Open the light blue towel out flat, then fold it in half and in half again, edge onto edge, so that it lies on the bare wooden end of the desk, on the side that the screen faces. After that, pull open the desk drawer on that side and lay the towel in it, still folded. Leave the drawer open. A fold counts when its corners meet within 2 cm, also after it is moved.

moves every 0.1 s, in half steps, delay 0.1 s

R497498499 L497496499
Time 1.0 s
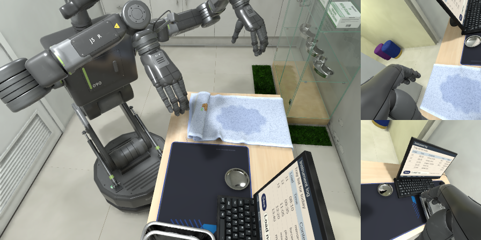C547 R485612372500600500561500421096t515488623i521606624m504606625r487607622l472604602e403578349 L550620445500600500439500579096t515512623i521394624m504394625r487393622l472396602e520622522

R496492500 L496492500
R495478503499500498500e510506501 L495478503499500498500e497486502
R493462504e514506500 L495462503e494466506
R495450503e515496505 L495450503e490442514
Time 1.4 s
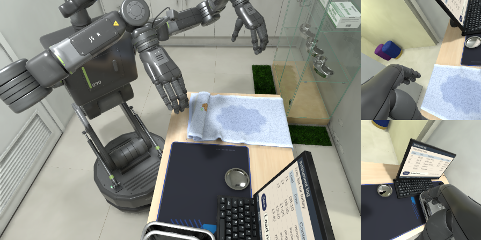C547 R485606373500600500561499421096t515488623i521606624m504606625r487607622l472604602e405578349 L550614446500600499439501579096t515512623i521394624m504394625r487393622l472396602e519617523

R497448502e513486509 L496446500e486428519
R497450502e509480511 L497448499e484424520
R497456499e506478510 L497452499e484428520
R499456498e505476511 L499454498e484426520
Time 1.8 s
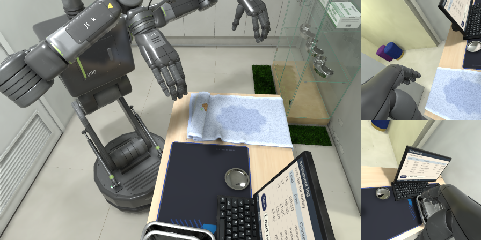C547 R485595373500600500561499421096t515488623i521606624m504606625r487607622l472604602e406574351 L549604446500600500439501579096t515512623i521394624m504394625r487393622l472396602e516600528

R499462498e505478508 L500462496e486434516
R496462498e505478508 L498460497e486434516
R497458499e506478510 L499458498e485430514
R499460498e509482511 L499458498e488432510
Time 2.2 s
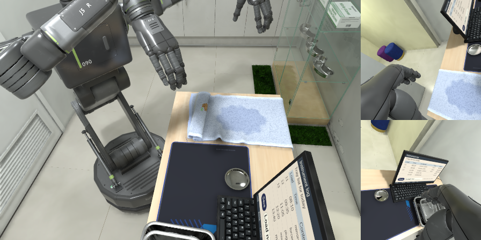C547 R485587373500600500561499421096t515488623i521606624m504606625r487607622l472604602e407569353 L550595446500600500439500579096t515512623i521394624m504394625r487393622l472396602e512583531

R499464498e511486510 L499462498e489440509
R499470498e510490508 L499466498500500500500e493448507
R499482498501500502500e511502507 L498478497e498466504
R499496498e513514506 L498494497
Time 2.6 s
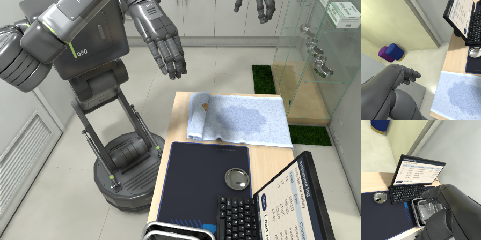C547 R485582372500600500561500421096t515488623i521606624m504606625r487607622l472604602e409568354 L550590446500600500439500579096t515512623i521394624m504394625r487393622l472396602e510571533

R499500498
hold
hold
hold
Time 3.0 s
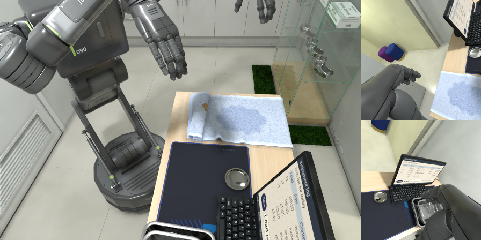C547 R485582372500600500561500421096t515488623i521606624m504606625r487607622l472604602e409569354 L550590445500600500439500579096t515512623i521394624m504394625r487393622l472396602e511572533

Rt500504501i500496501m500496500r500496500l500497502 L502510496501502497500t500496501i500504501m500504500r500505500l500503502
Rt500510501i500490501m500490500r500490500l500493504 L512526493500506496500t500490501i500510501m500510500r500510500l500507504
Rt500511501i500488501m500488500r500488500l500491504 L521550489499510491500t500489501i500512501m500512500r500512500l500509505
Rt500513500i500488500m500488500r500488500l501491504 L529566486500512488500t500487500i500512500m500512500r500512500l501509504e529636467
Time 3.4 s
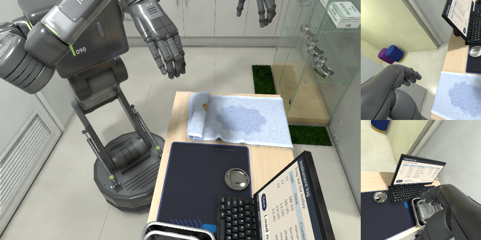C547 R485582372500600500561500421082t515498624i521594626m504596625r488596622l472596606e409569354 L554598444505600499444503582082t515502624i521406626m504404625r488404622l472403606e513581531

Rt500512500i500489500m500488500r500488500l501492503 L532580480499516487500t500488500i500511500m500512500r500512500l501510504e519634459
Rt500512500i500489500m500488500r500488500l500491502 L533588481500516486500t500488500i500511500m500512500r500512500l500509502e499610477
Rt500506500i500490500m500489500r500490500l500491501 L534588483499516484500t500494500i500510500m500511500r500510500l500508501e490584485
Rt500505500i500496500m500495500r500495500l500493501 L536588482499518484500t500495500i500504500m500505500r500505500e487564491
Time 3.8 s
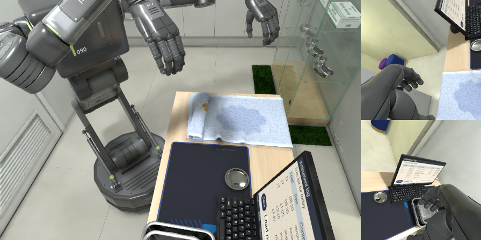C547 R485582372500600500561500421058t515510624i521582626m504583625r488583622l473586609e409569354 L561615440514599498453509588057t515490624i521418626m504417625r488417622l472414609e515605525

Rt500504500i500497500m500497500r500497500l500496500 L535586480499520484500t500496500i500503500m500503500r500503500l500504500e486556492
Rt500503500 L537586479499522484500t500497500
Rt500509499i500494499m500497499 L538586478499524487500t500491499i500506499m500503499
Rt500501500i500499500m500499500 L537586477500524488500t500499500i500501500m500501500
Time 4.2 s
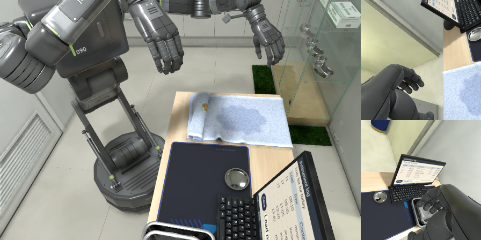C547 R485582372500600500561500421050t515515624i521578625m504580625r488580622l473582609e409569354 L570635436523597494470513594049t515485624i521422625m504420625r488420622l472418609e512616522

Ri500501500 L536582475500526488500i500499500
L536582475500528488500
L539580475500530488500
L539578475501530490500
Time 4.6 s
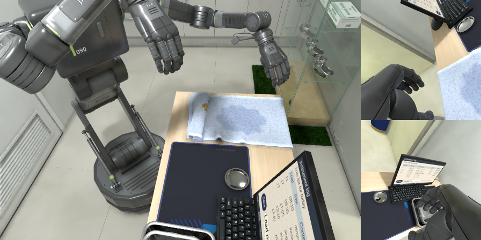C547 R485582372500600500561500421050t515515624i521579625m504579625r488580622l473582609e409569354 L580656429529595488494515599050t515485624i521421625m504421625r488420622l472418609e512625513

L534574476501528490500
L531566478501524490500
L521548484500518493500
L512528490501514494500
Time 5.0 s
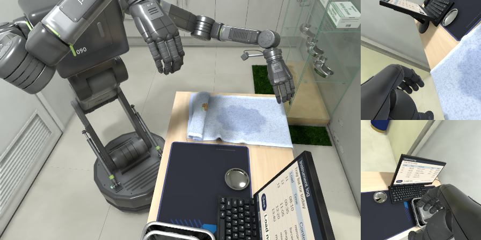C547 R485582372500600500561500421050t515514624i521579625m504579625r488580622l473582609e409569354 L586669425531594484509514599050t515485624i521421625m504421625r488420622l472418609e514630501

L504512495
hold
hold
hold
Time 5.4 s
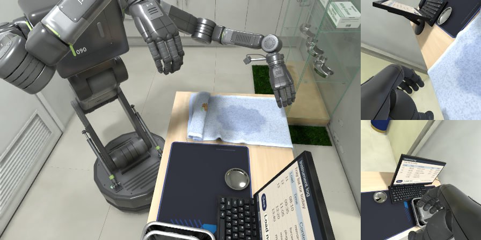C547 R485582372500600500561500421050t515514624i521579625m504579625r488580622l473582609e409569354 L587671425532593483512514598050t515485624i521421625m504421625r488420622l472418609e514630499

L498496501
hold
R496498500
R493496500
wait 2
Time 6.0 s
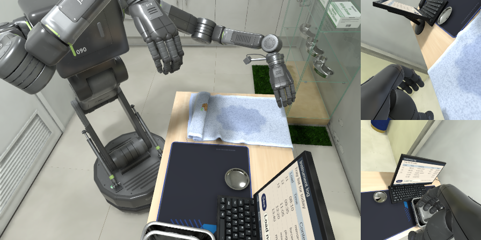C547 R485582372500600500561500421050t515514624i521579625m504579625r488580622l473582609e409569354 L587671425532593483512514598050t515485624i521421625m504421625r488420622l472418609e514630499

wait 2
R500500500499500498500
R507508500497500495500
R516518499496500490500
R525530498494500487500
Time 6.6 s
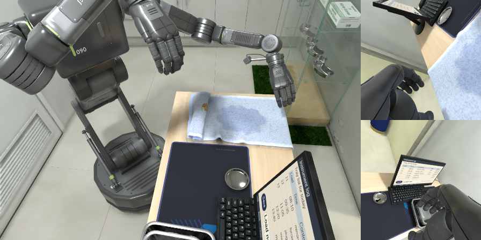C547 R486583372502600499561498421050t515514624i521579625m504579625r488580622l473582609e409571354 L587671425532593483512514598050t515485624i521421625m504421625r488420622l472418609e514630499

R534540502494498483500
R542550507492494479500
R548558512490492476500
R552566522490488473500
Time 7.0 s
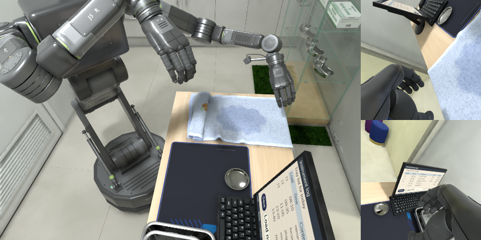C547 R497595373518598493562483424050t515514624i521579625m504579625r488580622l473582609e411579353 L587671424532593483512514598050t515485624i521421625m504421625r488420622l472418609e514630499

R554572537492482469500e506554501
R550574553493474467500e500560500
R546572573495468463500e500568504
R540564590496462460500e501570509
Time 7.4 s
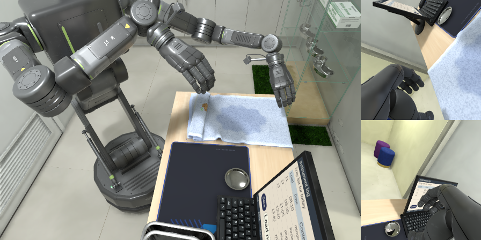C547 R509609382538592492568466435050t515514624i521579625m504579625r488580622l473582609e411592354 L587671424532593483512514598050t515485624i521421625m504421625r488420622l472418609e514630499

R535546601497458457500e500566512
R530518604498454456500e501556513
R527490599496452453500e501548513
R524468594491450451500e501542513
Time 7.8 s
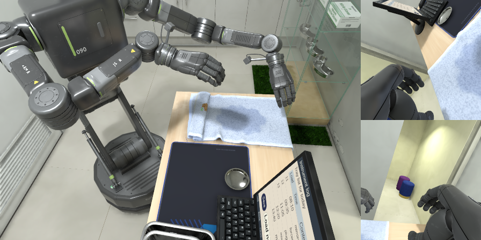C547 R518616404566575507571442459050t515514624i521579625m504579625r488580622l473582609e411605356 L587671425532593483512514598050t515485624i521421625m504421625r488420622l472418609e514630499

R517458586485450453500e502534515
R506462584479450456500e502528515
R492474588475448461500e505526516
R478496589470446467500e504528514
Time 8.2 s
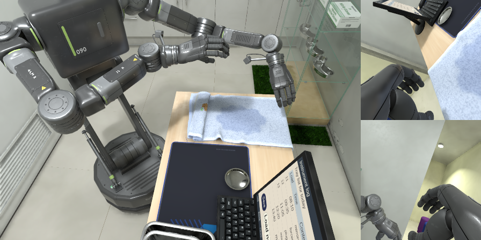C547 R521608427581551530554416498050t515514624i521579625m504579625r488580622l473582609e411611359 L587671425532593483512514598050t515485624i521421625m504421625r488420622l472418609e514630499

R468518589464446473500e503530517
R461540581459448481500e503528517
R457562574455450488500e503528519
R455582559452454495500e502526518
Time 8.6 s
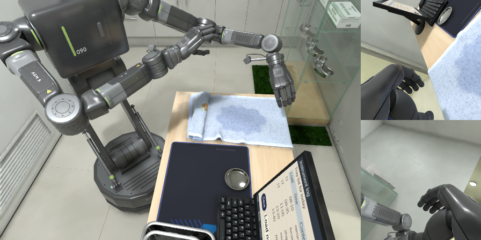C547 R515615443575550544536414536050t515514624i521579625m504579625r488580622l473582609e412616362 L587671425532593483512514598050t515485624i521421625m504421625r488420622l472418609e514630499

R453592546451458500500e503524517
R454606529448464504500e503522517
R458608512449468509500e502518515
R461606498448472511500e502516515
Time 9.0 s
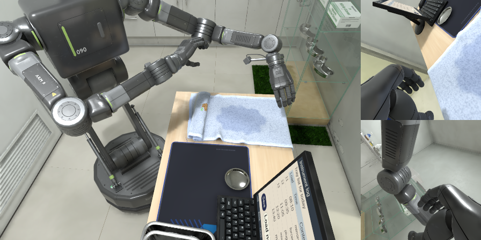C547 R504640452559570541519439577050t515514624i521579625m504579625r488580622l473582609e412621365 L587671425532593483512514598050t515485624i521421625m504421625r488420622l472418609e514630499

R464602485449478513500e504516514
R468594475452484514500e503514512
R471584469456488513500e503512512
R474570467461490513500e503510512
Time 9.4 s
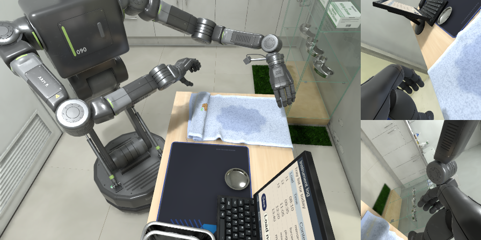C547 R497662446547586520512472595050t515514624i521579625m504579625r488580622l473582609e411625367 L587671424532593483512514598050t515485624i521421625m504421625r488420622l472418609e514630499

R479558466465494512500e503508512
R482548468471496511500e504506510
R485536472477496508500e504504507
R489524479483498506500e504504507
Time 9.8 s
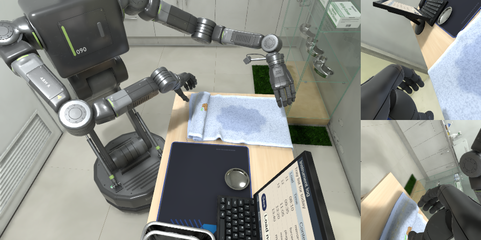C547 R493673440540592503510492599050t515514624i521579625m504579625r488580622l473582609e411627369 L587671425532593483512514598050t515485624i521421625m504421625r488420622l472418609e514630499

R493514485489500505500e503502505
R496506493e503500505
Re502500503
hold
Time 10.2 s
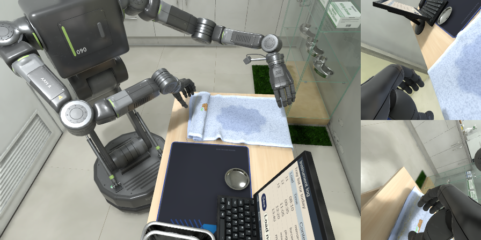C547 R492676437537593497509500600050t515514624i521579625m504579625r488580622l473582609e411627369 L587671425532593483512514598050t515485624i521421625m504421625r488420622l472418609e514630499

hold
hold
R504512500
R511528498501498502500
R517544501505498504500
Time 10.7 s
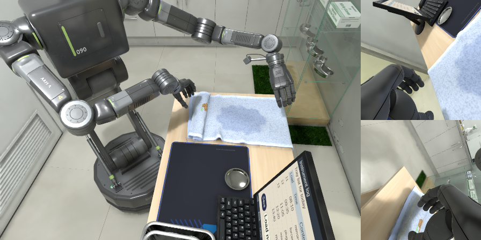C547 R493678436537593497509499600050t515514624i521579625m504579625r488580622l473582609e412628371 L587671425532593483512514598050t515485624i521421625m504421625r488420622l472418609e514630499

R522552501505498504500
R516548499504498502500
R506536498
R499528498
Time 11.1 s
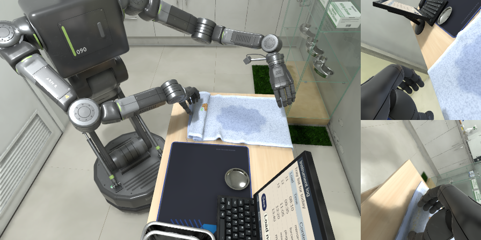C547 R497689436534594501508496600050t515514624i521579625m504579625r488580622l473582609e413633377 L588671425532593483512514598050t515485624i521421625m504421625r488420622l472418609e514630499

R498522501
R498510501
hold
hold
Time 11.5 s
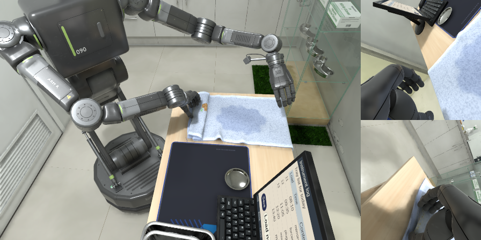C547 R497692437535594501508496600051t514514624i521579625m504579625r488580622l473582609e413634378 L587670425532593483512514598050t515485624i521421625m504421625r488420622l472418609e514630499

hold
R486504500499502503500
R471504499500502504500t502501500
R461504501500502507500
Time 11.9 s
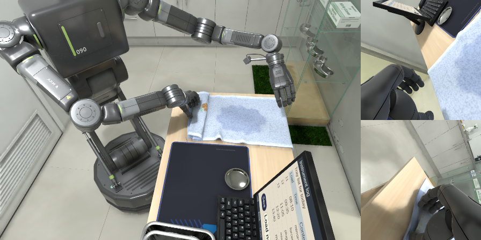C547 R494692437533594500509497600050t513514624i520579625m504579625r488580622l473582609e412634377 L588671425532593483512514598050t515485624i521421625m504421625r488420622l472418609e514630499

R455504500500504507500
R455502500500504507500t504500501i501500500
R455502500500504507500t505500501
R461504501500504507500
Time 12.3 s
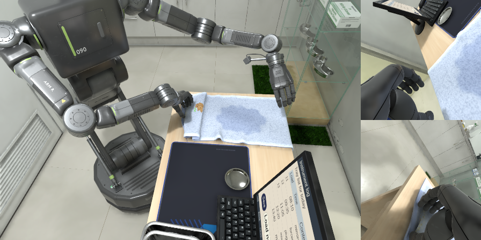C547 R485692437529596499512497599050t513515625i521579625m504579625r488580622l473582609e408635372 L587671425532593483512514598050t515485624i521421625m504421625r488420622l472418609e514630499

R465504501500502507500t505500500
R478504499
Rt506500500
R494504499501502502500
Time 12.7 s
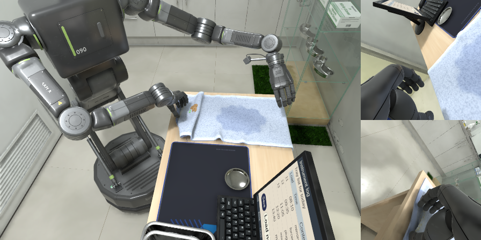C547 R482692437527596499512498599049t514515624i521579625m504579625r488580622l473582609e406635370 L587671425532593483512514598050t515485624i521421625m504421625r488420622l472418609e514630499

Rt505499500
Rt505499500
hold
R490504499
R481504500
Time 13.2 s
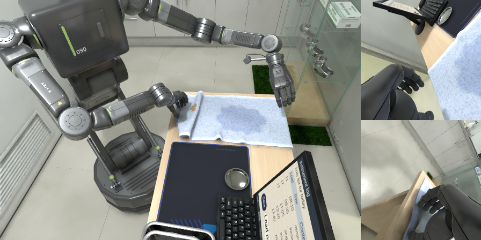C547 R481692437527596499513497599050t515515624i521579625m504579625r488580622l473582609e406635370 L587671425532593483512514598050t515485624i521421625m504421625r488420622l472418609e514630499

R474504500501502502500t505499501i501501501
R471504499
R474504500500502500500
hold
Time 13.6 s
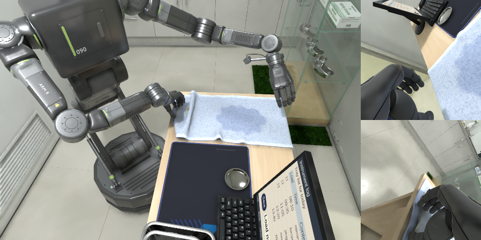C547 R477692438527596499514497599050t515514625i522580626m504579625r488580622l473582609e403636368 L587671425532593483512514598050t515485624i521421625m504421625r488420622l472418609e514630499

hold
Ri500500499
hold
Rt501504500i499495500m500495500r500495500l500495500
Rt500505500l500494500
Ri500495500m500495500r500495500l500494500
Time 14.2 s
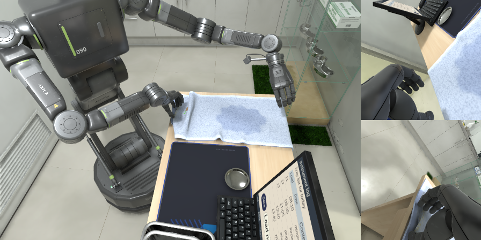C547 R477692438527596499514497599047t514515625i521577626m504576625r488577622l472578609e402636368 L587671425532593483512514598050t515485624i521421625m504421625r488420622l472418609e514630499

Ri500494500m500495500r500495500l500494500
Rt501505500i500494500m500495500r500495500l500494500
Rt501505500i500494500m500495500r500495500l500495500
Rt501506500i500493500m500495500r500495500l500495500
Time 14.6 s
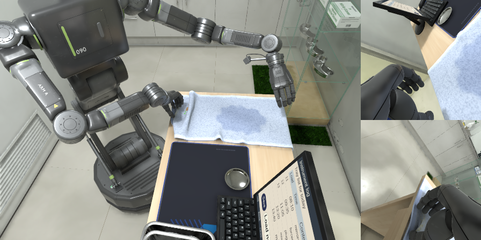C547 R477692438527596499514497599039t513517625i521572626m504571625r488572622l472572609e402636368 L587671425532593483512514598050t515485624i521421625m504421625r488420622l472418609e514630499

Rt502506500i500493500m500495500r500495500l500495500
Rt502507500i500493500m500495500r500495500l500495500
Rt502507500i500492500m500495500r500495500l500495500
Rt502508499i500492499m500495500r500495500l500495500
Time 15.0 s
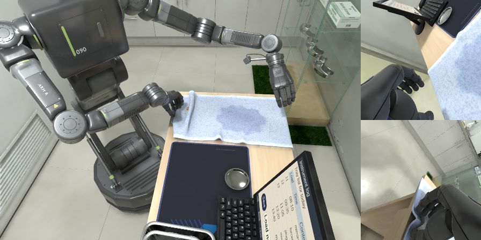C547 R477692438527596499514497599028t514522625i521566626m504565625r488565622l472566609e402636368 L587671425532593483512514598050t515485624i521421625m504421625r488420622l472418609e514630499

Rt501508499i500492499m500495500r500495500l500495500
Rt501507500i501492500m500495500r500495500l500495500
Rt501505500i501494500m500495500r500495500l500495500
Rt501505500i500493500m500495500r500495500l500495500
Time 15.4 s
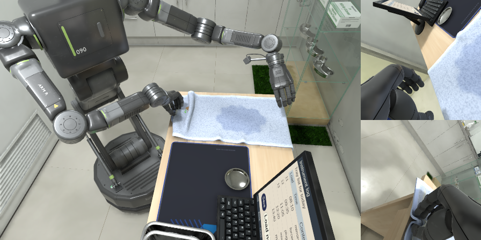C547 R477692438527596499514497599013t514530625i521556626m504558626r488559622l472559609e402636368 L587671425532593483512514598050t515485624i521421625m504421625r488420622l472418609e514630499

Rt501507500i500492499m500494500r500494500l500495500
Ri500492498m500494499r500494500l500495500
Rt501507499m500494499r500494500l501495500
Rt501503499i500497499m500493499r500494500l501495500
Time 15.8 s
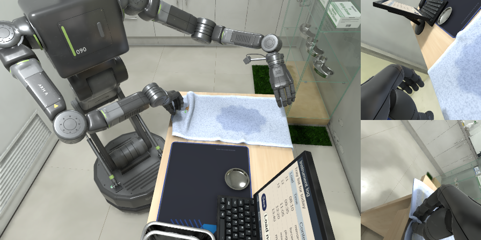C547 R477692438527596499514497599006t514532625i522551626m504554626r488552622l472553609e402636368 L587671425532593483512514598050t515485624i521421625m504421625r488420622l472418609e514630499

hold
Rt502514497i499493498m500496498
Rt503527491i498487495m501494496
Rt505539483i497481491m501491494
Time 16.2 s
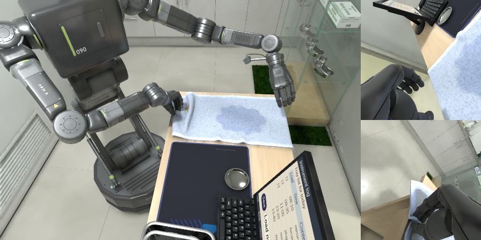C547 R477692438527596499514497599004t514532625i522551626m504551626r488547622l473549609e402636368 L587671425532593483512514598050t515485624i521421625m504421625r488420622l472418609e514630499

Rt506539482i497479490m501489494
hold
hold
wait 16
R492492498
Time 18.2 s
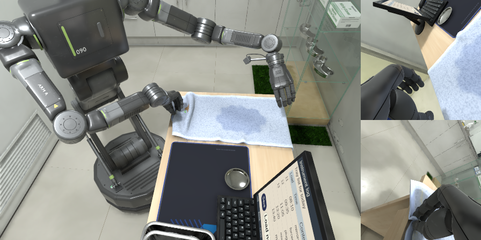C547 R477692438527596499514497599002t514535625i522551626m503552626r487548622l473549609e402636368 L587671425532593483512514598050t515485624i521421625m504421625r488420622l472418609e514630499

R485478498
R469466500499500503500
R453466504500500507500
R432478505499500510500
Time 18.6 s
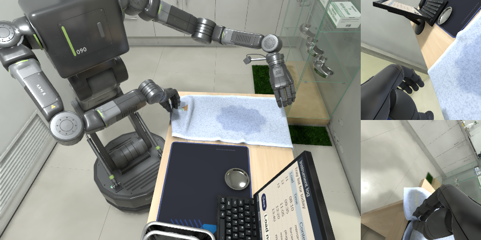C547 R471686438524597499514498599002t514535625i522551626m503552626r487548622l473549609e400634364 L587671425532593483512514598050t515485624i521421625m504421625r488420622l472418609e514630499

R420492508499500513500
R417498507500498514500
R418500509500498514500e475500483
R418500509500498514500
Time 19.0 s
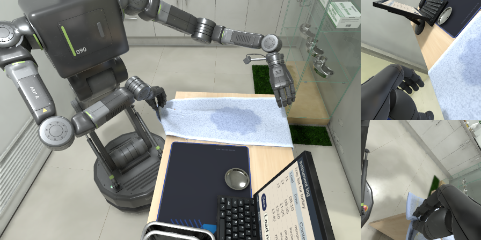C547 R451686440513599498513500599002t514535625i522551626m503552626r487548622l473549609e393634359 L587671425532593483512514598050t515485624i521421625m504421625r488420622l472418609e514630499

R423502509500498514500
R426504506500500512500
R429506507502500511500
R432508508502500511500
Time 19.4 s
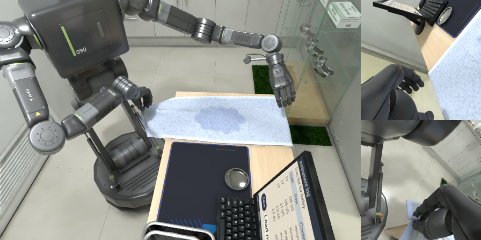C547 R437687441506600499513500599002t514535625i522551626m503552626r487548622l473549609e386636357 L587671425532593483512514598050t515485624i521421625m504421625r488420622l472418609e514630499

R436508507501500509500
R450506503500500507500e480502494
R463504502502500506500
R482502502
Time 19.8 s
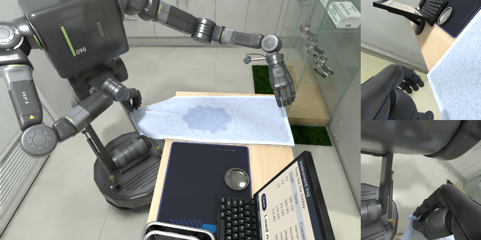C547 R425689443500600500513500599002t514535625i522551626m503552626r487548622l473549609e380637355 L587670425532593483512514598050t515485624i521421625m504421625r488420622l472418609e514630499

hold
hold
hold
hold
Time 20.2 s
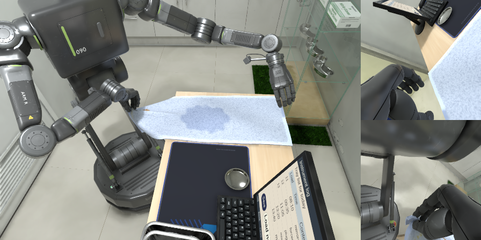C547 R425689443500600500513500599002t514535625i522551626m503552626r487548622l473549609e380637355 L587671425532593483512514598050t515485624i521421625m504421625r488420622l472418609e514630499

hold
R499498498
hold
hold
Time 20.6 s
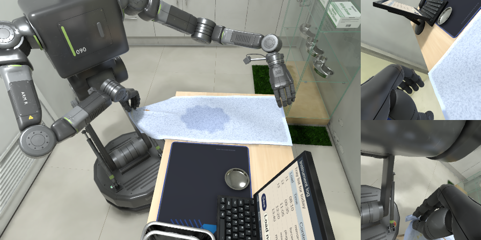C547 R425689442500600500513500599002t514535625i522551626m503552626r487548622l473549609e380637355 L587671425532593483512514598050t515485624i521421625m504421625r488420622l472418609e514630499

hold
hold
hold
hold
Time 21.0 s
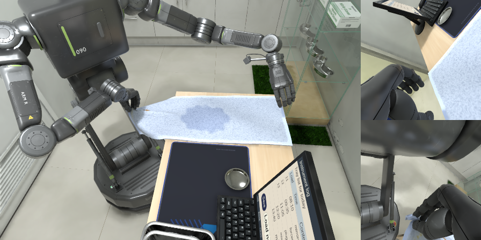C547 R425689442500600500513500599002t514535625i522551626m503552626r487548622l473549609e380637355 L587671425532593483512514598050t515485624i521421625m504421625r488420622l472418609e514630499

hold
hold
hold
hold
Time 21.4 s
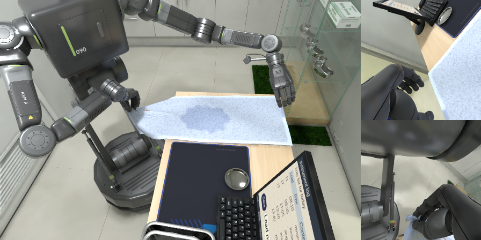C547 R425689442500600500513500599002t514535625i522551626m503552626r487548622l473549609e380637355 L587671425532593483512514598050t515485624i521421625m504421625r488420622l472418609e514630499

hold
hold
hold
hold
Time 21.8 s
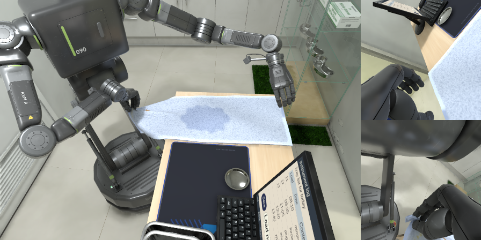C547 R425689442500600500513500599002t514535625i522551626m503552626r487548622l473549609e380637355 L587671425532593483512514598050t515485624i521421625m504421625r488420622l472418609e514630499

hold
hold
L503510498502500499500
L510524496504498500500
L516542495507496500500
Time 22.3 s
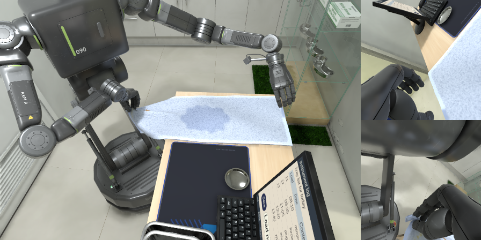C547 R425689443500600500513500599002t514535625i522551626m503552626r487548622l473549609e380637355 L588672424532593484512513598050t515486624i521421625m504421625r488420622l472418609e514630496

L523554495509496499500
L522558493511496498500
L518554495510496496500
L511542498506498498500
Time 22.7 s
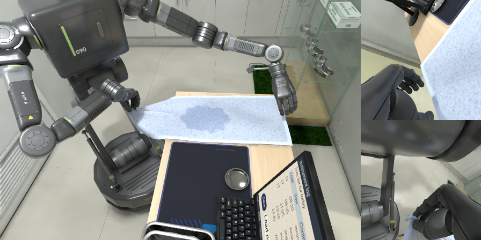C547 R425689442500600500513500599002t514535625i522551626m503552626r487548622l473549609e380637355 L593685424533594491509506599050t515486624i521421625m504421625r488420622l472418609e515630486

L504530500
L500522500
L498518501
L496508500
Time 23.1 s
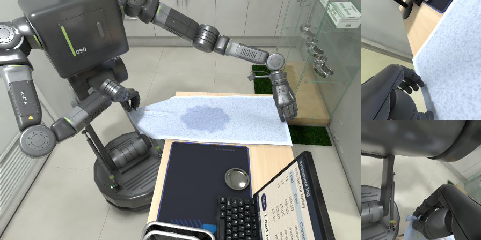C547 R425689442500600500513500599002t514535625i522551626m503552626r487548622l473549609e380637355 L594692424533594493509504600050t515486624i521421625m504421625r488420622l472418609e515630482

hold
hold
hold
Lt501495500i500505500m500505500r500505500l500504500
hold
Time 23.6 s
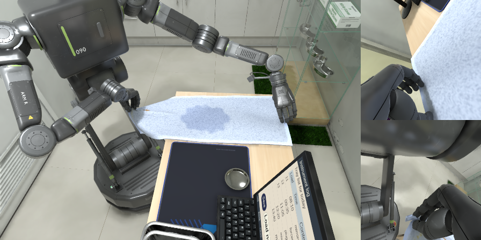C547 R425689442500600500513500599002t514535625i522551626m503552626r487548622l473549609e380637355 L594692423534594493509504600049t514486624i521421625m504422625r488421622l472419609e515631482

Li500505500m500505500r500505500l500504500
Lt501496500i500505500m500505500r500505500l500504500
Lt501496500i500505500m500505500r500505500l500504500
Lt501496500i500505500m500505500r500505500l500504500
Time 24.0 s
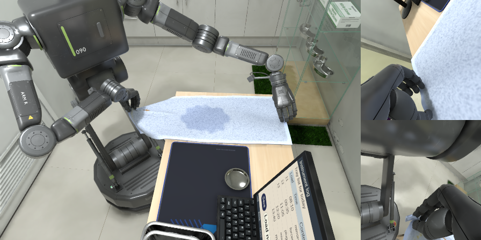C547 R425689442500600500513500599002t514535625i522551626m503552626r487548622l473549609e380637355 L594692423534594493509504600039t514481624i521427625m504429625r488428622l472425609e515631482

Lt501495500i500505500m500505500r500505500l500505500
Li501505500m500505500r500505500l500505500
Lt501495500i501506500m500505500r500505500l500505500
Lt500495500i500506500m500505500r500505500l500505500
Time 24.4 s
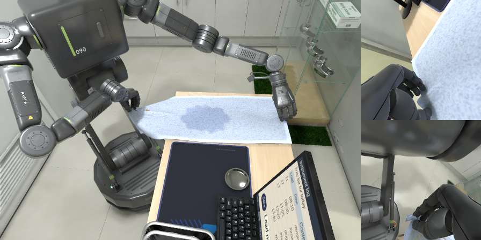C547 R425689442500600500513500599002t514535625i522551626m503552626r487548622l473549609e380637355 L594692423534594493509504600030t515478624i521431626m504435625r488434622l472430609e515631482

Lt500495500i500506500m500505500r500505500l500505500
Lt500495500i500507500m500505500r500505500l500505500
Lt500495500i500507500m500505500r500505500l500506500
Lt500494500i500508499m500505500r500505500l500506500
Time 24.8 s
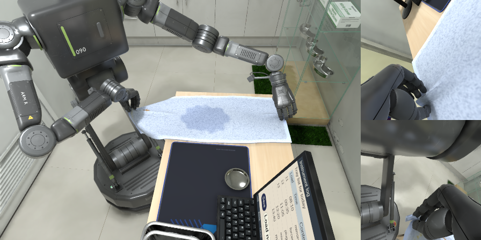C547 R425689442500600500513500599002t514535625i522551626m503552626r487548622l473549609e380637355 L594692423534594493509505600018t515472625i521438626m504441625r488440622l472437609e515631482

Lt500494500i500508499m500505500r500505500l500506500
Lt500494500i500507500m500505500r500505500l501506500
Lt500494500i500506500m500505500r500505500l501506500
Lt500494500i500507500m500506500r500505500l500506500
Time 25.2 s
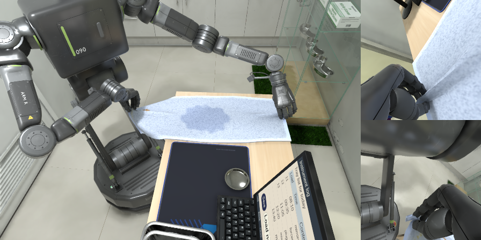C547 R425689442500600500513500599002t514535625i522551626m503552626r487548622l473549609e380637355 L594692423534594493509505600006t515466625i521445626m504447626r488446622l472444610e515631482

Lt500493499i500508498m500506499r500506500l500506500
Lt500492499i500507498m500506499r500505500l500505500
Lt501491497m500504498
Lt502477492i499512495m501507496
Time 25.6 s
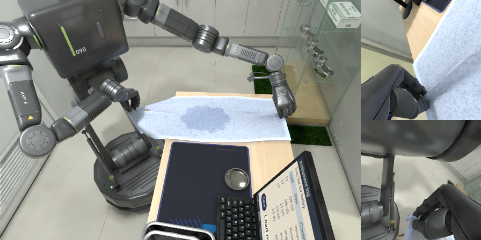C547 R425689442500600500513500599002t514535625i522551626m503552626r487548622l473549609e380637355 L594692423534594493509505600001t515465625i521448626m504449627r488452622l472451610e515630482

Lt504466484i498519492m501511494
Lt504462482i498521491m501512494
hold
hold
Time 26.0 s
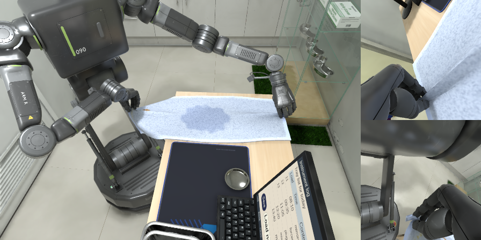C547 R425689443500600500513500599002t514535625i522551626m503552626r487548622l473549609e380637355 L594692423533594493509504600000t514463625i520449626m502451626r488453622l472451610e515631482

L498502501i499521490
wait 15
R497494499 L498494501
R494482499 L498482501
R493464500 L498460504502500499500
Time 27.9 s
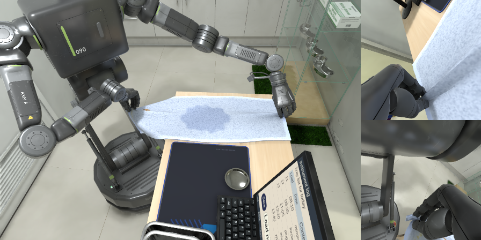C547 R425688443500600500513500599002t514535625i522551626m503552626r487548622l473549609e380637355 L594691424533594493509504600000t514463625i520448626m502451626r488453622l472451610e515631483

R490448499 L497438507502502496500t505463482
R488438500 L499424510502502496500
R488432500e523472488 L499420513503504498500m503512494
R493432500e528468487 L500416519503504498500
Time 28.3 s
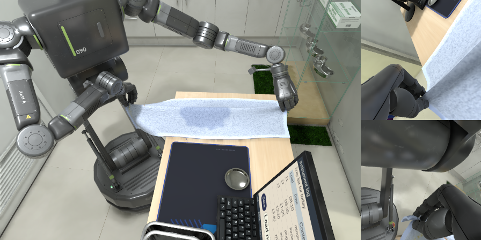C547 R423676442500600500513500599002t514535625i522551626m503552626r487548622l473549609e382632352 L594679425535593494510502599000t515462625i520448626m502450626r488453622l472451610e517628490

R494438499 L502420529502502496500
R494446499 L505428542502502496500
R497450499 L505436553
R501454497 L506444562
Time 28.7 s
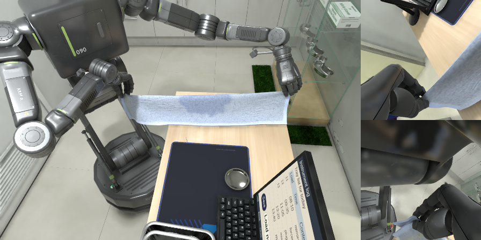C547 R423664442500600500513500599002t514535625i522551626m503552626r487548622l473549609e386627351 L595663432537593496512500599000t515462625i520448626m502451626r488453622l472451610e518623499

R503460498 L508454566
R502466499 L506466555
R501470497 L504476540
R501480497 L503484524
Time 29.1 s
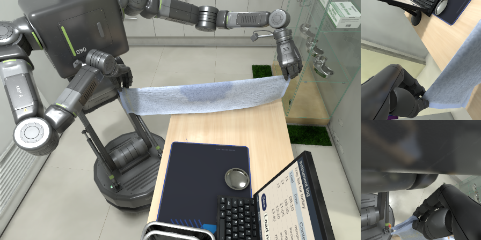C547 R424655442500600500513500599002t514535625i522551626m503552626r487548622l473549609e389623350 L597654445537593495512500599000t515462625i520448626m502451626r488453622l472451610e518619507

R499490498
L499496503
hold
hold
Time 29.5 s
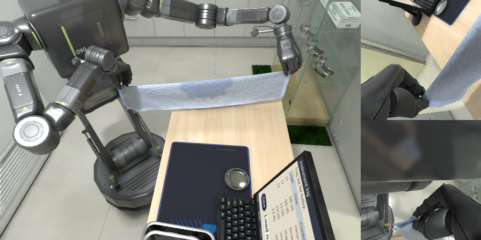C547 R424654442500600500513500599002t514535625i522551626m503552626r487548622l473549609e390623350 L597653447537593495513500599000t515462625i520448626m502451626r488453622l472451610e518618508

hold
hold
hold
L500498500
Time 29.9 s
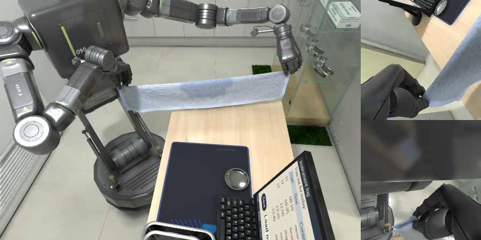C547 R424653442500600500513500599002t514535625i522551626m503552626r487548622l473549609e390623350 L597653447537593496512500599000t515462625i520448626m502451626r488453622l472451610e518618508

hold
hold
hold
hold
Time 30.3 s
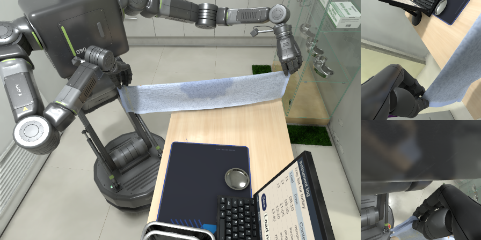C547 R424653442500600500513500599002t514535625i522551626m503552626r487548622l473549609e390623350 L597653447537593496512500599000t515462625i520448626m502451626r488453622l472451610e518618508

hold
hold
hold
hold
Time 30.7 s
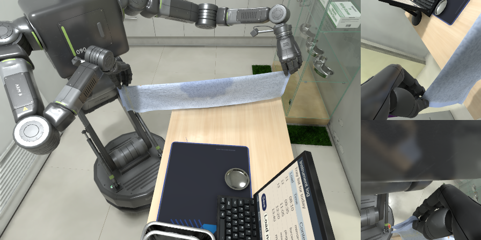C547 R424653442500600500513500599002t514535625i522551626m503552626r487548622l473549609e390623350 L597653447537593496512500599000t515462625i520448626m502451626r488453622l472451610e518618508

hold
hold
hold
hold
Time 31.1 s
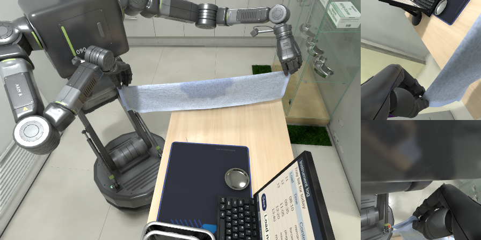C547 R424653442500600500513500599002t514535625i522551626m503552626r487548622l473549609e390623350 L597653447537593496512500599000t515462625i520448626m502451626r488453622l472451610e518618508

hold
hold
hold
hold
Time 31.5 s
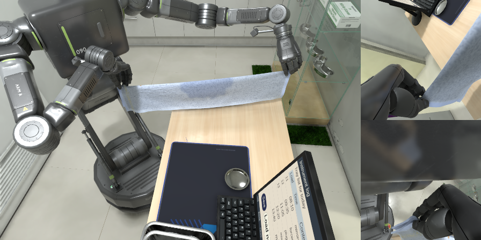C547 R424653442500600500513500599002t514535625i522551626m503552626r487548622l473549609e390623350 L597653447537593496512500599000t515462625i520448626m502451626r488453622l472451610e518618508

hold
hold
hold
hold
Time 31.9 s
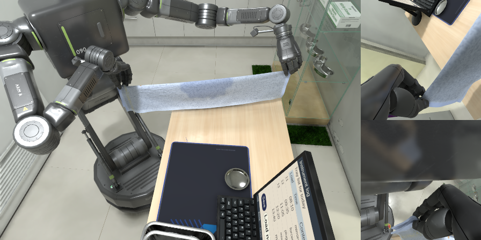C547 R424653442500600500513500599002t514535625i522551626m503552626r487548622l473549609e390623350 L597653447537593496512500599000t515462625i520448626m502451626r488453622l472451610e518618508

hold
R495508482 L498504485
R492514465 L495512465
R490522447 L492520446
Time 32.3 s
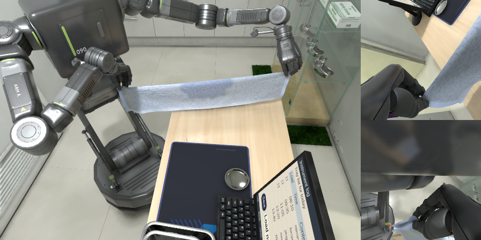C547 R423656437500600500513500599002t514535625i522551626m503552626r487548623l473549609e386623348 L596655442537593495512500599000t515462625i520448626m502451626r488453622l472451610e518619506

R489528434e432488472 L492526434
R487530428 L491528430
R487530428 L491528430
R487532430 L490528431
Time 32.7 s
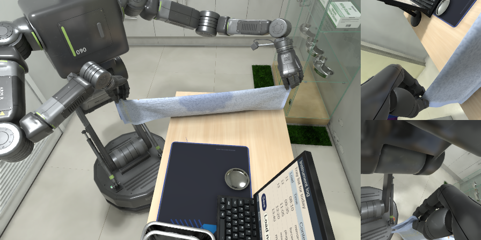C547 R421662421500600500513500599002t514535625i522551626m503552626r487549623l473549609e370620342 L594662427537593496512500599000t515462625i520448626m502451626r488453622l472451610e519623495

R488532432 L491530433
R488536432 L491534433499500498500
R489542434 L490540435496500498500
R489546438 L489544441495500496500
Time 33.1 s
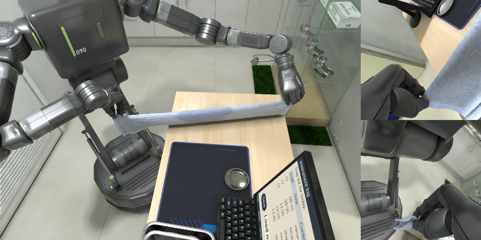C547 R420669409500600500513500599002t514535625i522551626m503552626r487549623l473549609e356619341 L593670414537593495512501599000t515462625i520448626m502451626r488453622l472451610e518626484

R489548441 L491546444493500497500
R489550441 L491548444493500497500
R488552444 L491548444493500497500
R489550448497500499500 L491544449
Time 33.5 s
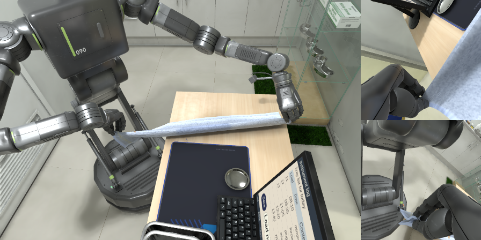C547 R418680396500600500513500599002t514535625i522551626m503552626r487549623l473549609e349620342 L591681402538592490513505599000t515462625i520448626m502451626r488453622l472451610e515629473

R491544456 L492540458496500498500
R493536467 L495534470
R493530478 L495526482
R495518492 L496512490
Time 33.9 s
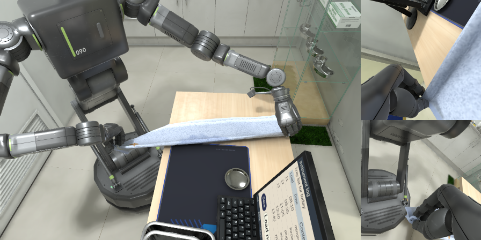C547 R417688388500600500513500599002t514535625i522551626m503552626r487549623l473549609e346622343 L590689394539591489513507599000t515462625i520448626m502451626r488453622l472451610e514628463

hold
hold
hold
hold
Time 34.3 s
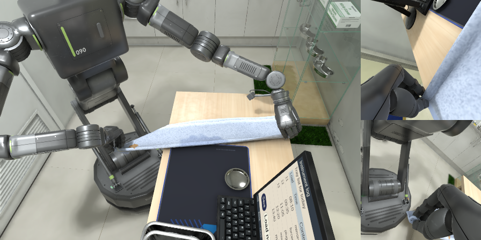C547 R417689388500600499513501599002t514535625i522551626m503552626r487549623l473549609e346622343 L590689394539591489513507599000t515462625i520448626m502451626r488453622l472451610e514628462

hold
hold
hold
R498486508 L501486509
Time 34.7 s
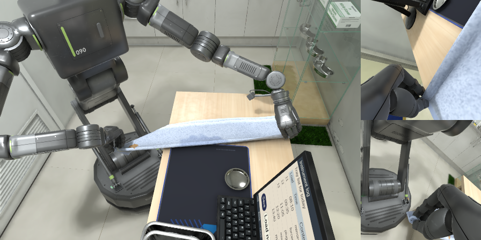C547 R417689388500600499513501599002t514535625i522551626m503552626r487549623l473549609e346622343 L590689394539591489513507599000t515462625i520448626m502451626r488453622l472451610e514628462

R500470519 L502472518503500501500
R501452528 L502456529506500501500
R502440537 L505444537507500503500
R504434540e519478488 L505440542507500503500
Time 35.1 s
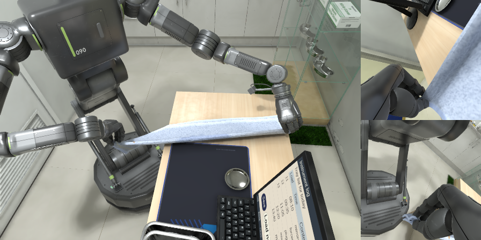C547 R418680393500600499513501599002t514535625i522551626m503552626r487549623l473549609e347620342 L591682399538592492513504599000t515462625i520448626m502451626r488453622l472451610e515628470

R503434538 L504438540507500503500
R501434539 L504440540506500501500
R502438541 L503444543
R502442541 L504448545503500501500e512482545
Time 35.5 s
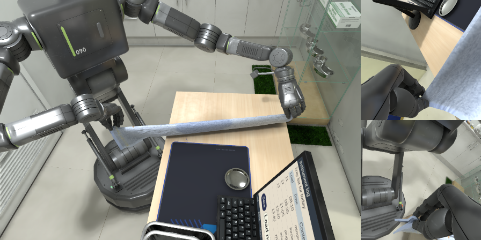C547 R419665403500600499513501599002t514535625i522551626m503552626r487549623l473549609e352616339 L592668409537593495513501599000t515462625i520448626m502451626r488453622l472451610e518626479

R502446541 L503450543
R501452539 L502456541
R501456539 L503462543
R501468539 L504474540
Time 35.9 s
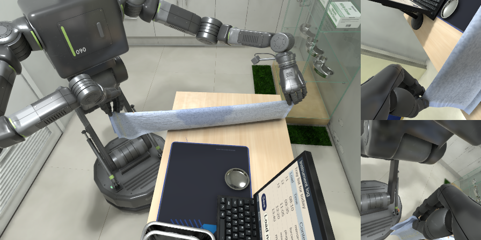C547 R420656410500600499513501599002t514535625i522551626m503552626r487549623l473549609e360613338 L593661416537593495513500599000t515462625i520448626m502451626r488453622l472451610e520623487

R501482539 L502484537
R501492535 L501492532
R499496529 L501494528
R499498517 L499494517
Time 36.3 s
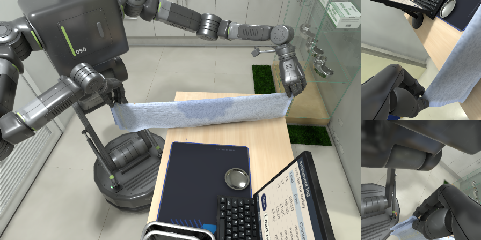C547 R421654417500600499513501599002t514535625i522551626m503552626r487549623l473549609e366614339 L594660423537593495513500599000t515462625i520448626m502451626r488453622l472451610e519622492

hold
L498496501
hold
hold
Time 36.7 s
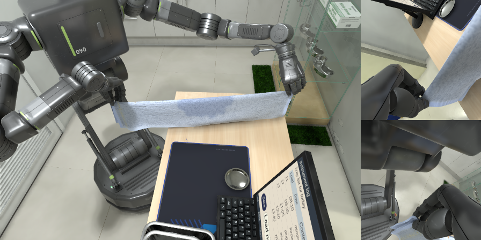C547 R421654418500600499513501599002t514535625i522551626m503552626r487549623l473549609e367614339 L594660423537593495513500599000t515462625i520448626m502451626r488453622l472451610e519622492

hold
hold
hold
hold
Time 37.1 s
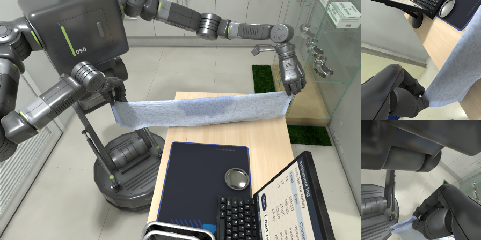C547 R421654418500600499513501599002t514535625i522551626m503552626r487549623l473549609e367614339 L594660423537593495513500599000t515462625i520448626m502451626r488453622l472451610e519622492

hold
hold
hold
hold
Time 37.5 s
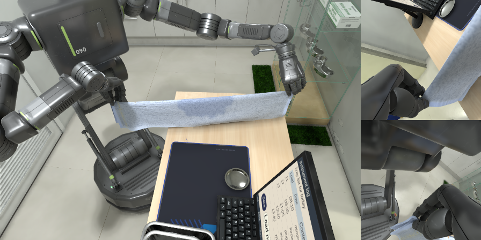C547 R421654418500600499513501599002t514535625i522551626m503552626r487549623l473549609e367614339 L594660423537593495513500599000t515462625i520448626m502451626r488453622l472451610e519622492

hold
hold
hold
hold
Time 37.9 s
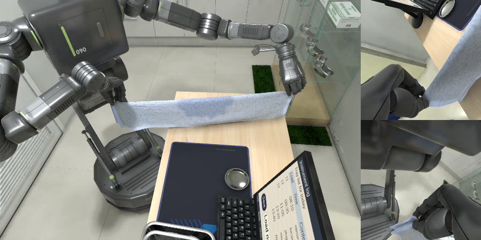C547 R421654418500600499513501599002t514535625i522551626m503552626r487549623l473549609e367614339 L594660423537593495513500599000t515462625i520448626m502451626r488453622l472451610e519622492

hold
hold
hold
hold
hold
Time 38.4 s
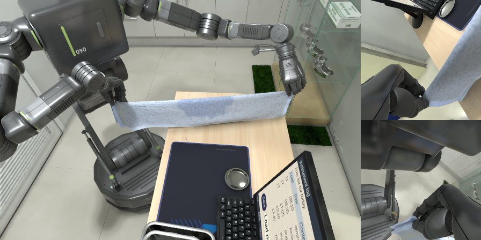C547 R421654418500600499513501599002t514535625i522551626m503552626r487549623l473549609e367614339 L594660423537593495513500599000t515462625i520448626m502451626r488453622l472451610e519622492

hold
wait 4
R497502488
R497506476 L497498499
R497508469 L497500499
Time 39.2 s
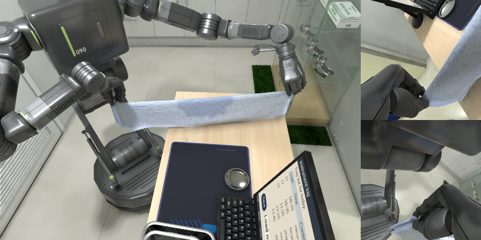C547 R421655415500600499513501599002t514535625i522551626m503552626r487549623l473549609e365614339 L594660423537593495513500599000t515462625i520448626m502451626r488453622l472451610e519622492

R498508466 L497500499
R499508465 L497500499
R500510467 L497500499
R498512471 L497504499
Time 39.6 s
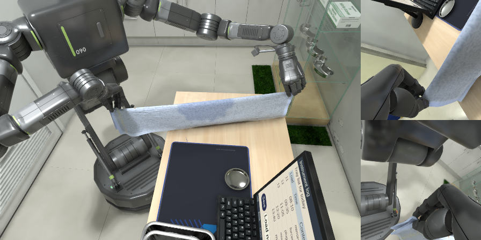C547 R421657408500600499513501599002t514535625i522551626m503552626r487549623l473549609e359613338 L594660423537593495513500599000t515462625i520448626m502451626r488453622l472451610e519623492

R497516473 L497506499
R496520479 L497510495
R495522482 L495514489
R495522477 L495516482
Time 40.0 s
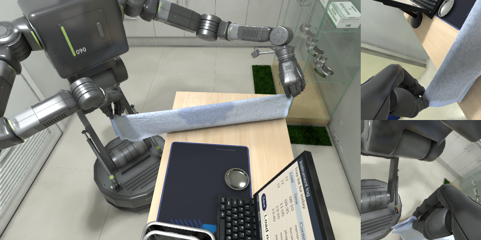C547 R421661403500600499513501599002t514535625i522551626m503552626r487549623l473549609e356614339 L594663421537593495513500599000t515462625i520448626m502451626r488453622l472451610e519624490

R495522473 L496514474
R493524467 L494516468499500498500
R491530463 L494524464
R489538457 L490532459496500498500
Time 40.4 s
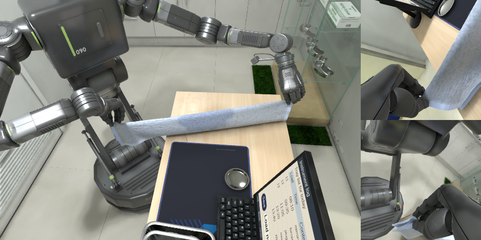C547 R421665397500600499513501599002t514535625i522551626m503552626r487549623l473549609e351615339 L593667416537593495513500599000t515462625i520448626m502451626r488453622l472451610e518625485

R489544453 L491536456493500497500
R491546451 L491540456493500497500
R491546451 L493540455493500497500
R490548450 L492540453493500497500
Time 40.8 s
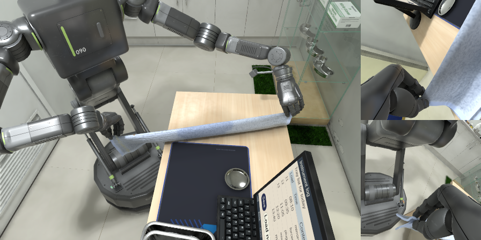C547 R420676386500600500513500599002t514535625i522551626m503552626r487549623l473549609e347617340 L592677405539592490513505599000t515462625i520448626m502451626r488453622l472451610e516628477

R490548450 L492538453493500497500
R491546451 L492540453493500497500
R490544454 L491538456493500497500
R491538463e498502501 L493530467
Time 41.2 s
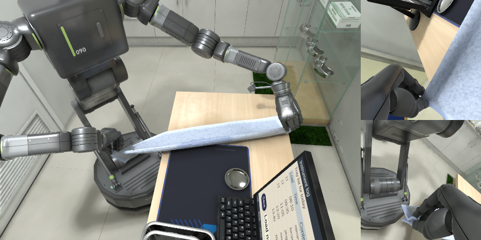C547 R418685377500600500513500599002t514535625i522551626m503552626r487549623l473549609e345619342 L590685395540591486513509599000t515462625i520447626m502451626r488453622l472451610e514629466

R493530474 L495522477i498523489
R496514486 L498510489
R495506496 L498502497
hold
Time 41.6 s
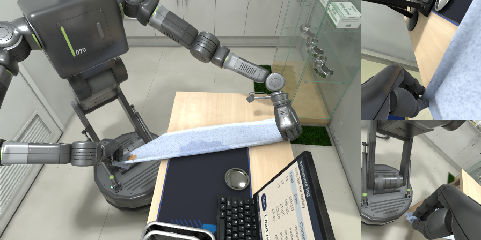C547 R418690372500600500513500599002t514535625i522551626m503552626r487549623l473549609e345619342 L590690391540590486513510599000t516462625i523448626m502452626r488453622l472451610e513627460

hold
hold
hold
hold
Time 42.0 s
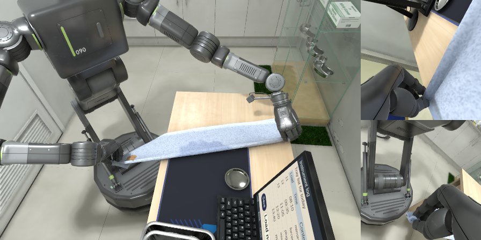C547 R418690372500600499513500599002t514535625i522551626m503552626r487549623l473549609e345619342 L590690391540590486513510599000t516462625i523448626m502452626r488453622l472451610e513627460

hold
hold
hold
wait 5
R498488511 L501486513
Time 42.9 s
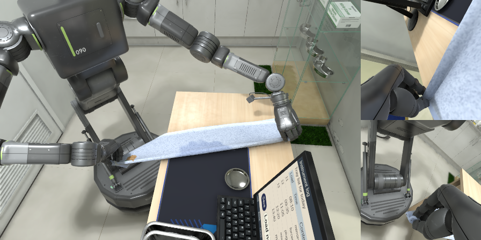C547 R418690372500600499513501599002t514535625i522551626m503552626r487549623l473549609e345619342 L590690391540590486513510599000t516462625i523448626m502452626r488453622l472451610e513627460

R501474523 L502472525
R504460536 L503462538502500499500
R503452546 L506452546506500501500t503463481
R503446550 L506448551507500503500
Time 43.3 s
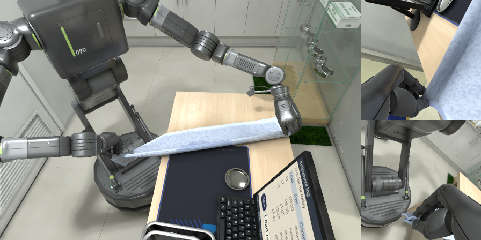C547 R418682379500600499513501599002t514535625i522551626m503552626r487549623l473549609e345617341 L591683398540591487513508599000t516462625i523448626m502452626r488453622l472451610e514630471

R505444549 L506446551507500503500
R503444550 L506448551508500502500
R504442552 L506446551508500502500
R503444550 L505448549507500503500
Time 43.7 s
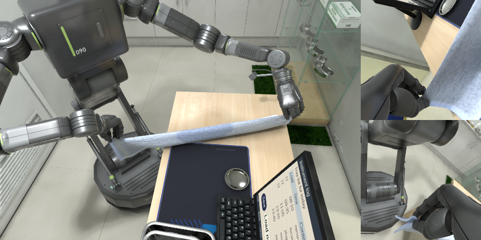C547 R420670390500600499513501599002t514535625i522551626m503552626r487549623l473549609e348615339 L592672408539592492513503599000t516462625i523448626m502452626r488453622l472451610e517627481

R504446547 L506450546507500503500
R501454539 L503458538506500501500
R500462533 L502464529
R498466527 L501470523
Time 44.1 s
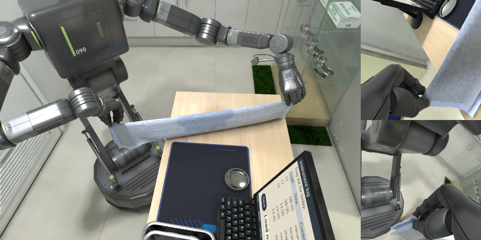C547 R421660400500600499513501599002t514535625i522551626m503552626r487549623l473549609e353613338 L593663417537593495513500599000t516462625i523448626m502452626r488453622l472451610e519624487

R499468524 L501472521
R500478526 L501482521
R498490527 L501490521
R498504520 L501500516
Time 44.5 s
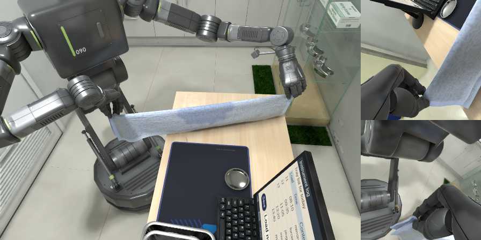C547 R421656405500600499513501599002t514535625i522551626m503552626r487549623l473549609e357612338 L594660421537593495513500599000t516462625i523448626m502452626r488453622l472451610e519623490

R498514511 L499506510
R498522501 L500512504
R497524492 L500514500
R497524483 L497514492
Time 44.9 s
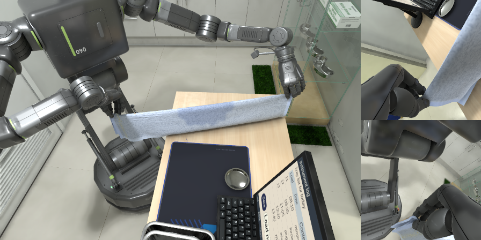C547 R421660405500600499513501599002t514535625i522551626m503552626r487549623l473549609e357614339 L594663422537593495513500599000t516462625i523448626m502452626r488453622l472451610e519624490

R495522477 L495514484
R495522473 L496514479
R494524468 L496514474
R494532464 L494524468
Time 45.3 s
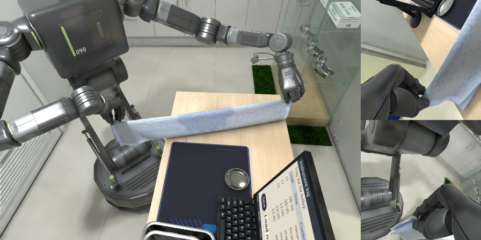C547 R421665399500600499513501599002t514535625i522551626m503552626r487549623l473549609e353615339 L593667417537593495513500599000t516462625i523448626m502452626r488453622l472451610e518625487

R492542458 L493536462497500499500
R490546454 L493542459494500499500
R490548454 L492542458495500496500
R490550454e486504504 L491542456495500496500
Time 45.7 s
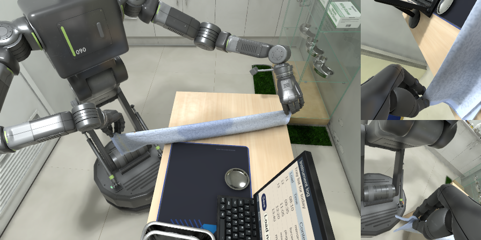C547 R420675390500600500513500599002t514535625i522551626m503552626r487549623l473549609e348617340 L592676408538592493513503599000t516462625i523448626m502452626r488453622l472451610e516628479

R492548453 L492540458496500498500
R492548453 L492540458494500499500
R491548456 L492540458
R492540465 L493534467496500498500
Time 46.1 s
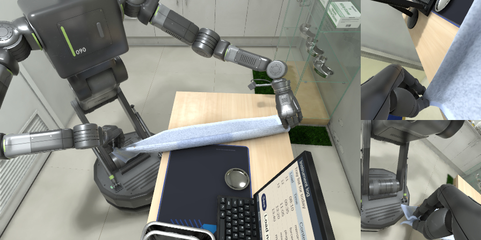C547 R419685380500600500513500599002t514535625i522551626m503552626r487549623l473549609e346618341 L591685399538592490513506599000t516462625i523448626m502452626r488453622l472451610e515629469

R493530474 L494524475
R494516487 L496512490
hold
R497500499
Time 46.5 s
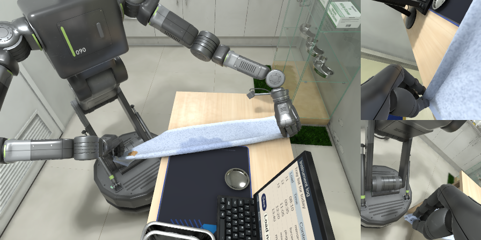C547 R418689377500600500513500599002t514535625i522551626m503552626r487549623l473549609e346619342 L590689395539591489513507599000t516462625i523448626m502452626r488453622l472451610e514629464

L498496501
hold
hold
hold
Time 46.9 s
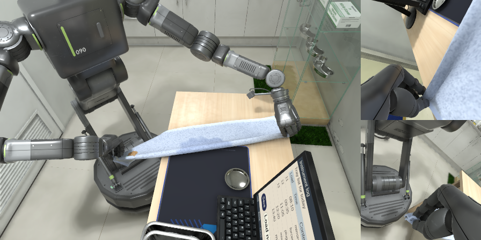C547 R418689377500600499513501599002t514535625i522551626m503552626r487549623l473549609e346619342 L590689395539591489513507599000t516462625i523448626m502452626r488453622l472451610e514629464

hold
hold
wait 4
R497502499
R500512500501500494500 L498498501
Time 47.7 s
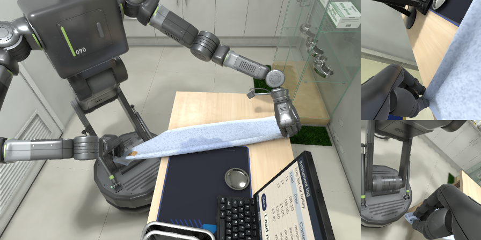C547 R418689377500600499513501599002t514535625i522551626m503552626r487549623l473549609e346620342 L590689395539591489513507599000t516462625i523448626m502452626r488453622l472451610e514629464

R504526500504500488500 L496498500
R509542499506502480500
R513556499506502472500 L496498500
R517562501507502467500 L493498500
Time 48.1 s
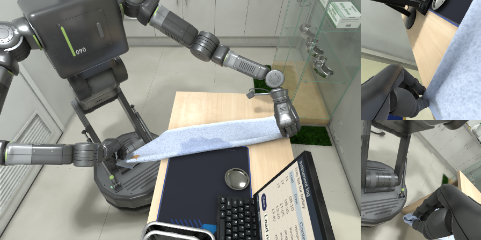C547 R421698377514599503513495599002t514535625i522551626m503552626r487548622l473549609e343624345 L590689395539591489513507599000t516462625i523448626m502452626r488453622l472451610e513629465

R522562501511504465500 L493500500
R523562502511506465500 L493500500
R525560503511506465500
R524558504510504468500m502488494 L496498500
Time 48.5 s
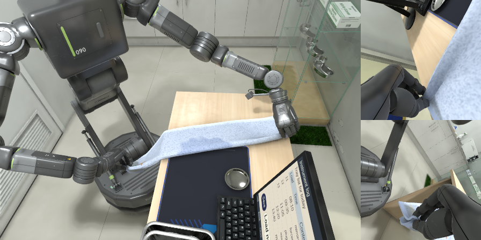C547 R427712378539591511514483598002t514536625i522552626m503552626r487548622l473549609e341635352 L589690395539591489513507599000t516462625i523448626m502452626r488453622l472451610e513630466

R520550502510504470500 L494498502
R515536502507504477500 L493498500
R508524502504502483500 L493498500
R504512502
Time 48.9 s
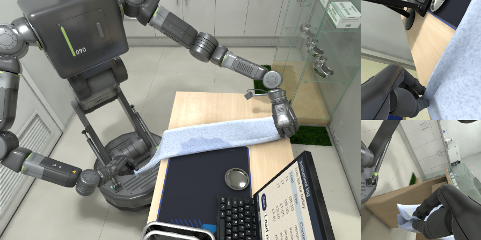C547 R432720378554583515512475596001t515536625i522552626m507553627r487548622l473549609e343643359 L588690395539591489513507599000t516462625i523448626m502452626r488453622l472451610e513631467

hold
hold
hold
R497498499499502498500
hold
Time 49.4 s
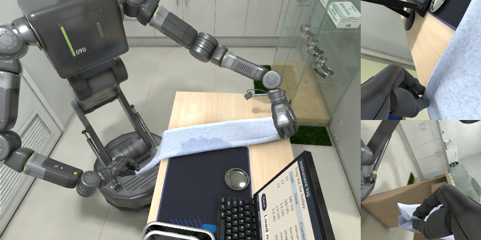C547 R432721378555582515512475596001t515536625i522552626m507553627r487548622l473549609e343644360 L588690395539591489513507599000t516462625i523448626m502452626r488453622l472451610e513631467

R498498501500500500500 L497494502
hold
L498496501
hold
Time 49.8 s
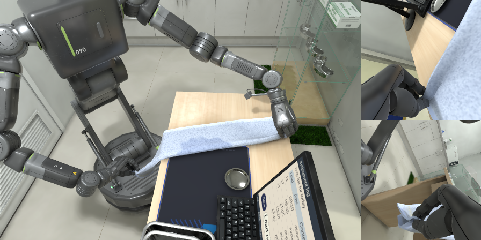C547 R432721378555582514513475596001t515536625i522552626m507553627r487548622l473549609e343644359 L588690395539591489513507599000t516462625i523448626m502452626r488453622l472451610e513632467

hold
Rt504536483i497479490 Lt503464482i496522490m503510494l500499500
Rt503524489i498489495m498494495r500505500l498506501 Lt502476490i497512495m502503497r499493501l499495500
Rt501504497i499505499m498507499r500512500l498512501 Lt500499497i499495499m501490499r498482502l498486501
Rt501491499i500514499m498511499r500515500l500518500 Lt499513500i499485500m502481500r500481500l499481500
Rt501488500i499516500m499512499r500515500 Lt499516500i500484499m501485500l501483500
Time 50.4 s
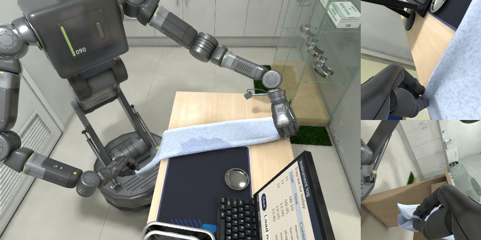C547 R432721378555582514513475596007t515536623i521557626m505559626r487558622l471560610e343644359 L588690395539591489513507599006t516463624i521442626m503442625r486438623l471439610e513632467

Rt500487501i499514499m499511499r500510499 Lt499515501i500486499m502485500r501493498l501491499
Rt500494501i500505500m500506500l501505500 Lt500506500i500494499m501494499r501496499l501495499
Rt500499500i500500499m500502500l500503500 Lt500501500i500499500r500497500
Ri500498500r500501500 Lm500501500
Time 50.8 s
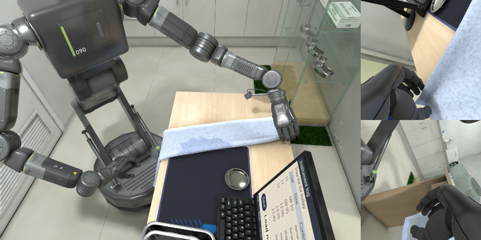C547 R432721378555582514513475596030t515524624i521569625m504569625r487568621l473570610e343644359 L588690395539591489513507599032t515477625i521430625m504430625r488431621l472429609e513632467

Lt500499500
hold
hold
hold
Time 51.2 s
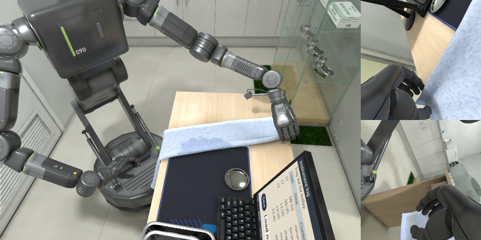C547 R432721378555582514513475596028t515525624i521568625m504568625r487568621l472570609e343644359 L588690395539591489513507599030t515476625i521430625m504431625r487430622l472428609e513632467

hold
hold
hold
R497496499 L498494501
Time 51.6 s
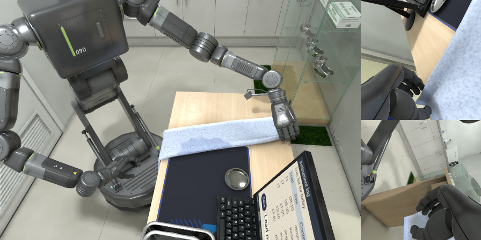C547 R432721378555582514513475596028t515525624i521568625m504568625r487568621l472570609e343644359 L588690395539591489513507599030t515476625i521430625m504431625r487430622l472428609e513632467

R489486490505502504500 L502484499
R481476481510504508500 L503474498500498500500
R472468470515508509500 L501458497500492500500
R469466465519514512500 L496450498501486502500
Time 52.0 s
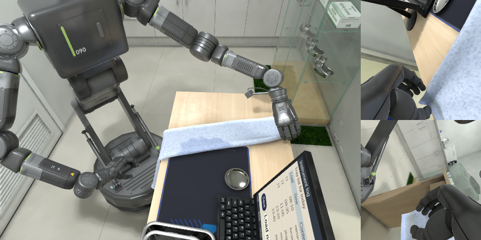C547 R429717375553583517516471594028t515525624i521568625m504568625r487568621l472570609e340641358 L588686395539591489511507599030t515476625i521430625m504431625r487430622l472428609e513631469

R473470465521522508500 L489446498500482504500e508498531
R484480470523526502500 L487452499500482504500
R490490476523528499500 L488464500499486503500
R494492480521526496500 L492476498499490503500
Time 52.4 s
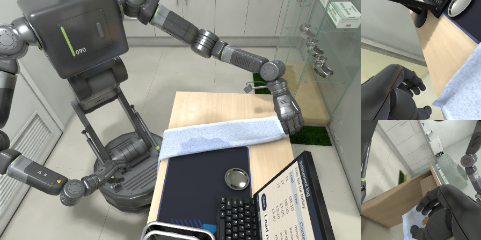C547 R424712368552582522532457584028t515525624i521568625m504568625r487568621l472570609e335640358 L586676394538592494499507600030t515476625i521430625m504431625r487430622l472428609e514631474

R494492483519526497500 L497486499
R495494484517524497500 L498494501500498500500
R495496489512516497500
R498496494509510499500 L498498501
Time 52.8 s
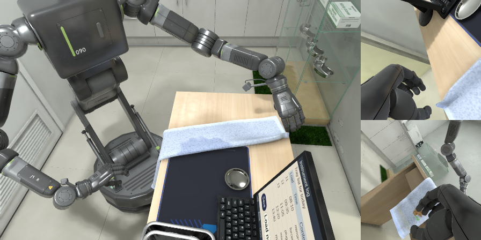C547 R424711364558578524545445570028t515525624i521568625m504568625r487568621l472570609e332641361 L586674394538593496495507600030t515476625i521430625m504431625r487430622l472428609e514631475

hold
R500498500500502500500
hold
hold
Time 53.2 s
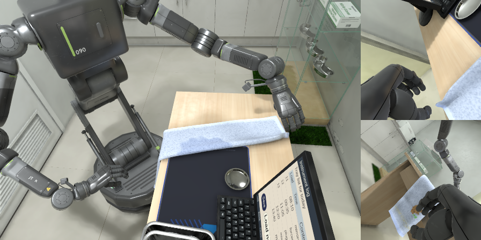C547 R424711364559577524548443567028t515525624i521568625m504568625r487568621l472570609e331642361 L586674394538593496495507600030t515476625i521430625m504431625r487430622l472428609e514631475

hold
hold
hold
R498498504
hold
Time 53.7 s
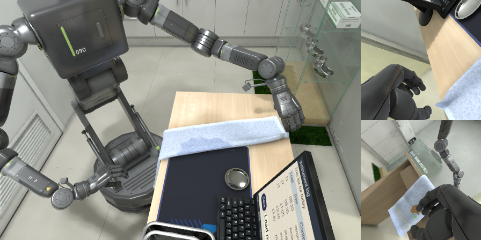C547 R424711364559577524547443567028t515525624i521568625m504568625r487568621l472570609e331641361 L586674394538593496495507600030t515476625i521430625m504431625r487430622l472428609e514631475

hold
hold
R500500504503502498500 L488496500498494501500t500506500i500495500m500494500r500494500l500494500
R501500509507506493500 L475494502499488503500t500511500i500489500m500488500r500489500l501490500
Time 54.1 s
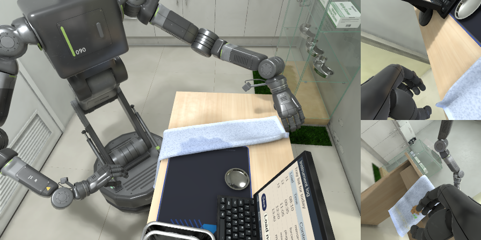C547 R424711365560576524548441566028t515525624i521568625m504568625r487568621l472570609e331642362 L584674394537593496492507599036t515478625i521428626m504428625r487427622l472425609e514631475

R501502513512510490500 L459492502498480504500t500514500i500486500m500486500r500488500l501488500
R500502519516514488500 L446492501496474505500r500490500
R502504522519516485500 L436492500497468507500
R503504524520516483500 L434490501497466507500l500497500
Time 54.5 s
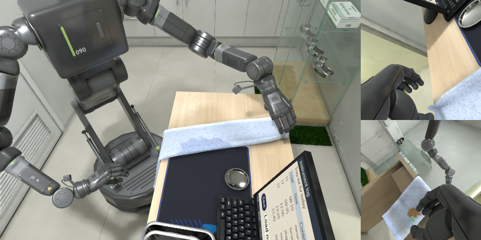C547 R425711368568568526548431554028t515525624i521568625m504568625r487568621l472570609e330646367 L574673395534594501475508596059t515490625i521416626m504416625r487416622l473415609e511637482

R503506524522518482500 L432490501495466508500
R504506526523518483500 L432490501495466508500
R504504526523518483500 L433492502495464508500
R504504526522518482500 L433492502495464508500
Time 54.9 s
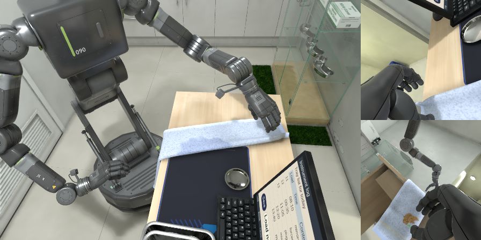C547 R426712374580554527544417536028t515525624i521568625m504568625r487568621l472570609e331653376 L559671395528596506450510586060t515491625i521416626m504416625r487415622l473413609e504644483

R503506527522518482500 L434492501495464508500
R504506526523518483500 L435494498496466509500
R503504524519516485500 L436498500496466509500
R504504521516514488500 L436500500497466507500
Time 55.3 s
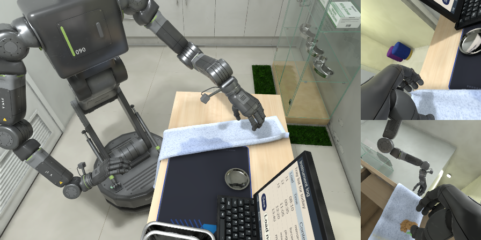C547 R427713380590538522535408515028t515525624i521568625m504568625r487568621l472570609e334659386 L543670396520598509427509567060t515491625i521416626m504416625r487415622l473413609e497651480

R503504517512510490500 L439502501496466505500
R504502510510506494500 L439504501495466508500
R500500504 L443506500495466508500
L443508500494466506500
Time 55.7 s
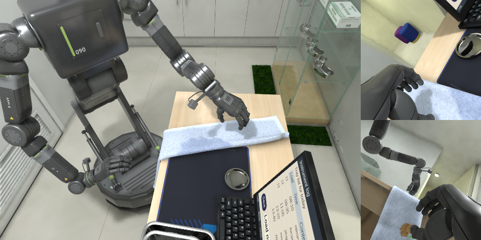C547 R428713381592533521532406507028t515525624i521568625m504568625r487568621l472570609e337661390 L530671396513599509411507546060t515491625i521416626m504416625r487415622l473413609e488656474

L443512500494466506500
L445514499494466506500
L446516501493466504500
L447518503493466504500
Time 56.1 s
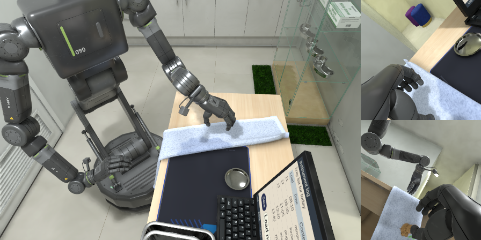C547 R428713381592533521532406508028t515525624i521568625m504568625r487568621l472570609e337661390 L519674396508600506403506524060t515491625i521416626m504416625r487415622l473413609e478661469

L449518501494466506500
L448518500494466506500e457510480
L449520501493468504500e457510484
L452524502493470504500e456510487
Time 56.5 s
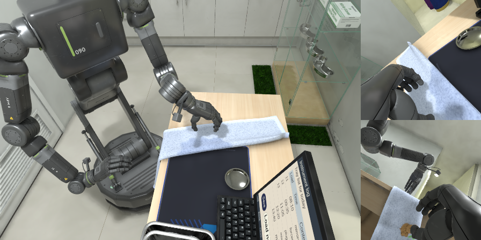C547 R428713381592533521532406508028t515525624i521568625m504568625r487568621l472570609e337661390 L507678396503600502400503498060t515491625i521416626m504416625r487415622l473413609e468663465

L463534502496480505500
L477540501499490503500
L488540500500496500500
L496532500
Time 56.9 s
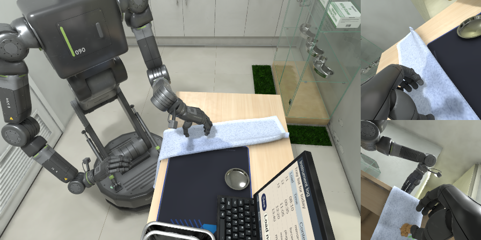C547 R428713381592533521532406508028t515525624i521568625m504568625r487568621l472570609e336661390 L501687396501600500401501488060t515491625i521416626m504416625r487415622l473413609e461665466

L500528500
L500524500
hold
hold
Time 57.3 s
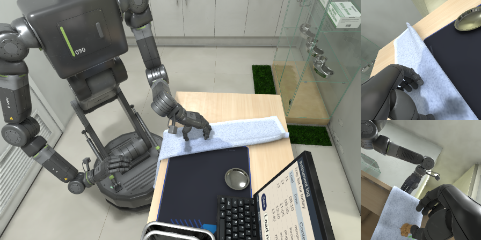C547 R428713381592533521532406508028t515525624i521568625m504568625r487568621l472570609e336661390 L501691396501600500401501488060t515491625i521416625m504416625r487415622l473413609e460665467

L503500501
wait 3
R504498500
hold
R504500500
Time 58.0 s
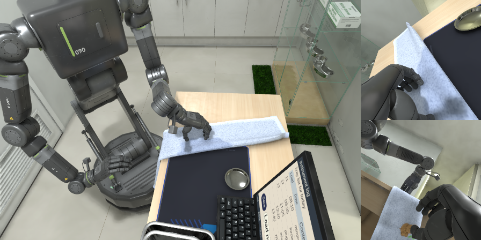C547 R428713381592533521532406508028t515525624i521568625m504568625r487568621l472570609e337661390 L501691396501600500401501488060t515491625i521416625m504416625r487415622l473413609e460665467

hold
hold
R500498500
Lt500495500i500505500m500505500r500505500l500505500
hold
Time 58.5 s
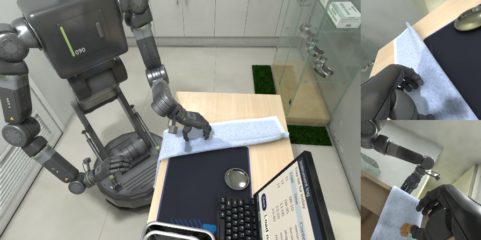C547 R428713381592533521532406508028t515525624i521568625m504568625r487568621l472570609e337661390 L501691396501600500401501488059t515491625i521416626m504417625r487416622l473414609e460665467

Li500505500m500505500r500505500l500505500
Lt500496500i500505500m500505500r500505500l500505500
Lt500496500i500505500m500505500r500505500l500505500
Lt500496500i500505500m500505500r500506500l500505500
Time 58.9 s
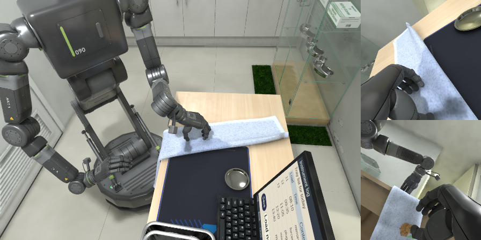C547 R428713381592533521532406508028t515525624i521568625m504568625r487568621l472570609e337661390 L501691396501600500401501488050t515488625i521423626m504423625r487423622l473422609e460665467

Lt500495500i500505500m500505500r500506500l500505500
Li500506500m500505500r500506500l500505500
Lt500495500i500506500m500505500r500506500l500505500
Lt500494500i500506500m500505500r500506500l500505500
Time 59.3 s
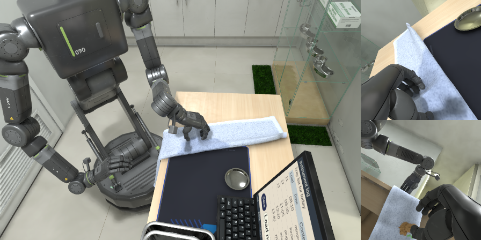C547 R428713381592533521532406508028t515525624i521568625m504568625r487568621l472570609e337661390 L501691396501600500401501488041t515485625i521429626m504429626r487431622l473428609e460665467

Lt500494500i500506500m500505500r500506500l500505500
Lt500494500i500506500m500505500r500506500l500505500
Lt501493500i500507500m500506500r500506500l500505500
Lt501492500i500507500m500506500r500506500l500505500
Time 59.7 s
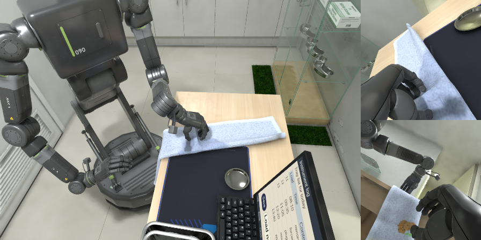C547 R428713381592533521532406508028t515525624i521568625m504568625r487568621l472570609e337661390 L501691396501600500401501488031t515481625i521435626m504435626r487437622l473434609e460665467

Lt500492499i500507499m500506499r500506500l500505500
Lt500491499i500508499m500506499r500506500l500505500
Lt500492499i500507499m500505499r500506499l500505500
Lt500493500i500506500m500504500r500506499l500505500
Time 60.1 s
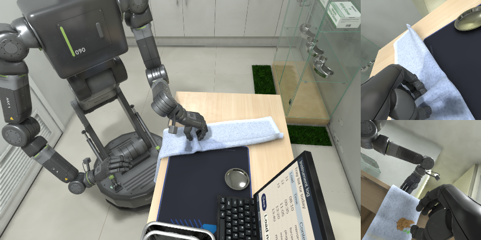C547 R428713381592533521532406508028t515525624i521568625m504568625r487568621l472570609e337661390 L501691396501600500401501488016t515474625i521443626m504442625r487446622l472441609e460665467

Lt500493500i500506500m500504501r500506500l500505500
Lt500492499i500507499m500504500r500505500l500505500
Lt500493499i500508498m500506499r500505500l500505500
Lt500496499i500508498m500507499l500505500
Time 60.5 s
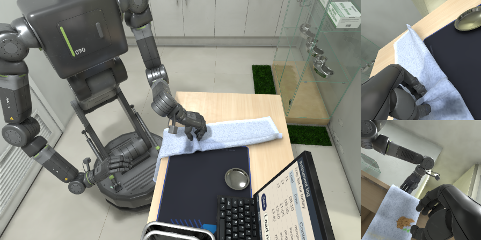C547 R428713381592533521532406508028t515525624i521568625m504568625r487568621l472570609e337661390 L501691396501600500401501488011t515472625i522447626m504445626r487451622l472446609e460665467

Ll500505500
Lm500507499
Lt501489497i499505498m500503498
Lt502475493i498511496m500506497
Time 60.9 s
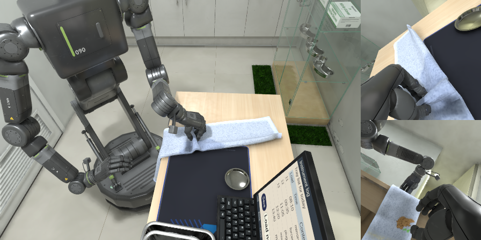C547 R428713381592533521532406508028t515525624i521568625m504568625r487568621l472570609e337661390 L501691396501600500401501488008t515473625i522450626m504448627r487453622l472451609e460665467

Lt504463486i497517492m501509494
Lt505461483i497520490m501511494
hold
hold
hold
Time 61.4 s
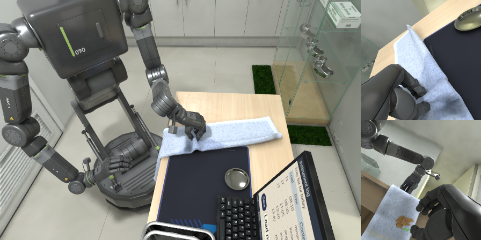C547 R428713381592533521532406508028t515525624i521568625m504568625r487568621l472570609e337661390 L501691396501600500401501488005t515468625i521449626m506448626r487452622l472451609e460665467

Lt504463483i497521490m500512494
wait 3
Lt504462483m498513494
hold
hold
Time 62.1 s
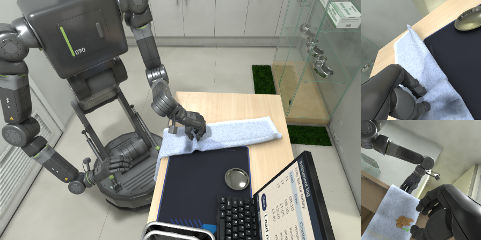C547 R428713381592533521532406508028t515525624i521568625m504568625r487568621l472570609e337661390 L501691396501600500401501488004t515468625i522450626m502449626r487452622l472451609e460665467

Li496522490
Lt504461483
Lm504512494
hold
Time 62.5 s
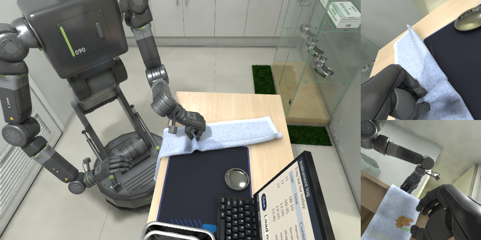C547 R428713381592533521532406508028t515525624i521568625m504568625r487568621l472570609e337661390 L501691396501600500401501488004t515469625i522450626m503449627r487453622l472451609e460665467

hold
hold
hold
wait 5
Le522496505
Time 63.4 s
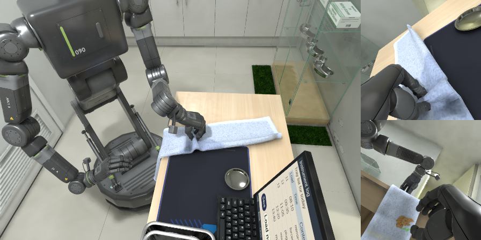C547 R428713381592533521532406508028t515525624i521568625m504568625r487568621l472570609e337661390 L501691396501600500401501488004t516468625i522450626m508449627r487453622l472451609e460665467

L501502497e557488511
Le578482515
Lt504461482e580476511
Le580472506
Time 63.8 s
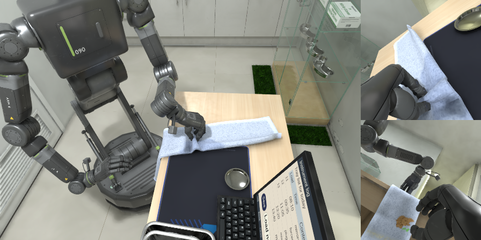C547 R428713381592533521532406508028t515525624i521568625m504568625r487568621l472570609e337661390 L501691396502600500401502488004t516468625i522450626m508449627r487453622l472451609e474662470

Le576466504
Le573462499
Le569460497
Le565456494
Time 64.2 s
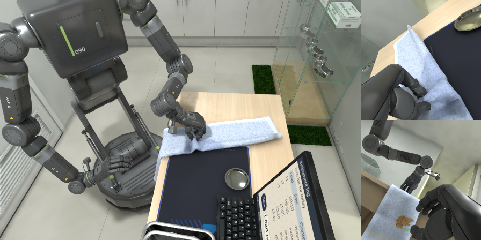C547 R428713381592533521532406508028t515525624i521568625m504568625r487568621l472570609e337661390 L501691396502600500401502488004t516468625i522450626m508449627r487453622l472451609e490654470

Le562452489
Le556450488
Le554448485
Le549446481
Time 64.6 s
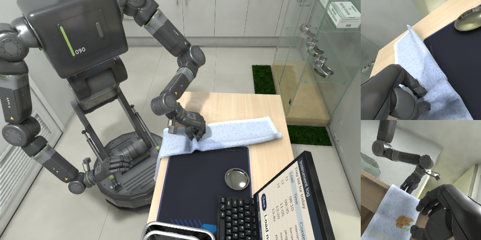C547 R428713381592533521532406508028t515525624i521568625m504568625r487568621l472570609e337661390 L501691396502600500401502488004t516468625i522450626m508449627r487453622l472451609e502643467

Le545444478
Le540442477
Le536440475
Le531438471
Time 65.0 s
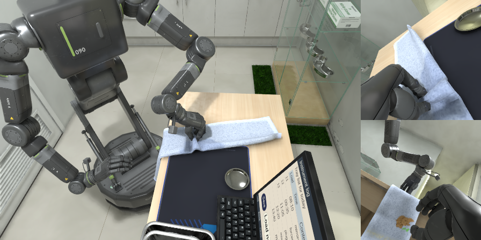C547 R428713381592533521532406508028t515525624i521568625m504568625r487568621l472570609e337661390 L501691396501600500401501488004t516468625i522450626m509449627r487453622l472451609e511631462

Le527436469
Le524436466
Le517434463
Le513432461
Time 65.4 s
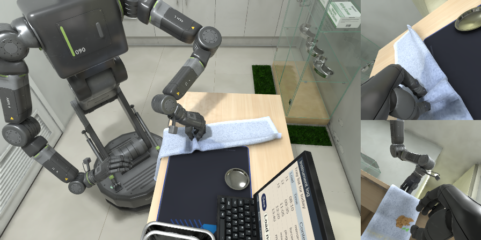C547 R428713381592533521532406508028t515525624i521568625m504568625r487568621l472570609e337661390 L501691396501600500401501488004t516468625i522450626m509449627r487453622l472451609e516617455

Le507432458
L500496500e503436460
L500482500e502452477
L499466498e507468496
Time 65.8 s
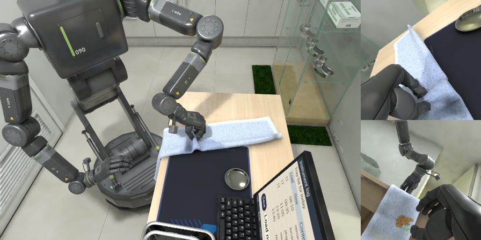C547 R428713381592533521532406508028t515525624i521568625m504568625r487568621l472570609e337661390 L501688396501600500401501488004t516468625i522450626m509449627r487453622l472451609e517605447

L499450498e509470504
L496440500e511466507
L492426503499500503500e511452507
L486418504500502504500e509446506
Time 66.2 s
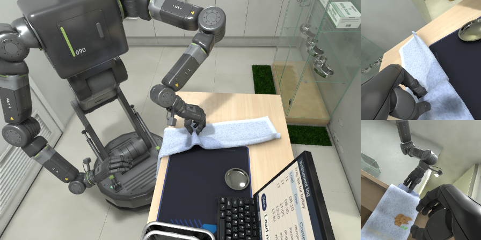C547 R428713381592533521532406508028t515525624i521568625m504568625r487568621l472570609e337661390 L500675397500600500401500488004t516468625i522450626m509449627r487453622l472451609e520597449

L482410505500502504500e508448509
L478408507499502506500e507452512
L475406509500502507500e510448515
L475402509500502507500e506444513
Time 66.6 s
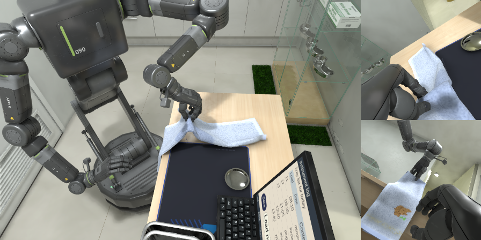C547 R428713381592533521532406508028t515525624i521568625m504568625r487568621l472570609e337661390 L496657398496600500401496489004t516468625i522450626m509449627r487453622l472451609e521585451

L475404509500502507500e499426510
L474404507500502507500e491410508
L471408511500504507500e486406511
L467414516500504507500e484414515
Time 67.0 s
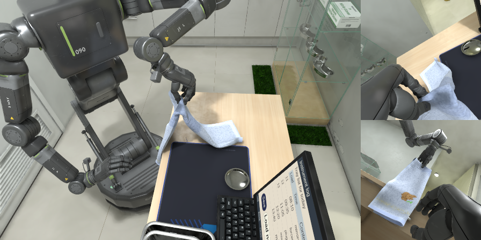C547 R428713381592533521532406508028t515525624i521568625m504568625r487568621l472570609e337661390 L489635400491600499401491492004t516469625i522450626m509449627r487453622l472451609e520567453

L463418521502506506500e483424518
L459424526502508506500e478422521
L455434533500508507500e482440523
L452440537500508507500e484452524
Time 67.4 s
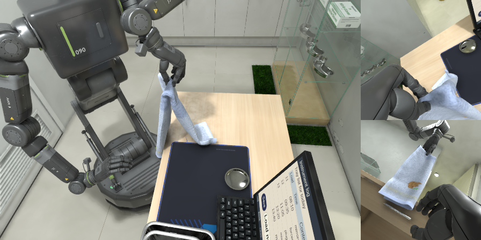C547 R428713381592533521532406508028t515525624i521568625m504568625r487568621l472570609e337661390 L479619407486599499401486497004t516469625i522450626m509449627r487453622l472451609e516551458

L450448541502510506500e480448524
L448454542502512506500e476448522
L447460543502512506500e481460519
L447462543502510506500
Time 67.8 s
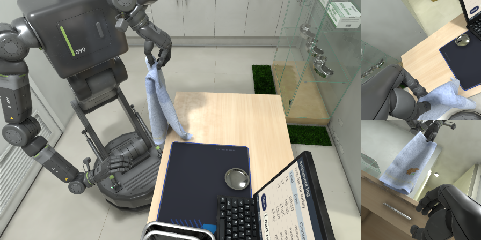C547 R428713381592533521532406508028t515525624i521568625m504568625r487568621l472570609e337661390 L468609416483598501402483505004t516469625i522450626m509449627r487453622l472451609e512541463

L447462543502510506500
L452464540500512504500
L463472531500510504500
L475480520
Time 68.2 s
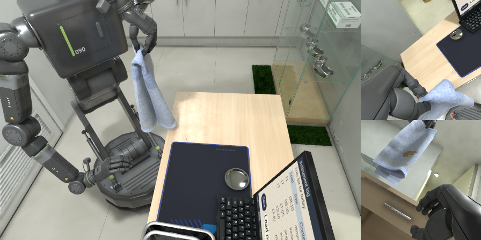C547 R428713381592533521532406508028t515525624i521568625m504568625r487568621l472570609e337661390 L459603423480598502403480511004t517469625i522450626m508449627r487453622l472451609e508535465

L488490510
L498496501501502502500
hold
hold
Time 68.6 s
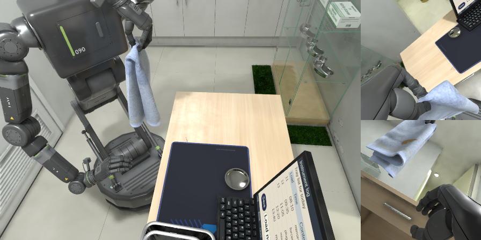C547 R428713381592533521532406508028t515525624i521568625m504568625r487568621l472570609e337661390 L457602425480598503403479512004t517469625i522450626m508449627r487453622l472451609e507534466

hold
hold
L502500499
hold
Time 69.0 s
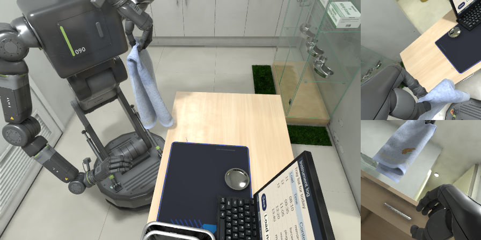C547 R428713381592533521532406508028t515525624i521568625m504568625r487568621l472570609e337661390 L457602425480598503403479512004t517469625i522450626m508449627r487453622l472451609e508535466

L502500499
hold
hold
hold
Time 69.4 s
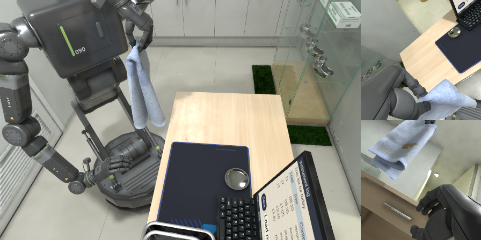C547 R428713381592533521532406508028t515525624i521568625m504568625r487568621l472570609e337661390 L457602425480598503403479512004t517469625i522450625m508449627r487453622l472451609e508535466

hold
hold
hold
hold
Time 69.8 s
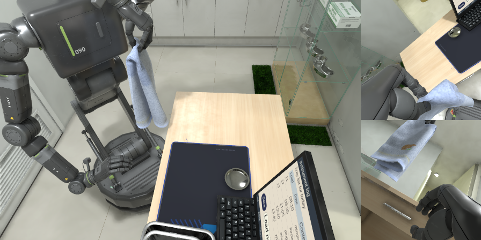C547 R428713381592533521532406508028t515525624i521568625m504568625r487568621l472570609e337661390 L457602425480598503403479512004t517469625i522450625m508449627r487453622l472451609e508535466

hold
hold
hold
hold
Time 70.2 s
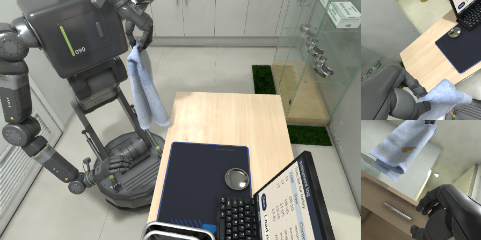C547 R428713381592533521532406508028t515525624i521568625m504568625r487568621l472570609e337661390 L457602425480598503403479512004t517469625i522450625m508449627r487453622l472451609e508535466

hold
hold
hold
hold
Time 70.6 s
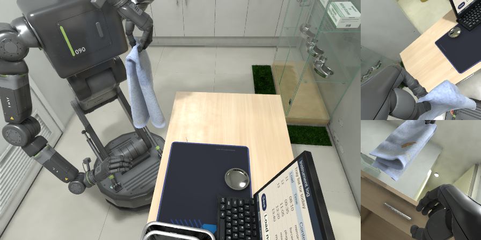C547 R428713381592533521532406508028t515525624i521568625m504568625r487568621l472570609e337661390 L457602425480598503403479512004t517469625i522450625m508449627r487453622l472451609e508535466

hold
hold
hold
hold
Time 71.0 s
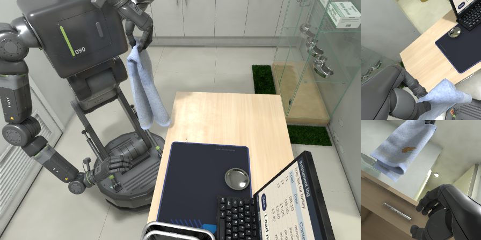C547 R428713381592533521532406508028t515525624i521568625m504568625r487568621l472570609e337661390 L457602425480598503403479512004t517469625i522450625m508449627r487453622l472451609e508535466

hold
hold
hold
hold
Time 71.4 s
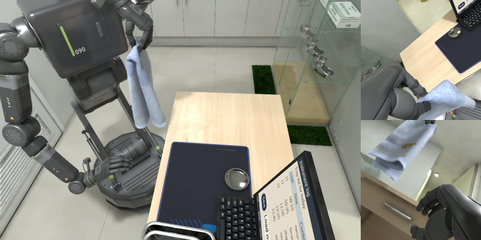C547 R428713381592533521532406508028t515525624i521568625m504568625r487568621l472570609e337661390 L457602425480598503403479512004t517469625i522450625m508449627r487453622l472451609e508535466

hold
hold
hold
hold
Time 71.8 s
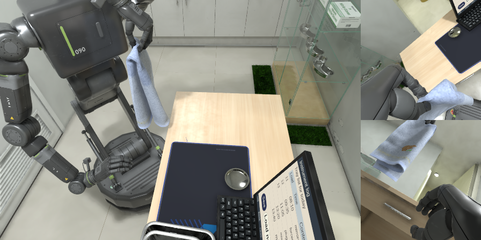C547 R428713381592533521532406508028t515525624i521568625m504568625r487568621l472570609e337661390 L457602425480598503403479512004t517469625i522450625m508449627r487453622l472451609e508535466

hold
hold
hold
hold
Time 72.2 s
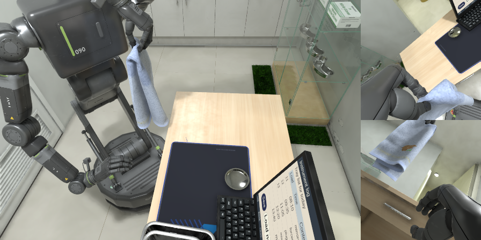C547 R428713381592533521532406508028t515525624i521568625m504568625r487568621l472570609e337661390 L457602425480598503403479512004t517469625i522450625m508449627r487453622l472451609e508535466

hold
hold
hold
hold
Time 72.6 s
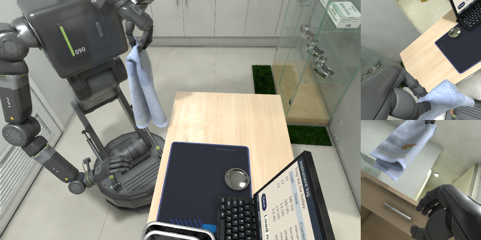C547 R428713381592533521532406508028t515525624i521568625m504568625r487568621l472570609e337661390 L457602425480598503403479512004t517469625i522450625m508449627r487453622l472451609e508535466

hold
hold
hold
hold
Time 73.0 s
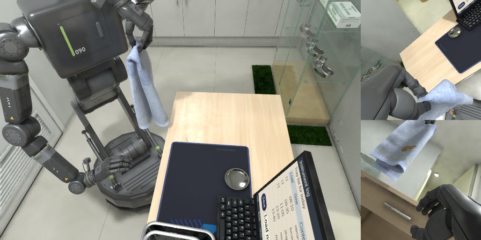C547 R428713381592533521532406508028t515525624i521568625m504568625r487568621l472570609e337661390 L457602425480598503403479512004t517469625i522450625m508449627r487453622l472451609e508535466

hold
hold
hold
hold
L503516501500500507500
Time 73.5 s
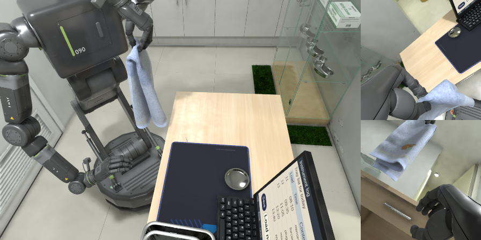C547 R428713381592533521532406508028t515525624i521568625m504568625r487568621l472570609e337661390 L457602425480598503403479512004t517469625i522450625m508449627r487453622l472451609e508535466

L504536500501500513500
L506554498502500518500
L506566498502500522500
L509572499503500524500
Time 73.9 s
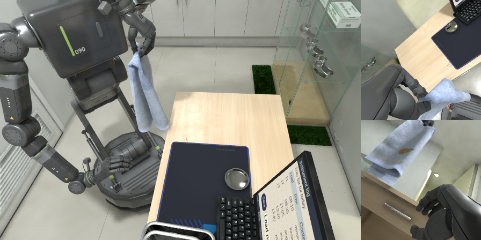C547 R428713381592533521532406508028t515525624i521568625m504568625r487568621l472570609e337661390 L457613424467594504406467512004t516469625i522451625m508450627r487453622l472451609e514544465

L516576499502500522500
L529576498501500516500t503460482
L543576494501500513500e532564536
L560570490500500512500
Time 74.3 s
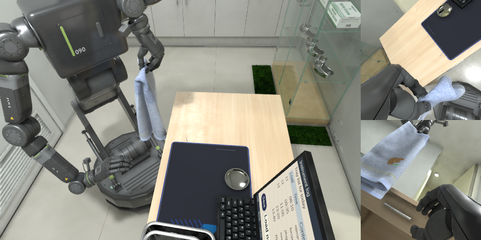C547 R428713381592533521532406508028t515525624i521568625m504568625r487568621l472570609e337661390 L463630424455589506412454511004t516469625i522451625m508450627r487453622l472451609e523559471

L573560492501500509500
L580556492501500509500
L583556490502500511500
L583554490502500511500
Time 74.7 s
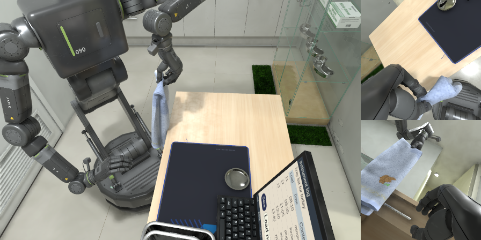C547 R428713381592533521532406508028t515525624i521568625m504568625r487568621l472570609e337661390 L477642422449586507415448511004t516469626i522451625m508450626r487453622l472451609e527572484

L582554488501500509500
L582554488499500506500
L582552488499500503500
L582550488e502514506
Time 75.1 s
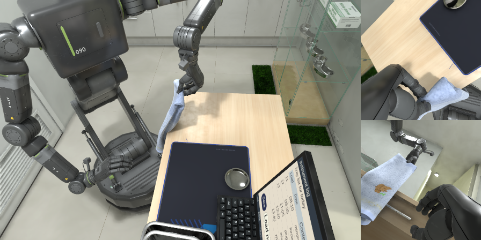C547 R428713381592533521532406508028t515525624i521568625m504568625r487568621l472570609e337661390 L495654420443582508419443511004t516469626i522451625m508450626r487453622l472451609e528579491

L582550488
L581548489500498496500
L582550488498498494500
L582548488497500492500
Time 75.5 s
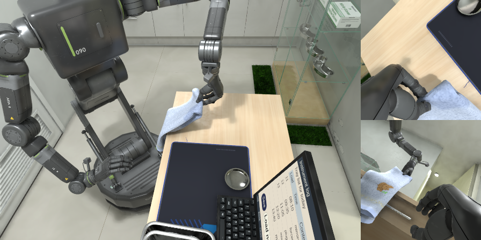C547 R428713381592533521532406508028t515525624i521568625m504568625r487568621l472570609e337661390 L513665418444583508418444510004t516469626i522451625m508450626r487453622l472451609e528583490

L582548488
L581548489498500494500
L581548489499500491500
L575542491e500516469
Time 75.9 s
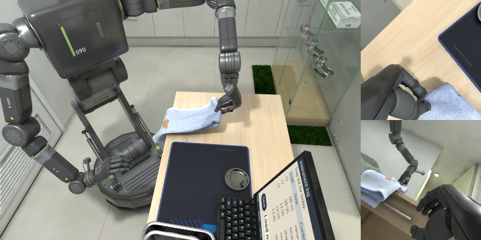C547 R428713381592533521532406508028t515525624i521568625m504568625r487568621l472570609e337661390 L531677415448585507416447511004t516469625i522451625m508450626r487453622l472451609e528588485

L567534491498498494500
L554526492498498494500
L543518494498500494500
L535512495
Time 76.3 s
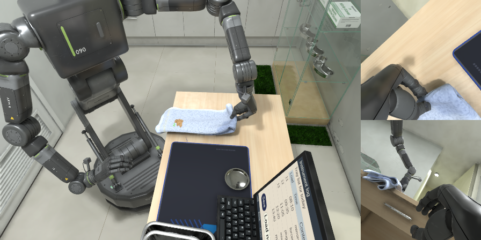C547 R428713381592533521532406508028t515525624i521568625m504568625r487568621l472570609e337661390 L545684413451587507414451511004t516469625i522451625m508450627r487453622l472451609e528591479

L527508495500500496500
L515506498
L506500498
hold
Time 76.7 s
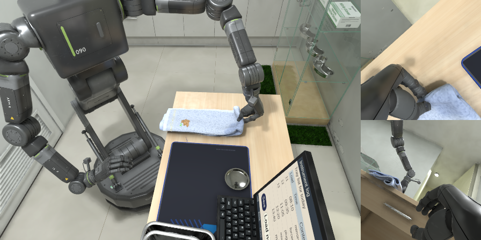C547 R428713381592533521532406508028t515525624i521568625m504568625r487568621l472570609e337661390 L551686413453588506413452511004t516469625i522451625m508450627r487453622l472451609e528593477

hold
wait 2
L497496499
L496496500
hold
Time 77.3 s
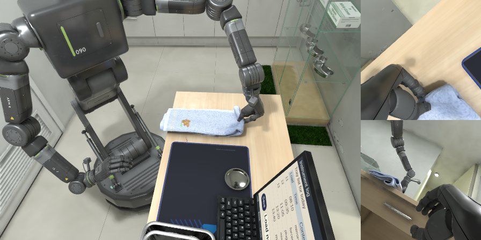C547 R428713381592533521532406508028t515525624i521568625m504568625r487568621l472570609e337661390 L551686413453588506413453511004t516469625i522451625m508450627r487453622l472451609e528592478

hold
hold
Re501498490
Re502492477
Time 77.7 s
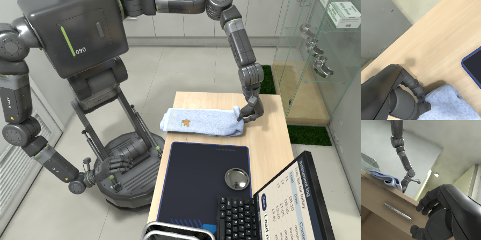C547 R428713381592533521532406508028t515525624i521568625m504568625r487568621l472570609e337661389 L550686413453588506413453511004t516469625i522451625m508450627r487453622l472451609e528592478

Re503488467
Re505488466
Re505488466
Re507488467
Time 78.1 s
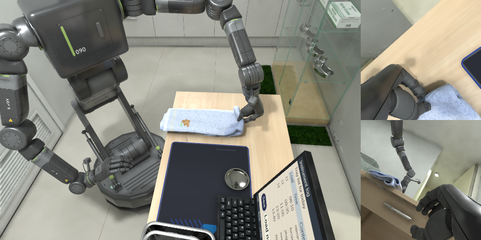C547 R428713381592533521532406508028t515525624i521568625m504568625r487568621l472570609e338658382 L550686413453588506413453511004t516469625i522451625m508450627r487453622l472451609e528592478

Re510488468
Re514488470
Re517488470
Re517488470
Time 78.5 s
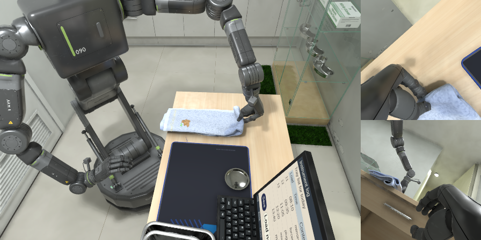C547 R428713381592533521532406508028t515525624i521568625m504568625r487568621l472570609e341655375 L550686413453588506413453511004t516469625i522451625m508450627r487453622l472451609e528592478

Re520488471
Re521488473
Re523488476
R499498503e523490476
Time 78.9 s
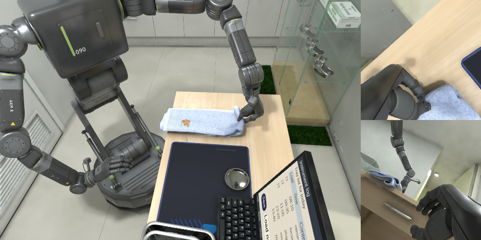C547 R428713381592533521532406508028t515525624i521568625m504568625r487568621l472570609e345652369 L550686413453588506413453511004t516469625i522451625m508450627r487453622l472451609e528592478

R506494513498502501500e509490480 Lt502470488i498511495m496507496r500494501l499494501
R510486527499502503500 Lt500491496i499491501m496491499r499487501l498484501
R517478546498504508500 Lt499509499i499479500m497480499r499478500l499477501
R526470564499506513500 Lt499514500i499480500m499479499r500477500l501480499
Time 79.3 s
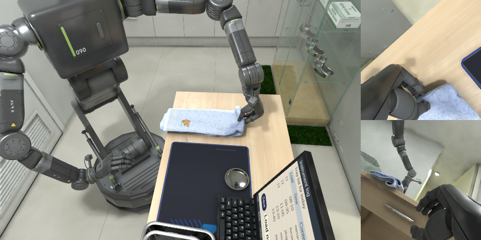C547 R432710389591537518537407508028t515525624i521568625m504568625r487568621l472570609e344650366 L550686413453588506413453511019t515470624i522437626m504436626r486437622l470433611e528592478

R530462578498506515500 Lt499517500i498481498m499483498r501486499l502488499
R533460583498508515500 Lt500508500i499491499m500492499r501493499l502493499
R536460586497508514500e482506516 Lt500502500i500497500m500498500
R537462585497508514500e489514524
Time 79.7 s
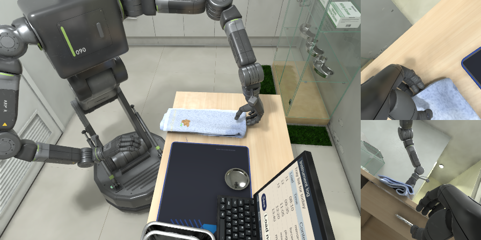C547 R438703404587547513546412507028t515525624i521568625m504568625r487568621l472570609e337649367 L550686413453588506413453511043t515482624i521424625m504425625r487426621l473424609e528592478

R537464585499510513500e490524540 Lt500499500
R535470582499512513500e492534555 L499496498i500501500
R536474579499512510500 L502484499
R537476578498512508500 L502470499
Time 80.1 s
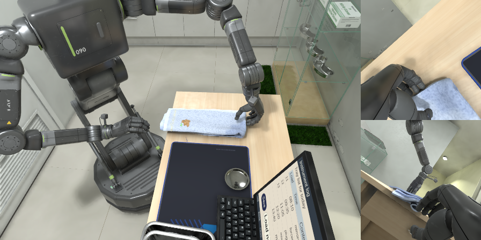C547 R447697422583555505555417504028t515525624i521568625m504568625r487568621l472570609e336656379 L551685413453588506413453511041t515481624i521425626m504425625r487426621l473423609e528592478

R538478575498514508500 L502460499501506497500
R538482571500516507500 L502458499498514494500
R541484564500514507500 L499462498499522491500e501476513
R541486550499510506500 L494472499498528489500e501480513
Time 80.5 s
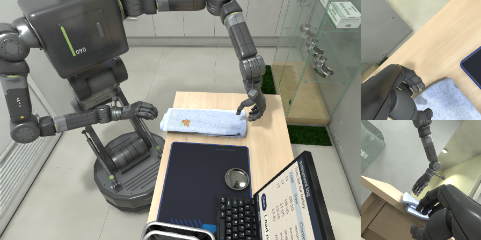C547 R455694437580560496560420498028t515525624i521568625m504568625r487568621l472570609e338664399 L552677413457590510412456520041t515481624i521425626m504425625r487426621l473423609e528588481

R544490532499506503500 L492478495498532489500e500482514
R544496513 L493482497500532488500e500488514
R538498504 L492482495499532487500
R529500501 L492486498497532488500
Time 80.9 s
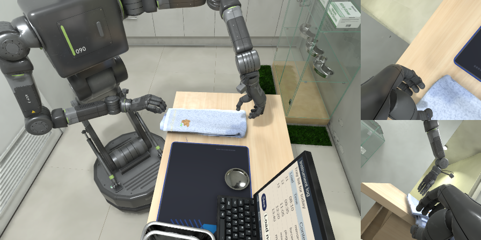C547 R465693442579561494561421496028t515525624i521568625m504568625r487568621l472570609e345666407 L551673413469593517416465541041t515481624i521425626m504425625r487426621l473423609e528585484

R516498499 L492486498498532489500
L492486498500532488500
L492486498497530488500
L492488498497530488500
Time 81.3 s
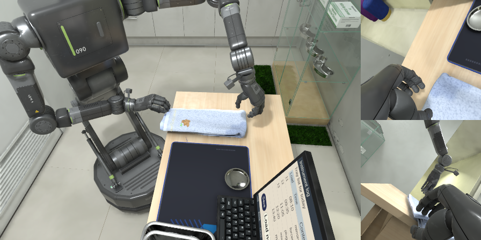C547 R467693442579561494561421496028t515525624i521568625m504568625r487568621l472570609e346667408 L549670413484596522427474563041t515481624i521425626m504425625r487426621l473423609e528584488

L490488499498530489500
L493490500498530489500
L493490500498530489500
L493490500498526489500
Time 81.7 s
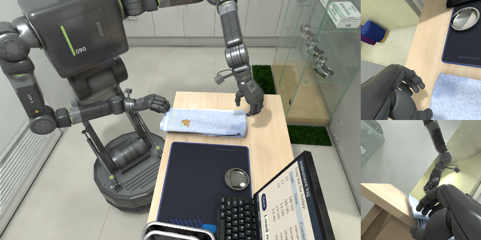C547 R467693442579561494561421496028t515525624i521568625m504568625r487568621l472570609e346667408 L549669413496597523439480577041t515481624i521425626m504425625r487426621l473423609e528584492

L494492499499518491500
L496494498500512496500e499492503
L497496499499506498500
hold
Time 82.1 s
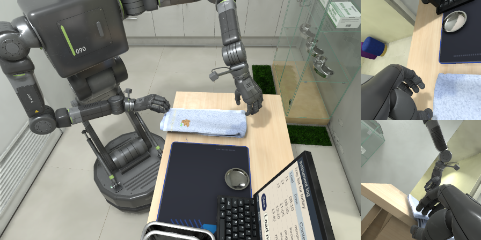C547 R467693442579561494561421496028t515525624i521568625m504568625r487568621l472570609e346666408 L548667413502598522447483583041t515481624i521425626m504425625r487426621l473423609e528582494

hold
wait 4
R496498498
hold
hold
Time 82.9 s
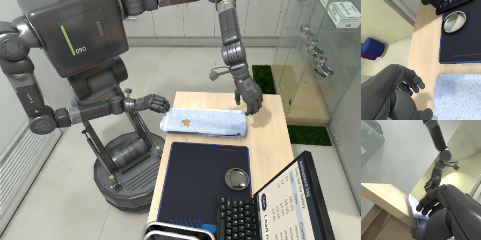C547 R466692442579561494561421496028t515525624i521568625m504568625r487568621l472570609e346666407 L548667413502598522446483583041t515481624i521425626m504425625r487426621l473423609e528582494

hold
R514500496
R527498495e525508503
R533496496e528508503
R528496496e525504506
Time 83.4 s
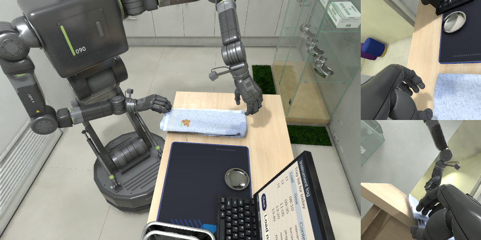C547 R470692441579561494561421496028t515525624i521568625m504568625r487568621l472570609e350668408 L548668413502598522446483583041t515481624i521425626m504425625r487426621l473423609e528583494

R518492495e516500507
R510486496e508500505
R506484498e504502507
R506482498e503502508
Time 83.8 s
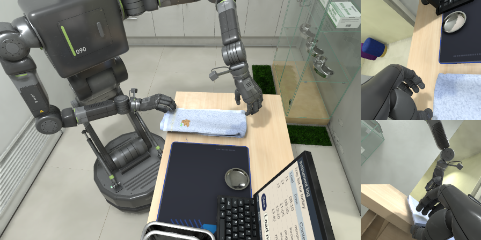C547 R475690441579561494561421496028t515525624i521568625m504568625r487568621l472570609e352668409 L548667413502598522446483583041t515481624i521425626m504425625r487426621l473423609e528583494

R508486497e505502508
R511490498e509500506
R508494497e508500505
Re504500502
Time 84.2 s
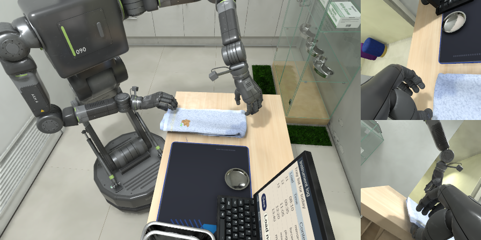C547 R477688441579561494561421496028t515525624i521568625m504568625r487568621l472570609e353668410 L548667413502598522446483583041t515481624i521425626m504425625r487426621l473423609e528583494

hold
hold
R497500499t500504500i500496500m500495500r500496500l500495500
R497502499
R496502498i500496500m500495500r500496500l500495500
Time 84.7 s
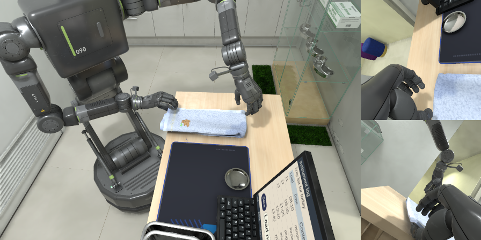C547 R476688441579561494561421496022t515528624i521565625m504565625r487565621l472567609e353668410 L548667413502598522446483583041t515481624i521425626m504425625r487426621l473423609e528583494

R496502498t500503500i500496500m500495500r500496500l500494500
R494502499t500503500i500496500m500495500r500496500l500494500
Rt500503500i500496500m500495500r500496500l500494500
R496500500t500503500i500495500m500495500r500495500l500494500
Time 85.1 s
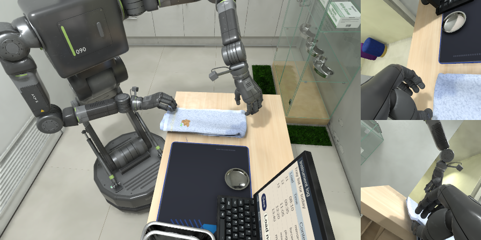C547 R476689441579561494561421496014t515531624i521561625m504559625r487561621l472560610e353668410 L548667413502598522446483583041t515481624i521425626m504425625r487426621l473423609e528583494

R496500500t500503500i500496500m500495500r500495500l500494500
R494502499t499504500i500495500m500495500r500495500l501494500
R494502499t499504500i500495500m500495500r500495500l501494500
Rt500504500i500495500m500495500r500495500l501494500
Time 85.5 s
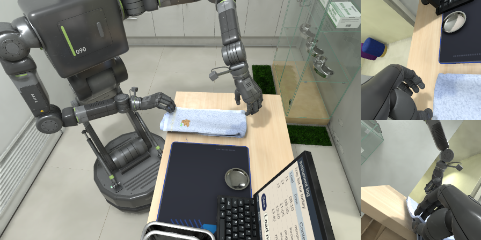C547 R475690441579561494561421496003t515536624i521554626m504553626r487554622l472552610e352668409 L548667413502598522446483583041t515481624i521425626m504425625r487426621l473423609e528583494

R497498499t500504500i500495500m500495500r500495500
Rt500505500i500495499m500494499r500495500
Rt500506500i500494499m500495499r500495500
Rt500507500
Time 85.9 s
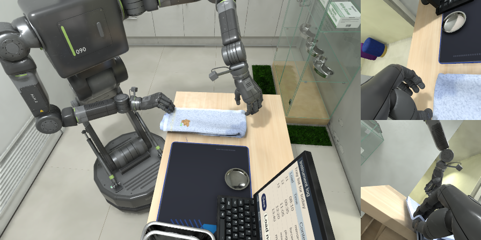C547 R475690441579561494561421496000t515536625i521551626m504550627r487549622l473549610e352668409 L548667413502598522446483583041t515481624i521425626m504425625r487426621l473423609e528583494

Rt501511497i500494498m501495498
Rt502524491i499487495m501491496
R499496498t504535482i497480491m501488493
R498486494t504537481i497479490m501487493
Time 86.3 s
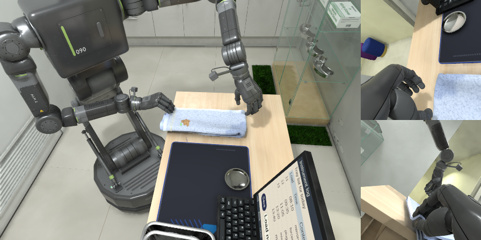C547 R475689441579561494561421496000t516539625i523550626m504548626r487547622l473549610e352668409 L548667413502598522446483583041t515481624i521425626m504425625r487426621l473423609e528583494

R498474485
R497468476m501489494e488500496
R497466469e489498490
R496470460500502500500i498479490e489498483
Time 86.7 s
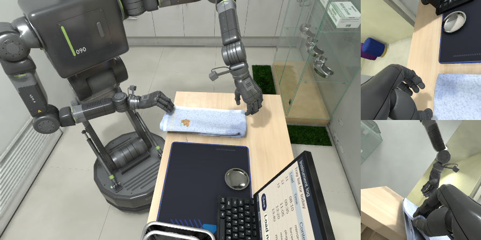C547 R474682435579561494561421496000t516539625i521550626m506549627r487547622l473549610e349667408 L548667413502598522446483583041t515481624i521425626m504425625r487426621l473423609e528583494

R496480460e490496480
R495498473
R493512493
R494520509
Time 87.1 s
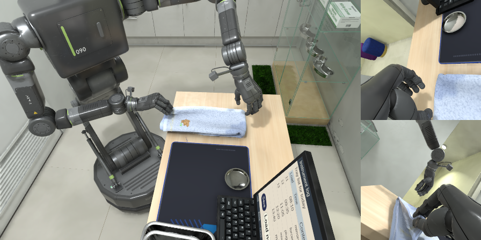C547 R473683431579561493561421496000t516539625i521550626m507549627r487547622l473549610e347667405 L548667413502598522446483583041t515481624i521425626m504425625r487426621l473423609e528583494

R495522518 L499498498
R495522518
R495518515
R498508508
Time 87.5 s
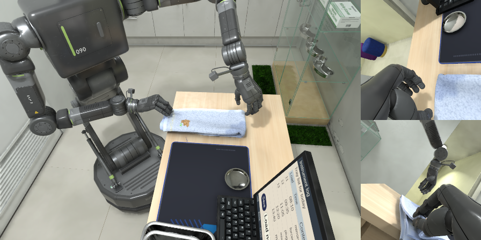C547 R472687435579561493561421496000t516539625i521550626m507549627r487547622l473549610e348667407 L548667413502598522446483583041t515481624i521425626m504425625r487426621l473423609e528583494

hold
R499500498
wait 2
L484500501500506500500
L466500502497514499500
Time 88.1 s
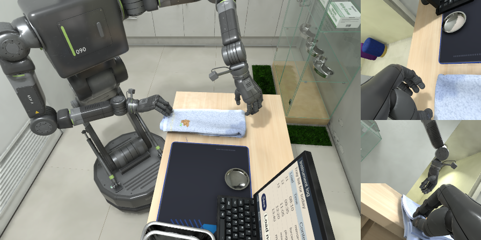C547 R472688435579561493561421496000t516539625i521550626m507549627r487547622l473549610e348667407 L547668413503598522448483584041t515481624i521425626m504425625r487426621l473423609e528583494

L445502506494520499500
L427504508493526500500
L415504511493532500500
L410504512492534498500
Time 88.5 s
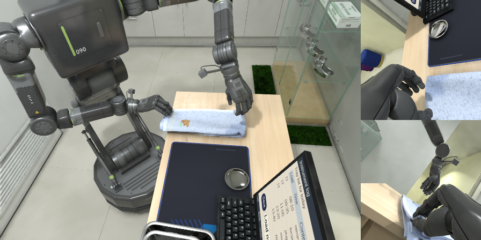C547 R472688435579561493561421496000t516539625i521550626m507549627r487547622l473549610e348667407 L535668414506598517462487591041t515481624i521425626m504425625r487426621l473423609e526584501

L408506511492534498500e495502529
L408506511491534501500
R504502495 L408506511491534501500
R508504495 L410508512492534498500
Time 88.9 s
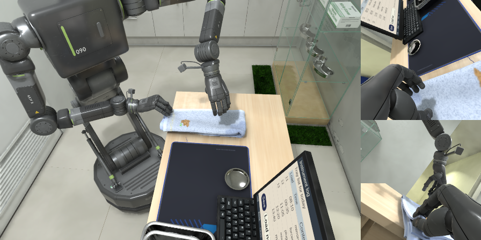C547 R472688435579561493561421496000t516539625i521550626m507549627r487547622l473549610e348667407 L515670417511599508487494599041t515481624i521425626m504425625r487426621l473423609e525586506

R508508495 L410514512493530500500
R504510495 L412522511494524502500
R502506496 L420530508496516500500
L428538505
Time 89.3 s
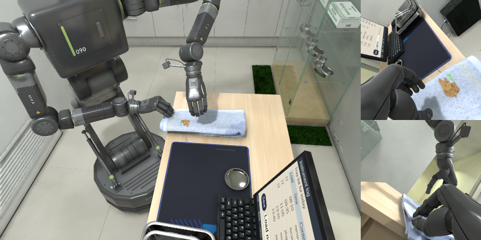C547 R474689434579561493561421496000t516539625i521550626m507549627r487547622l473549610e350667406 L496673420512599500507499600041t515481624i521425626m504425625r487426621l473423609e525591505

L450542503500502500500
L468542501
L486536500
L496530498e500514486
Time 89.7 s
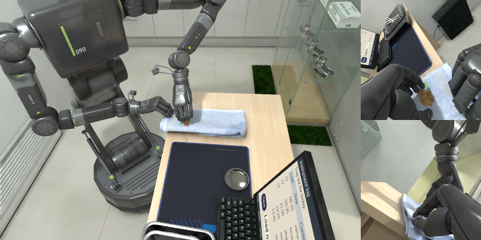C547 R474690434579561493561421496000t516539625i521550626m507549627r487547622l473549610e350667406 L486682421512599499509500600041t515481624i521425626m504425625r487426621l473423609e526598500

L500520493e502506485
L499510487
L497502483
L495498482
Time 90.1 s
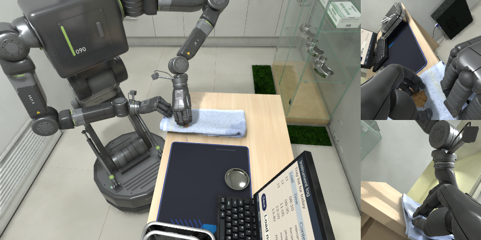C547 R474690434579561493561421496000t516539625i521550626m507549627r487547622l473549610e350667406 L486686419512599499509500600040t515481624i521426626m504425625r487426621l473423609e526600496

L497498481
L498500482
L500500488
hold
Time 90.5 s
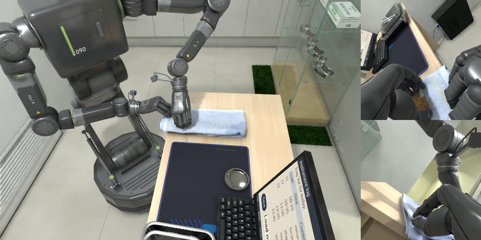C547 R474690434579561493561421496000t516539625i521550626m507549627r487547622l473549610e350667406 L486686416512599499509500600040t515481624i521426626m504425625r487426621l473423609e527600493

hold
L499498498
L499496498
L501484497
L503466498
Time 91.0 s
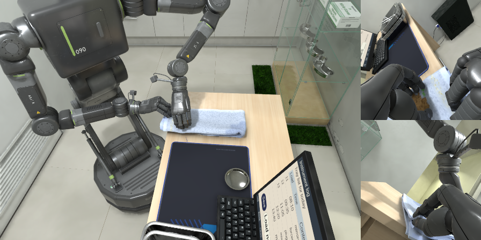C547 R474690434579561493561421496000t516539625i521550626m507549627r487547622l473549610e350667406 L486686416512599499509500600040t515481624i521426626m504425625r487426621l473423609e527599493

L509450499500502500500
L519442500
R498490497497500499500 L549452500499506498500
R500480496492500498500 L576468497497512495500
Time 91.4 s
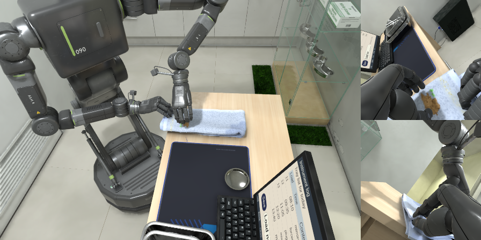C547 R474689434579561493561421496000t516539625i521550626m507549627r487547622l473549610e350667406 L489675416512599499511500599040t515481624i521426626m504425625r487426621l473423609e526592500

R500476496485498495500 L592480496496514493500
R500476496478498495500 L598486495498514494500e491482539
R498476497471498495500 L598488495498516494500e491496534
R498474497467498493500 L598488495497516492500e493498523
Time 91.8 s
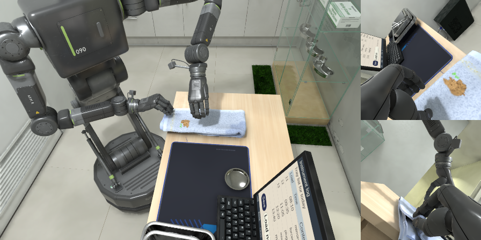C547 R474685433580558486559420508000t516539625i521550626m507549627r487547622l473549610e349667406 L510671415516599495521502598040t515481624i521426626m504425625r487426621l473423609e525588508

R498478497465498494500 L597488496496514493500e496496512
R497482495465498494500 L597488496496514493500
R496494498465496494500 L589488496497514492500
R494512502468494494500 L578490496498514494500
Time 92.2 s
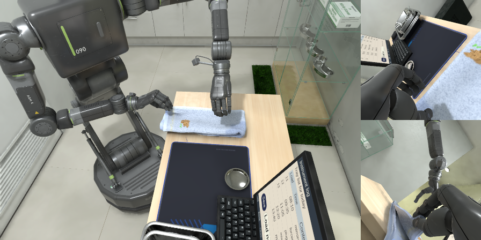C547 R473680433583548473555422530000t516539625i521550626m507549627r487547622l473549610e349667404 L531669414521597490531503595040t515481624i521426626m504425625r487426621l473423609e524587509

R493524504469494496500 L557492497498512497500
R496530505469496496500 L538494497498508497500
R496530505472496497500 L517496497
R496528505473494498500 L503498498
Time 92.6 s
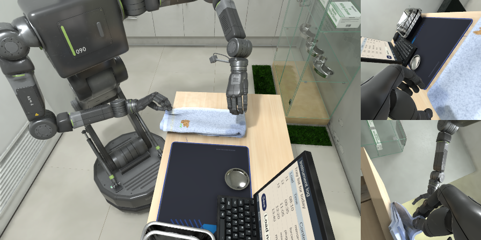C547 R473685434586538466551430550000t516539625i521550626m507549627r487547622l473549610e351666400 L543667414522597487538504592040t515481624i521426626m504425625r487426621l473423609e525588508

R495522503478496499500
R497514502485498498500
R498506501
hold
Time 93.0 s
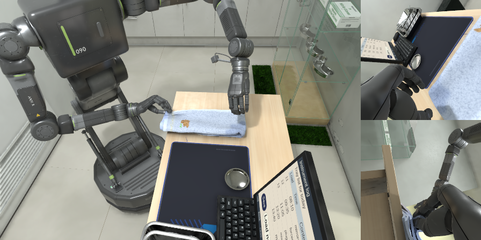C547 R472689434587532463548437561000t516539625i521550626m507549627r487547622l473549610e353666398 L543667414523597487538504592040t515481624i521426626m504425625r487426621l473423609e525588508

R499500498
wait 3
R500498500t503532484i498482492m498490494r500502500l499502500
R501496502t501518492i499493496m498498496r500507500l498507501
R501494502t500500498i500507500m498509498r499514501l499512500
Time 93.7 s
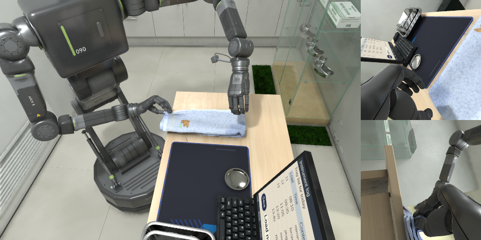C547 R472689435587532463549437561000t515540625i521551626m504549626r487549621l472551610e353666399 L543667414523597487538504592040t515481624i521426626m504425625r487426621l473423609e525588508

R499494503t500493500i500506499m500510499r500509500l500512500
R495494503t500491500i500510499m500512500r500508500l501508499
R488494503t500492501l501504499e495500496
R482496502t500497500i500504500m500503500
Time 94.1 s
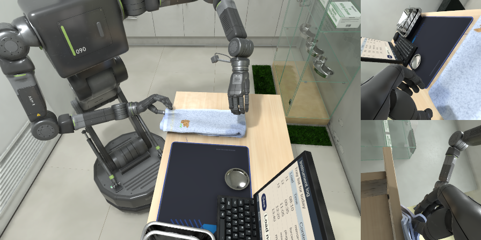C547 R471688436587532463549437561014t515533624i521561625m504562625r487560622l472562609e352666399 L543667414523597487538504592040t515481624i521426626m504425625r487426621l473423609e525588508

R477498501l500501500
R472498501t500501500
R469500503i500499500m500499500
R463500505
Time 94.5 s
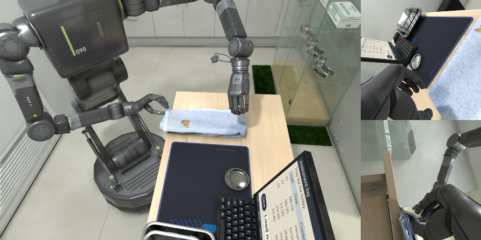C547 R466688436587532463549437561014t515532624i521561625m504562625r487561622l472563609e347665398 L543667414523597487538504592040t515481624i521426626m504425625r487426621l473423609e525588508

R455500504
R454500503
R457502503
R473502503
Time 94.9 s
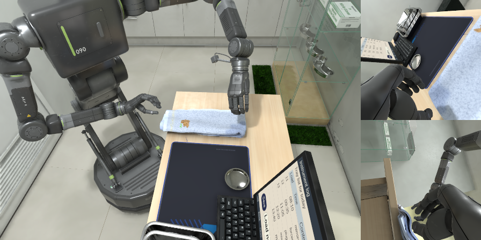C547 R456689437587532463549437561013t515533624i521561625m504561625r487561622l472563609e340664397 L543667414523597487538504592040t515481624i521426626m504425625r487426621l473423609e525588508

hold
hold
hold
hold
R502500499506500501500t500496500i500504500m500503500r500504500l500504500
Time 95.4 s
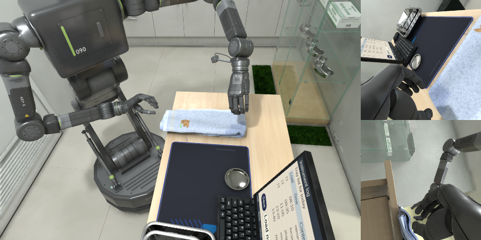C547 R455689438587532463549437561013t515533624i521561625m504561625r487561622l472563609e339664397 L543667414523597487538504592040t515481624i521426626m504425625r487426621l473423609e525588508

R506500498511502502500t500491500i500509500m500509500r500509500l500509500
R510500501518502503500t500487500i500513500m500513500r501510500l500511500
R513500501525502503500r500510500l500510500
R515502502529504505500r500506500e514506508
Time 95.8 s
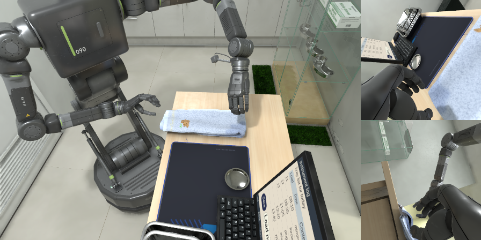C547 R458689438586539467551430549038t515521624i521574625m504574625r487573622l472576609e341664399 L543667414523597487538504592040t515481624i521426626m504425625r487426621l473423609e525588508

R517502501532504506500
R517502501534504505500
R517502501534504505500
R517502501532504506500
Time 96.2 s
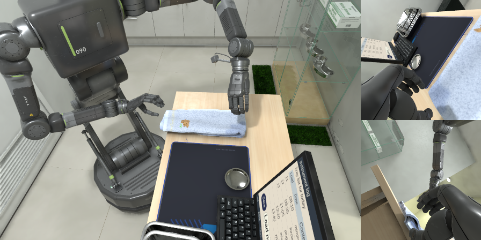C547 R461691439584549475555423532040t515519624i521574625m504574625r487575622l472577609e343666401 L543667414523597487538504592040t515481624i521426626m504425625r487426621l473423609e525588508

R518502503532504506500
R518502503534504505500
R517502501534504505500
R514502500529504505500
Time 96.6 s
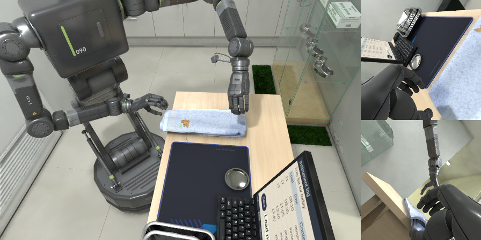C547 R465692440581557486559420510040t515519624i521574625m504574625r487575622l472577609e346667404 L543667414523597487538504592040t515481624i521426626m504425625r487426621l473423609e525588508

R512502500525504506500
R510502501519502504500
R507500500514502503500
R503500498507500500500
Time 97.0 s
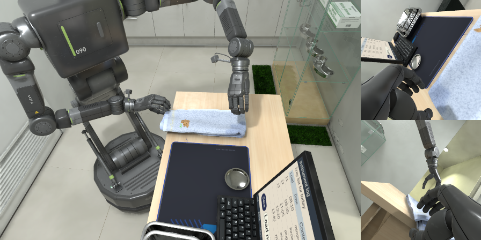C547 R467692441579561493561421497040t515519624i521574625m504574625r487575622l472577609e347667407 L543667414523597487538504592040t515481624i521426626m504425625r487426621l473423609e525588508

hold
R499500498500500500500
hold
hold
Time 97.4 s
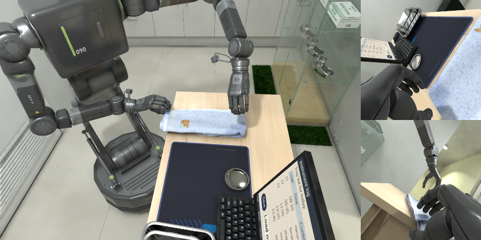C547 R467692441579561494561421496040t515519624i521574625m504574625r487575622l472577609e347667407 L543667414523597487538504592040t515481624i521426626m504425625r487426621l473423609e525588508

R512498497e515500498
R525498494e526502500
R532496494e528504503
R529494494e525504506
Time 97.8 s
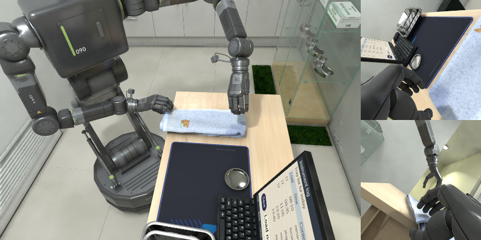C547 R472692441579561494561421496040t515519624i521574625m504574625r487575622l472577609e351667407 L543667414523597487538504592040t515481624i521426626m504425625r487426621l473423609e525588508

R518488495e513502506
R508480497 L499498498
R503476498
R502476496
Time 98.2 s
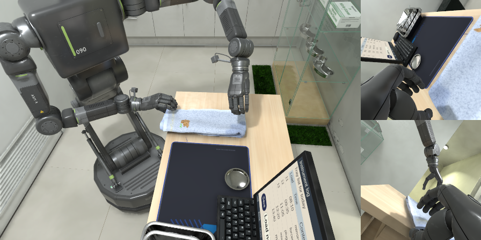C547 R475689440579561494561421496040t515519624i521574625m504574625r487575622l472577609e352668408 L543667414523597487538504592040t515481624i521426626m504425625r487426621l473423609e525588508

R506474491
R510476489
R514478484
R516482480
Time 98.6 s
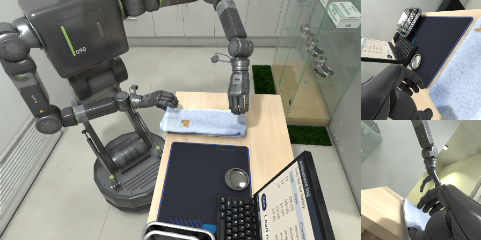C547 R477684438579562494561421496040t515519624i521574625m504574625r487575622l472577609e352668409 L543667414523597487538504592040t515481624i521426626m504425625r487426621l473423609e525588508

R517484475
R512488471
R509492469
R505494466
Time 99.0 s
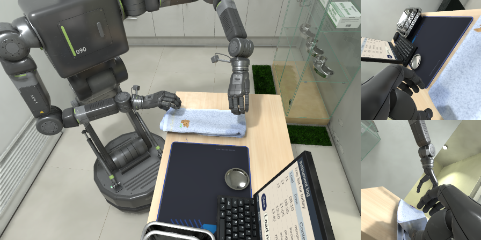C547 R480682432579561494561421496040t515519624i521574625m504574625r487575622l472577609e354668406 L543667414523597487538504592040t515481624i521426626m504425625r487426621l473423609e525588508

R502494466
R499494468
R496496479
R497498492
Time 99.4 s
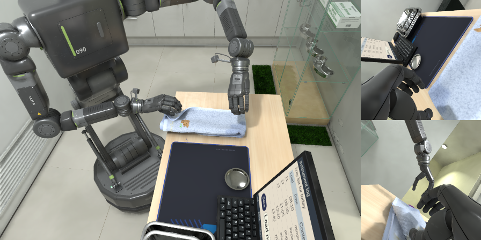C547 R480681426579561494561421496040t515519624i521574625m504574625r487575622l472577609e353667403 L543667414523597487538504592040t515481624i521426626m504425625r487426621l473423609e525588508

hold
hold
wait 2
Re508496483
Re520492457
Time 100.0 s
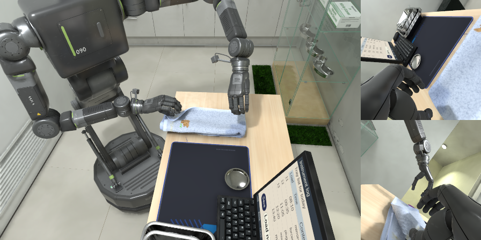C547 R480681426579561494561421496040t515519624i521574625m504574625r487575622l472577609e354667401 L543667414523597487538504592040t515481624i521426626m504425625r487426621l473423609e525588508

Re528488442
Re532486442
Re535482443
R499498498t500498500i500502500m500502500r500502500l500502500e536480449
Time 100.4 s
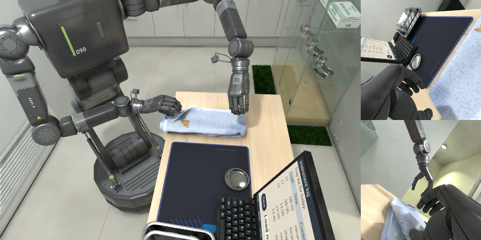C547 R480681426579561494561421496040t515519624i521574625m504574625r487575622l472577609e360664389 L543667414523597487538504592040t515481624i521426626m504425625r487426621l473423609e525588508

R500492500499504503500t500492500i500507500m500508500r500508500l500507500e527488471
R501484502502510506500t500487500i500513500m500513500r500513500l500513500e516498499
R503482505503512508500t500483500i500516500m500516500r500516500l501512499e512506516
R502486506502512511500t500484500i500515500m500515500r500515500l501511497e510506520
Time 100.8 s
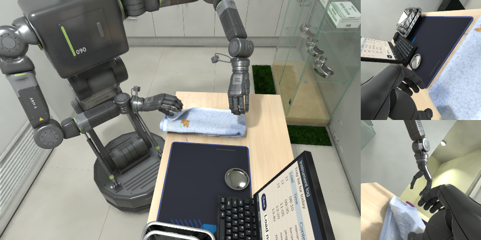C547 R481678427575565489564424491070t515505625i521590625m504590625r487590622l472591609e364662386 L543667414522597487538504592040t515481624i521426626m504425625r487426621l473423609e525588508

R502490506502514515500i500510500l500508497e513508525
R502492506503516517500
R502498506506518520500
R501500509506518520500
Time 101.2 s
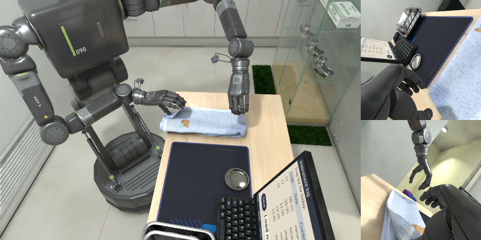C547 R481678428565574483572433482085t515497624i521597625m504596625r487597622l472597606e368664393 L543667414522597487538504592040t515481624i521426626m504425625r487426621l473423609e525588508

R503500508506518520500
R502500503506518520500
R505502497507518522500
R507506493508516521500
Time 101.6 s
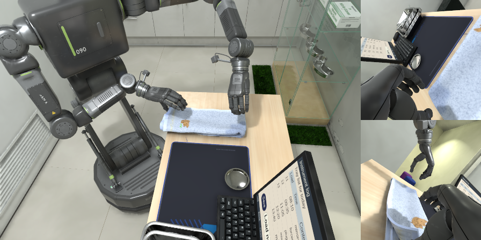C547 R481679429551584479578445469085t515497624i521597625m504596625r487597622l472598606e373665401 L543667414523597487538504592040t515481624i521426626m504425625r487426621l473423609e525588508

R507510493511516521500e534496521
R507512493510516520500e541490505
R508512490510514520500e547486496
R508514490510514520500e548486493
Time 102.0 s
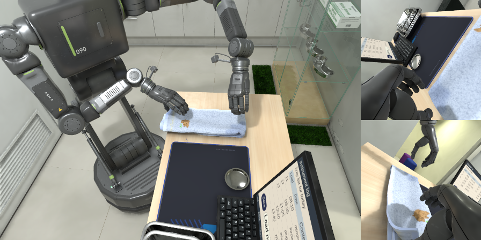C547 R482682427535592481581461456085t515497624i521597625m504596625r487597622l472598606e381664403 L543667414523597487538504592040t515481624i521426626m504425625r487426621l473423609e525588508

R506512491510512520500e543484489
R505512492509506518500e537482484
R503510493510502515500e528486487
R501510494510502515500
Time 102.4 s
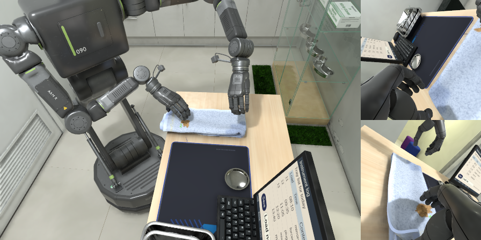C547 R483686426521597486582475449085t515497624i521597625m504596625r487597622l472598606e388661400 L543667414522597487538504592040t515481624i521426626m504425625r487426621l473423609e525588508

R501504497506502510500
R502500499
hold
hold
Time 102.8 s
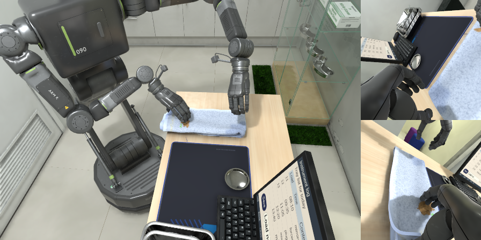C547 R483686426516598489583480448085t515497624i521597625m504596625r487597622l472598606e390660401 L543667414522597487538504592040t515481624i521426626m504425625r487426621l473423609e525588508

R494496502496496490500t500502500i500497500m500498500r500499500l500499501
R490492506490490480500t500507500i500492500m500492500r500494500l500494503
R486492509488488477500t500512500i500487500m500487500r500489500l500490503
R486492509488490477500t500512500i500487500m500488500r500489500
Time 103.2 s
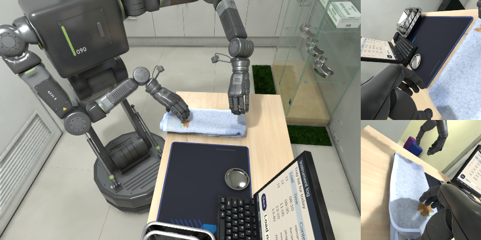C547 R482685427528595484583468454071t515503624i521589625m504589625r487591622l472592608e386661398 L543667414522597487538504592040t515481624i521426626m504425625r487426621l473423609e525588508

R486494509488490477500t500511500i500487500m500488500r500489500l500491501
R489494509488488477500t500511500i500488500m500488500r500488500l500489500
R488496507490486476500t500510500i500488500m500488500r500488500l500488500
R487496506490486473500t500510500i500489500m500488500r500488500l500488500
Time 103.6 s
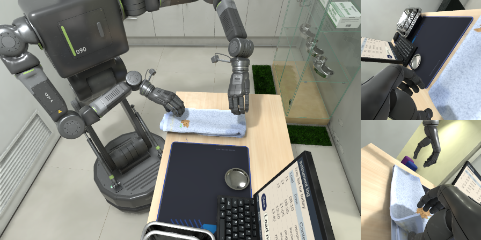C547 R481684429546587479579450465042t515517625i521573625m504574625r487576622l472578609e380662394 L543667414522597487538504592040t515481624i521426626m504425625r487426621l473423609e525588508

R486498504492486472500t500510500i500495500m500495500r500494500l500495500
R486500504493484474500t500505500i500499500r500494500l500495500
R486500504491484475500t501507498i500495499m500498499r500492500l500492500e481494470
R486500504491484475500t500501500i500498500m500498500r500497500l500498500
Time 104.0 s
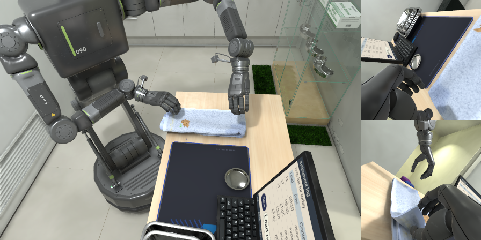C547 R478683430564574480571433478027t515526624i521567625m504568625r487567622l472569609e374662388 L543667414523597487538504592040t515481624i521426626m504425625r487426621l473423609e525588508

R488502503493484474500t500504499m500499500r500497500l501496500
R487502501493484474500t501512498i500496499m500498500r500498500
R487504499493486478500t499500500i499500500m500501500r500501500l501500500
R490504499497490483500t500505499i500496499m500498500r500497500l500497500
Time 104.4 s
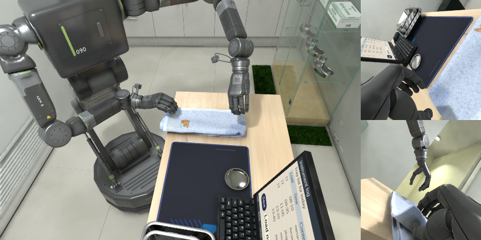C547 R476683431579560485559420489016t516534623i521563624m504566625r487564622l473566609e371660383 L543667414522597487538504592040t515481624i521426626m504425625r487426621l473423609e525588508

R492504498499492487500t499494502i500503501m500500501r500503500l500503500
R492504498499492487500t500496501
R492504498499492487500m500501500
R492504498499492487500
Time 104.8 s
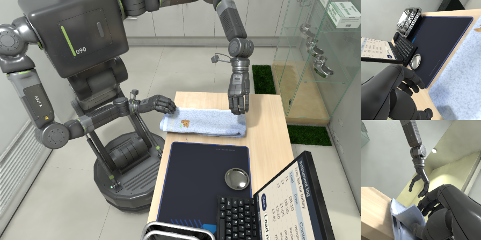C547 R475684431586550490550414494023t515528624i521566625m504566625r487567622l473569609e370660381 L543667414522597487538504592040t515481624i521426626m504425625r487426621l473423609e525588508

R493504497499492487500
R495504496499492487500
R496502498
hold
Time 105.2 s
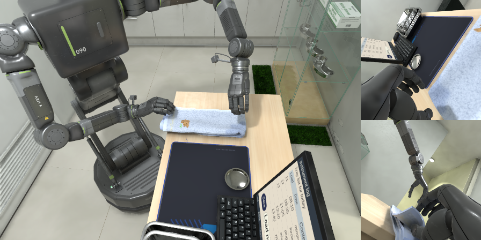C547 R474685431590544493544410497024t515527624i521566625m504567625r487567622l473569609e371659380 L543667414522597487538504592040t515481624i521426626m504425625r487426621l473423609e525588508

hold
hold
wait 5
R497500499t500505500i500495500m500496500r500494500l500496500
R496502500m500495500l500495500
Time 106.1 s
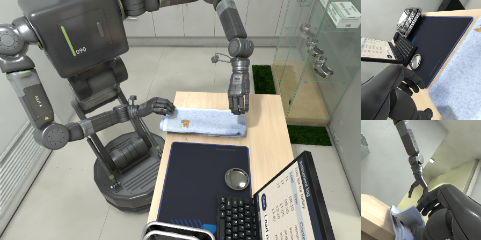C547 R474685431590544493544410497022t515528624i521565626m504566625r487566622l473568609e371659380 L543667414522597487538504592040t515481624i521426626m504425625r487426621l473423609e525588508

R494504499t500505500i500494500r500494499l500495500
R496506498t500504500i500494500m500495500r500494499l500495500
R496506498t500504500i500494500m500495500r500494500l500495500
R496504500t500504500i500494500m500495500l500495500
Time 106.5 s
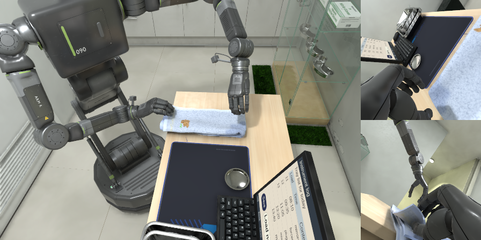C547 R474686431590544493544410497011t515534624i521558626m504560625r487558621l473562609e370659380 L543667414522597487538504592040t515481624i521426626m504425625r487426621l473423609e525588508

R496504500t500504500i500494500m500495500r500495500l500495500
R497504499t500504500i500494500m500495500r500494500l500495500
R497502499t500504500i500493499m500495500r500494500l500495500
R497500499t500506500i500493498m500495500r500494500l500495500 L496498500
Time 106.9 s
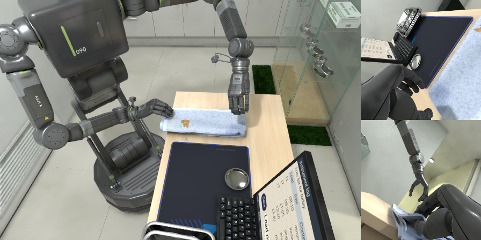C547 R473687431589544493544410497002t515537625i521553626m504554625r487552622l472556609e370659380 L543667414522597487538504592040t515481624i521426626m504425625r487426621l473423609e525588508

R496498498t500507499i500494498m500495500l500495500 L485498507500498500500
R498494497497500499500t500503499i500497499m500494500l500495500 L471498514500496500500
R498486494487500501500t501517494i498490496m501496498 L451498524501492502500
R500480488475500502500t503530488i497484493m501494496 L435498532501490502500
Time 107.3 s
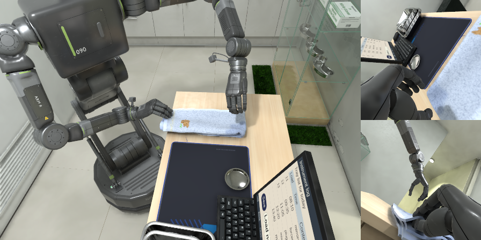C547 R473687431589544492544410499000t515536626i522551626m504549626r487547622l472550610e369659379 L539668416523597488536504593040t515481624i521426626m504425625r487426621l473423609e523588513

R499474484471500502500t504540481i497479490m501492494 L426498537501488502500
R500470481469500503500e500484469 L425498538501488502500
R500474481470500505500i494482491 L425498538501488502500
R500480481470500505500 L426500537501488502500
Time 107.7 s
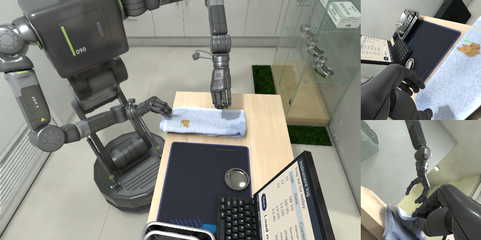C547 R473681427588543482546413519000t514540625i522549625m503549625r487547622l472549609e369656374 L523667425522597490528503596040t515481624i521426626m504425625r487426621l473423609e518588523

R497490488469500503500i496480490 L427500534501488502500
R497498492471500502500 L429502533501488502500
R497506499473500503500 L434506530501490502500
R496512505479500504500 L442510527501490502500
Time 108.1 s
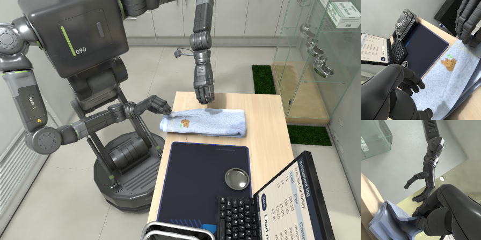C547 R473680425587541473548421538000t514541625i523550626m503550625r487547622l472549609e368655372 L508668433522597492519503598040t515481624i521426626m504425625r487426621l473423609e514589530

R496518509481500503500 L447516524501492502500
R495522510481500503500 L451520519499492503500
R498522511481500503500 L457522515499494503500
R499520510482500502500 L461524513501494502500
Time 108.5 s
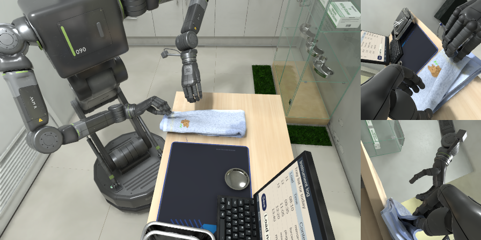C547 R472684427586538466550429549000t514541625i523550626m503550625r487547622l472549609e369656374 L496672438521598494513504599040t515481624i521426626m504425625r487426621l473423609e514590530

R499514506489500502500e510502505 L467522511501494502500
R499508503 L472516508
R500504500 L483508503
hold
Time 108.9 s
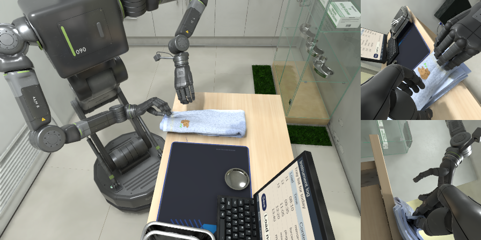C547 R472687428586536464551433554000t514541625i523550626m503550625r487547622l472549609e370657375 L490676441520598494510504599040t515481624i521426626m504425625r487426621l473423609e515591528

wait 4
L501500497
hold
L501500497
hold
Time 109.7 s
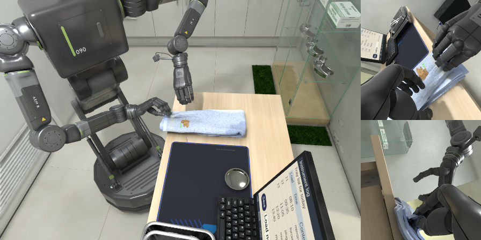C547 R472687428586536464551433554000t514541625i523550626m503550625r487547622l472549609e370657375 L490676441520598495510504599040t515481624i521426626m504425625r487426621l473423609e516591528

hold
R500496500511500498500
R500494500524500497500 L498500497
R500494500528500496500 L491508496
R500496500528500496500 L483516496
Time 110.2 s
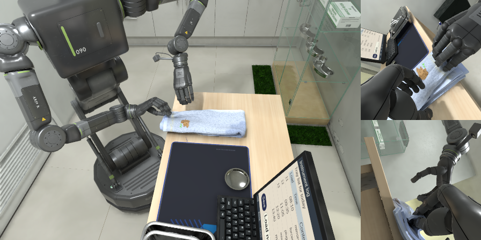C547 R472686429587539469550425544000t514541625i523550626m503550625r487547622l472549609e370657376 L489677441520598495510504599040t515481624i521426626m504425625r487426621l473423609e516592526

R500502500528500496500 L481520496
R500504500528500496500 L480520494e510520475
R499508498530500495500 L480522494e509522477
R499508498528500496500 L482522497
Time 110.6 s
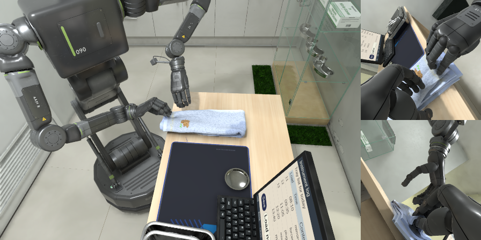C547 R472687429588542477548417529000t514541625i523550626m503550625r487547622l472549609e370658377 L485681440520598495510503599040t515481624i521426626m504425625r487426621l473423609e519596521

R499504498518500498500 L486522497
L492520498
L496520498
L499518498
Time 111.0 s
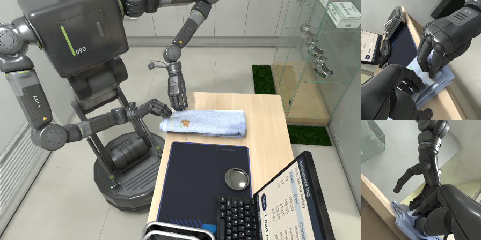C547 R472688430588543482547414520000t514542625i523550626m503550625r487547622l472549609e370658378 L483686440520598495510504599040t515481624i521426626m504425625r487426621l473423609e520599517

L499518498
L501516497
L501510497
hold
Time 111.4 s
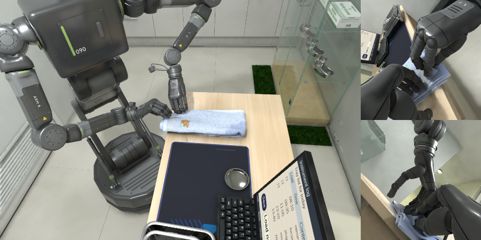C547 R472688430588543482547414520000t514542625i523550626m503550625r487547622l472549609e370658378 L483690440520598494510504599040t515481624i521426625m504426625r487426621l473423609e520601516

hold
R502498499t505530485i496482492m502492496r500502500l500502500 Li500499500
R502496499t503514493i498495497m501501498r500508500l499507501
R503494498t501495499i499509500m501511500r499514500l499518501
R504494500t501488500i499514500m500511500r500515500l500514500
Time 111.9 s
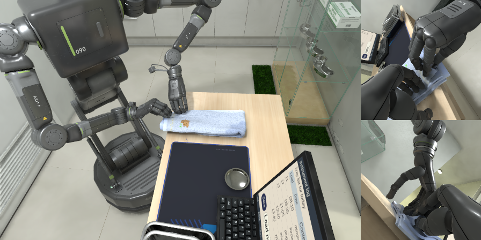C547 R472688430588543482547414520000t514541624i522550626m504552625r487551622l472553610e370658378 L483690440520598494510504599040t515481624i521426625m504426625r487426621l473423609e520601516

R503492501t502486501i499514500m500512501l501507499
R502494499i499510500r501506500l501504499
R503494501t500496500i499503500m500508501
R504494500i500502500
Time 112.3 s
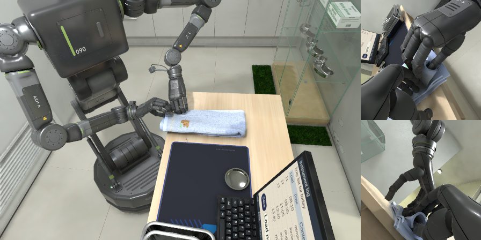C547 R472687430588544482547414520019t515529624i521564625m504562625r487564622l472565609e370658378 L483690440520598494509504599040t515481624i521426625m504426625r487426621l473423609e520601516

Rt500501500m500507501 Li501498500
hold
Rm500507502 L496502498
Ri500502501
R503496501
R502496503502498496500m501507503 Lm500499501
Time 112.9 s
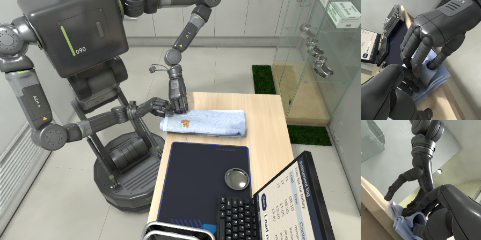C547 R473687430588543481547414520019t515530624i521564625m504564624r487565622l472567609e370658378 L483690440520598494509505599040t515481624i521426625m504426625r487426621l473423609e520601517

R500496507505498492500
R501496509505496490500 Li502498500
R500494512505496490500
R502494515
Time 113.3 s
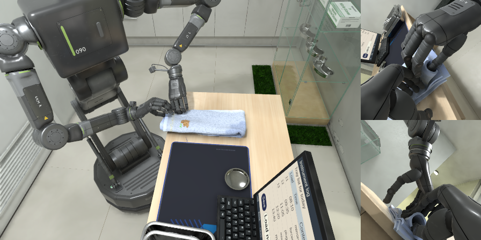C547 R472686431591538484540410517020t515530624i521565626m504564625r487565622l472567609e371658379 L483690440520598494509505599040t515481624i521426625m504425626r487426621l473423609e520601517

R504496514
R504500510i500499500 Li501498501
R503504508e512500504
R499504503 Lm500500499
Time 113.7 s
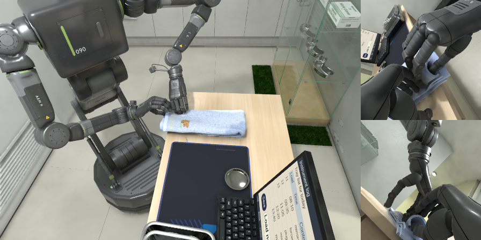C547 R472686433592537485540410517020t515530624i521565626m504565626r488565622l472567609e372659381 L483690440520598494509505599040t515481624i521426626m504425626r487426621l473423609e520601517

R497500495
R487496491
R477494491500500500500m500503501
R470496493m500501500
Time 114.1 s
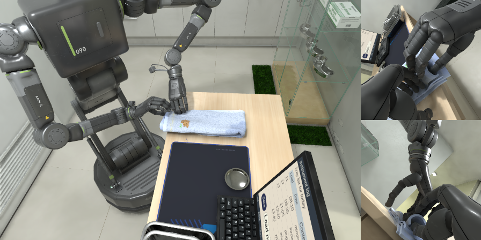C547 R469686432591537485540410517022t515530624i521564626m505570627r488565622l472567609e369658379 L483690440520598494509504599040t515481624i521426626m504425625r487426621l473423609e520601516

R465496496m499496499
R458494498m500495498 Li500498500m499500501
R457492499
R471496499m500498499 Li500498499
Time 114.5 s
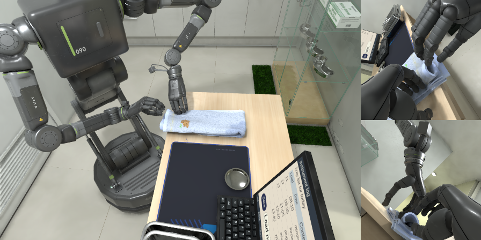C547 R461685432591537485540410517020t515530624i521564626m504565625r488565622l472567609e363658377 L483690440520598494509504599040t515481624i521426626m504426625r487426621l473423609e520601516

hold
hold
hold
Li501499501
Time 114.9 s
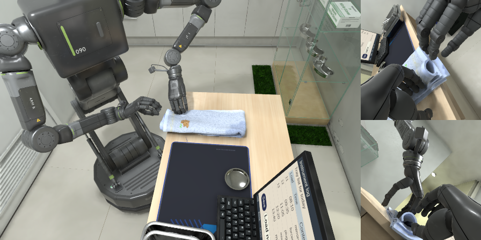C547 R460685432591537485540410517020t515530624i521564626m504565625r488565622l472567609e362658377 L483690440521598494509504599041t515481624i521425625m503426626r487426621l473423609e520601516

Lm501500500
L499496498
L499490498
L499486498
R499498498 L501482497
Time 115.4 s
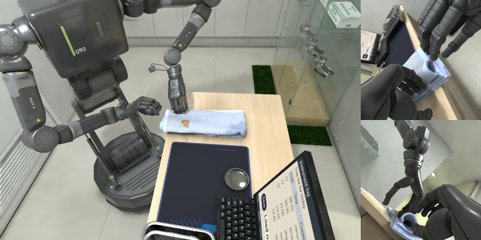C547 R460685432591537485540410517020t515530624i521564626m504565625r488565622l472567609e362658377 L483688440520598494510504599041t515481624i522425625m504426626r487426621l473423609e520600517

L509472499
L519462500i500501500
L523456499i499501500
L529454501
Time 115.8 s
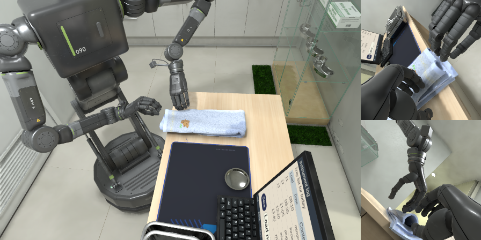C547 R460685432591537485540410517020t515530624i521564626m504565625r488565622l472567609e362658377 L486681440520598495510504599041t515481624i522425626m504426626r487426621l473423609e518595523

L526456500
L521466499
L513480499
L506490498
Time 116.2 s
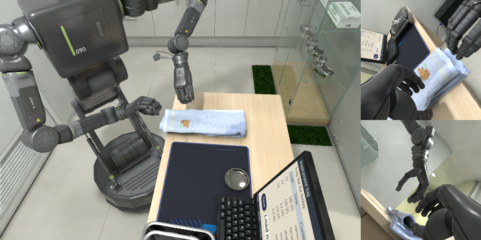C547 R460685432591537485540410517020t515530624i521564626m504565625r488565622l472567609e362658377 L491674441520598495510504599040t515481624i521425626m504426626r487426621l473423609e514591529

hold
hold
hold
R512498497513500499500t500497500i500502500m500502500r500502500l500502500e517500501
R526498496524500497500
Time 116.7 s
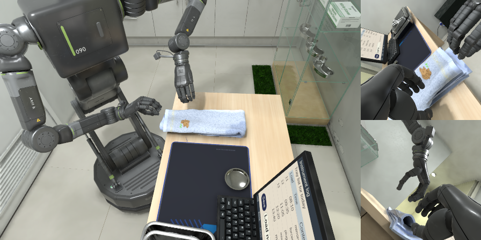C547 R460685432592538486539409514021t515529624i521565626m504565625r487566622l472567609e363658377 L491674441520598495510504599040t515481624i521425626m504426626r487426621l473423609e514590530

R530498495528500496500t500498500
R529500494525500498500
R531500492515500498500
R532500494
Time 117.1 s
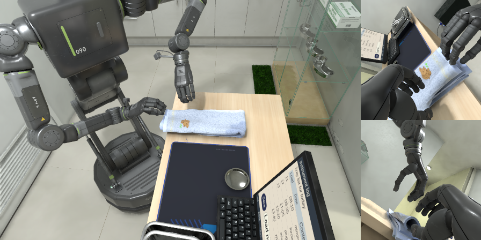C547 R467685432592538492538407499024t515527624i521566626m504567625r487567622l472569609e368659379 L491674441520598495510504599040t515481624i521425626m504426626r487426621l473423609e514590530

R533500493
R533500493
R528500492
R521500492
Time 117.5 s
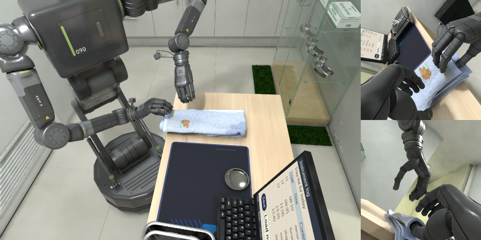C547 R474685431593537493537407498024t515527624i521566626m504567625r487567622l472569609e372659381 L491674441520598495510504599040t515481624i521425626m504426626r487426621l473423609e514590530

R512500485
R504498481
hold
hold
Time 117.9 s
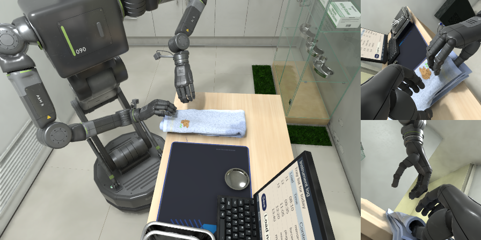C547 R476685428593537493537407498024t515527624i521566626m504567625r487567622l472569609e373658379 L491674441520598495510504599040t515481624i521425626m504426626r487426621l473423609e514590530

hold
R497500492t500503500i500496500m500498500r500497500l500497500
R496500486t500505500i500494500m500495500r500495500l500495500e502494489
R496500486t500505500i500493500r500495500l500495500
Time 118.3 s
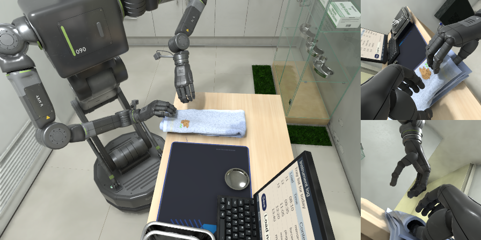C547 R476685426593537493537407498018t515531624i521562626m504564625r487564622l472565609e373658378 L491674441520598495510504599040t515481624i521425626m504426626r487426621l473423609e514590530

R495498489t500505500i500493499m500495500r500495500l500494500
Rt500504500i500493499m500495500r500495500l500494500
R498498497t500504500i500494500m500495500r500495500l500494500
R496496498t500504500i500496500m500495500r500495500l500494500
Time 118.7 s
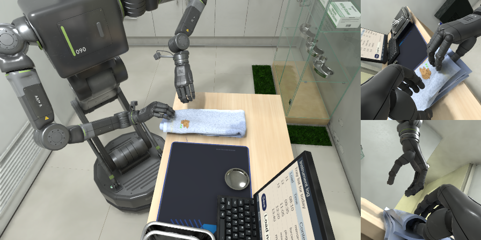C547 R475685426593537493537407498007t515535624i521555625m504558625r487558622l472559609e373657377 L491674441520598495510504599040t515481624i521425626m504426626r487426621l473423609e514590530

R494494499t500505500i500495500m500495500r500495500l500494500
R496492498t500505500i500494499m500495500r500494500l501494500
R499490498t500506500m500495500r500494500l501494500
R499486498t500508499i500494498m500494499r500494500
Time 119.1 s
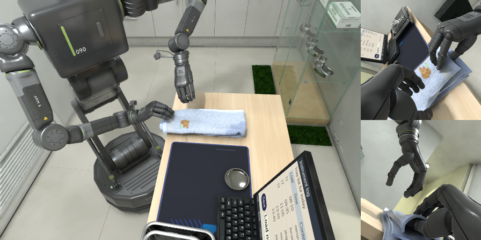C547 R474684426593537493537407498002t515536626i522553626m504554626r487552622l472551610e372657377 L491674441520598495510504599040t515481624i521425626m504426626r487426621l473423609e514590530

R499484498t500503499m500494499r500495500
R499484498t500510497i499494498m500497498
R499484498t501524491i498488495m501494496
Rt503535484i497482492m501492495
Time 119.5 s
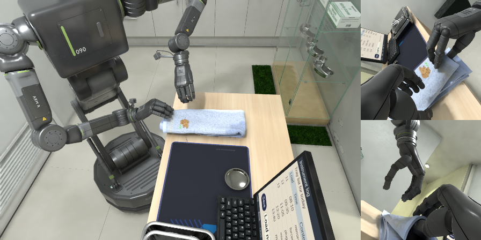C547 R474680426593537493537407498000t516537626i522553626m504552626r487547622l473549610e371656376 L491674441520598495510504599040t515481624i521425626m504426626r487426621l473423609e514590530

R499496498t504539481i497479491m501490495
hold
Ri496479490
Rt504537481i496478490m501490495
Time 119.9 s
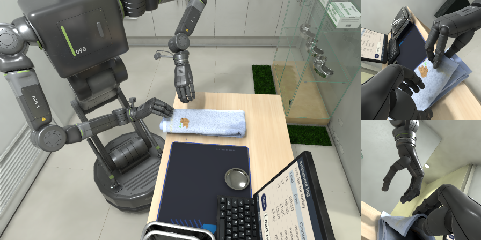C547 R474680426593537493537407498000t515540625i522553627m504551625r487547622l473549610e371656375 L491674441520598495510504599040t515481624i521425626m504426626r487426621l473423609e514590530

hold
hold
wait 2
R498500489494500502500
R497500483485500502500
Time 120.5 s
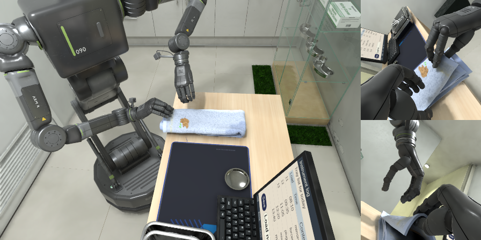C547 R474680425593537492537407499000t515540625i521554627m504551625r487547622l473549610e370656375 L491674441520598495510504599040t515481624i521425626m504426626r487426621l473423609e514590530

R495500482482500502500
R498502485484500501500
R498504489489500502500
R498508494
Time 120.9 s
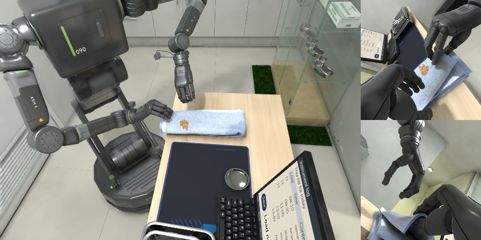C547 R474681422592537488539408510000t515541625i521554627m504551625r487547622l473549610e370655372 L491674441520598495510504599040t515481624i521425626m504426626r487426621l473423609e514590530

R498510497
R498512497
R498508497
hold
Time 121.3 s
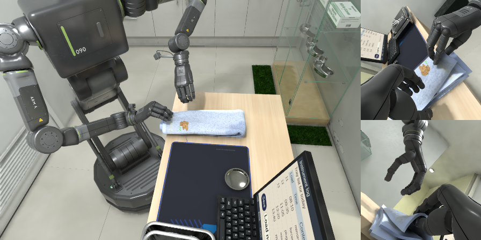C547 R473683421592538487539409511000t515541625i521554627m504551625r487547622l473549610e369655373 L491674441520598495510504599040t515481624i521425626m504426626r487426621l473423609e514590530

hold
R501494497513500499500e507498500
R502490496528500496500t503526487i498484493m501496497r500505500l499504500
R502488496533500496500t501505496i499501499m500507499r500510500l498512501
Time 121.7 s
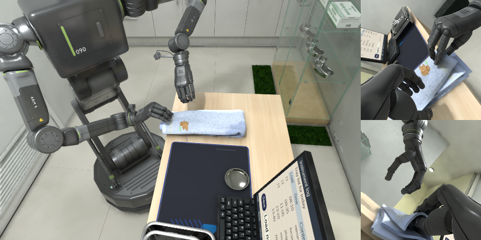C547 R474683421592538490538408505000t515541625i521554627m504551625r487547622l473549610e370655373 L491674441520598495510504599040t515481624i521425626m504426626r487426621l473423609e514590530

R501492497530500495500t500488499i500511499m500514500r500519500l499518500
R502494499521500496500t500484500i501514500m500512500r500514500l500514500
R503496501511500498500t500482501i501515499m500513501r500508499l501507499
R501498502504500500500t500492500i500506499m500506500r500505500l501505499
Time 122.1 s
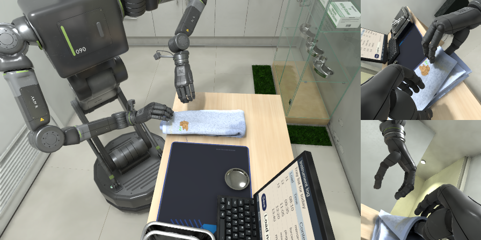C547 R474681422593536497536407487020t515530624i521565626m504563625r487564622l472566610e370656374 L491674441520598495510504599040t515481624i521425626m504426626r487426621l473423609e514590530

R501500502503500501500t500498500r500504500
R501502502503500501500t500501500i500498500
R499504503
R498506504
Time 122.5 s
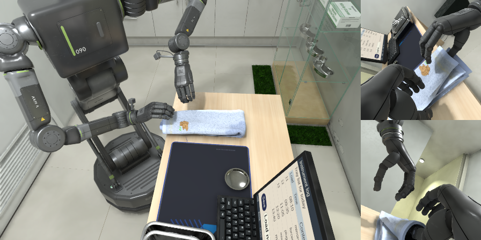C547 R474681422593536498536408485028t515525624i521568625m504568625r487568622l472570609e370656375 L491674441520598495510504599040t515481624i521425626m504426626r487426621l473423609e514590530

R498508504
R498506501
hold
hold
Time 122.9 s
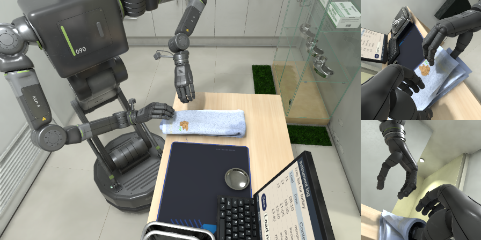C547 R474683423593536498536408485028t515525624i521568625m504568625r487568622l472570609e370657376 L491674441520598495510504599040t515481624i521425626m504426626r487426621l473423609e514590530

hold
R509502504493500504500
R520504509485500507500
R519504512482500509500e520498502
R515500512484500508500
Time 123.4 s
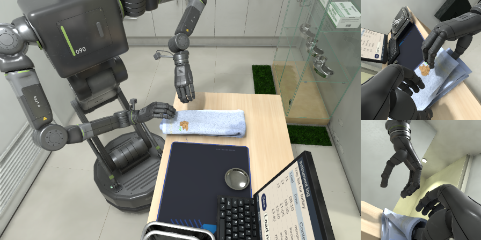C547 R477684425592539495539408492028t515525624i521568625m504568625r487568622l472570609e373657377 L491674441520598495510504599040t515481624i521425626m504426626r487426621l473423609e514590530

R509496514490500506500
R503492512497500502500
R500488514
R500488512
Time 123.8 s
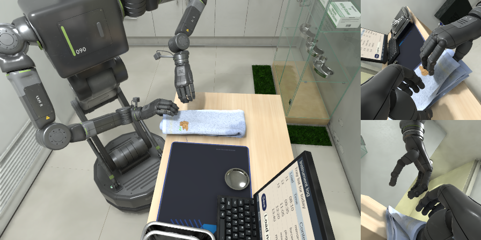C547 R478683428590542493542409498028t515525624i521568625m504568625r487568622l472570609e374657378 L491674441520598495510504599040t515481624i521425626m504426626r487426621l473423609e514590530

R499492510
R499496506
R497500502
R497504499
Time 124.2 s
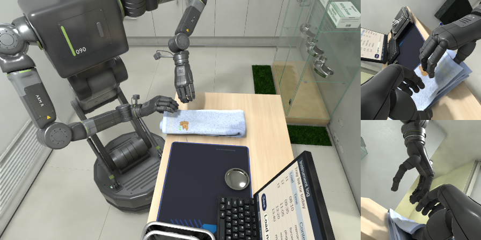C547 R478682430590542493542409497028t515525624i521568625m504568625r487568622l472570609e374658379 L491674441520598495510504599040t515481624i521425626m504426626r487426621l473423609e514590530

R496512498
R496516498
R497510499
hold
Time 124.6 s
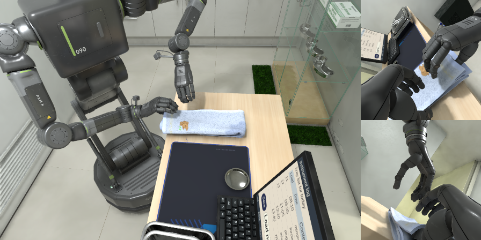C547 R478685430590542493542409497028t515525624i521568625m504568625r487568622l472570609e374658380 L491674441520598495510504599040t515481624i521425626m504426626r487426621l473423609e514590530

R499500498
hold
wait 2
R496500498
R492502498
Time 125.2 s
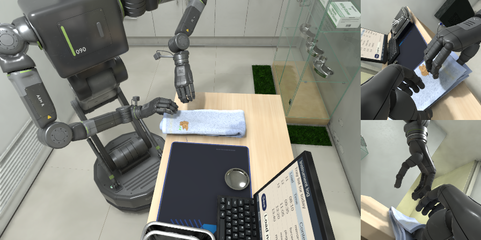C547 R477685430590542493542409498028t515525624i521568625m504568625r487568622l472570609e374658380 L491674441520598495510504599040t515481624i521425626m504426626r487426621l473423609e514590530

R486502500
R481500500
R477500501
R472500501
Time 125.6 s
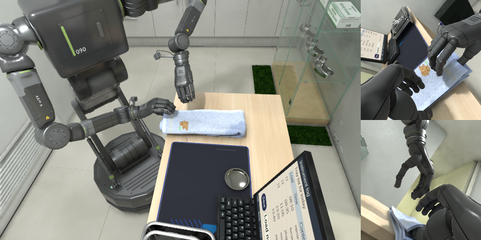C547 R474685431590542493542409498027t515525624i521568625m504568625r487568622l472570609e371659379 L491674441520598495510504599040t515481624i521425626m504426626r487426621l473423609e514590530

R468500501
R465500501
R462498500e479498489
R457498499e475496487
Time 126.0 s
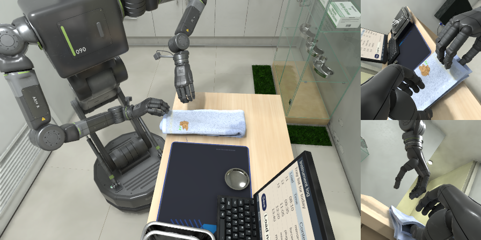C547 R466685431590542493542409497028t515525624i521568625m504568625r487568622l472570609e366659378 L491674441520598495510504599040t515481624i521425626m504426626r487426621l473423609e514591530

R451496498e469496489
R447496498e465496489
R466498498
hold
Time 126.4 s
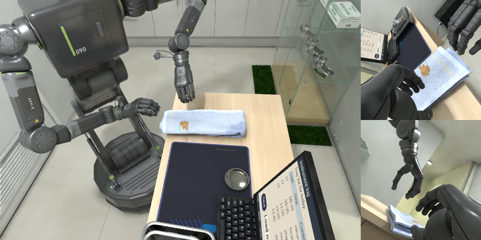C547 R456685431590542493542409498028t515525624i521568625m504568625r487568622l472570609e359658376 L491674441520598495510504599040t515481624i521425626m504426626r487426621l473423609e514590530

hold
L501500497
hold
hold
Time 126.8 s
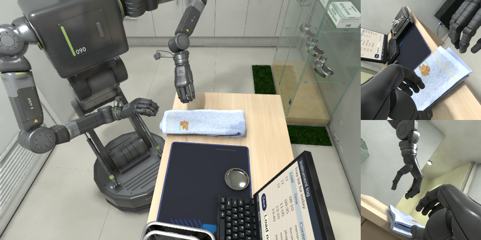C547 R456685431590542493542409498028t515525624i521568625m504568625r487568622l472570609e359658376 L491674441520598495510504599040t515481624i521425626m504426626r487426621l473423609e514591530

R490506485 L514496491t500505500i500495500m500494500r500494500l500495500
R482516471501500497500 L531492485500504500500t500507500i500493500m500493500r500492500l500494500
R471526454500502496500 L550488478501508497500l500494500
R463536441500502493500 L566486470501510497500
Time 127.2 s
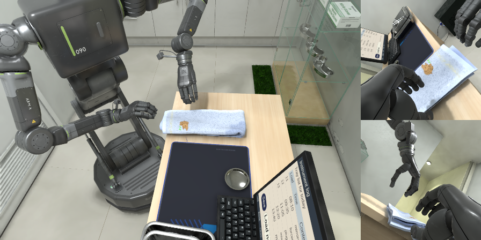C547 R453688426591541492540409497028t515525624i521568625m504568625r487568622l472570609e357657374 L497673438521598494513503599052t515487624i521419626m504419626r487419621l473417609e514590530

R463546431500502493500e486488481 L576484466501510497500m500499500
R473554427500504493500e497492488 L583482462499512498500t500501500
R485560427498504494500e504498500 L584484461499512498500
R495564428500504496500e513504509 L583490462499512498500
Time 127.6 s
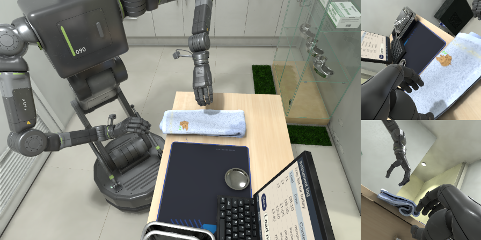C547 R447701409593535490535406497028t515525624i521568625m504568625r487568622l472570609e355655371 L517669430522597492522503598055t515488624i521419626m504418626r487418621l473416609e516589527

R503562430500504496500e521510515 L578498463501512497500
R511560431500504496500e530514521 L576502459501512497500
R532544446 L572508457499512498500
R553526464500502500500 L569514459499512498500e524504445
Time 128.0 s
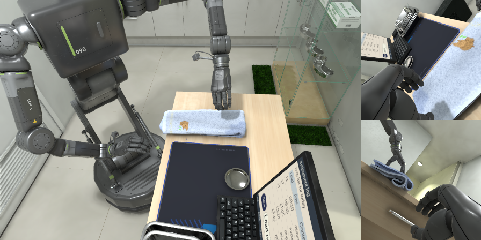C547 R450712397594532489532405497028t515525624i521568625m504568625r487568622l472570609e361657375 L532670422522597490529503596055t515488624i521419626m504418626r487418621l473416609e521590518

R557512478 L567516460499512498500e523504443
R551504487 L561514462498510497500
R540502492 L546510471499508498500
R533498493 L529506482499506498500
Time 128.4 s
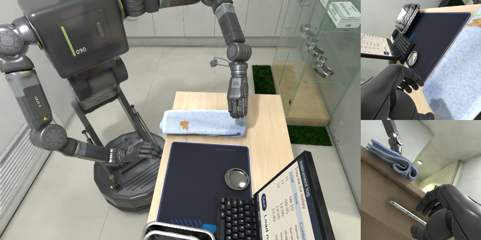C547 R461714394594532488532405496028t515525624i521568625m504568625r487568622l472570609e370658379 L545673414522597487536504593055t515488624i521419626m504418626r487418621l473416609e525592507

R530498495 L512502490
R528498496
R527500497
R521500496
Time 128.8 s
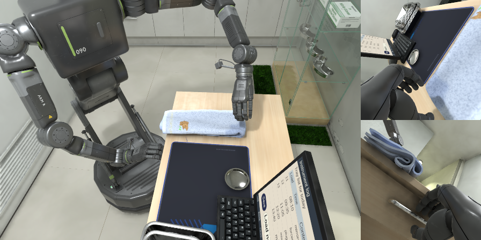C547 R468714393594533488532405497027t515525624i521568625m504567625r487568622l472570609e375659381 L547674413522597487538504593055t515488624i521419626m504418626r487418621l473416609e525593506

R513498499m500501501
L498498501
Rm500504501
Rm500505501
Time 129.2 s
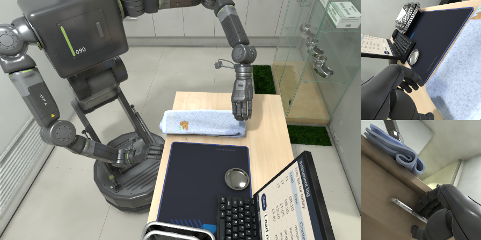C547 R469714393594532488532405496026t515525624i521568625m504565625r487568622l472570609e376659383 L547674413523597487538504593055t515488624i521419626m504418626r487418621l473416609e525593506

hold
Rm500506501
hold
Rm500507501 L498498501
Rm500507502
hold
Rm500507502
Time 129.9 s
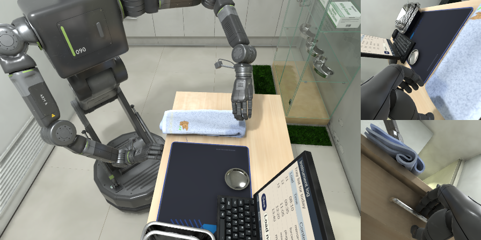C547 R469714393594532488532405496027t515525624i521568625m504567626r487568622l472570609e376659383 L547674413523597487538504593055t515488624i521419626m504418626r487418621l473416609e525593506

hold
Rt500504500i500495500m500496500r500495500l500495500
Rm500494499
Rt500504500i500495500m500494499r500495500l500495500
Rt500504500i500495500m500495500r500495500l500495500
Ri500495500m500496500r500495500l500496500 L499498498
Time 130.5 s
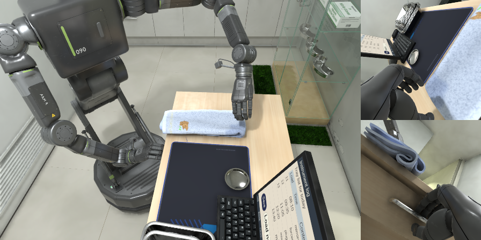C547 R470714393594532488532405496016t515530624i521562625m504560625r487562622l472564609e376659383 L547674413523597487538504593055t515488624i521419626m504418626r487418621l473416609e525593506

R502498499t500504500i500495500m500496500r500495500l500496500
Rt500504500i500494500m500495500r500495500l500496500
Rt500504500i500495500m500496500r500495500l500496500
Rt500504500i500494500m500495500r500495500l500496500
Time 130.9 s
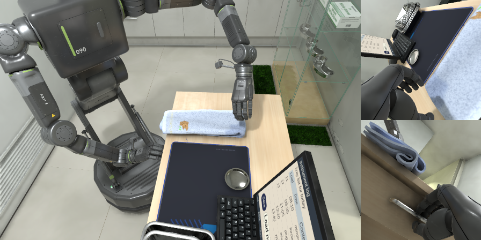C547 R470714393594532488532405496005t515535624i521555626m504554625r487556622l472559609e376659382 L547674413523597487538504593055t515488624i521419626m504418626r487418621l473416609e525593506

R497498499t500504500i500495500r500495500l500495500
Rt500504500i500497499r500500499l500495500
Rt500504500i500499499m500500499
Rt500505498i499493497m500498499r501497499l501496500
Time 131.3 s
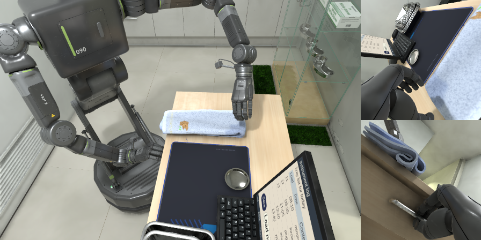C547 R470713393594532488532405497000t515537625i522553626m504552625r487555622l472553609e376659382 L547674413523597487538504593055t515488624i521419626m504418626r487418621l473416609e525593506

Rt502518493i498487495m500495498r501498499l501496500
Rt504529486i498480491m501491496r501496499
Rt504532484i498479491r500496498l500498500
Rt504532484r500497499
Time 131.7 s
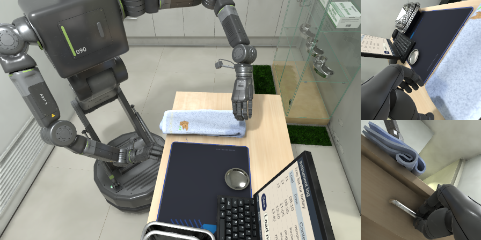C547 R471713393594532488532405497000t515540624i521551626m505549624r487553621l472551610e376659382 L547674413522597487538504593055t515488624i521419626m504418626r487418621l473416609e525593506

Rr500497499l501497499
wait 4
R486500500
R475500502
R460500504 L497498499502500499500
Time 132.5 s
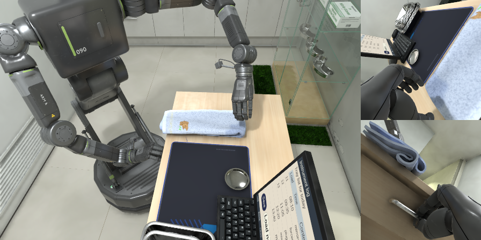C547 R469713393594533488532405497000t515539624i521551626m505549625r487553621l472551610e376659382 L548674413522597487538504593055t515488624i521419626m504418626r487418621l473416609e525593506

R445500506 L496496500
R429500507r501496498e457498477
R414500509e449496475
R403500511
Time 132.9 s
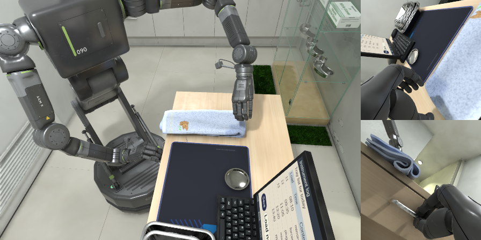C547 R459713394594532488532405497000t515539624i521551626m505549625r488553621l473551610e368658378 L547674413523597487538503593055t515488624i521419626m504418626r487418621l473416609e525593506

R399500512
R396500511
R396500511
R394500512e443492491
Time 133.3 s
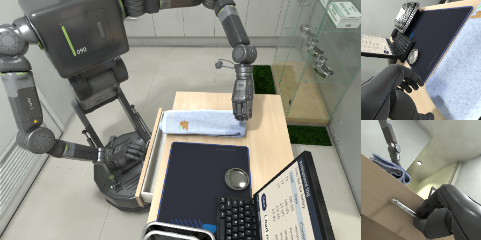C547 R441713396594533488532405497000t515539624i521551626m505549625r488553621l473551610e355657375 L547674413523597487538503593055t515488624i521419626m504418626r487418621l473416609e525593506

R394500512e445490492
R396500511e446492496
R396500511e445492499
R396500511
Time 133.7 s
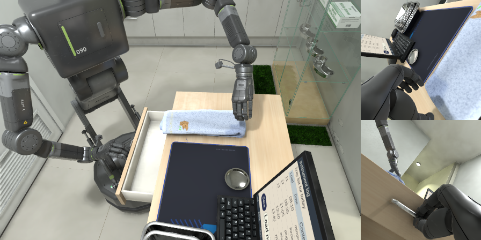C547 R422713399594532488532405497000t515539624i521551626m505549625r488553621l473551610e345655374 L547674413523597487538503593055t515488624i521419626m504418626r487418621l473416609e525593506

R399500512m499495497l501496499e440492510
R414500509e445494514
R432502508
R453502504
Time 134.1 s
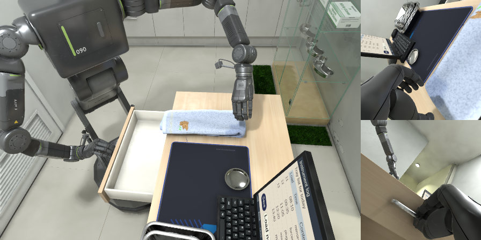C547 R407713401594532487532405497000t515539624i521551626m503549625r488553621l472550610e336654376 L547674413523597487538503593055t515488624i521419626m504418626r487418621l473416609e525593506

R469500500
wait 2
Ri498481491m501496498l501496498 L496496498
Rt502517493i499490496m501498499r500498499l501498499
Rt500499500i500501500m500499500r500499500l500499500
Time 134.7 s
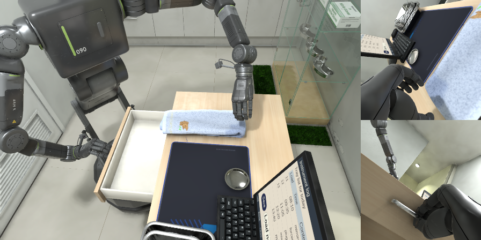C547 R406713401594532488532405497000t516539624i521552626m504550625r488554622l473551610e335654376 L547674413523597487538503593055t515488624i521419626m504418626r487418621l473416609e525593506

Rm500501500r500501500l500501500
R484500501t500498500i500501500m499501499r500501500l500502500
Rt500498500i500501500m500501499r500502499l500503500
Ri499501499m500500498r500502499l500503500
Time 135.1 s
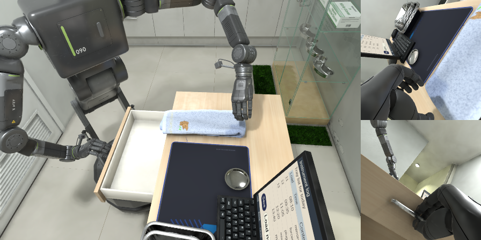C547 R404713401594532488532405497004t515536624i521556627m502555627r487557622l473553610e334654376 L547674413523597487538503593055t515488624i521419626m504418626r487418621l473416609e525593506

Rt500492500i499507499m500509500r500507499l500509500
Rt500487500i500515498m501513498r500513499l500513500
Rt500483500i500520497m501517498r500517500l498519500
Rt500482500i500519499m502514499r500517500l499519500
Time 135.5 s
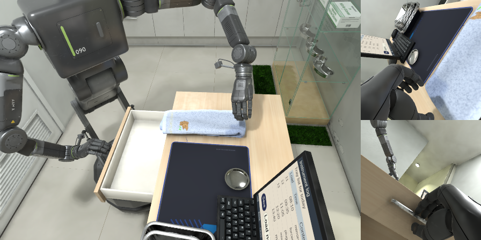C547 R403714401594533488532405497029t515525624i521569625m503568625r487569621l473566610e334654376 L547674413523597487538503593055t515488624i521419626m504418626r487418621l473416609e525593506

Rt500482500i500516500m501516500r500516500l500516500
Rt500481500i500515501m500517500r500515500l500516499
Ri500512501m500515500r500513500l501513498
Rt500493500
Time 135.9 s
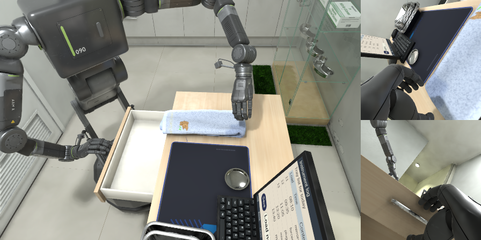C547 R403714401594533488532405497071t515503624i521589625m504588625r487589622l472588609e334654376 L547674413523597487538503593055t515488624i521419626m504418626r487418621l473416609e525593506

Rt500499500i500502500
Rl500502499
hold
Rl500501500
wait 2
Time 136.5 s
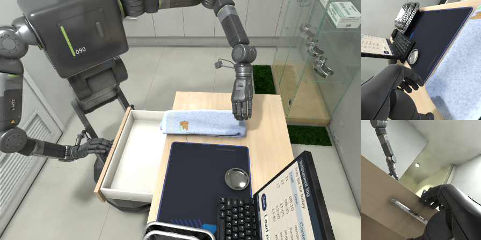C547 R403714401594533488532405497075t515502624i521591625m504591625r487592621l473593608e334654376 L547674413523597487538503593055t515488624i521419626m504418626r487418621l473416609e525593506

Rl499501500
hold
R493498500
R477498501
R464484504501500502500
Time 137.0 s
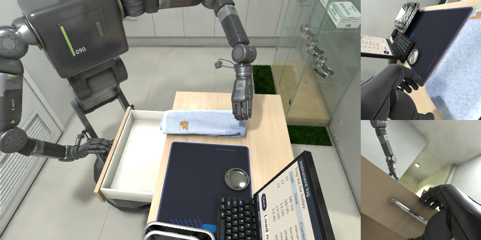C547 R402713401594533488532405497075t515502624i521591625m504591625r487592621l472593608e333653376 L547674413523597487538503593055t515488624i521419626m504418626r487418621l473416609e525593506

R463460505502500506500
R473434503501500513500
R492410498502500518500e445422440
R518400498503500519500e455420443
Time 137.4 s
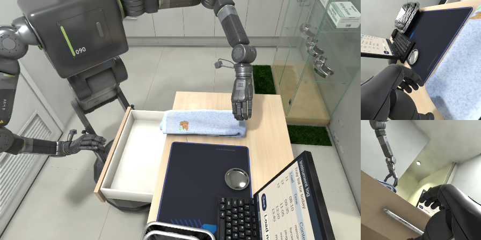C547 R396701402590541488541409496075t515502624i521591625m504591625r487592621l472593608e322641367 L547674413523597487538503593055t515488624i521419626m504418626r487418621l473416609e525593506

R544404503503500519500e468432456
R571426507502500515500
R592454508502500511500
R604478510503498508500
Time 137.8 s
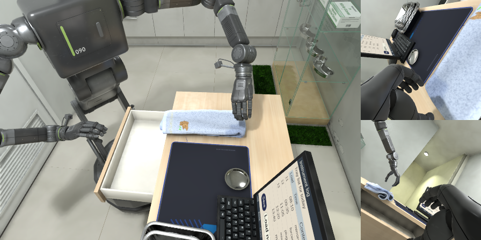C547 R407686403584552488552415494075t515502624i521591625m504591625r487593621l472593608e320633361 L547674413523597487538503593055t515488624i521419626m504418626r487418621l473416609e525593506

R604488510503500508500e554534496
R601494514502502506500e563542503
R598500524502504506500e566552515
R590508533502508506500e568558528
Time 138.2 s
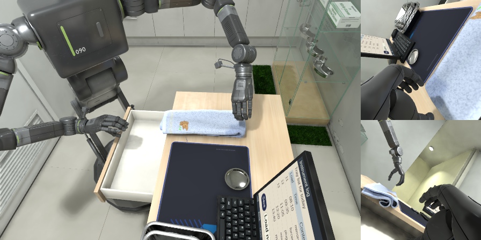C547 R430684406581557488557418493075t515502624i521591625m504591625r487593621l472593608e332642362 L547674413523597487538503593055t515488624i521419626m504418626r487418621l473416609e525593506

R582514543502512503500e568562544
R574518550501514502500e568564559 L500506500
R566524555501516502500e563562569 L502520503
R561526559501516502500e561556578 L506538506
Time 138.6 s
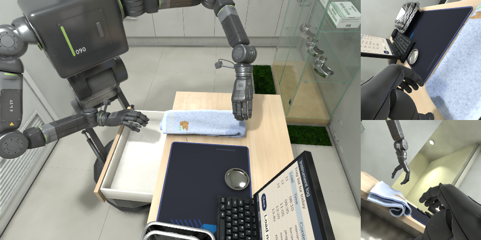C547 R447688416578559482558420487075t515502624i521591625m504591625r487593621l472593608e347656373 L547675414523597487538503593055t515488624i521419626m504418626r487418621l473416609e525594505

R561526559501516502500e562548584 L510552505
R560524554499516503500e561538582 L508554505
R559520545499516503500e561530578 L505542504
R554514530501512502500e553518558 L500532500
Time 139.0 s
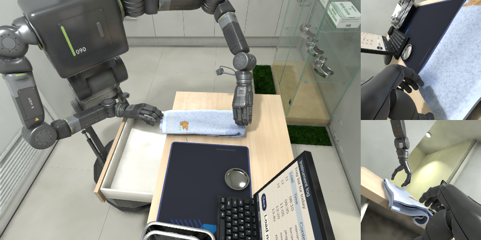C547 R461694428575561472557421480075t515502624i521591625m504591625r487593621l472593608e361664391 L549686415523597487538503593055t515488624i521419626m504418626r487418621l473416609e525599502

R545508507 L499524498500500500500
R538502493 L499516498
R534498486
R531498485 L497502499
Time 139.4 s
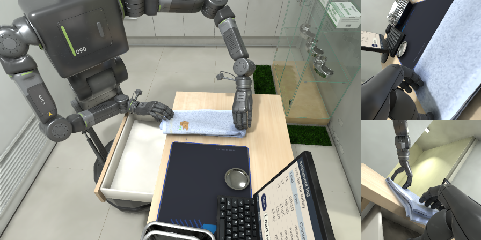C547 R470696429573561470557421477075t515502624i521591625m504591625r487593621l472593608e367665395 L549690415523597487538504593055t515488624i521419625m504419626r487418621l473416609e525601501

R530498488
R521500492
Li501499500
R501498497
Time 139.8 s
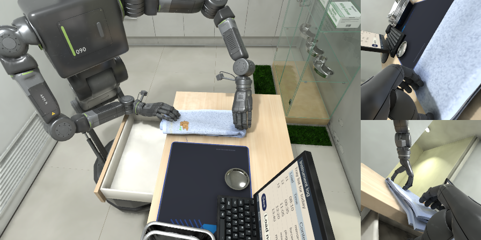C547 R476696427573561470557421477075t515502624i521591625m504591625r487593621l472593608e370665395 L549690415523597487538504593055t515488624i521419625m504419626r487418621l473416609e525601502

Lm499499499
Lt501500500
R497496499t500505500i500495500m500495500r500495500l500495501 Lt500495500i500505500m500505500r500505500l500504500
R494492499 Lm500504500
R493490500t500505500i500495500m500495500r500495500l500494501 Lt500495500m500504500r500505500l500504500
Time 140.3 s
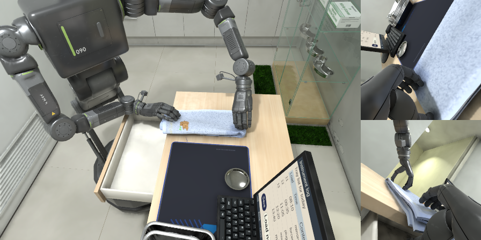C547 R475695427573561470557421477066t515506624i521587625m504587625r487588621l473586610e370665395 L549690415523597487538504593049t514485624i521421625m504422625r487422621l473420609e525601502

R493490500t500504500i500495500m500495500r500495500l500499499 Lt500496500i500505500m500505500r500505500l500504500
R496488500t500504500i500495500m500495500r500495500l499501499 Lt501496500i500505500r500505500
R496488500t500504500i500495500m500495500r500495500l499503498 Lt501496500i500505500m500504500r500505500l500504500
R496488500t500504500i500495500m500495500r500495500l499503498 Lt501496500i500505500m500505500r500505500l500504500
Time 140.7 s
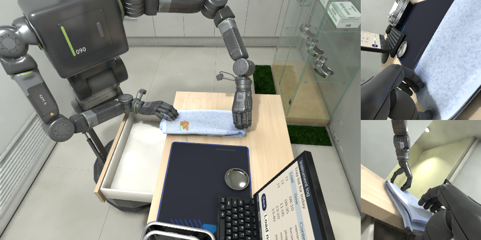C547 R474693428573561470557421477056t515510624i521581625m504581625r487583621l473582611e369665394 L549690415523597487538504593042t515482624i521424625m504426625r487428621l473424609e525601501

R496490500t500504500i500495500m500495500r500495500l499504498 Lt500496500i500505500m500505500r500505500l500504500
R497490499t500504500i500495500m500495500r500495500l499508498 Lt500496500i500505500m500505500r500504500l500504500
R497492499t500504500i500495500m500495500r500495500 Lt500495500i500506500m500505500r500504500l500504500
R496494500t500504500i500495500m500496500r500495500 Lt500495500i500506500m500505500r500504500l500504500
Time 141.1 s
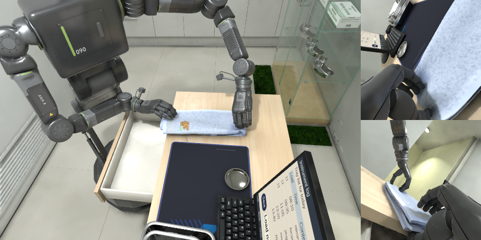C547 R474691428573561470557421477047t515514624i521576625m504576625r487577621l473588610e368665394 L549690415523597487538504593035t515479625i521427626m504431625r487433621l472428609e525601502

R496496500t500504500i500495500m500496500r500495500 Lt500495500i500506500m500505500r500504500l500505500
R496496500t500504500i500495500m500496500r500495500 Lt500495500i501507500m500505500r500504500l500505500
R497494499t500504500i500495500m500496500r500495500 Lt501494500i501507500m500505500r500504500l500506500
R497496499t500504500i500495500m500496500r500495500e505498497 Lt501494500i500508500m500506500r500504500l500506500
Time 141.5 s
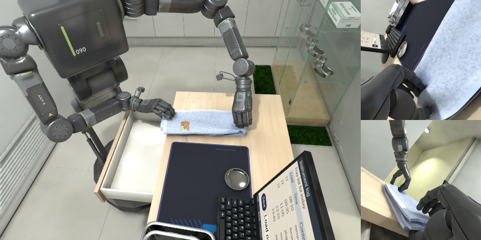C547 R473690428573561470557421477035t515519624i521569625m504570625r487570621l472590609e367665394 L549690415523597487538504593025t515474625i521432626m504436626r487438621l472436610e525601502

R497498499t500504500i500495500m500496500r500495500 Lt500494500i500509499m500506500r500505500l500506500
R498496501t500504500i500495500m500496500r500495500 Lt500493500i500510499m500506500r500505500l500506500
R497496499t500504500i500495500m500496500r500495500 Lt500492499i500505498m500507499r500505500l500506500
R497496499t499504500i500495500m500496500r500495500 Lt500491499i500503499m500507499r500505500l500506500
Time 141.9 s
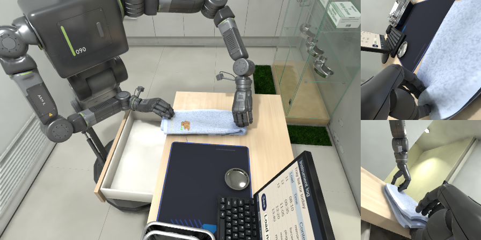C547 R472690429573561470557421477027t516523625i521563625m504566625r487565622l472590609e368664394 L549690415523597487538504593018t515472626i521437627m503441627r487443621l472442610e525601501

R497496499t499504500i500495500m500496500r500495500 Lt500496499m501508499r500505500l500506500
R497496499t500505500i500495500m500496500r500495500 Lm501508499r500505500l500506500
R497496499t500505500i500495500m500496500r500495500 Lt501489498i500506499m501505498r500501500l501501500
R497498499t500505500i500494500m500496500r500495500 Lt502476492i500512496m500507495l501498499
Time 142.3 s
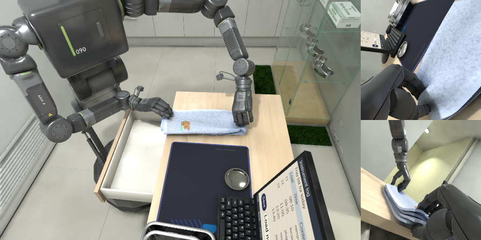C547 R472689429573561470557421477017t515528625i521558626m504561625r487559622l472590609e367665394 L549690415523597487538504593016t515472626i521436626m504445627r487449622l472449610e525601501

R496500500t500505500i500494500m500496500r500495500 Lt504464486i499518494m500510494l501498499
R496502500t500505499i500493499m500495500r500495500 Lt504462482i499520492m501512493r500501500l500499500
R496502500t500506499i500492498m500495500r500494500 Lt504465484
Rt500507499i500492498m500495500r500494500
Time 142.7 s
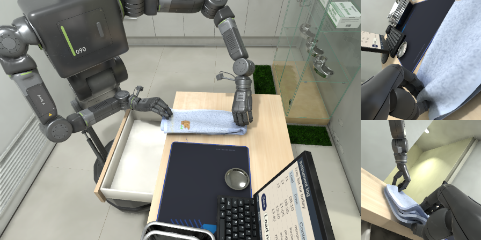C547 R471690429573561470557421477010t515530625i521554626m504557626r487554622l472590609e367665394 L549690415523597487538504592009t516465624i521439625m504443626r487449622l473446609e525601502

R497502499t500502500i500497499m500494500r500494499
Rt500502499m500494499r500495499 Lm500514494
Rm500493499 Ll500501500
Rt500505499m500495499
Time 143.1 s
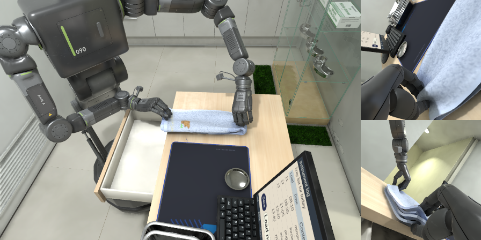C547 R471690429573561470557421477010t515528625i521554626m504552627r487549622l472590609e367665394 L549690415523597487538504592008t516464624i521439625m503443627r487449621l473447609e525601502

Rt501518495i499490496m500496497 Lt504466484i499519493
Rt502530489i498484493m500493495l500499500
R499494498t504538484i498480491m501490494 L500500500
R499486498499500498500l500499500 L498490501m502514494r500501500
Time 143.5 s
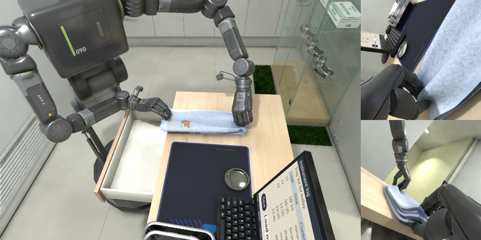C547 R471690429573561470557421477006t514532624i519553626m503553626r487548622l472589609e367665394 L549690415523597487538504592008t516464624i521439626m503444627r487449621l473447609e525601502

R499476498498502497500i500480491l500498501 L498478501i499520492l500501500
R499466498500502496500i499479491 L497468499
R499460498498500494500t504535484m500488494 L494460499t503466483
R499460498498500494500l501500500e505496490 L494458499
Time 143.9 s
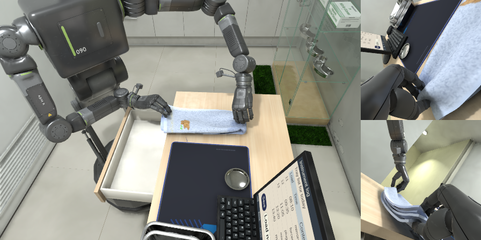C547 R471682429575558469554418478006t515533625i520553626m504553626r487548622l472587610e366665393 L548683415523597487538503592007t517464624i523439626m503444627r487450621l472448609e525598504

R499464498498500494500i499478490m501487494l501501500 L494464499
R500472500 L497472499
R499484498499500498500 L497482499
hold
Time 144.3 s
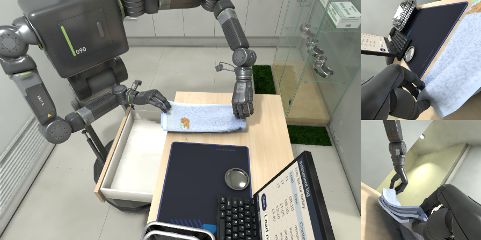C547 R471677429577556468552417479005t516533625i521553626m507553627r487547622l472588610e367664392 L548678415523597487538503593007t517464624i523439626m503444627r487450621l472448609e525595506

Rm498487493
L499498498
hold
Rt504536483
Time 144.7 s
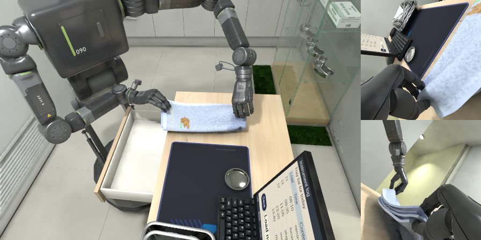C547 R471677429577556468552417479005t515533625i521553626m504553627r487547622l472587610e367664392 L548678415523597487538503593007t517464624i523439626m503444627r487450621l472448609e525595506

hold
L498498497
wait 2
Ri498478490
hold
R499496498 L497496499
R492488491500498500500 L494490499500498500500
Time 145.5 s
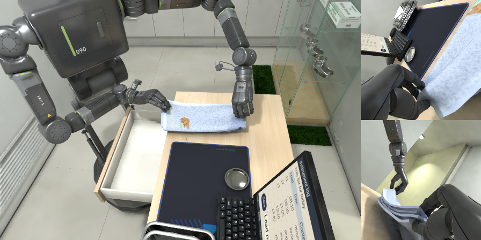C547 R471677429577556468552417479005t515533625i521553626m504553627r487547622l472587610e367664392 L548678415523597487538503593007t517464624i523439626m503444627r487450621l472448609e525595506

R486480481500494500500 L488484500500494500500
R475470468500490500500 L481478500500488500500e499478513
R468460456501486502500 L474472500500484500500e499472513
R464458447501484502500 L469468500502484499500
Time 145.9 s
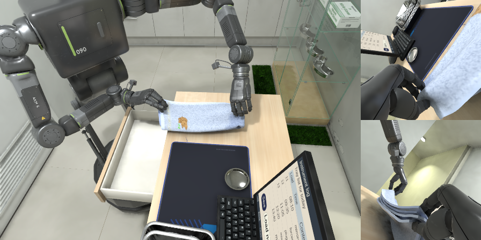C547 R467671423578556474554417483005t515533625i521553626m504553627r487547621l472587610e361661382 L544674415524597489530504595007t517464624i523440626m503444627r487450621l472448609e524591508

R463458441501484502500 L465470501502482499500r500501500
R462466436499482503500 L462476500501480502500t503465483
R463472434499480503500e449434416 L460480500501478502500m502514493
R464482428502480503500 L458488501500478500500
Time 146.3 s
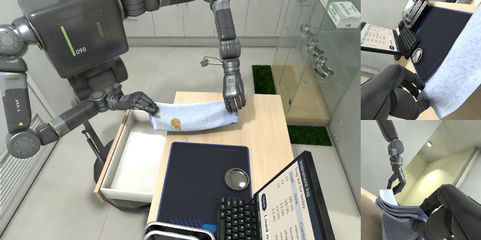C547 R459664410580558485557419490005t516533625i521553626m504553627r487547621l472587610e350649364 L536669416525597493517503599007t516464624i523440626m504444627r487451621l472448609e523588512

R465490425502478503500 L455494500500478500500
R466494424500478504500 L452496499500478500500
R468496423500478504500 L452496499502478499500m499515493
R473496423500478504500 L451496498503478501500
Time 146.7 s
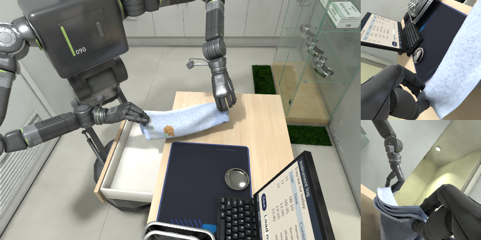C547 R451662393579561500561421501005t516533625i521553626m504553627r487547621l472587610e336632352 L525668416526597498499502600007t515464624i524440625m504444627r487451621l472448609e523590513

R475496423500476504500 L448498497501478502500
R476496421500476504500e469430473 L444498497500478500500
R479498418499476506500e491420463 L440498498502476499500l500501500
R485500420500474507500e514414458 L439498496503474501500
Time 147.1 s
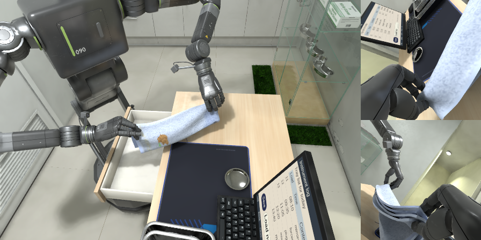C547 R447662378576563512562423511005t516533625i521553626m504553626r487547621l472587610e329617345 L514667416526597502484502599007t514464624i523441625m503444627r487451621l472449609e524593508

R487502419500474507500e529414460 L435502498504472502500
R488504420500472507500 L429506500504470502500
R491506425500470507500 L425510500504468502500
R495508432498470508500 L424512503504468502500e506538411
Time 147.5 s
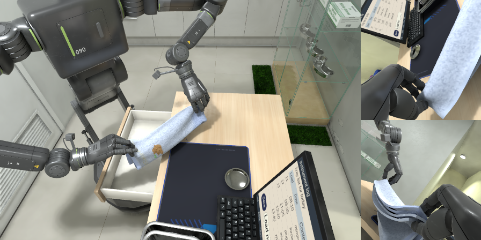C547 R444663361569567526562426525005t517533625i521553626m504552626r487547621l472587610e338600338 L499669416523597510462500593007t513464624i523441625m503444627r487451621l472449609e527599494

R499508442498472508500e548478486 L424512508504470502500e497540409
R502508451497476507500e540496492 L424512510502472503500e489546412
R503508463495478508500e539504494 L425514512503474505500
R503508472495478508500e536506496 L425514516505476504500
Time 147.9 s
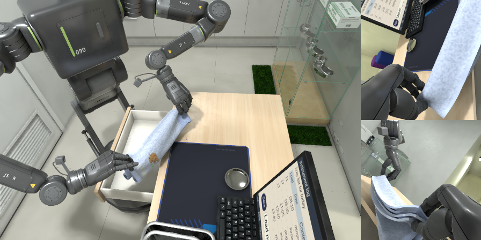C547 R444666350559571537560430539005t517533625i521552626m504552626r487547621l472587610e348598335 L482672418517597516444497583006t512464624i523442625m503444627r487451621l472449609e525609475

R504510481495480508500e538506497 L427516520505476504500
R505514492494482506500e543506497 L428520524505476504500
R506514501496484505500e533508500 L433520528506478506500
R502518515496484505500e523514502 L438522537504482507500e467534452
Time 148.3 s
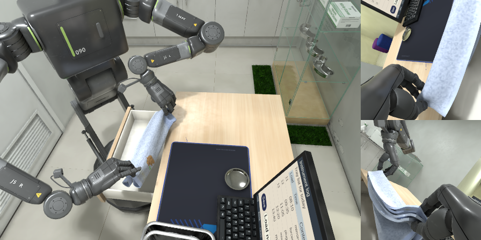C547 R444669348550575543557434549005t517532625i521552626m504552626r487547621l472587610e356600335 L466676423511597521431492572006t511464624i523442625m503444627r487451621l472449609e516623462

R501522528494486506500 L445526544504484507500e476502439
R500530533493488504500 L452530544504484507500e477498441
R496538531493490504500 L458534538504486507500e475508457
R495546527494494506500 L461540532504490507500e475512464
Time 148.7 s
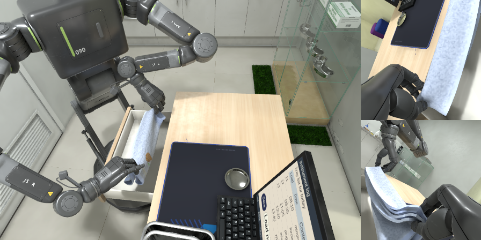C547 R444678355542579545554438557005t517532625i521552626m504552626r487547621l472587610e360603335 L454684432503597525423486562006t511464624i523442625m503444627r487451621l472449609e511624450

R495546522493496504500 L467540526506492506500e476516477
R495542518495498503500 L478532518505496504500e484518493
R496528509497500502500 L487522513502498503500e492514503
R499512506497500502500 L494512509
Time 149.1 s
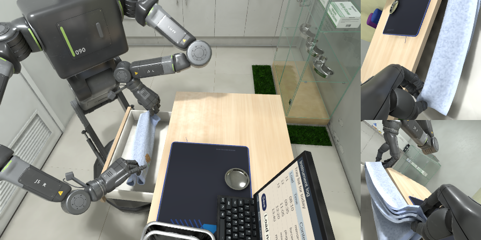C547 R443686358540581544554441560005t517532625i521552626m504552626r487547621l472587610e362607337 L450690435500596527422483560006t511464624i523442625m503444627r487451621l472449609e507628447

L498502504
R500498500 L499498503501500502500
hold
hold
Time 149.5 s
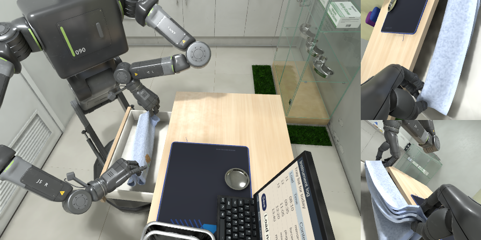C547 R443686358539581543555442560005t517532625i521552626m504552626r487547621l472587610e363607337 L450691436499596528422482560006t511464624i523442625m503444627r487451621l472449609e507628447

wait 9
R502496499500500504500 L503498501
R504496500499498510500e509496499
R509496499498498515500 L504500502499498498500
R513498499497498521500e521490499 L506502501
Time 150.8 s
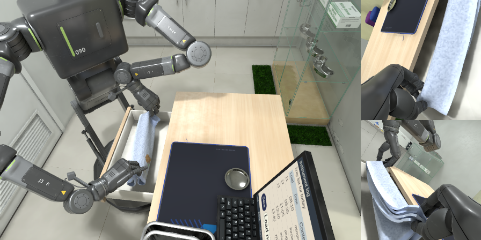C547 R444687358532584543559447561005t517532625i521552626m504552626r487547621l472587610e365606337 L450691435499596527421483559006t511464624i523442625m503444627r487451621l472449609e507628448

R513498499499498524500e523490499 L506502501
R513498499500500526500e524490501 L507502500
R515498498500500526500 L506502501499498498500
R516498499500500526500 L506502501501498497500
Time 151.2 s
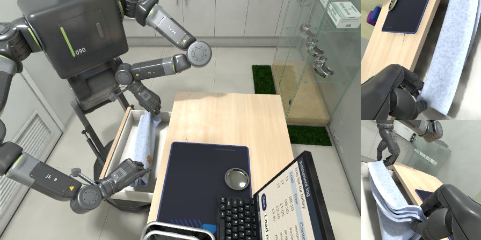C547 R446687357517588544566457561005t517532625i521552626m504552626r487547621l472587610e371604337 L451692435500596527421484558006t511464624i523442625m503444627r487451621l472449609e507628448

R513500499500500526500e534496505 L506502501
R513498499502500525500e523504507 L506502501499500498500
R512500500502502525500e526506507 L504502502499498498500
R512500500502502525500e531502509 L504502502
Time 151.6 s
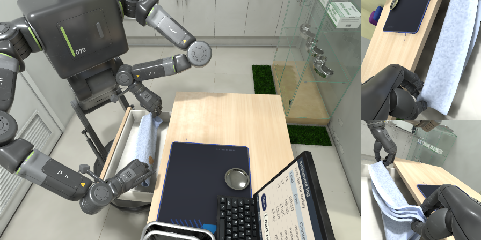C547 R448688357500589545574470561005t517532625i521552626m504552626r487547621l472587610e377605338 L452693435501596527420485558006t511464624i523442625m503444627r487451621l472449609e507628448

R512500500502502522500e532504510 L506502501
R512500500502502522500i498479490e528508511 L506502501499500498500
R509498499502502518500e521506508 L504500502
R504500500502502511500e518502505 L502500503
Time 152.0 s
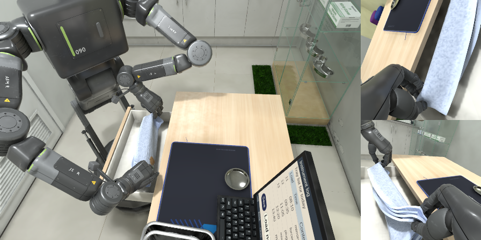C547 R450688357486587547579480559005t516532625i521552626m504552626r487547621l472587610e383606340 L453694435502596526419486557006t511464624i523442625m503444627r487451621l472449609e508628449

hold
R500498500498500501500
hold
hold
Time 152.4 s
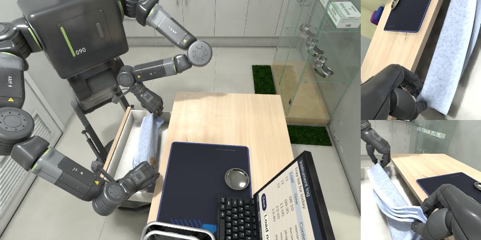C547 R451688357485587548579482558005t516532625i521552626m504552626r487547621l472587610e385606341 L454694435502596526419486557006t511464624i523442625m503444627r487451621l472449609e508628449

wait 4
R497498499500500496500 L501498502502500499500
R497498499500500488500
R496502500497500481500 L500500500
R496504500496500474500 L498502501
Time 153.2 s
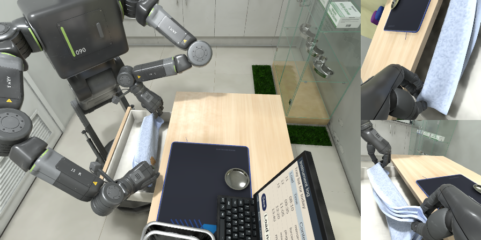C547 R451689357493588547577475559005t516532625i521552626m504552626r487547621l472587610e382607340 L454694435502596527419486557006t510464624i523442625m503444627r487451621l472449609e508628449

R496504500496500472500 L499504503502500499500
R496508500495500470500 L501506502
R496510500495500470500 L501506502
R496510500495500470500 L499506503
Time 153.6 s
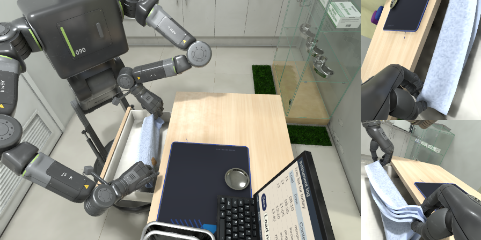C547 R451691357510589545571462559005t517532625i521552626m504552626r487547621l472587610e374611339 L454696435503596528419486557006t511464624i523442625m503444627r487451621l472449609e507629449

R496510500494500471500 L499506503
R496512500494500471500 L501506502
R495512503493500474500 L501504502
R494512502494500475500 L499504503
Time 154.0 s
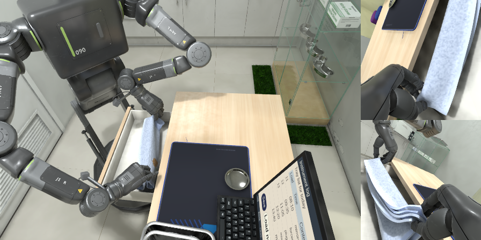C547 R450694357528587541562451561005t517533625i521552626m504553627r487547621l472587610e368617340 L454697435503596528419486557006t511464624i523442625m503444627r487451621l472449609e507629449

R494514502494500475500 L498508501
R492516503494500480500 L498510501
R477516505493500493500 L495516503
R461516506493500504500 L492522503e490510495
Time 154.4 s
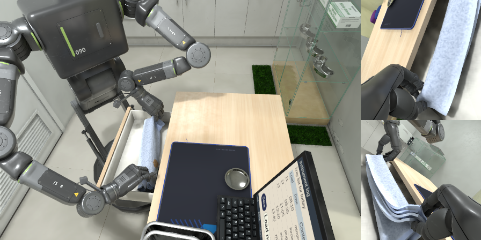C547 R447698358538585537556447564005t517533625i521552626m504553627r487547621l472587610e364621342 L453701435503596528419486557006t510464624i523442625m503444627r487451621l472449609e506630450

R453510508494500513500 L488522503e486510492
R453506508494502520500 L486516504
R459502507493502523500 L486512504
R464502506493502523500 L486512504500502500500
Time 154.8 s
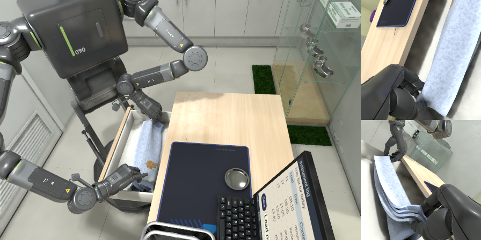C547 R438700359527590533563457565005t517533625i521552626m504552626r487547621l472587610e358616340 L451704435503596528419486557006t510464624i523442625m503444627r487451621l472449609e503633448

R468502506492504521500 L485510502
R468504506494504520500 L483508503500502500500
R469504508494502520500 L484508505
R472504508492500521500 L487508506
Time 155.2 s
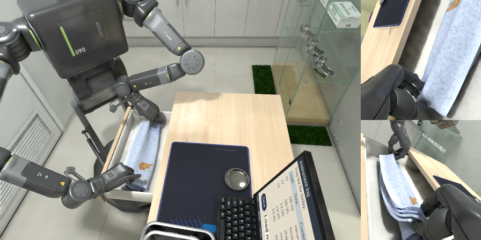C547 R431701360514595529570470565005t517532625i521552626m504552626r487547621l472587610e356610337 L447707436503596528420486559006t511464624i523442625m503444627r487451621l472449609e500636447

R475506506492500521500 L489506505501502502500
R478510507494500520500 L486506504
R478512507493500519500 L486508504501502502500
R481514507492500517500 L486508504
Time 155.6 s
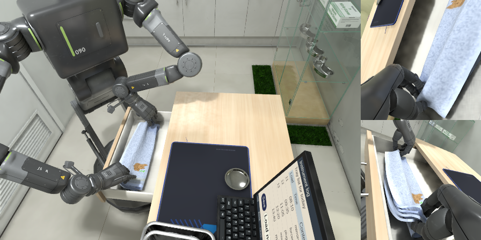C547 R425704361499597524573484566005t517532625i521552626m504552626r487547621l472587610e358605336 L444708436503596528421485560006t511464624i523442625m503444627r487451621l472449609e498638447

R487520506491502515500m501488494e513496499 L486512504503500501500
R494524506490504511500 L486514504504500502500
R500524504491504508500 L489514505502500503500
R507518503493502507500e514508503 L492514503
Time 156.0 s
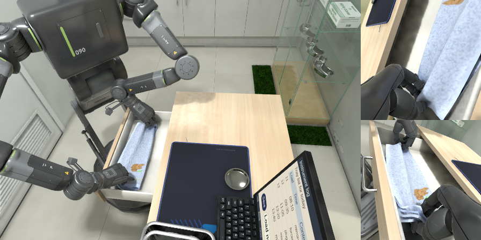C547 R423709362491598518576495565005t517532625i521552626m504552626r487547621l472587610e361605336 L441711436502595530422483560006t511464624i523442625m503444627r487451621l472449609e495640446

R506510501495502503500e507508503 L495508503501500502500
hold
hold
hold
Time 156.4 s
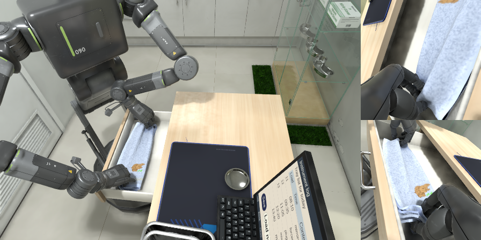C547 R423711362490598517576497565005t517532625i521552626m504552626r487547621l472587610e362606336 L441712437502595530422482560006t511464624i523442625m503444627r487451621l472449609e495641447

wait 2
R506500501501496497500t502534485i498481492m501490495r500501500 Lt508468486i497515494m502513494r500499500l500498500
R511500502498494494500t500520492i499494497m500499497r499507501l500494501 Lt506485494i497504498m501502497r500491501l499494501
R511500502497492492500t499502498i500510500m500511500r499518501l501487501 Lt504507499i498489500m501486499r499481501l499480501
R508498502497492495500t498494499i500516500m500512499l501486500 Lt504517500i498484500m500483498r500478500l500476500
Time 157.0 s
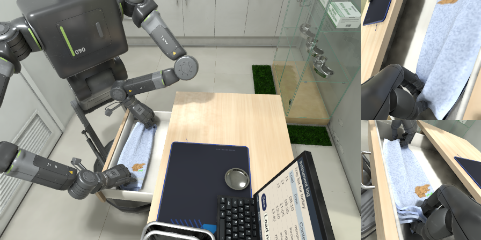C547 R425711362493598516574495567006t517531625i521551626m504553625r487550622l472583611e362607337 L441712437501595530422482560008t511464624i522441625m504442627r487446622l472445610e495641447

R506498501494492499500t498493499i500517499m500514499r500514500l501490498 Lt504518500i499484500m501484498
R504498500489492502500t499492500i500514497m500510499l500497499 Lt502515500i499488500m501488498r501491499
R501496497486492504500t499497500i500505499m500505500r501505499l500499499 Lt500504500i500492500m501492499
R500496496486492504500i500499500m500501501 L503500501498500501500m500495500
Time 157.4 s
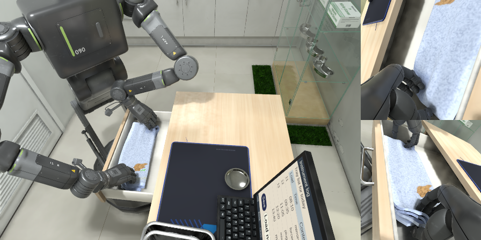C547 R426711362493599510570498571030t515524624i521570624m504569624r487567622l473571610e365605336 L441712437501595530422482560043t516483624i520425625m504424624r487426621l472424610e495641447

R501496497487492506500t500505500i500499501m500500501r500498500l500496499e515482498
R500494496487492506500t501510499i500497500m500499500 Li500498501m500499501
R497488492490496504500t502515497i500495499m500497499r500497500 Lt500499500i500499501m500501501
R495482492t501510498r500498500l500498500e491486496 L500498500i500500501
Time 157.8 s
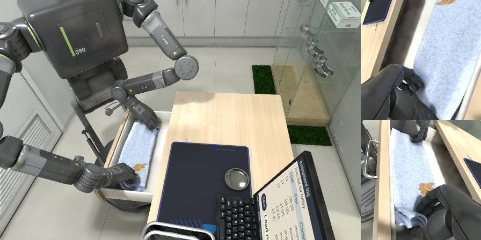C547 R425710360489599499566508575020t516533623i521567625m504568625r487566622l472568609e369601336 L441712437501596530422482560044t515481624i521423625m504422625r488425621l472423610e495641447

R495476492498500501500t500503500i500498500r500498500l500498500e481490496 L500486500m500502501e502492492
R495470492t499497501m500499500r500497500l500498500e478488495 L500472500i500500501m500502501
R498460489503502501500l500498500e469488496 L502460499i500501500
R496452490504504500500t500497500r500498500l500498500e457492496 L503452498i500503500m500502500
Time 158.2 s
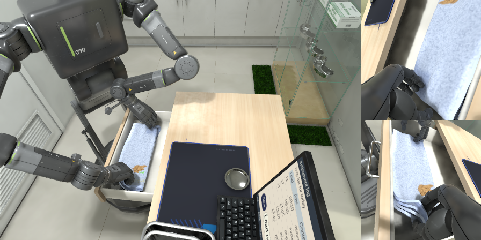C547 R424703357488599499566508575017t515534623i521566625m504566625r487563622l472565609e363598335 L441707436501596530422482560042t515481624i521423626m504424626r488425621l472423610e496639445

R495448489505506497500i500501500e451492498 L507446496
R496444490507506496500t500492502i500502501m500502501r500506500l500506500e458486498 L507440493499500498500
R496442490508506495500t500492502e463478497 L510434486499502498500e514466477
R496444490507506493500t500494501 L514432481497504499500e515444460
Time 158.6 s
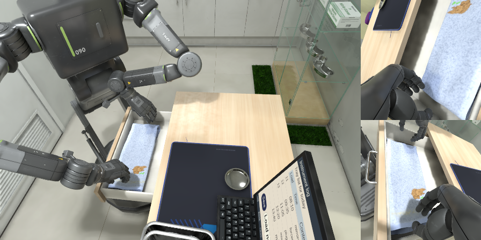C547 R424693355491600504569504573023t515530624i521567625m504567625r487565622l472567609e354595334 L442696435502596529422483560041t515481624i521425626m504425626r488425621l472423610e499633442

R496444490507508493500 L518430479496504498500e515430453
R495444492507508493500 L517434482e514432458
R493444493508506495500 L514446484499502498500e511446472
R496446493508506495500 L508464490497502499500e508464483
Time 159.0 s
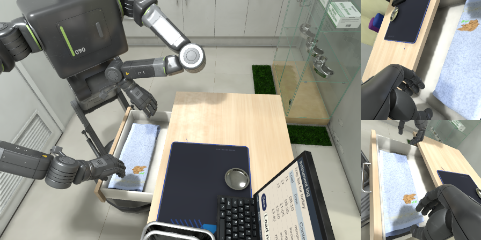C547 R422680353497599511573495568027t515526624i521568626m504568625r487568622l472570609e345590335 L446681430503596527423485562041t515481624i521425626m504425626r488425621l472423610e502620434

R498464497 L505480497
R498488501502502499500
hold
hold
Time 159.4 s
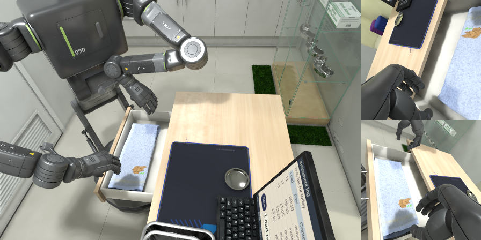C547 R422675352499599513574492566027t515526624i521568626m504568625r487568622l472570609e342589335 L447678429504597526423486563041t515481624i521425626m504425626r488425621l472423610e503617433

hold
hold
R502498503 L500500504
R503498505 L502500506
hold
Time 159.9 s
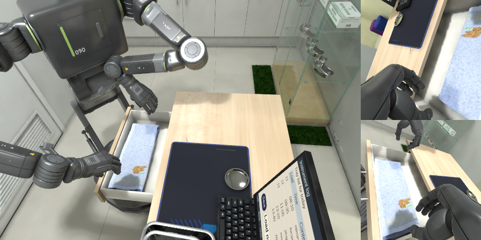C547 R422676353499599513574492566027t515526624i521568626m504568625r487568622l472570609e343589335 L447679430504596526423486563041t515481624i521425626m504425626r488425621l472423610e503617433

hold
hold
R504510507497500499500 L498510501
R510526512496500498500 L497524499496500498500
R516544518493500497500 L496542498493500497500
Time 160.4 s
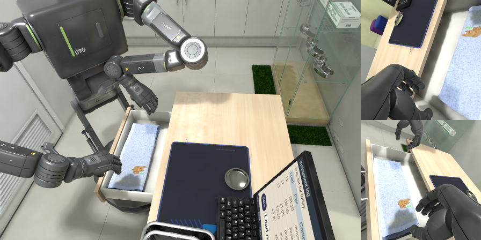C547 R423677353500599512574492566027t515526624i521568626m504568625r487568622l472570609e344590335 L447680430504597526423486563041t515481624i521425626m504425626r488425621l472423610e502619433

R521558522491500496500 L493554497492500495500e481526496
R523566526490500495500 L493564497492500495500e475530494
R524570527489498493500 L492568495491500496500e475538502
R524570527489498493500 L492568495491500496500e478552521
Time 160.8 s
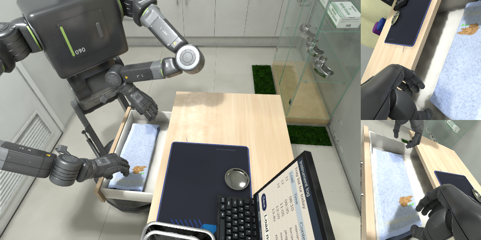C547 R428693358503600505574494567027t515526624i521568626m504568625r487568622l472570609e351598335 L445695428507598520423493563041t515481624i521425626m504425626r488425621l472423610e497626433

R526568526490500495500 L491568496490500495500e480562536
R523566526490500495500 L493562497492500495500e482558540
R519560523491500496500 L494552499493500497500e486548537
R511546514 L497538499e492532529
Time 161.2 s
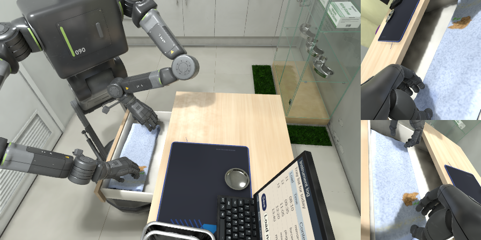C547 R433706363506600498573496568027t515526624i521568626m504568625r487568622l472570609e360607336 L444707427510598515423499564041t515481624i521425626m504425626r488425621l472423610e493638441

R506532506498500497500 L501528502e495522522
R501524502 L500520500e497516518
R500520500 L501516502e497514518
R507510503 L507510503e503510519
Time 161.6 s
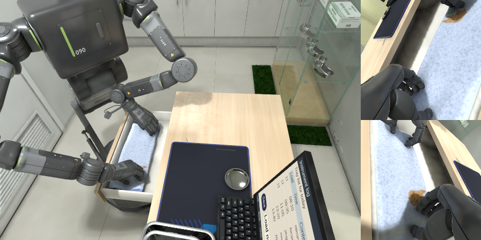C547 R434713364508600497573496568027t515526624i521568626m504568625r487568622l472570609e361612338 L443713426511598514423500564040t515481624i521425626m504425625r488425621l472423610e492642445

R512504504t499499500 L512504504e510506520
R519502504i500501500 L520502506t500500501i501500500
R525502506i500502500m500501500 L527504509
R527502505 L529504508m499500500
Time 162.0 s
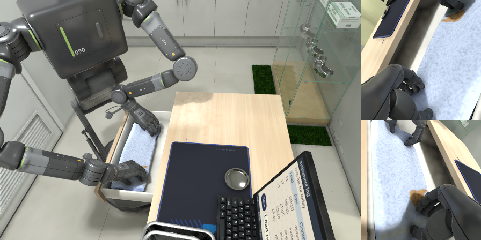C547 R438714364508600497573496568027t515525624i521567625m504568625r487568622l472570609e364613338 L447714427511599513423500564040t515481625i521427625m504426625r488425621l472423610e495642448

R525502506i500502500 L526504507t499499500
R518502503i500502500 L523504507i500498500
R511500502m500501500 L516502507m500499500
R507490503i500502500 L509494504i500497500
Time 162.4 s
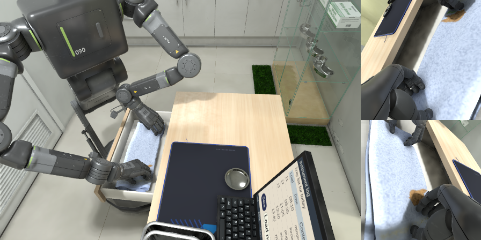C547 R442714365508600497573496568028t515525624i521568625m504568625r487568622l472570609e367613339 L451714428510599513423500564039t515481625i521427625m504426625r488425621l472423610e499640450

R501476502i500502500 L506482501
R496460498 L503472501
R486450492503498501500 L499464503e506486491
R469442484504496500500i500499500 L497456502503500501500i500501500e507482489
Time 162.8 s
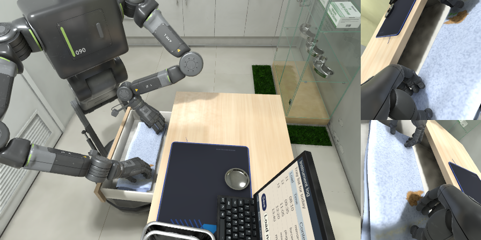C547 R441706365508600497573496568029t515525624i521570625m504569625r487568622l472570609e366607337 L451709428510599514423499564041t515481625i521425625m504425625r488425621l472423610e500638450

R451438474508496497500 L494448502506500501500e508482490
R443438470510496496500 L491440501507500503500e510482489
R442438468511494498500 L490434499508500505500e509476480
R442438468509494499500 L490432499510500505500e507456455
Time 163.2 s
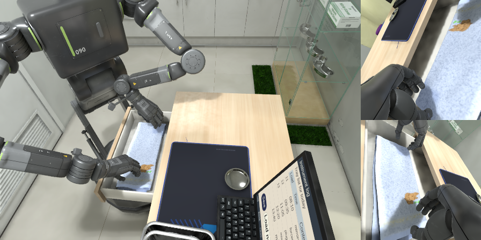C547 R431695359510599503571491570029t515525624i521569625m504569625r487568622l472570609e349601336 L450698428509598517423496563040t515480625i521426625m504425625r488425621l472423610e502633447

R443438470508494497500 L489434502510500505500e502440440
R448444474508494497500 L491440501508500505500e501442445
R455450477508494497500 L492448503508500505500e502452461
R465462482507496500500 L495462503507500503500e500466474
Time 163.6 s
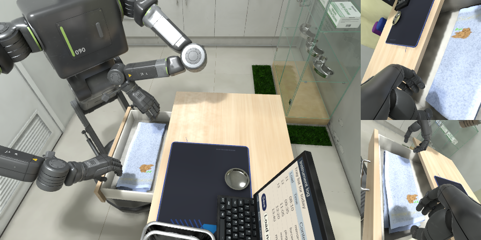C547 R418681352512599510567484573029t515525624i521569625m504569625r487568622l472570609e335596338 L447683428505597524423488563040t515480625i521426625m504425625r488425621l472423610e503622436

R478474488504498500500 L497474502504500502500e499478484
R492488495
L501496502
R501498502
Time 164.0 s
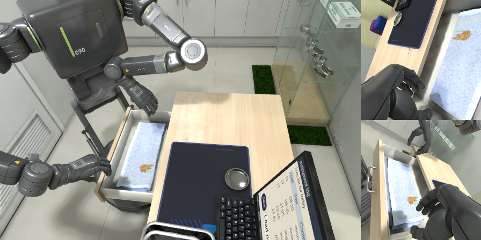C547 R415678351512598512566483573029t515525624i521569625m504569625r487568622l472570609e332595339 L447680429504597526423486563040t515480625i521426625m504425625r488425621l472423610e503619434

hold
R502500503
R513508509498498501500
R525518517496494500500
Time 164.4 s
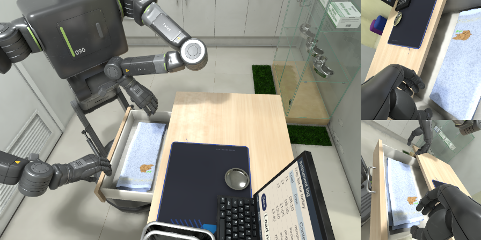C547 R416679351512599512566483573029t515525624i521569625m504569625r487568622l472570609e333595338 L447680429504596526423486563040t515480625i521426625m504425625r488425621l472423610e503619434

R542532525494490502500
R556542533491486501500
R562546539488484500500
R562548539488486500500
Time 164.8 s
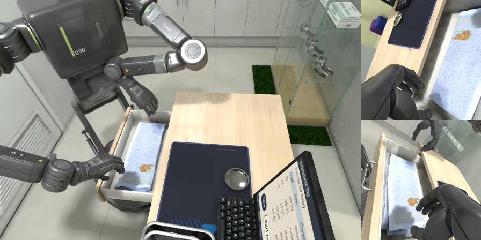C547 R428689358510599506557489581029t515525624i521569625m504569625r487568622l472570609e347599336 L447680429504596526423486563040t515480625i521426625m504425625r488425621l472423610e503619434

R557548535491486501500
R549550528491486501500
R536548523491488501500
R525546517494490502500
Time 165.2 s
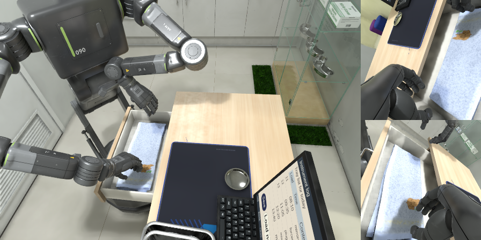C547 R438700364509600501549495587029t515525624i521569625m504569625r487568622l472570609e362606336 L447680429504596526423486563040t515480625i521426625m504425625r488425621l472423610e503619434

R516540511496492500500
R511532507496494500500
R505516504
hold
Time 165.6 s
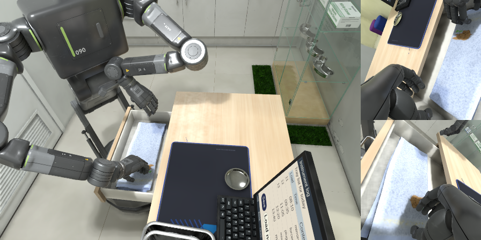C547 R440706365508600499546497589029t515525624i521569625m504569625r487568622l472570609e368610338 L447680429504596526423486563040t515480625i521426625m504425625r488425621l472423610e503619434

R498498501500500500500
hold
R498500501
R500508500
R500518500
R500522500
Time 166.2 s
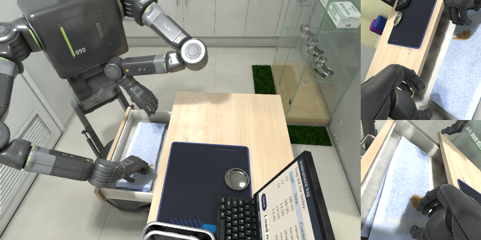C547 R440708364508600499546497589029t515525624i521569625m504569625r487568622l472570609e369612339 L447680429504597526423486563040t515480625i521426625m504425625r488425621l472423610e503619434

R499524498
R499522498
R499520498
R493512500
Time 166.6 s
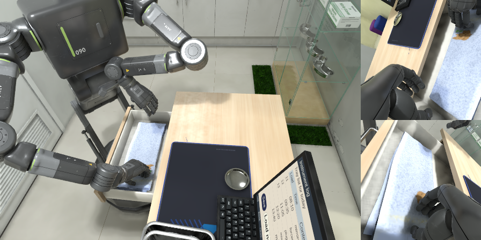C547 R440713364508600500546497589029t515525624i521569625m504569625r487568622l472570609e369616340 L447680429504597526423486563040t515480625i521426625m504425625r488425621l472423610e503619434

R487504501
R481502503t501500500m500499500
R481502503
R487502501
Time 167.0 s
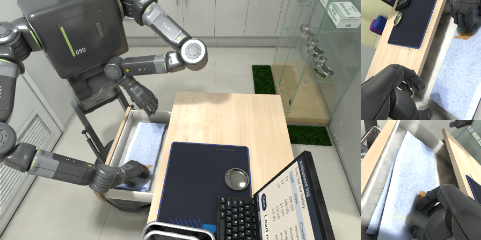C547 R437714364508600499546497589028t514526624i521569625m504568625r487568622l472570609e367616340 L447680429504597526423486563040t515480625i521426625m504425625r488425621l472423610e503619434

Rm500500501
Rt502498501i500499501
hold
R494502502
R489502502
R485502502
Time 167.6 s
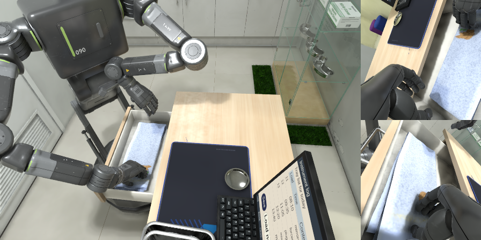C547 R436714364508600499546497589027t515526624i521568626m504568626r487568622l472570609e366616340 L447680429504597526423486563040t515480625i521426625m504425625r488425621l472423610e503619434

R481502503t502498500i500500499
R479502504m500500499
R481504503t502498500
R481502503
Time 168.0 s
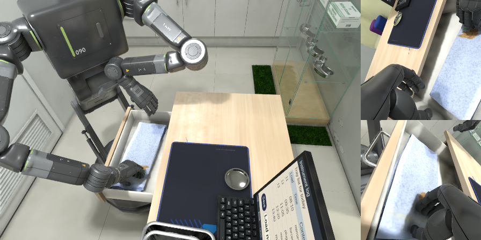C547 R433714364508600499546497589027t515526624i521568625m504568625r487568622l472570609e363615339 L447680429504597526423486563040t515480625i521426625m504425625r488425621l472423610e503619434

R483496503i501500500
R488488503
R494478502
R501470502
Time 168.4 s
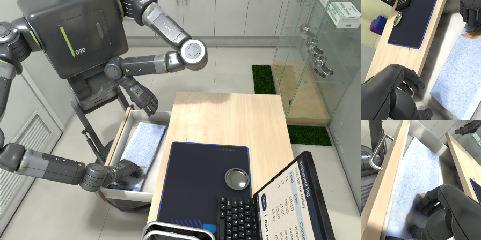C547 R430712365508600499546497589028t516525624i522568625m504568625r487568622l472570609e361613338 L447680429504596526423486563040t515480625i521426625m504425625r488425621l472423610e503619434

R517468501500502500500t499500500
R531470500500504500500i499500500
R542474499500506500500t499501500
R548478498500508500500t499501500
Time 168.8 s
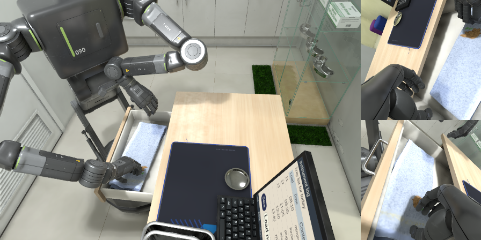C547 R435706364508600499548497588029t516524624i521568625m504568625r487568622l472570609e364609337 L447680429504596526423486563040t515480625i521426625m504425625r488425621l472423610e503619434

R543484497500508500500
R532488499
R516492499500502500500
hold
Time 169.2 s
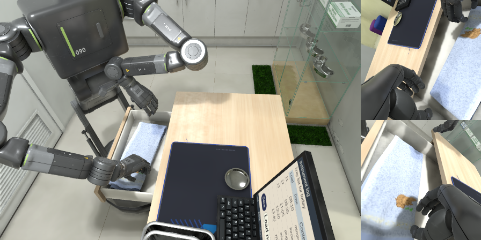C547 R443703364508600499551497586028t515525624i521568625m504568625r487568622l472570609e369609338 L447680429504596526423486563040t515480625i521426625m504425625r488425621l472423610e503619434

hold
hold
hold
R493488504498506501500t500497500i500503500m500504500r500504500l500504500
R486476504498512504500t500491500i500509500m500509500r500509500l500509500
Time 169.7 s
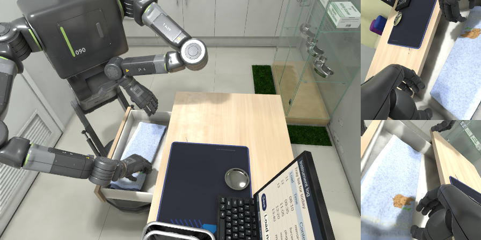C547 R443703364508600499552497585028t515525624i521568625m504568625r487569622l472571609e368607337 L447680429504596526423486563040t515480625i521426625m504425625r488425621l472423610e503619434

R477462505494520506500t500486500i500514500m500514500r500512500l500513500
R469456508494528509500t500484500i500515500m500515500r500513500l501512500
R463460505494532509500t500489500r500511500
R460472504495532510500e501426494
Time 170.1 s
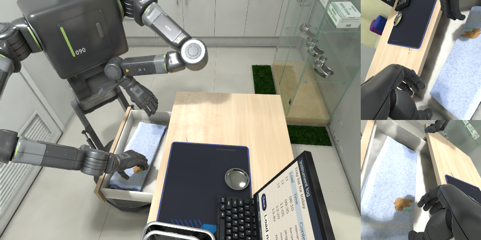C547 R437695364502600494566503575058t515510625i521583625m504584625r487583622l473585609e366593334 L447680429504596526423486563040t515480625i521426625m504425625r488425621l472423610e503619434

R459484502496534512500i500502500e512434500
R461492501496532512500e521440503
R466496502498528511500e511462502
R472498508501522509500e485494498
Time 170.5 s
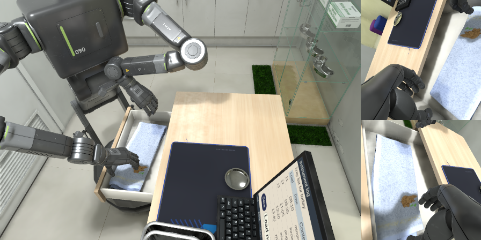C547 R428692364492599491581511557065t515507624i521587625m504587625r487587622l473586609e368581335 L447680429504597526423486563040t515480625i521426625m504425625r488425621l472423610e503619434

R482500516502518506500e427556494
R481498507499518506500e377602500
R475496494497520507500e371616517
R472498494497520507500e390610532
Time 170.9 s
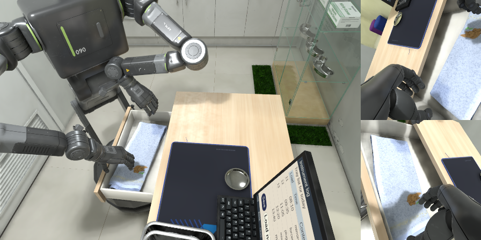C547 R423692366486599493588515545065t515507624i521587625m504587625r487587622l473586609e347599335 L447680429504597526423486563040t515480625i521426625m504425625r488425621l472423610e503619434

R473496495497520507500e412602544
R477496498497518507500e426598551
R477496498497520507500e439594560
R476498499497520507500e449590565
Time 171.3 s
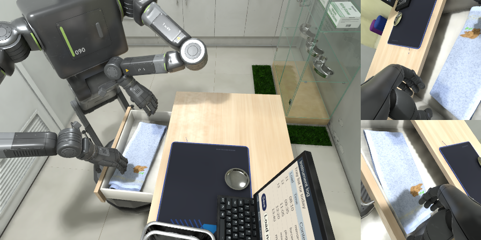C547 R417692365480598494593521532065t515507624i521587625m504587625r487587622l473586609e331620346 L447680429504597526423486563040t515480625i521426625m504425625r488425621l472423610e503619434

R473500498497522507500e456588573
R471504499497526507500e465592586
R468512501496530509500e474590594
R473528503496526509500e487572584
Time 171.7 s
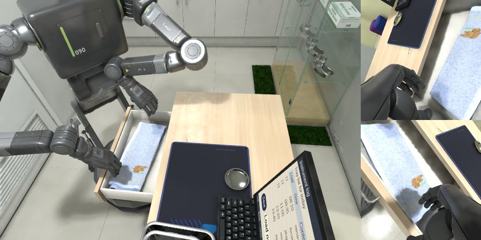C547 R410693364474596496596526514065t515507624i521587625m504587625r487587622l473586609e322639364 L447680429504596526423486563040t515480625i521426625m504425625r488425621l472423610e503619434

R483542503499522506500e497554566
R493546504499516503500e500538549
R498544504499510503500e504526536
R501534502498506501500e504518526
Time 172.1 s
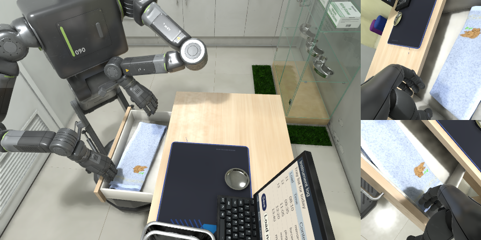C547 R406702365470595500595530499065t515507624i521587625m504587625r487587622l473586609e322648375 L447680429504597526423486563040t515480625i521426625m504425625r488425621l472423610e503619434

R501526502e505516523
R501526502e505520527
R501528502e507522533
R499520503e505514523
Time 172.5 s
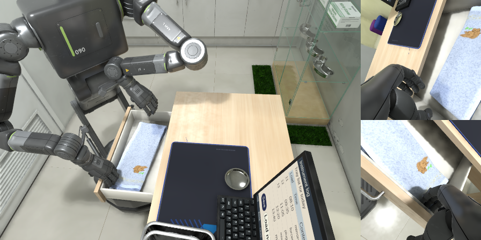C547 R406708365469595500595531497065t515507624i521587625m504587625r487587622l473586609e323652382 L447680429504597526423486563040t515480625i521426625m504425625r488425621l472423610e503619434

Rm500500501e503506508
R500494500e503504505
R502486499e505506508
R503476501e507510515
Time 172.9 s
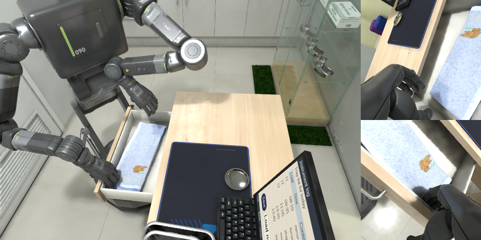C547 R406709365470595500595530497065t515507624i521587625m504587626r487587622l473586609e323653384 L447680429504597526423486563040t515480625i521426625m504425625r488425621l472423610e503619434

R503466501e510512515
R504454500500496500500e508506505
R506444498501494497500e502496489
R512434497500488493500
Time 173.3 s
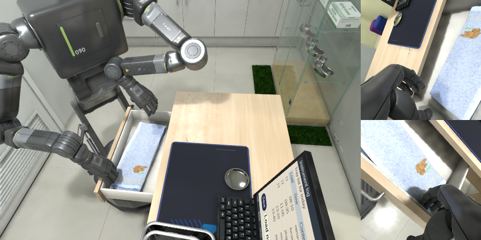C547 R407701365470595499595530499065t515507624i521587625m504587626r487587622l473586609e324654385 L447680429504597526423486563040t515480625i521426625m504425625r488425621l472423610e503619434

R517430497502482492500
R531442497502476489500
R546460497504470488500
R553474497507466489500
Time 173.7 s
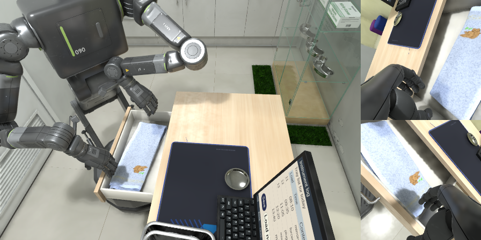C547 R413687364479598496596521517065t515507624i521587625m504587626r487587622l473586609e329653378 L447680429504597526423486563040t515480625i521426625m504425625r488425621l472423610e503619434

R553478497507466489500
R554478499504466488500
R554478499504466488500
R553480497506466487500
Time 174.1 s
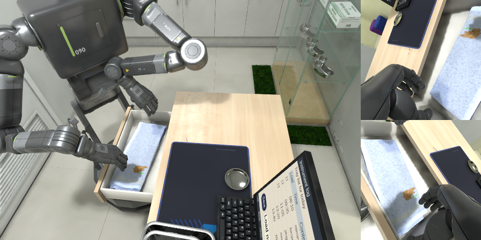C547 R424683364487599496591513539065t515507624i521587625m504587626r487587622l473586609e339653372 L447680429504597526423486563040t515480625i521426625m504425625r488425621l472423610e503619434

R550480497506468487500e545486467
R548480498505468490500e544484465
R544482498504472491500
R533486500502478492500
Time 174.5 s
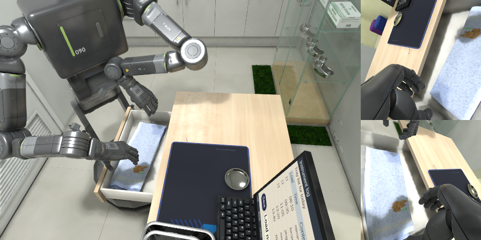C547 R436679363497600498578503563065t515507624i521587625m504587626r487587622l473586609e349650365 L447680429504596526423486563040t515480625i521426625m504425625r488425621l472423610e503619434

R521490499501486494500
R510494501502494496500
R503496501502498499500
hold
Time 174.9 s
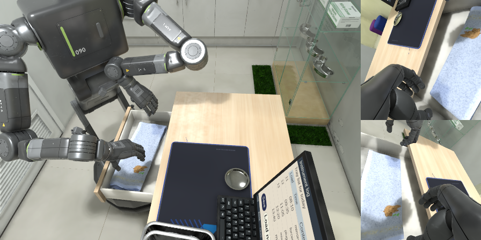C547 R439678363500600500573500568065t515507624i521587625m504587626r487587622l473586609e353650364 L447680429504597526423486563040t515480625i521426625m504425625r488425621l472423610e503619434

hold
hold
hold
hold
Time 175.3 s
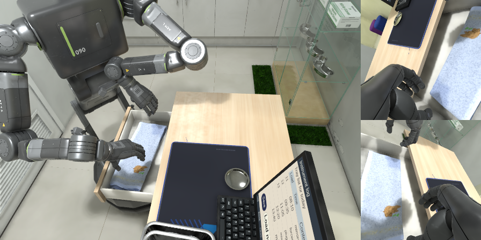C547 R439678363500600500573500568065t515507624i521587625m504587626r487587622l473586609e353650364 L447680429504597526423486563040t515480625i521426625m504425625r488425621l472423610e503619434

hold
hold
hold
hold
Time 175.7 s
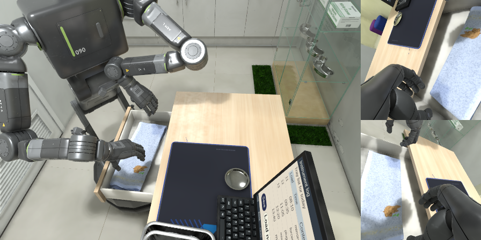C547 R439678363500600500573500568065t515507624i521587625m504587626r487587622l473586609e353650364 L447680429504597526423486563040t515480625i521426625m504425625r488425621l472423610e503619434

done
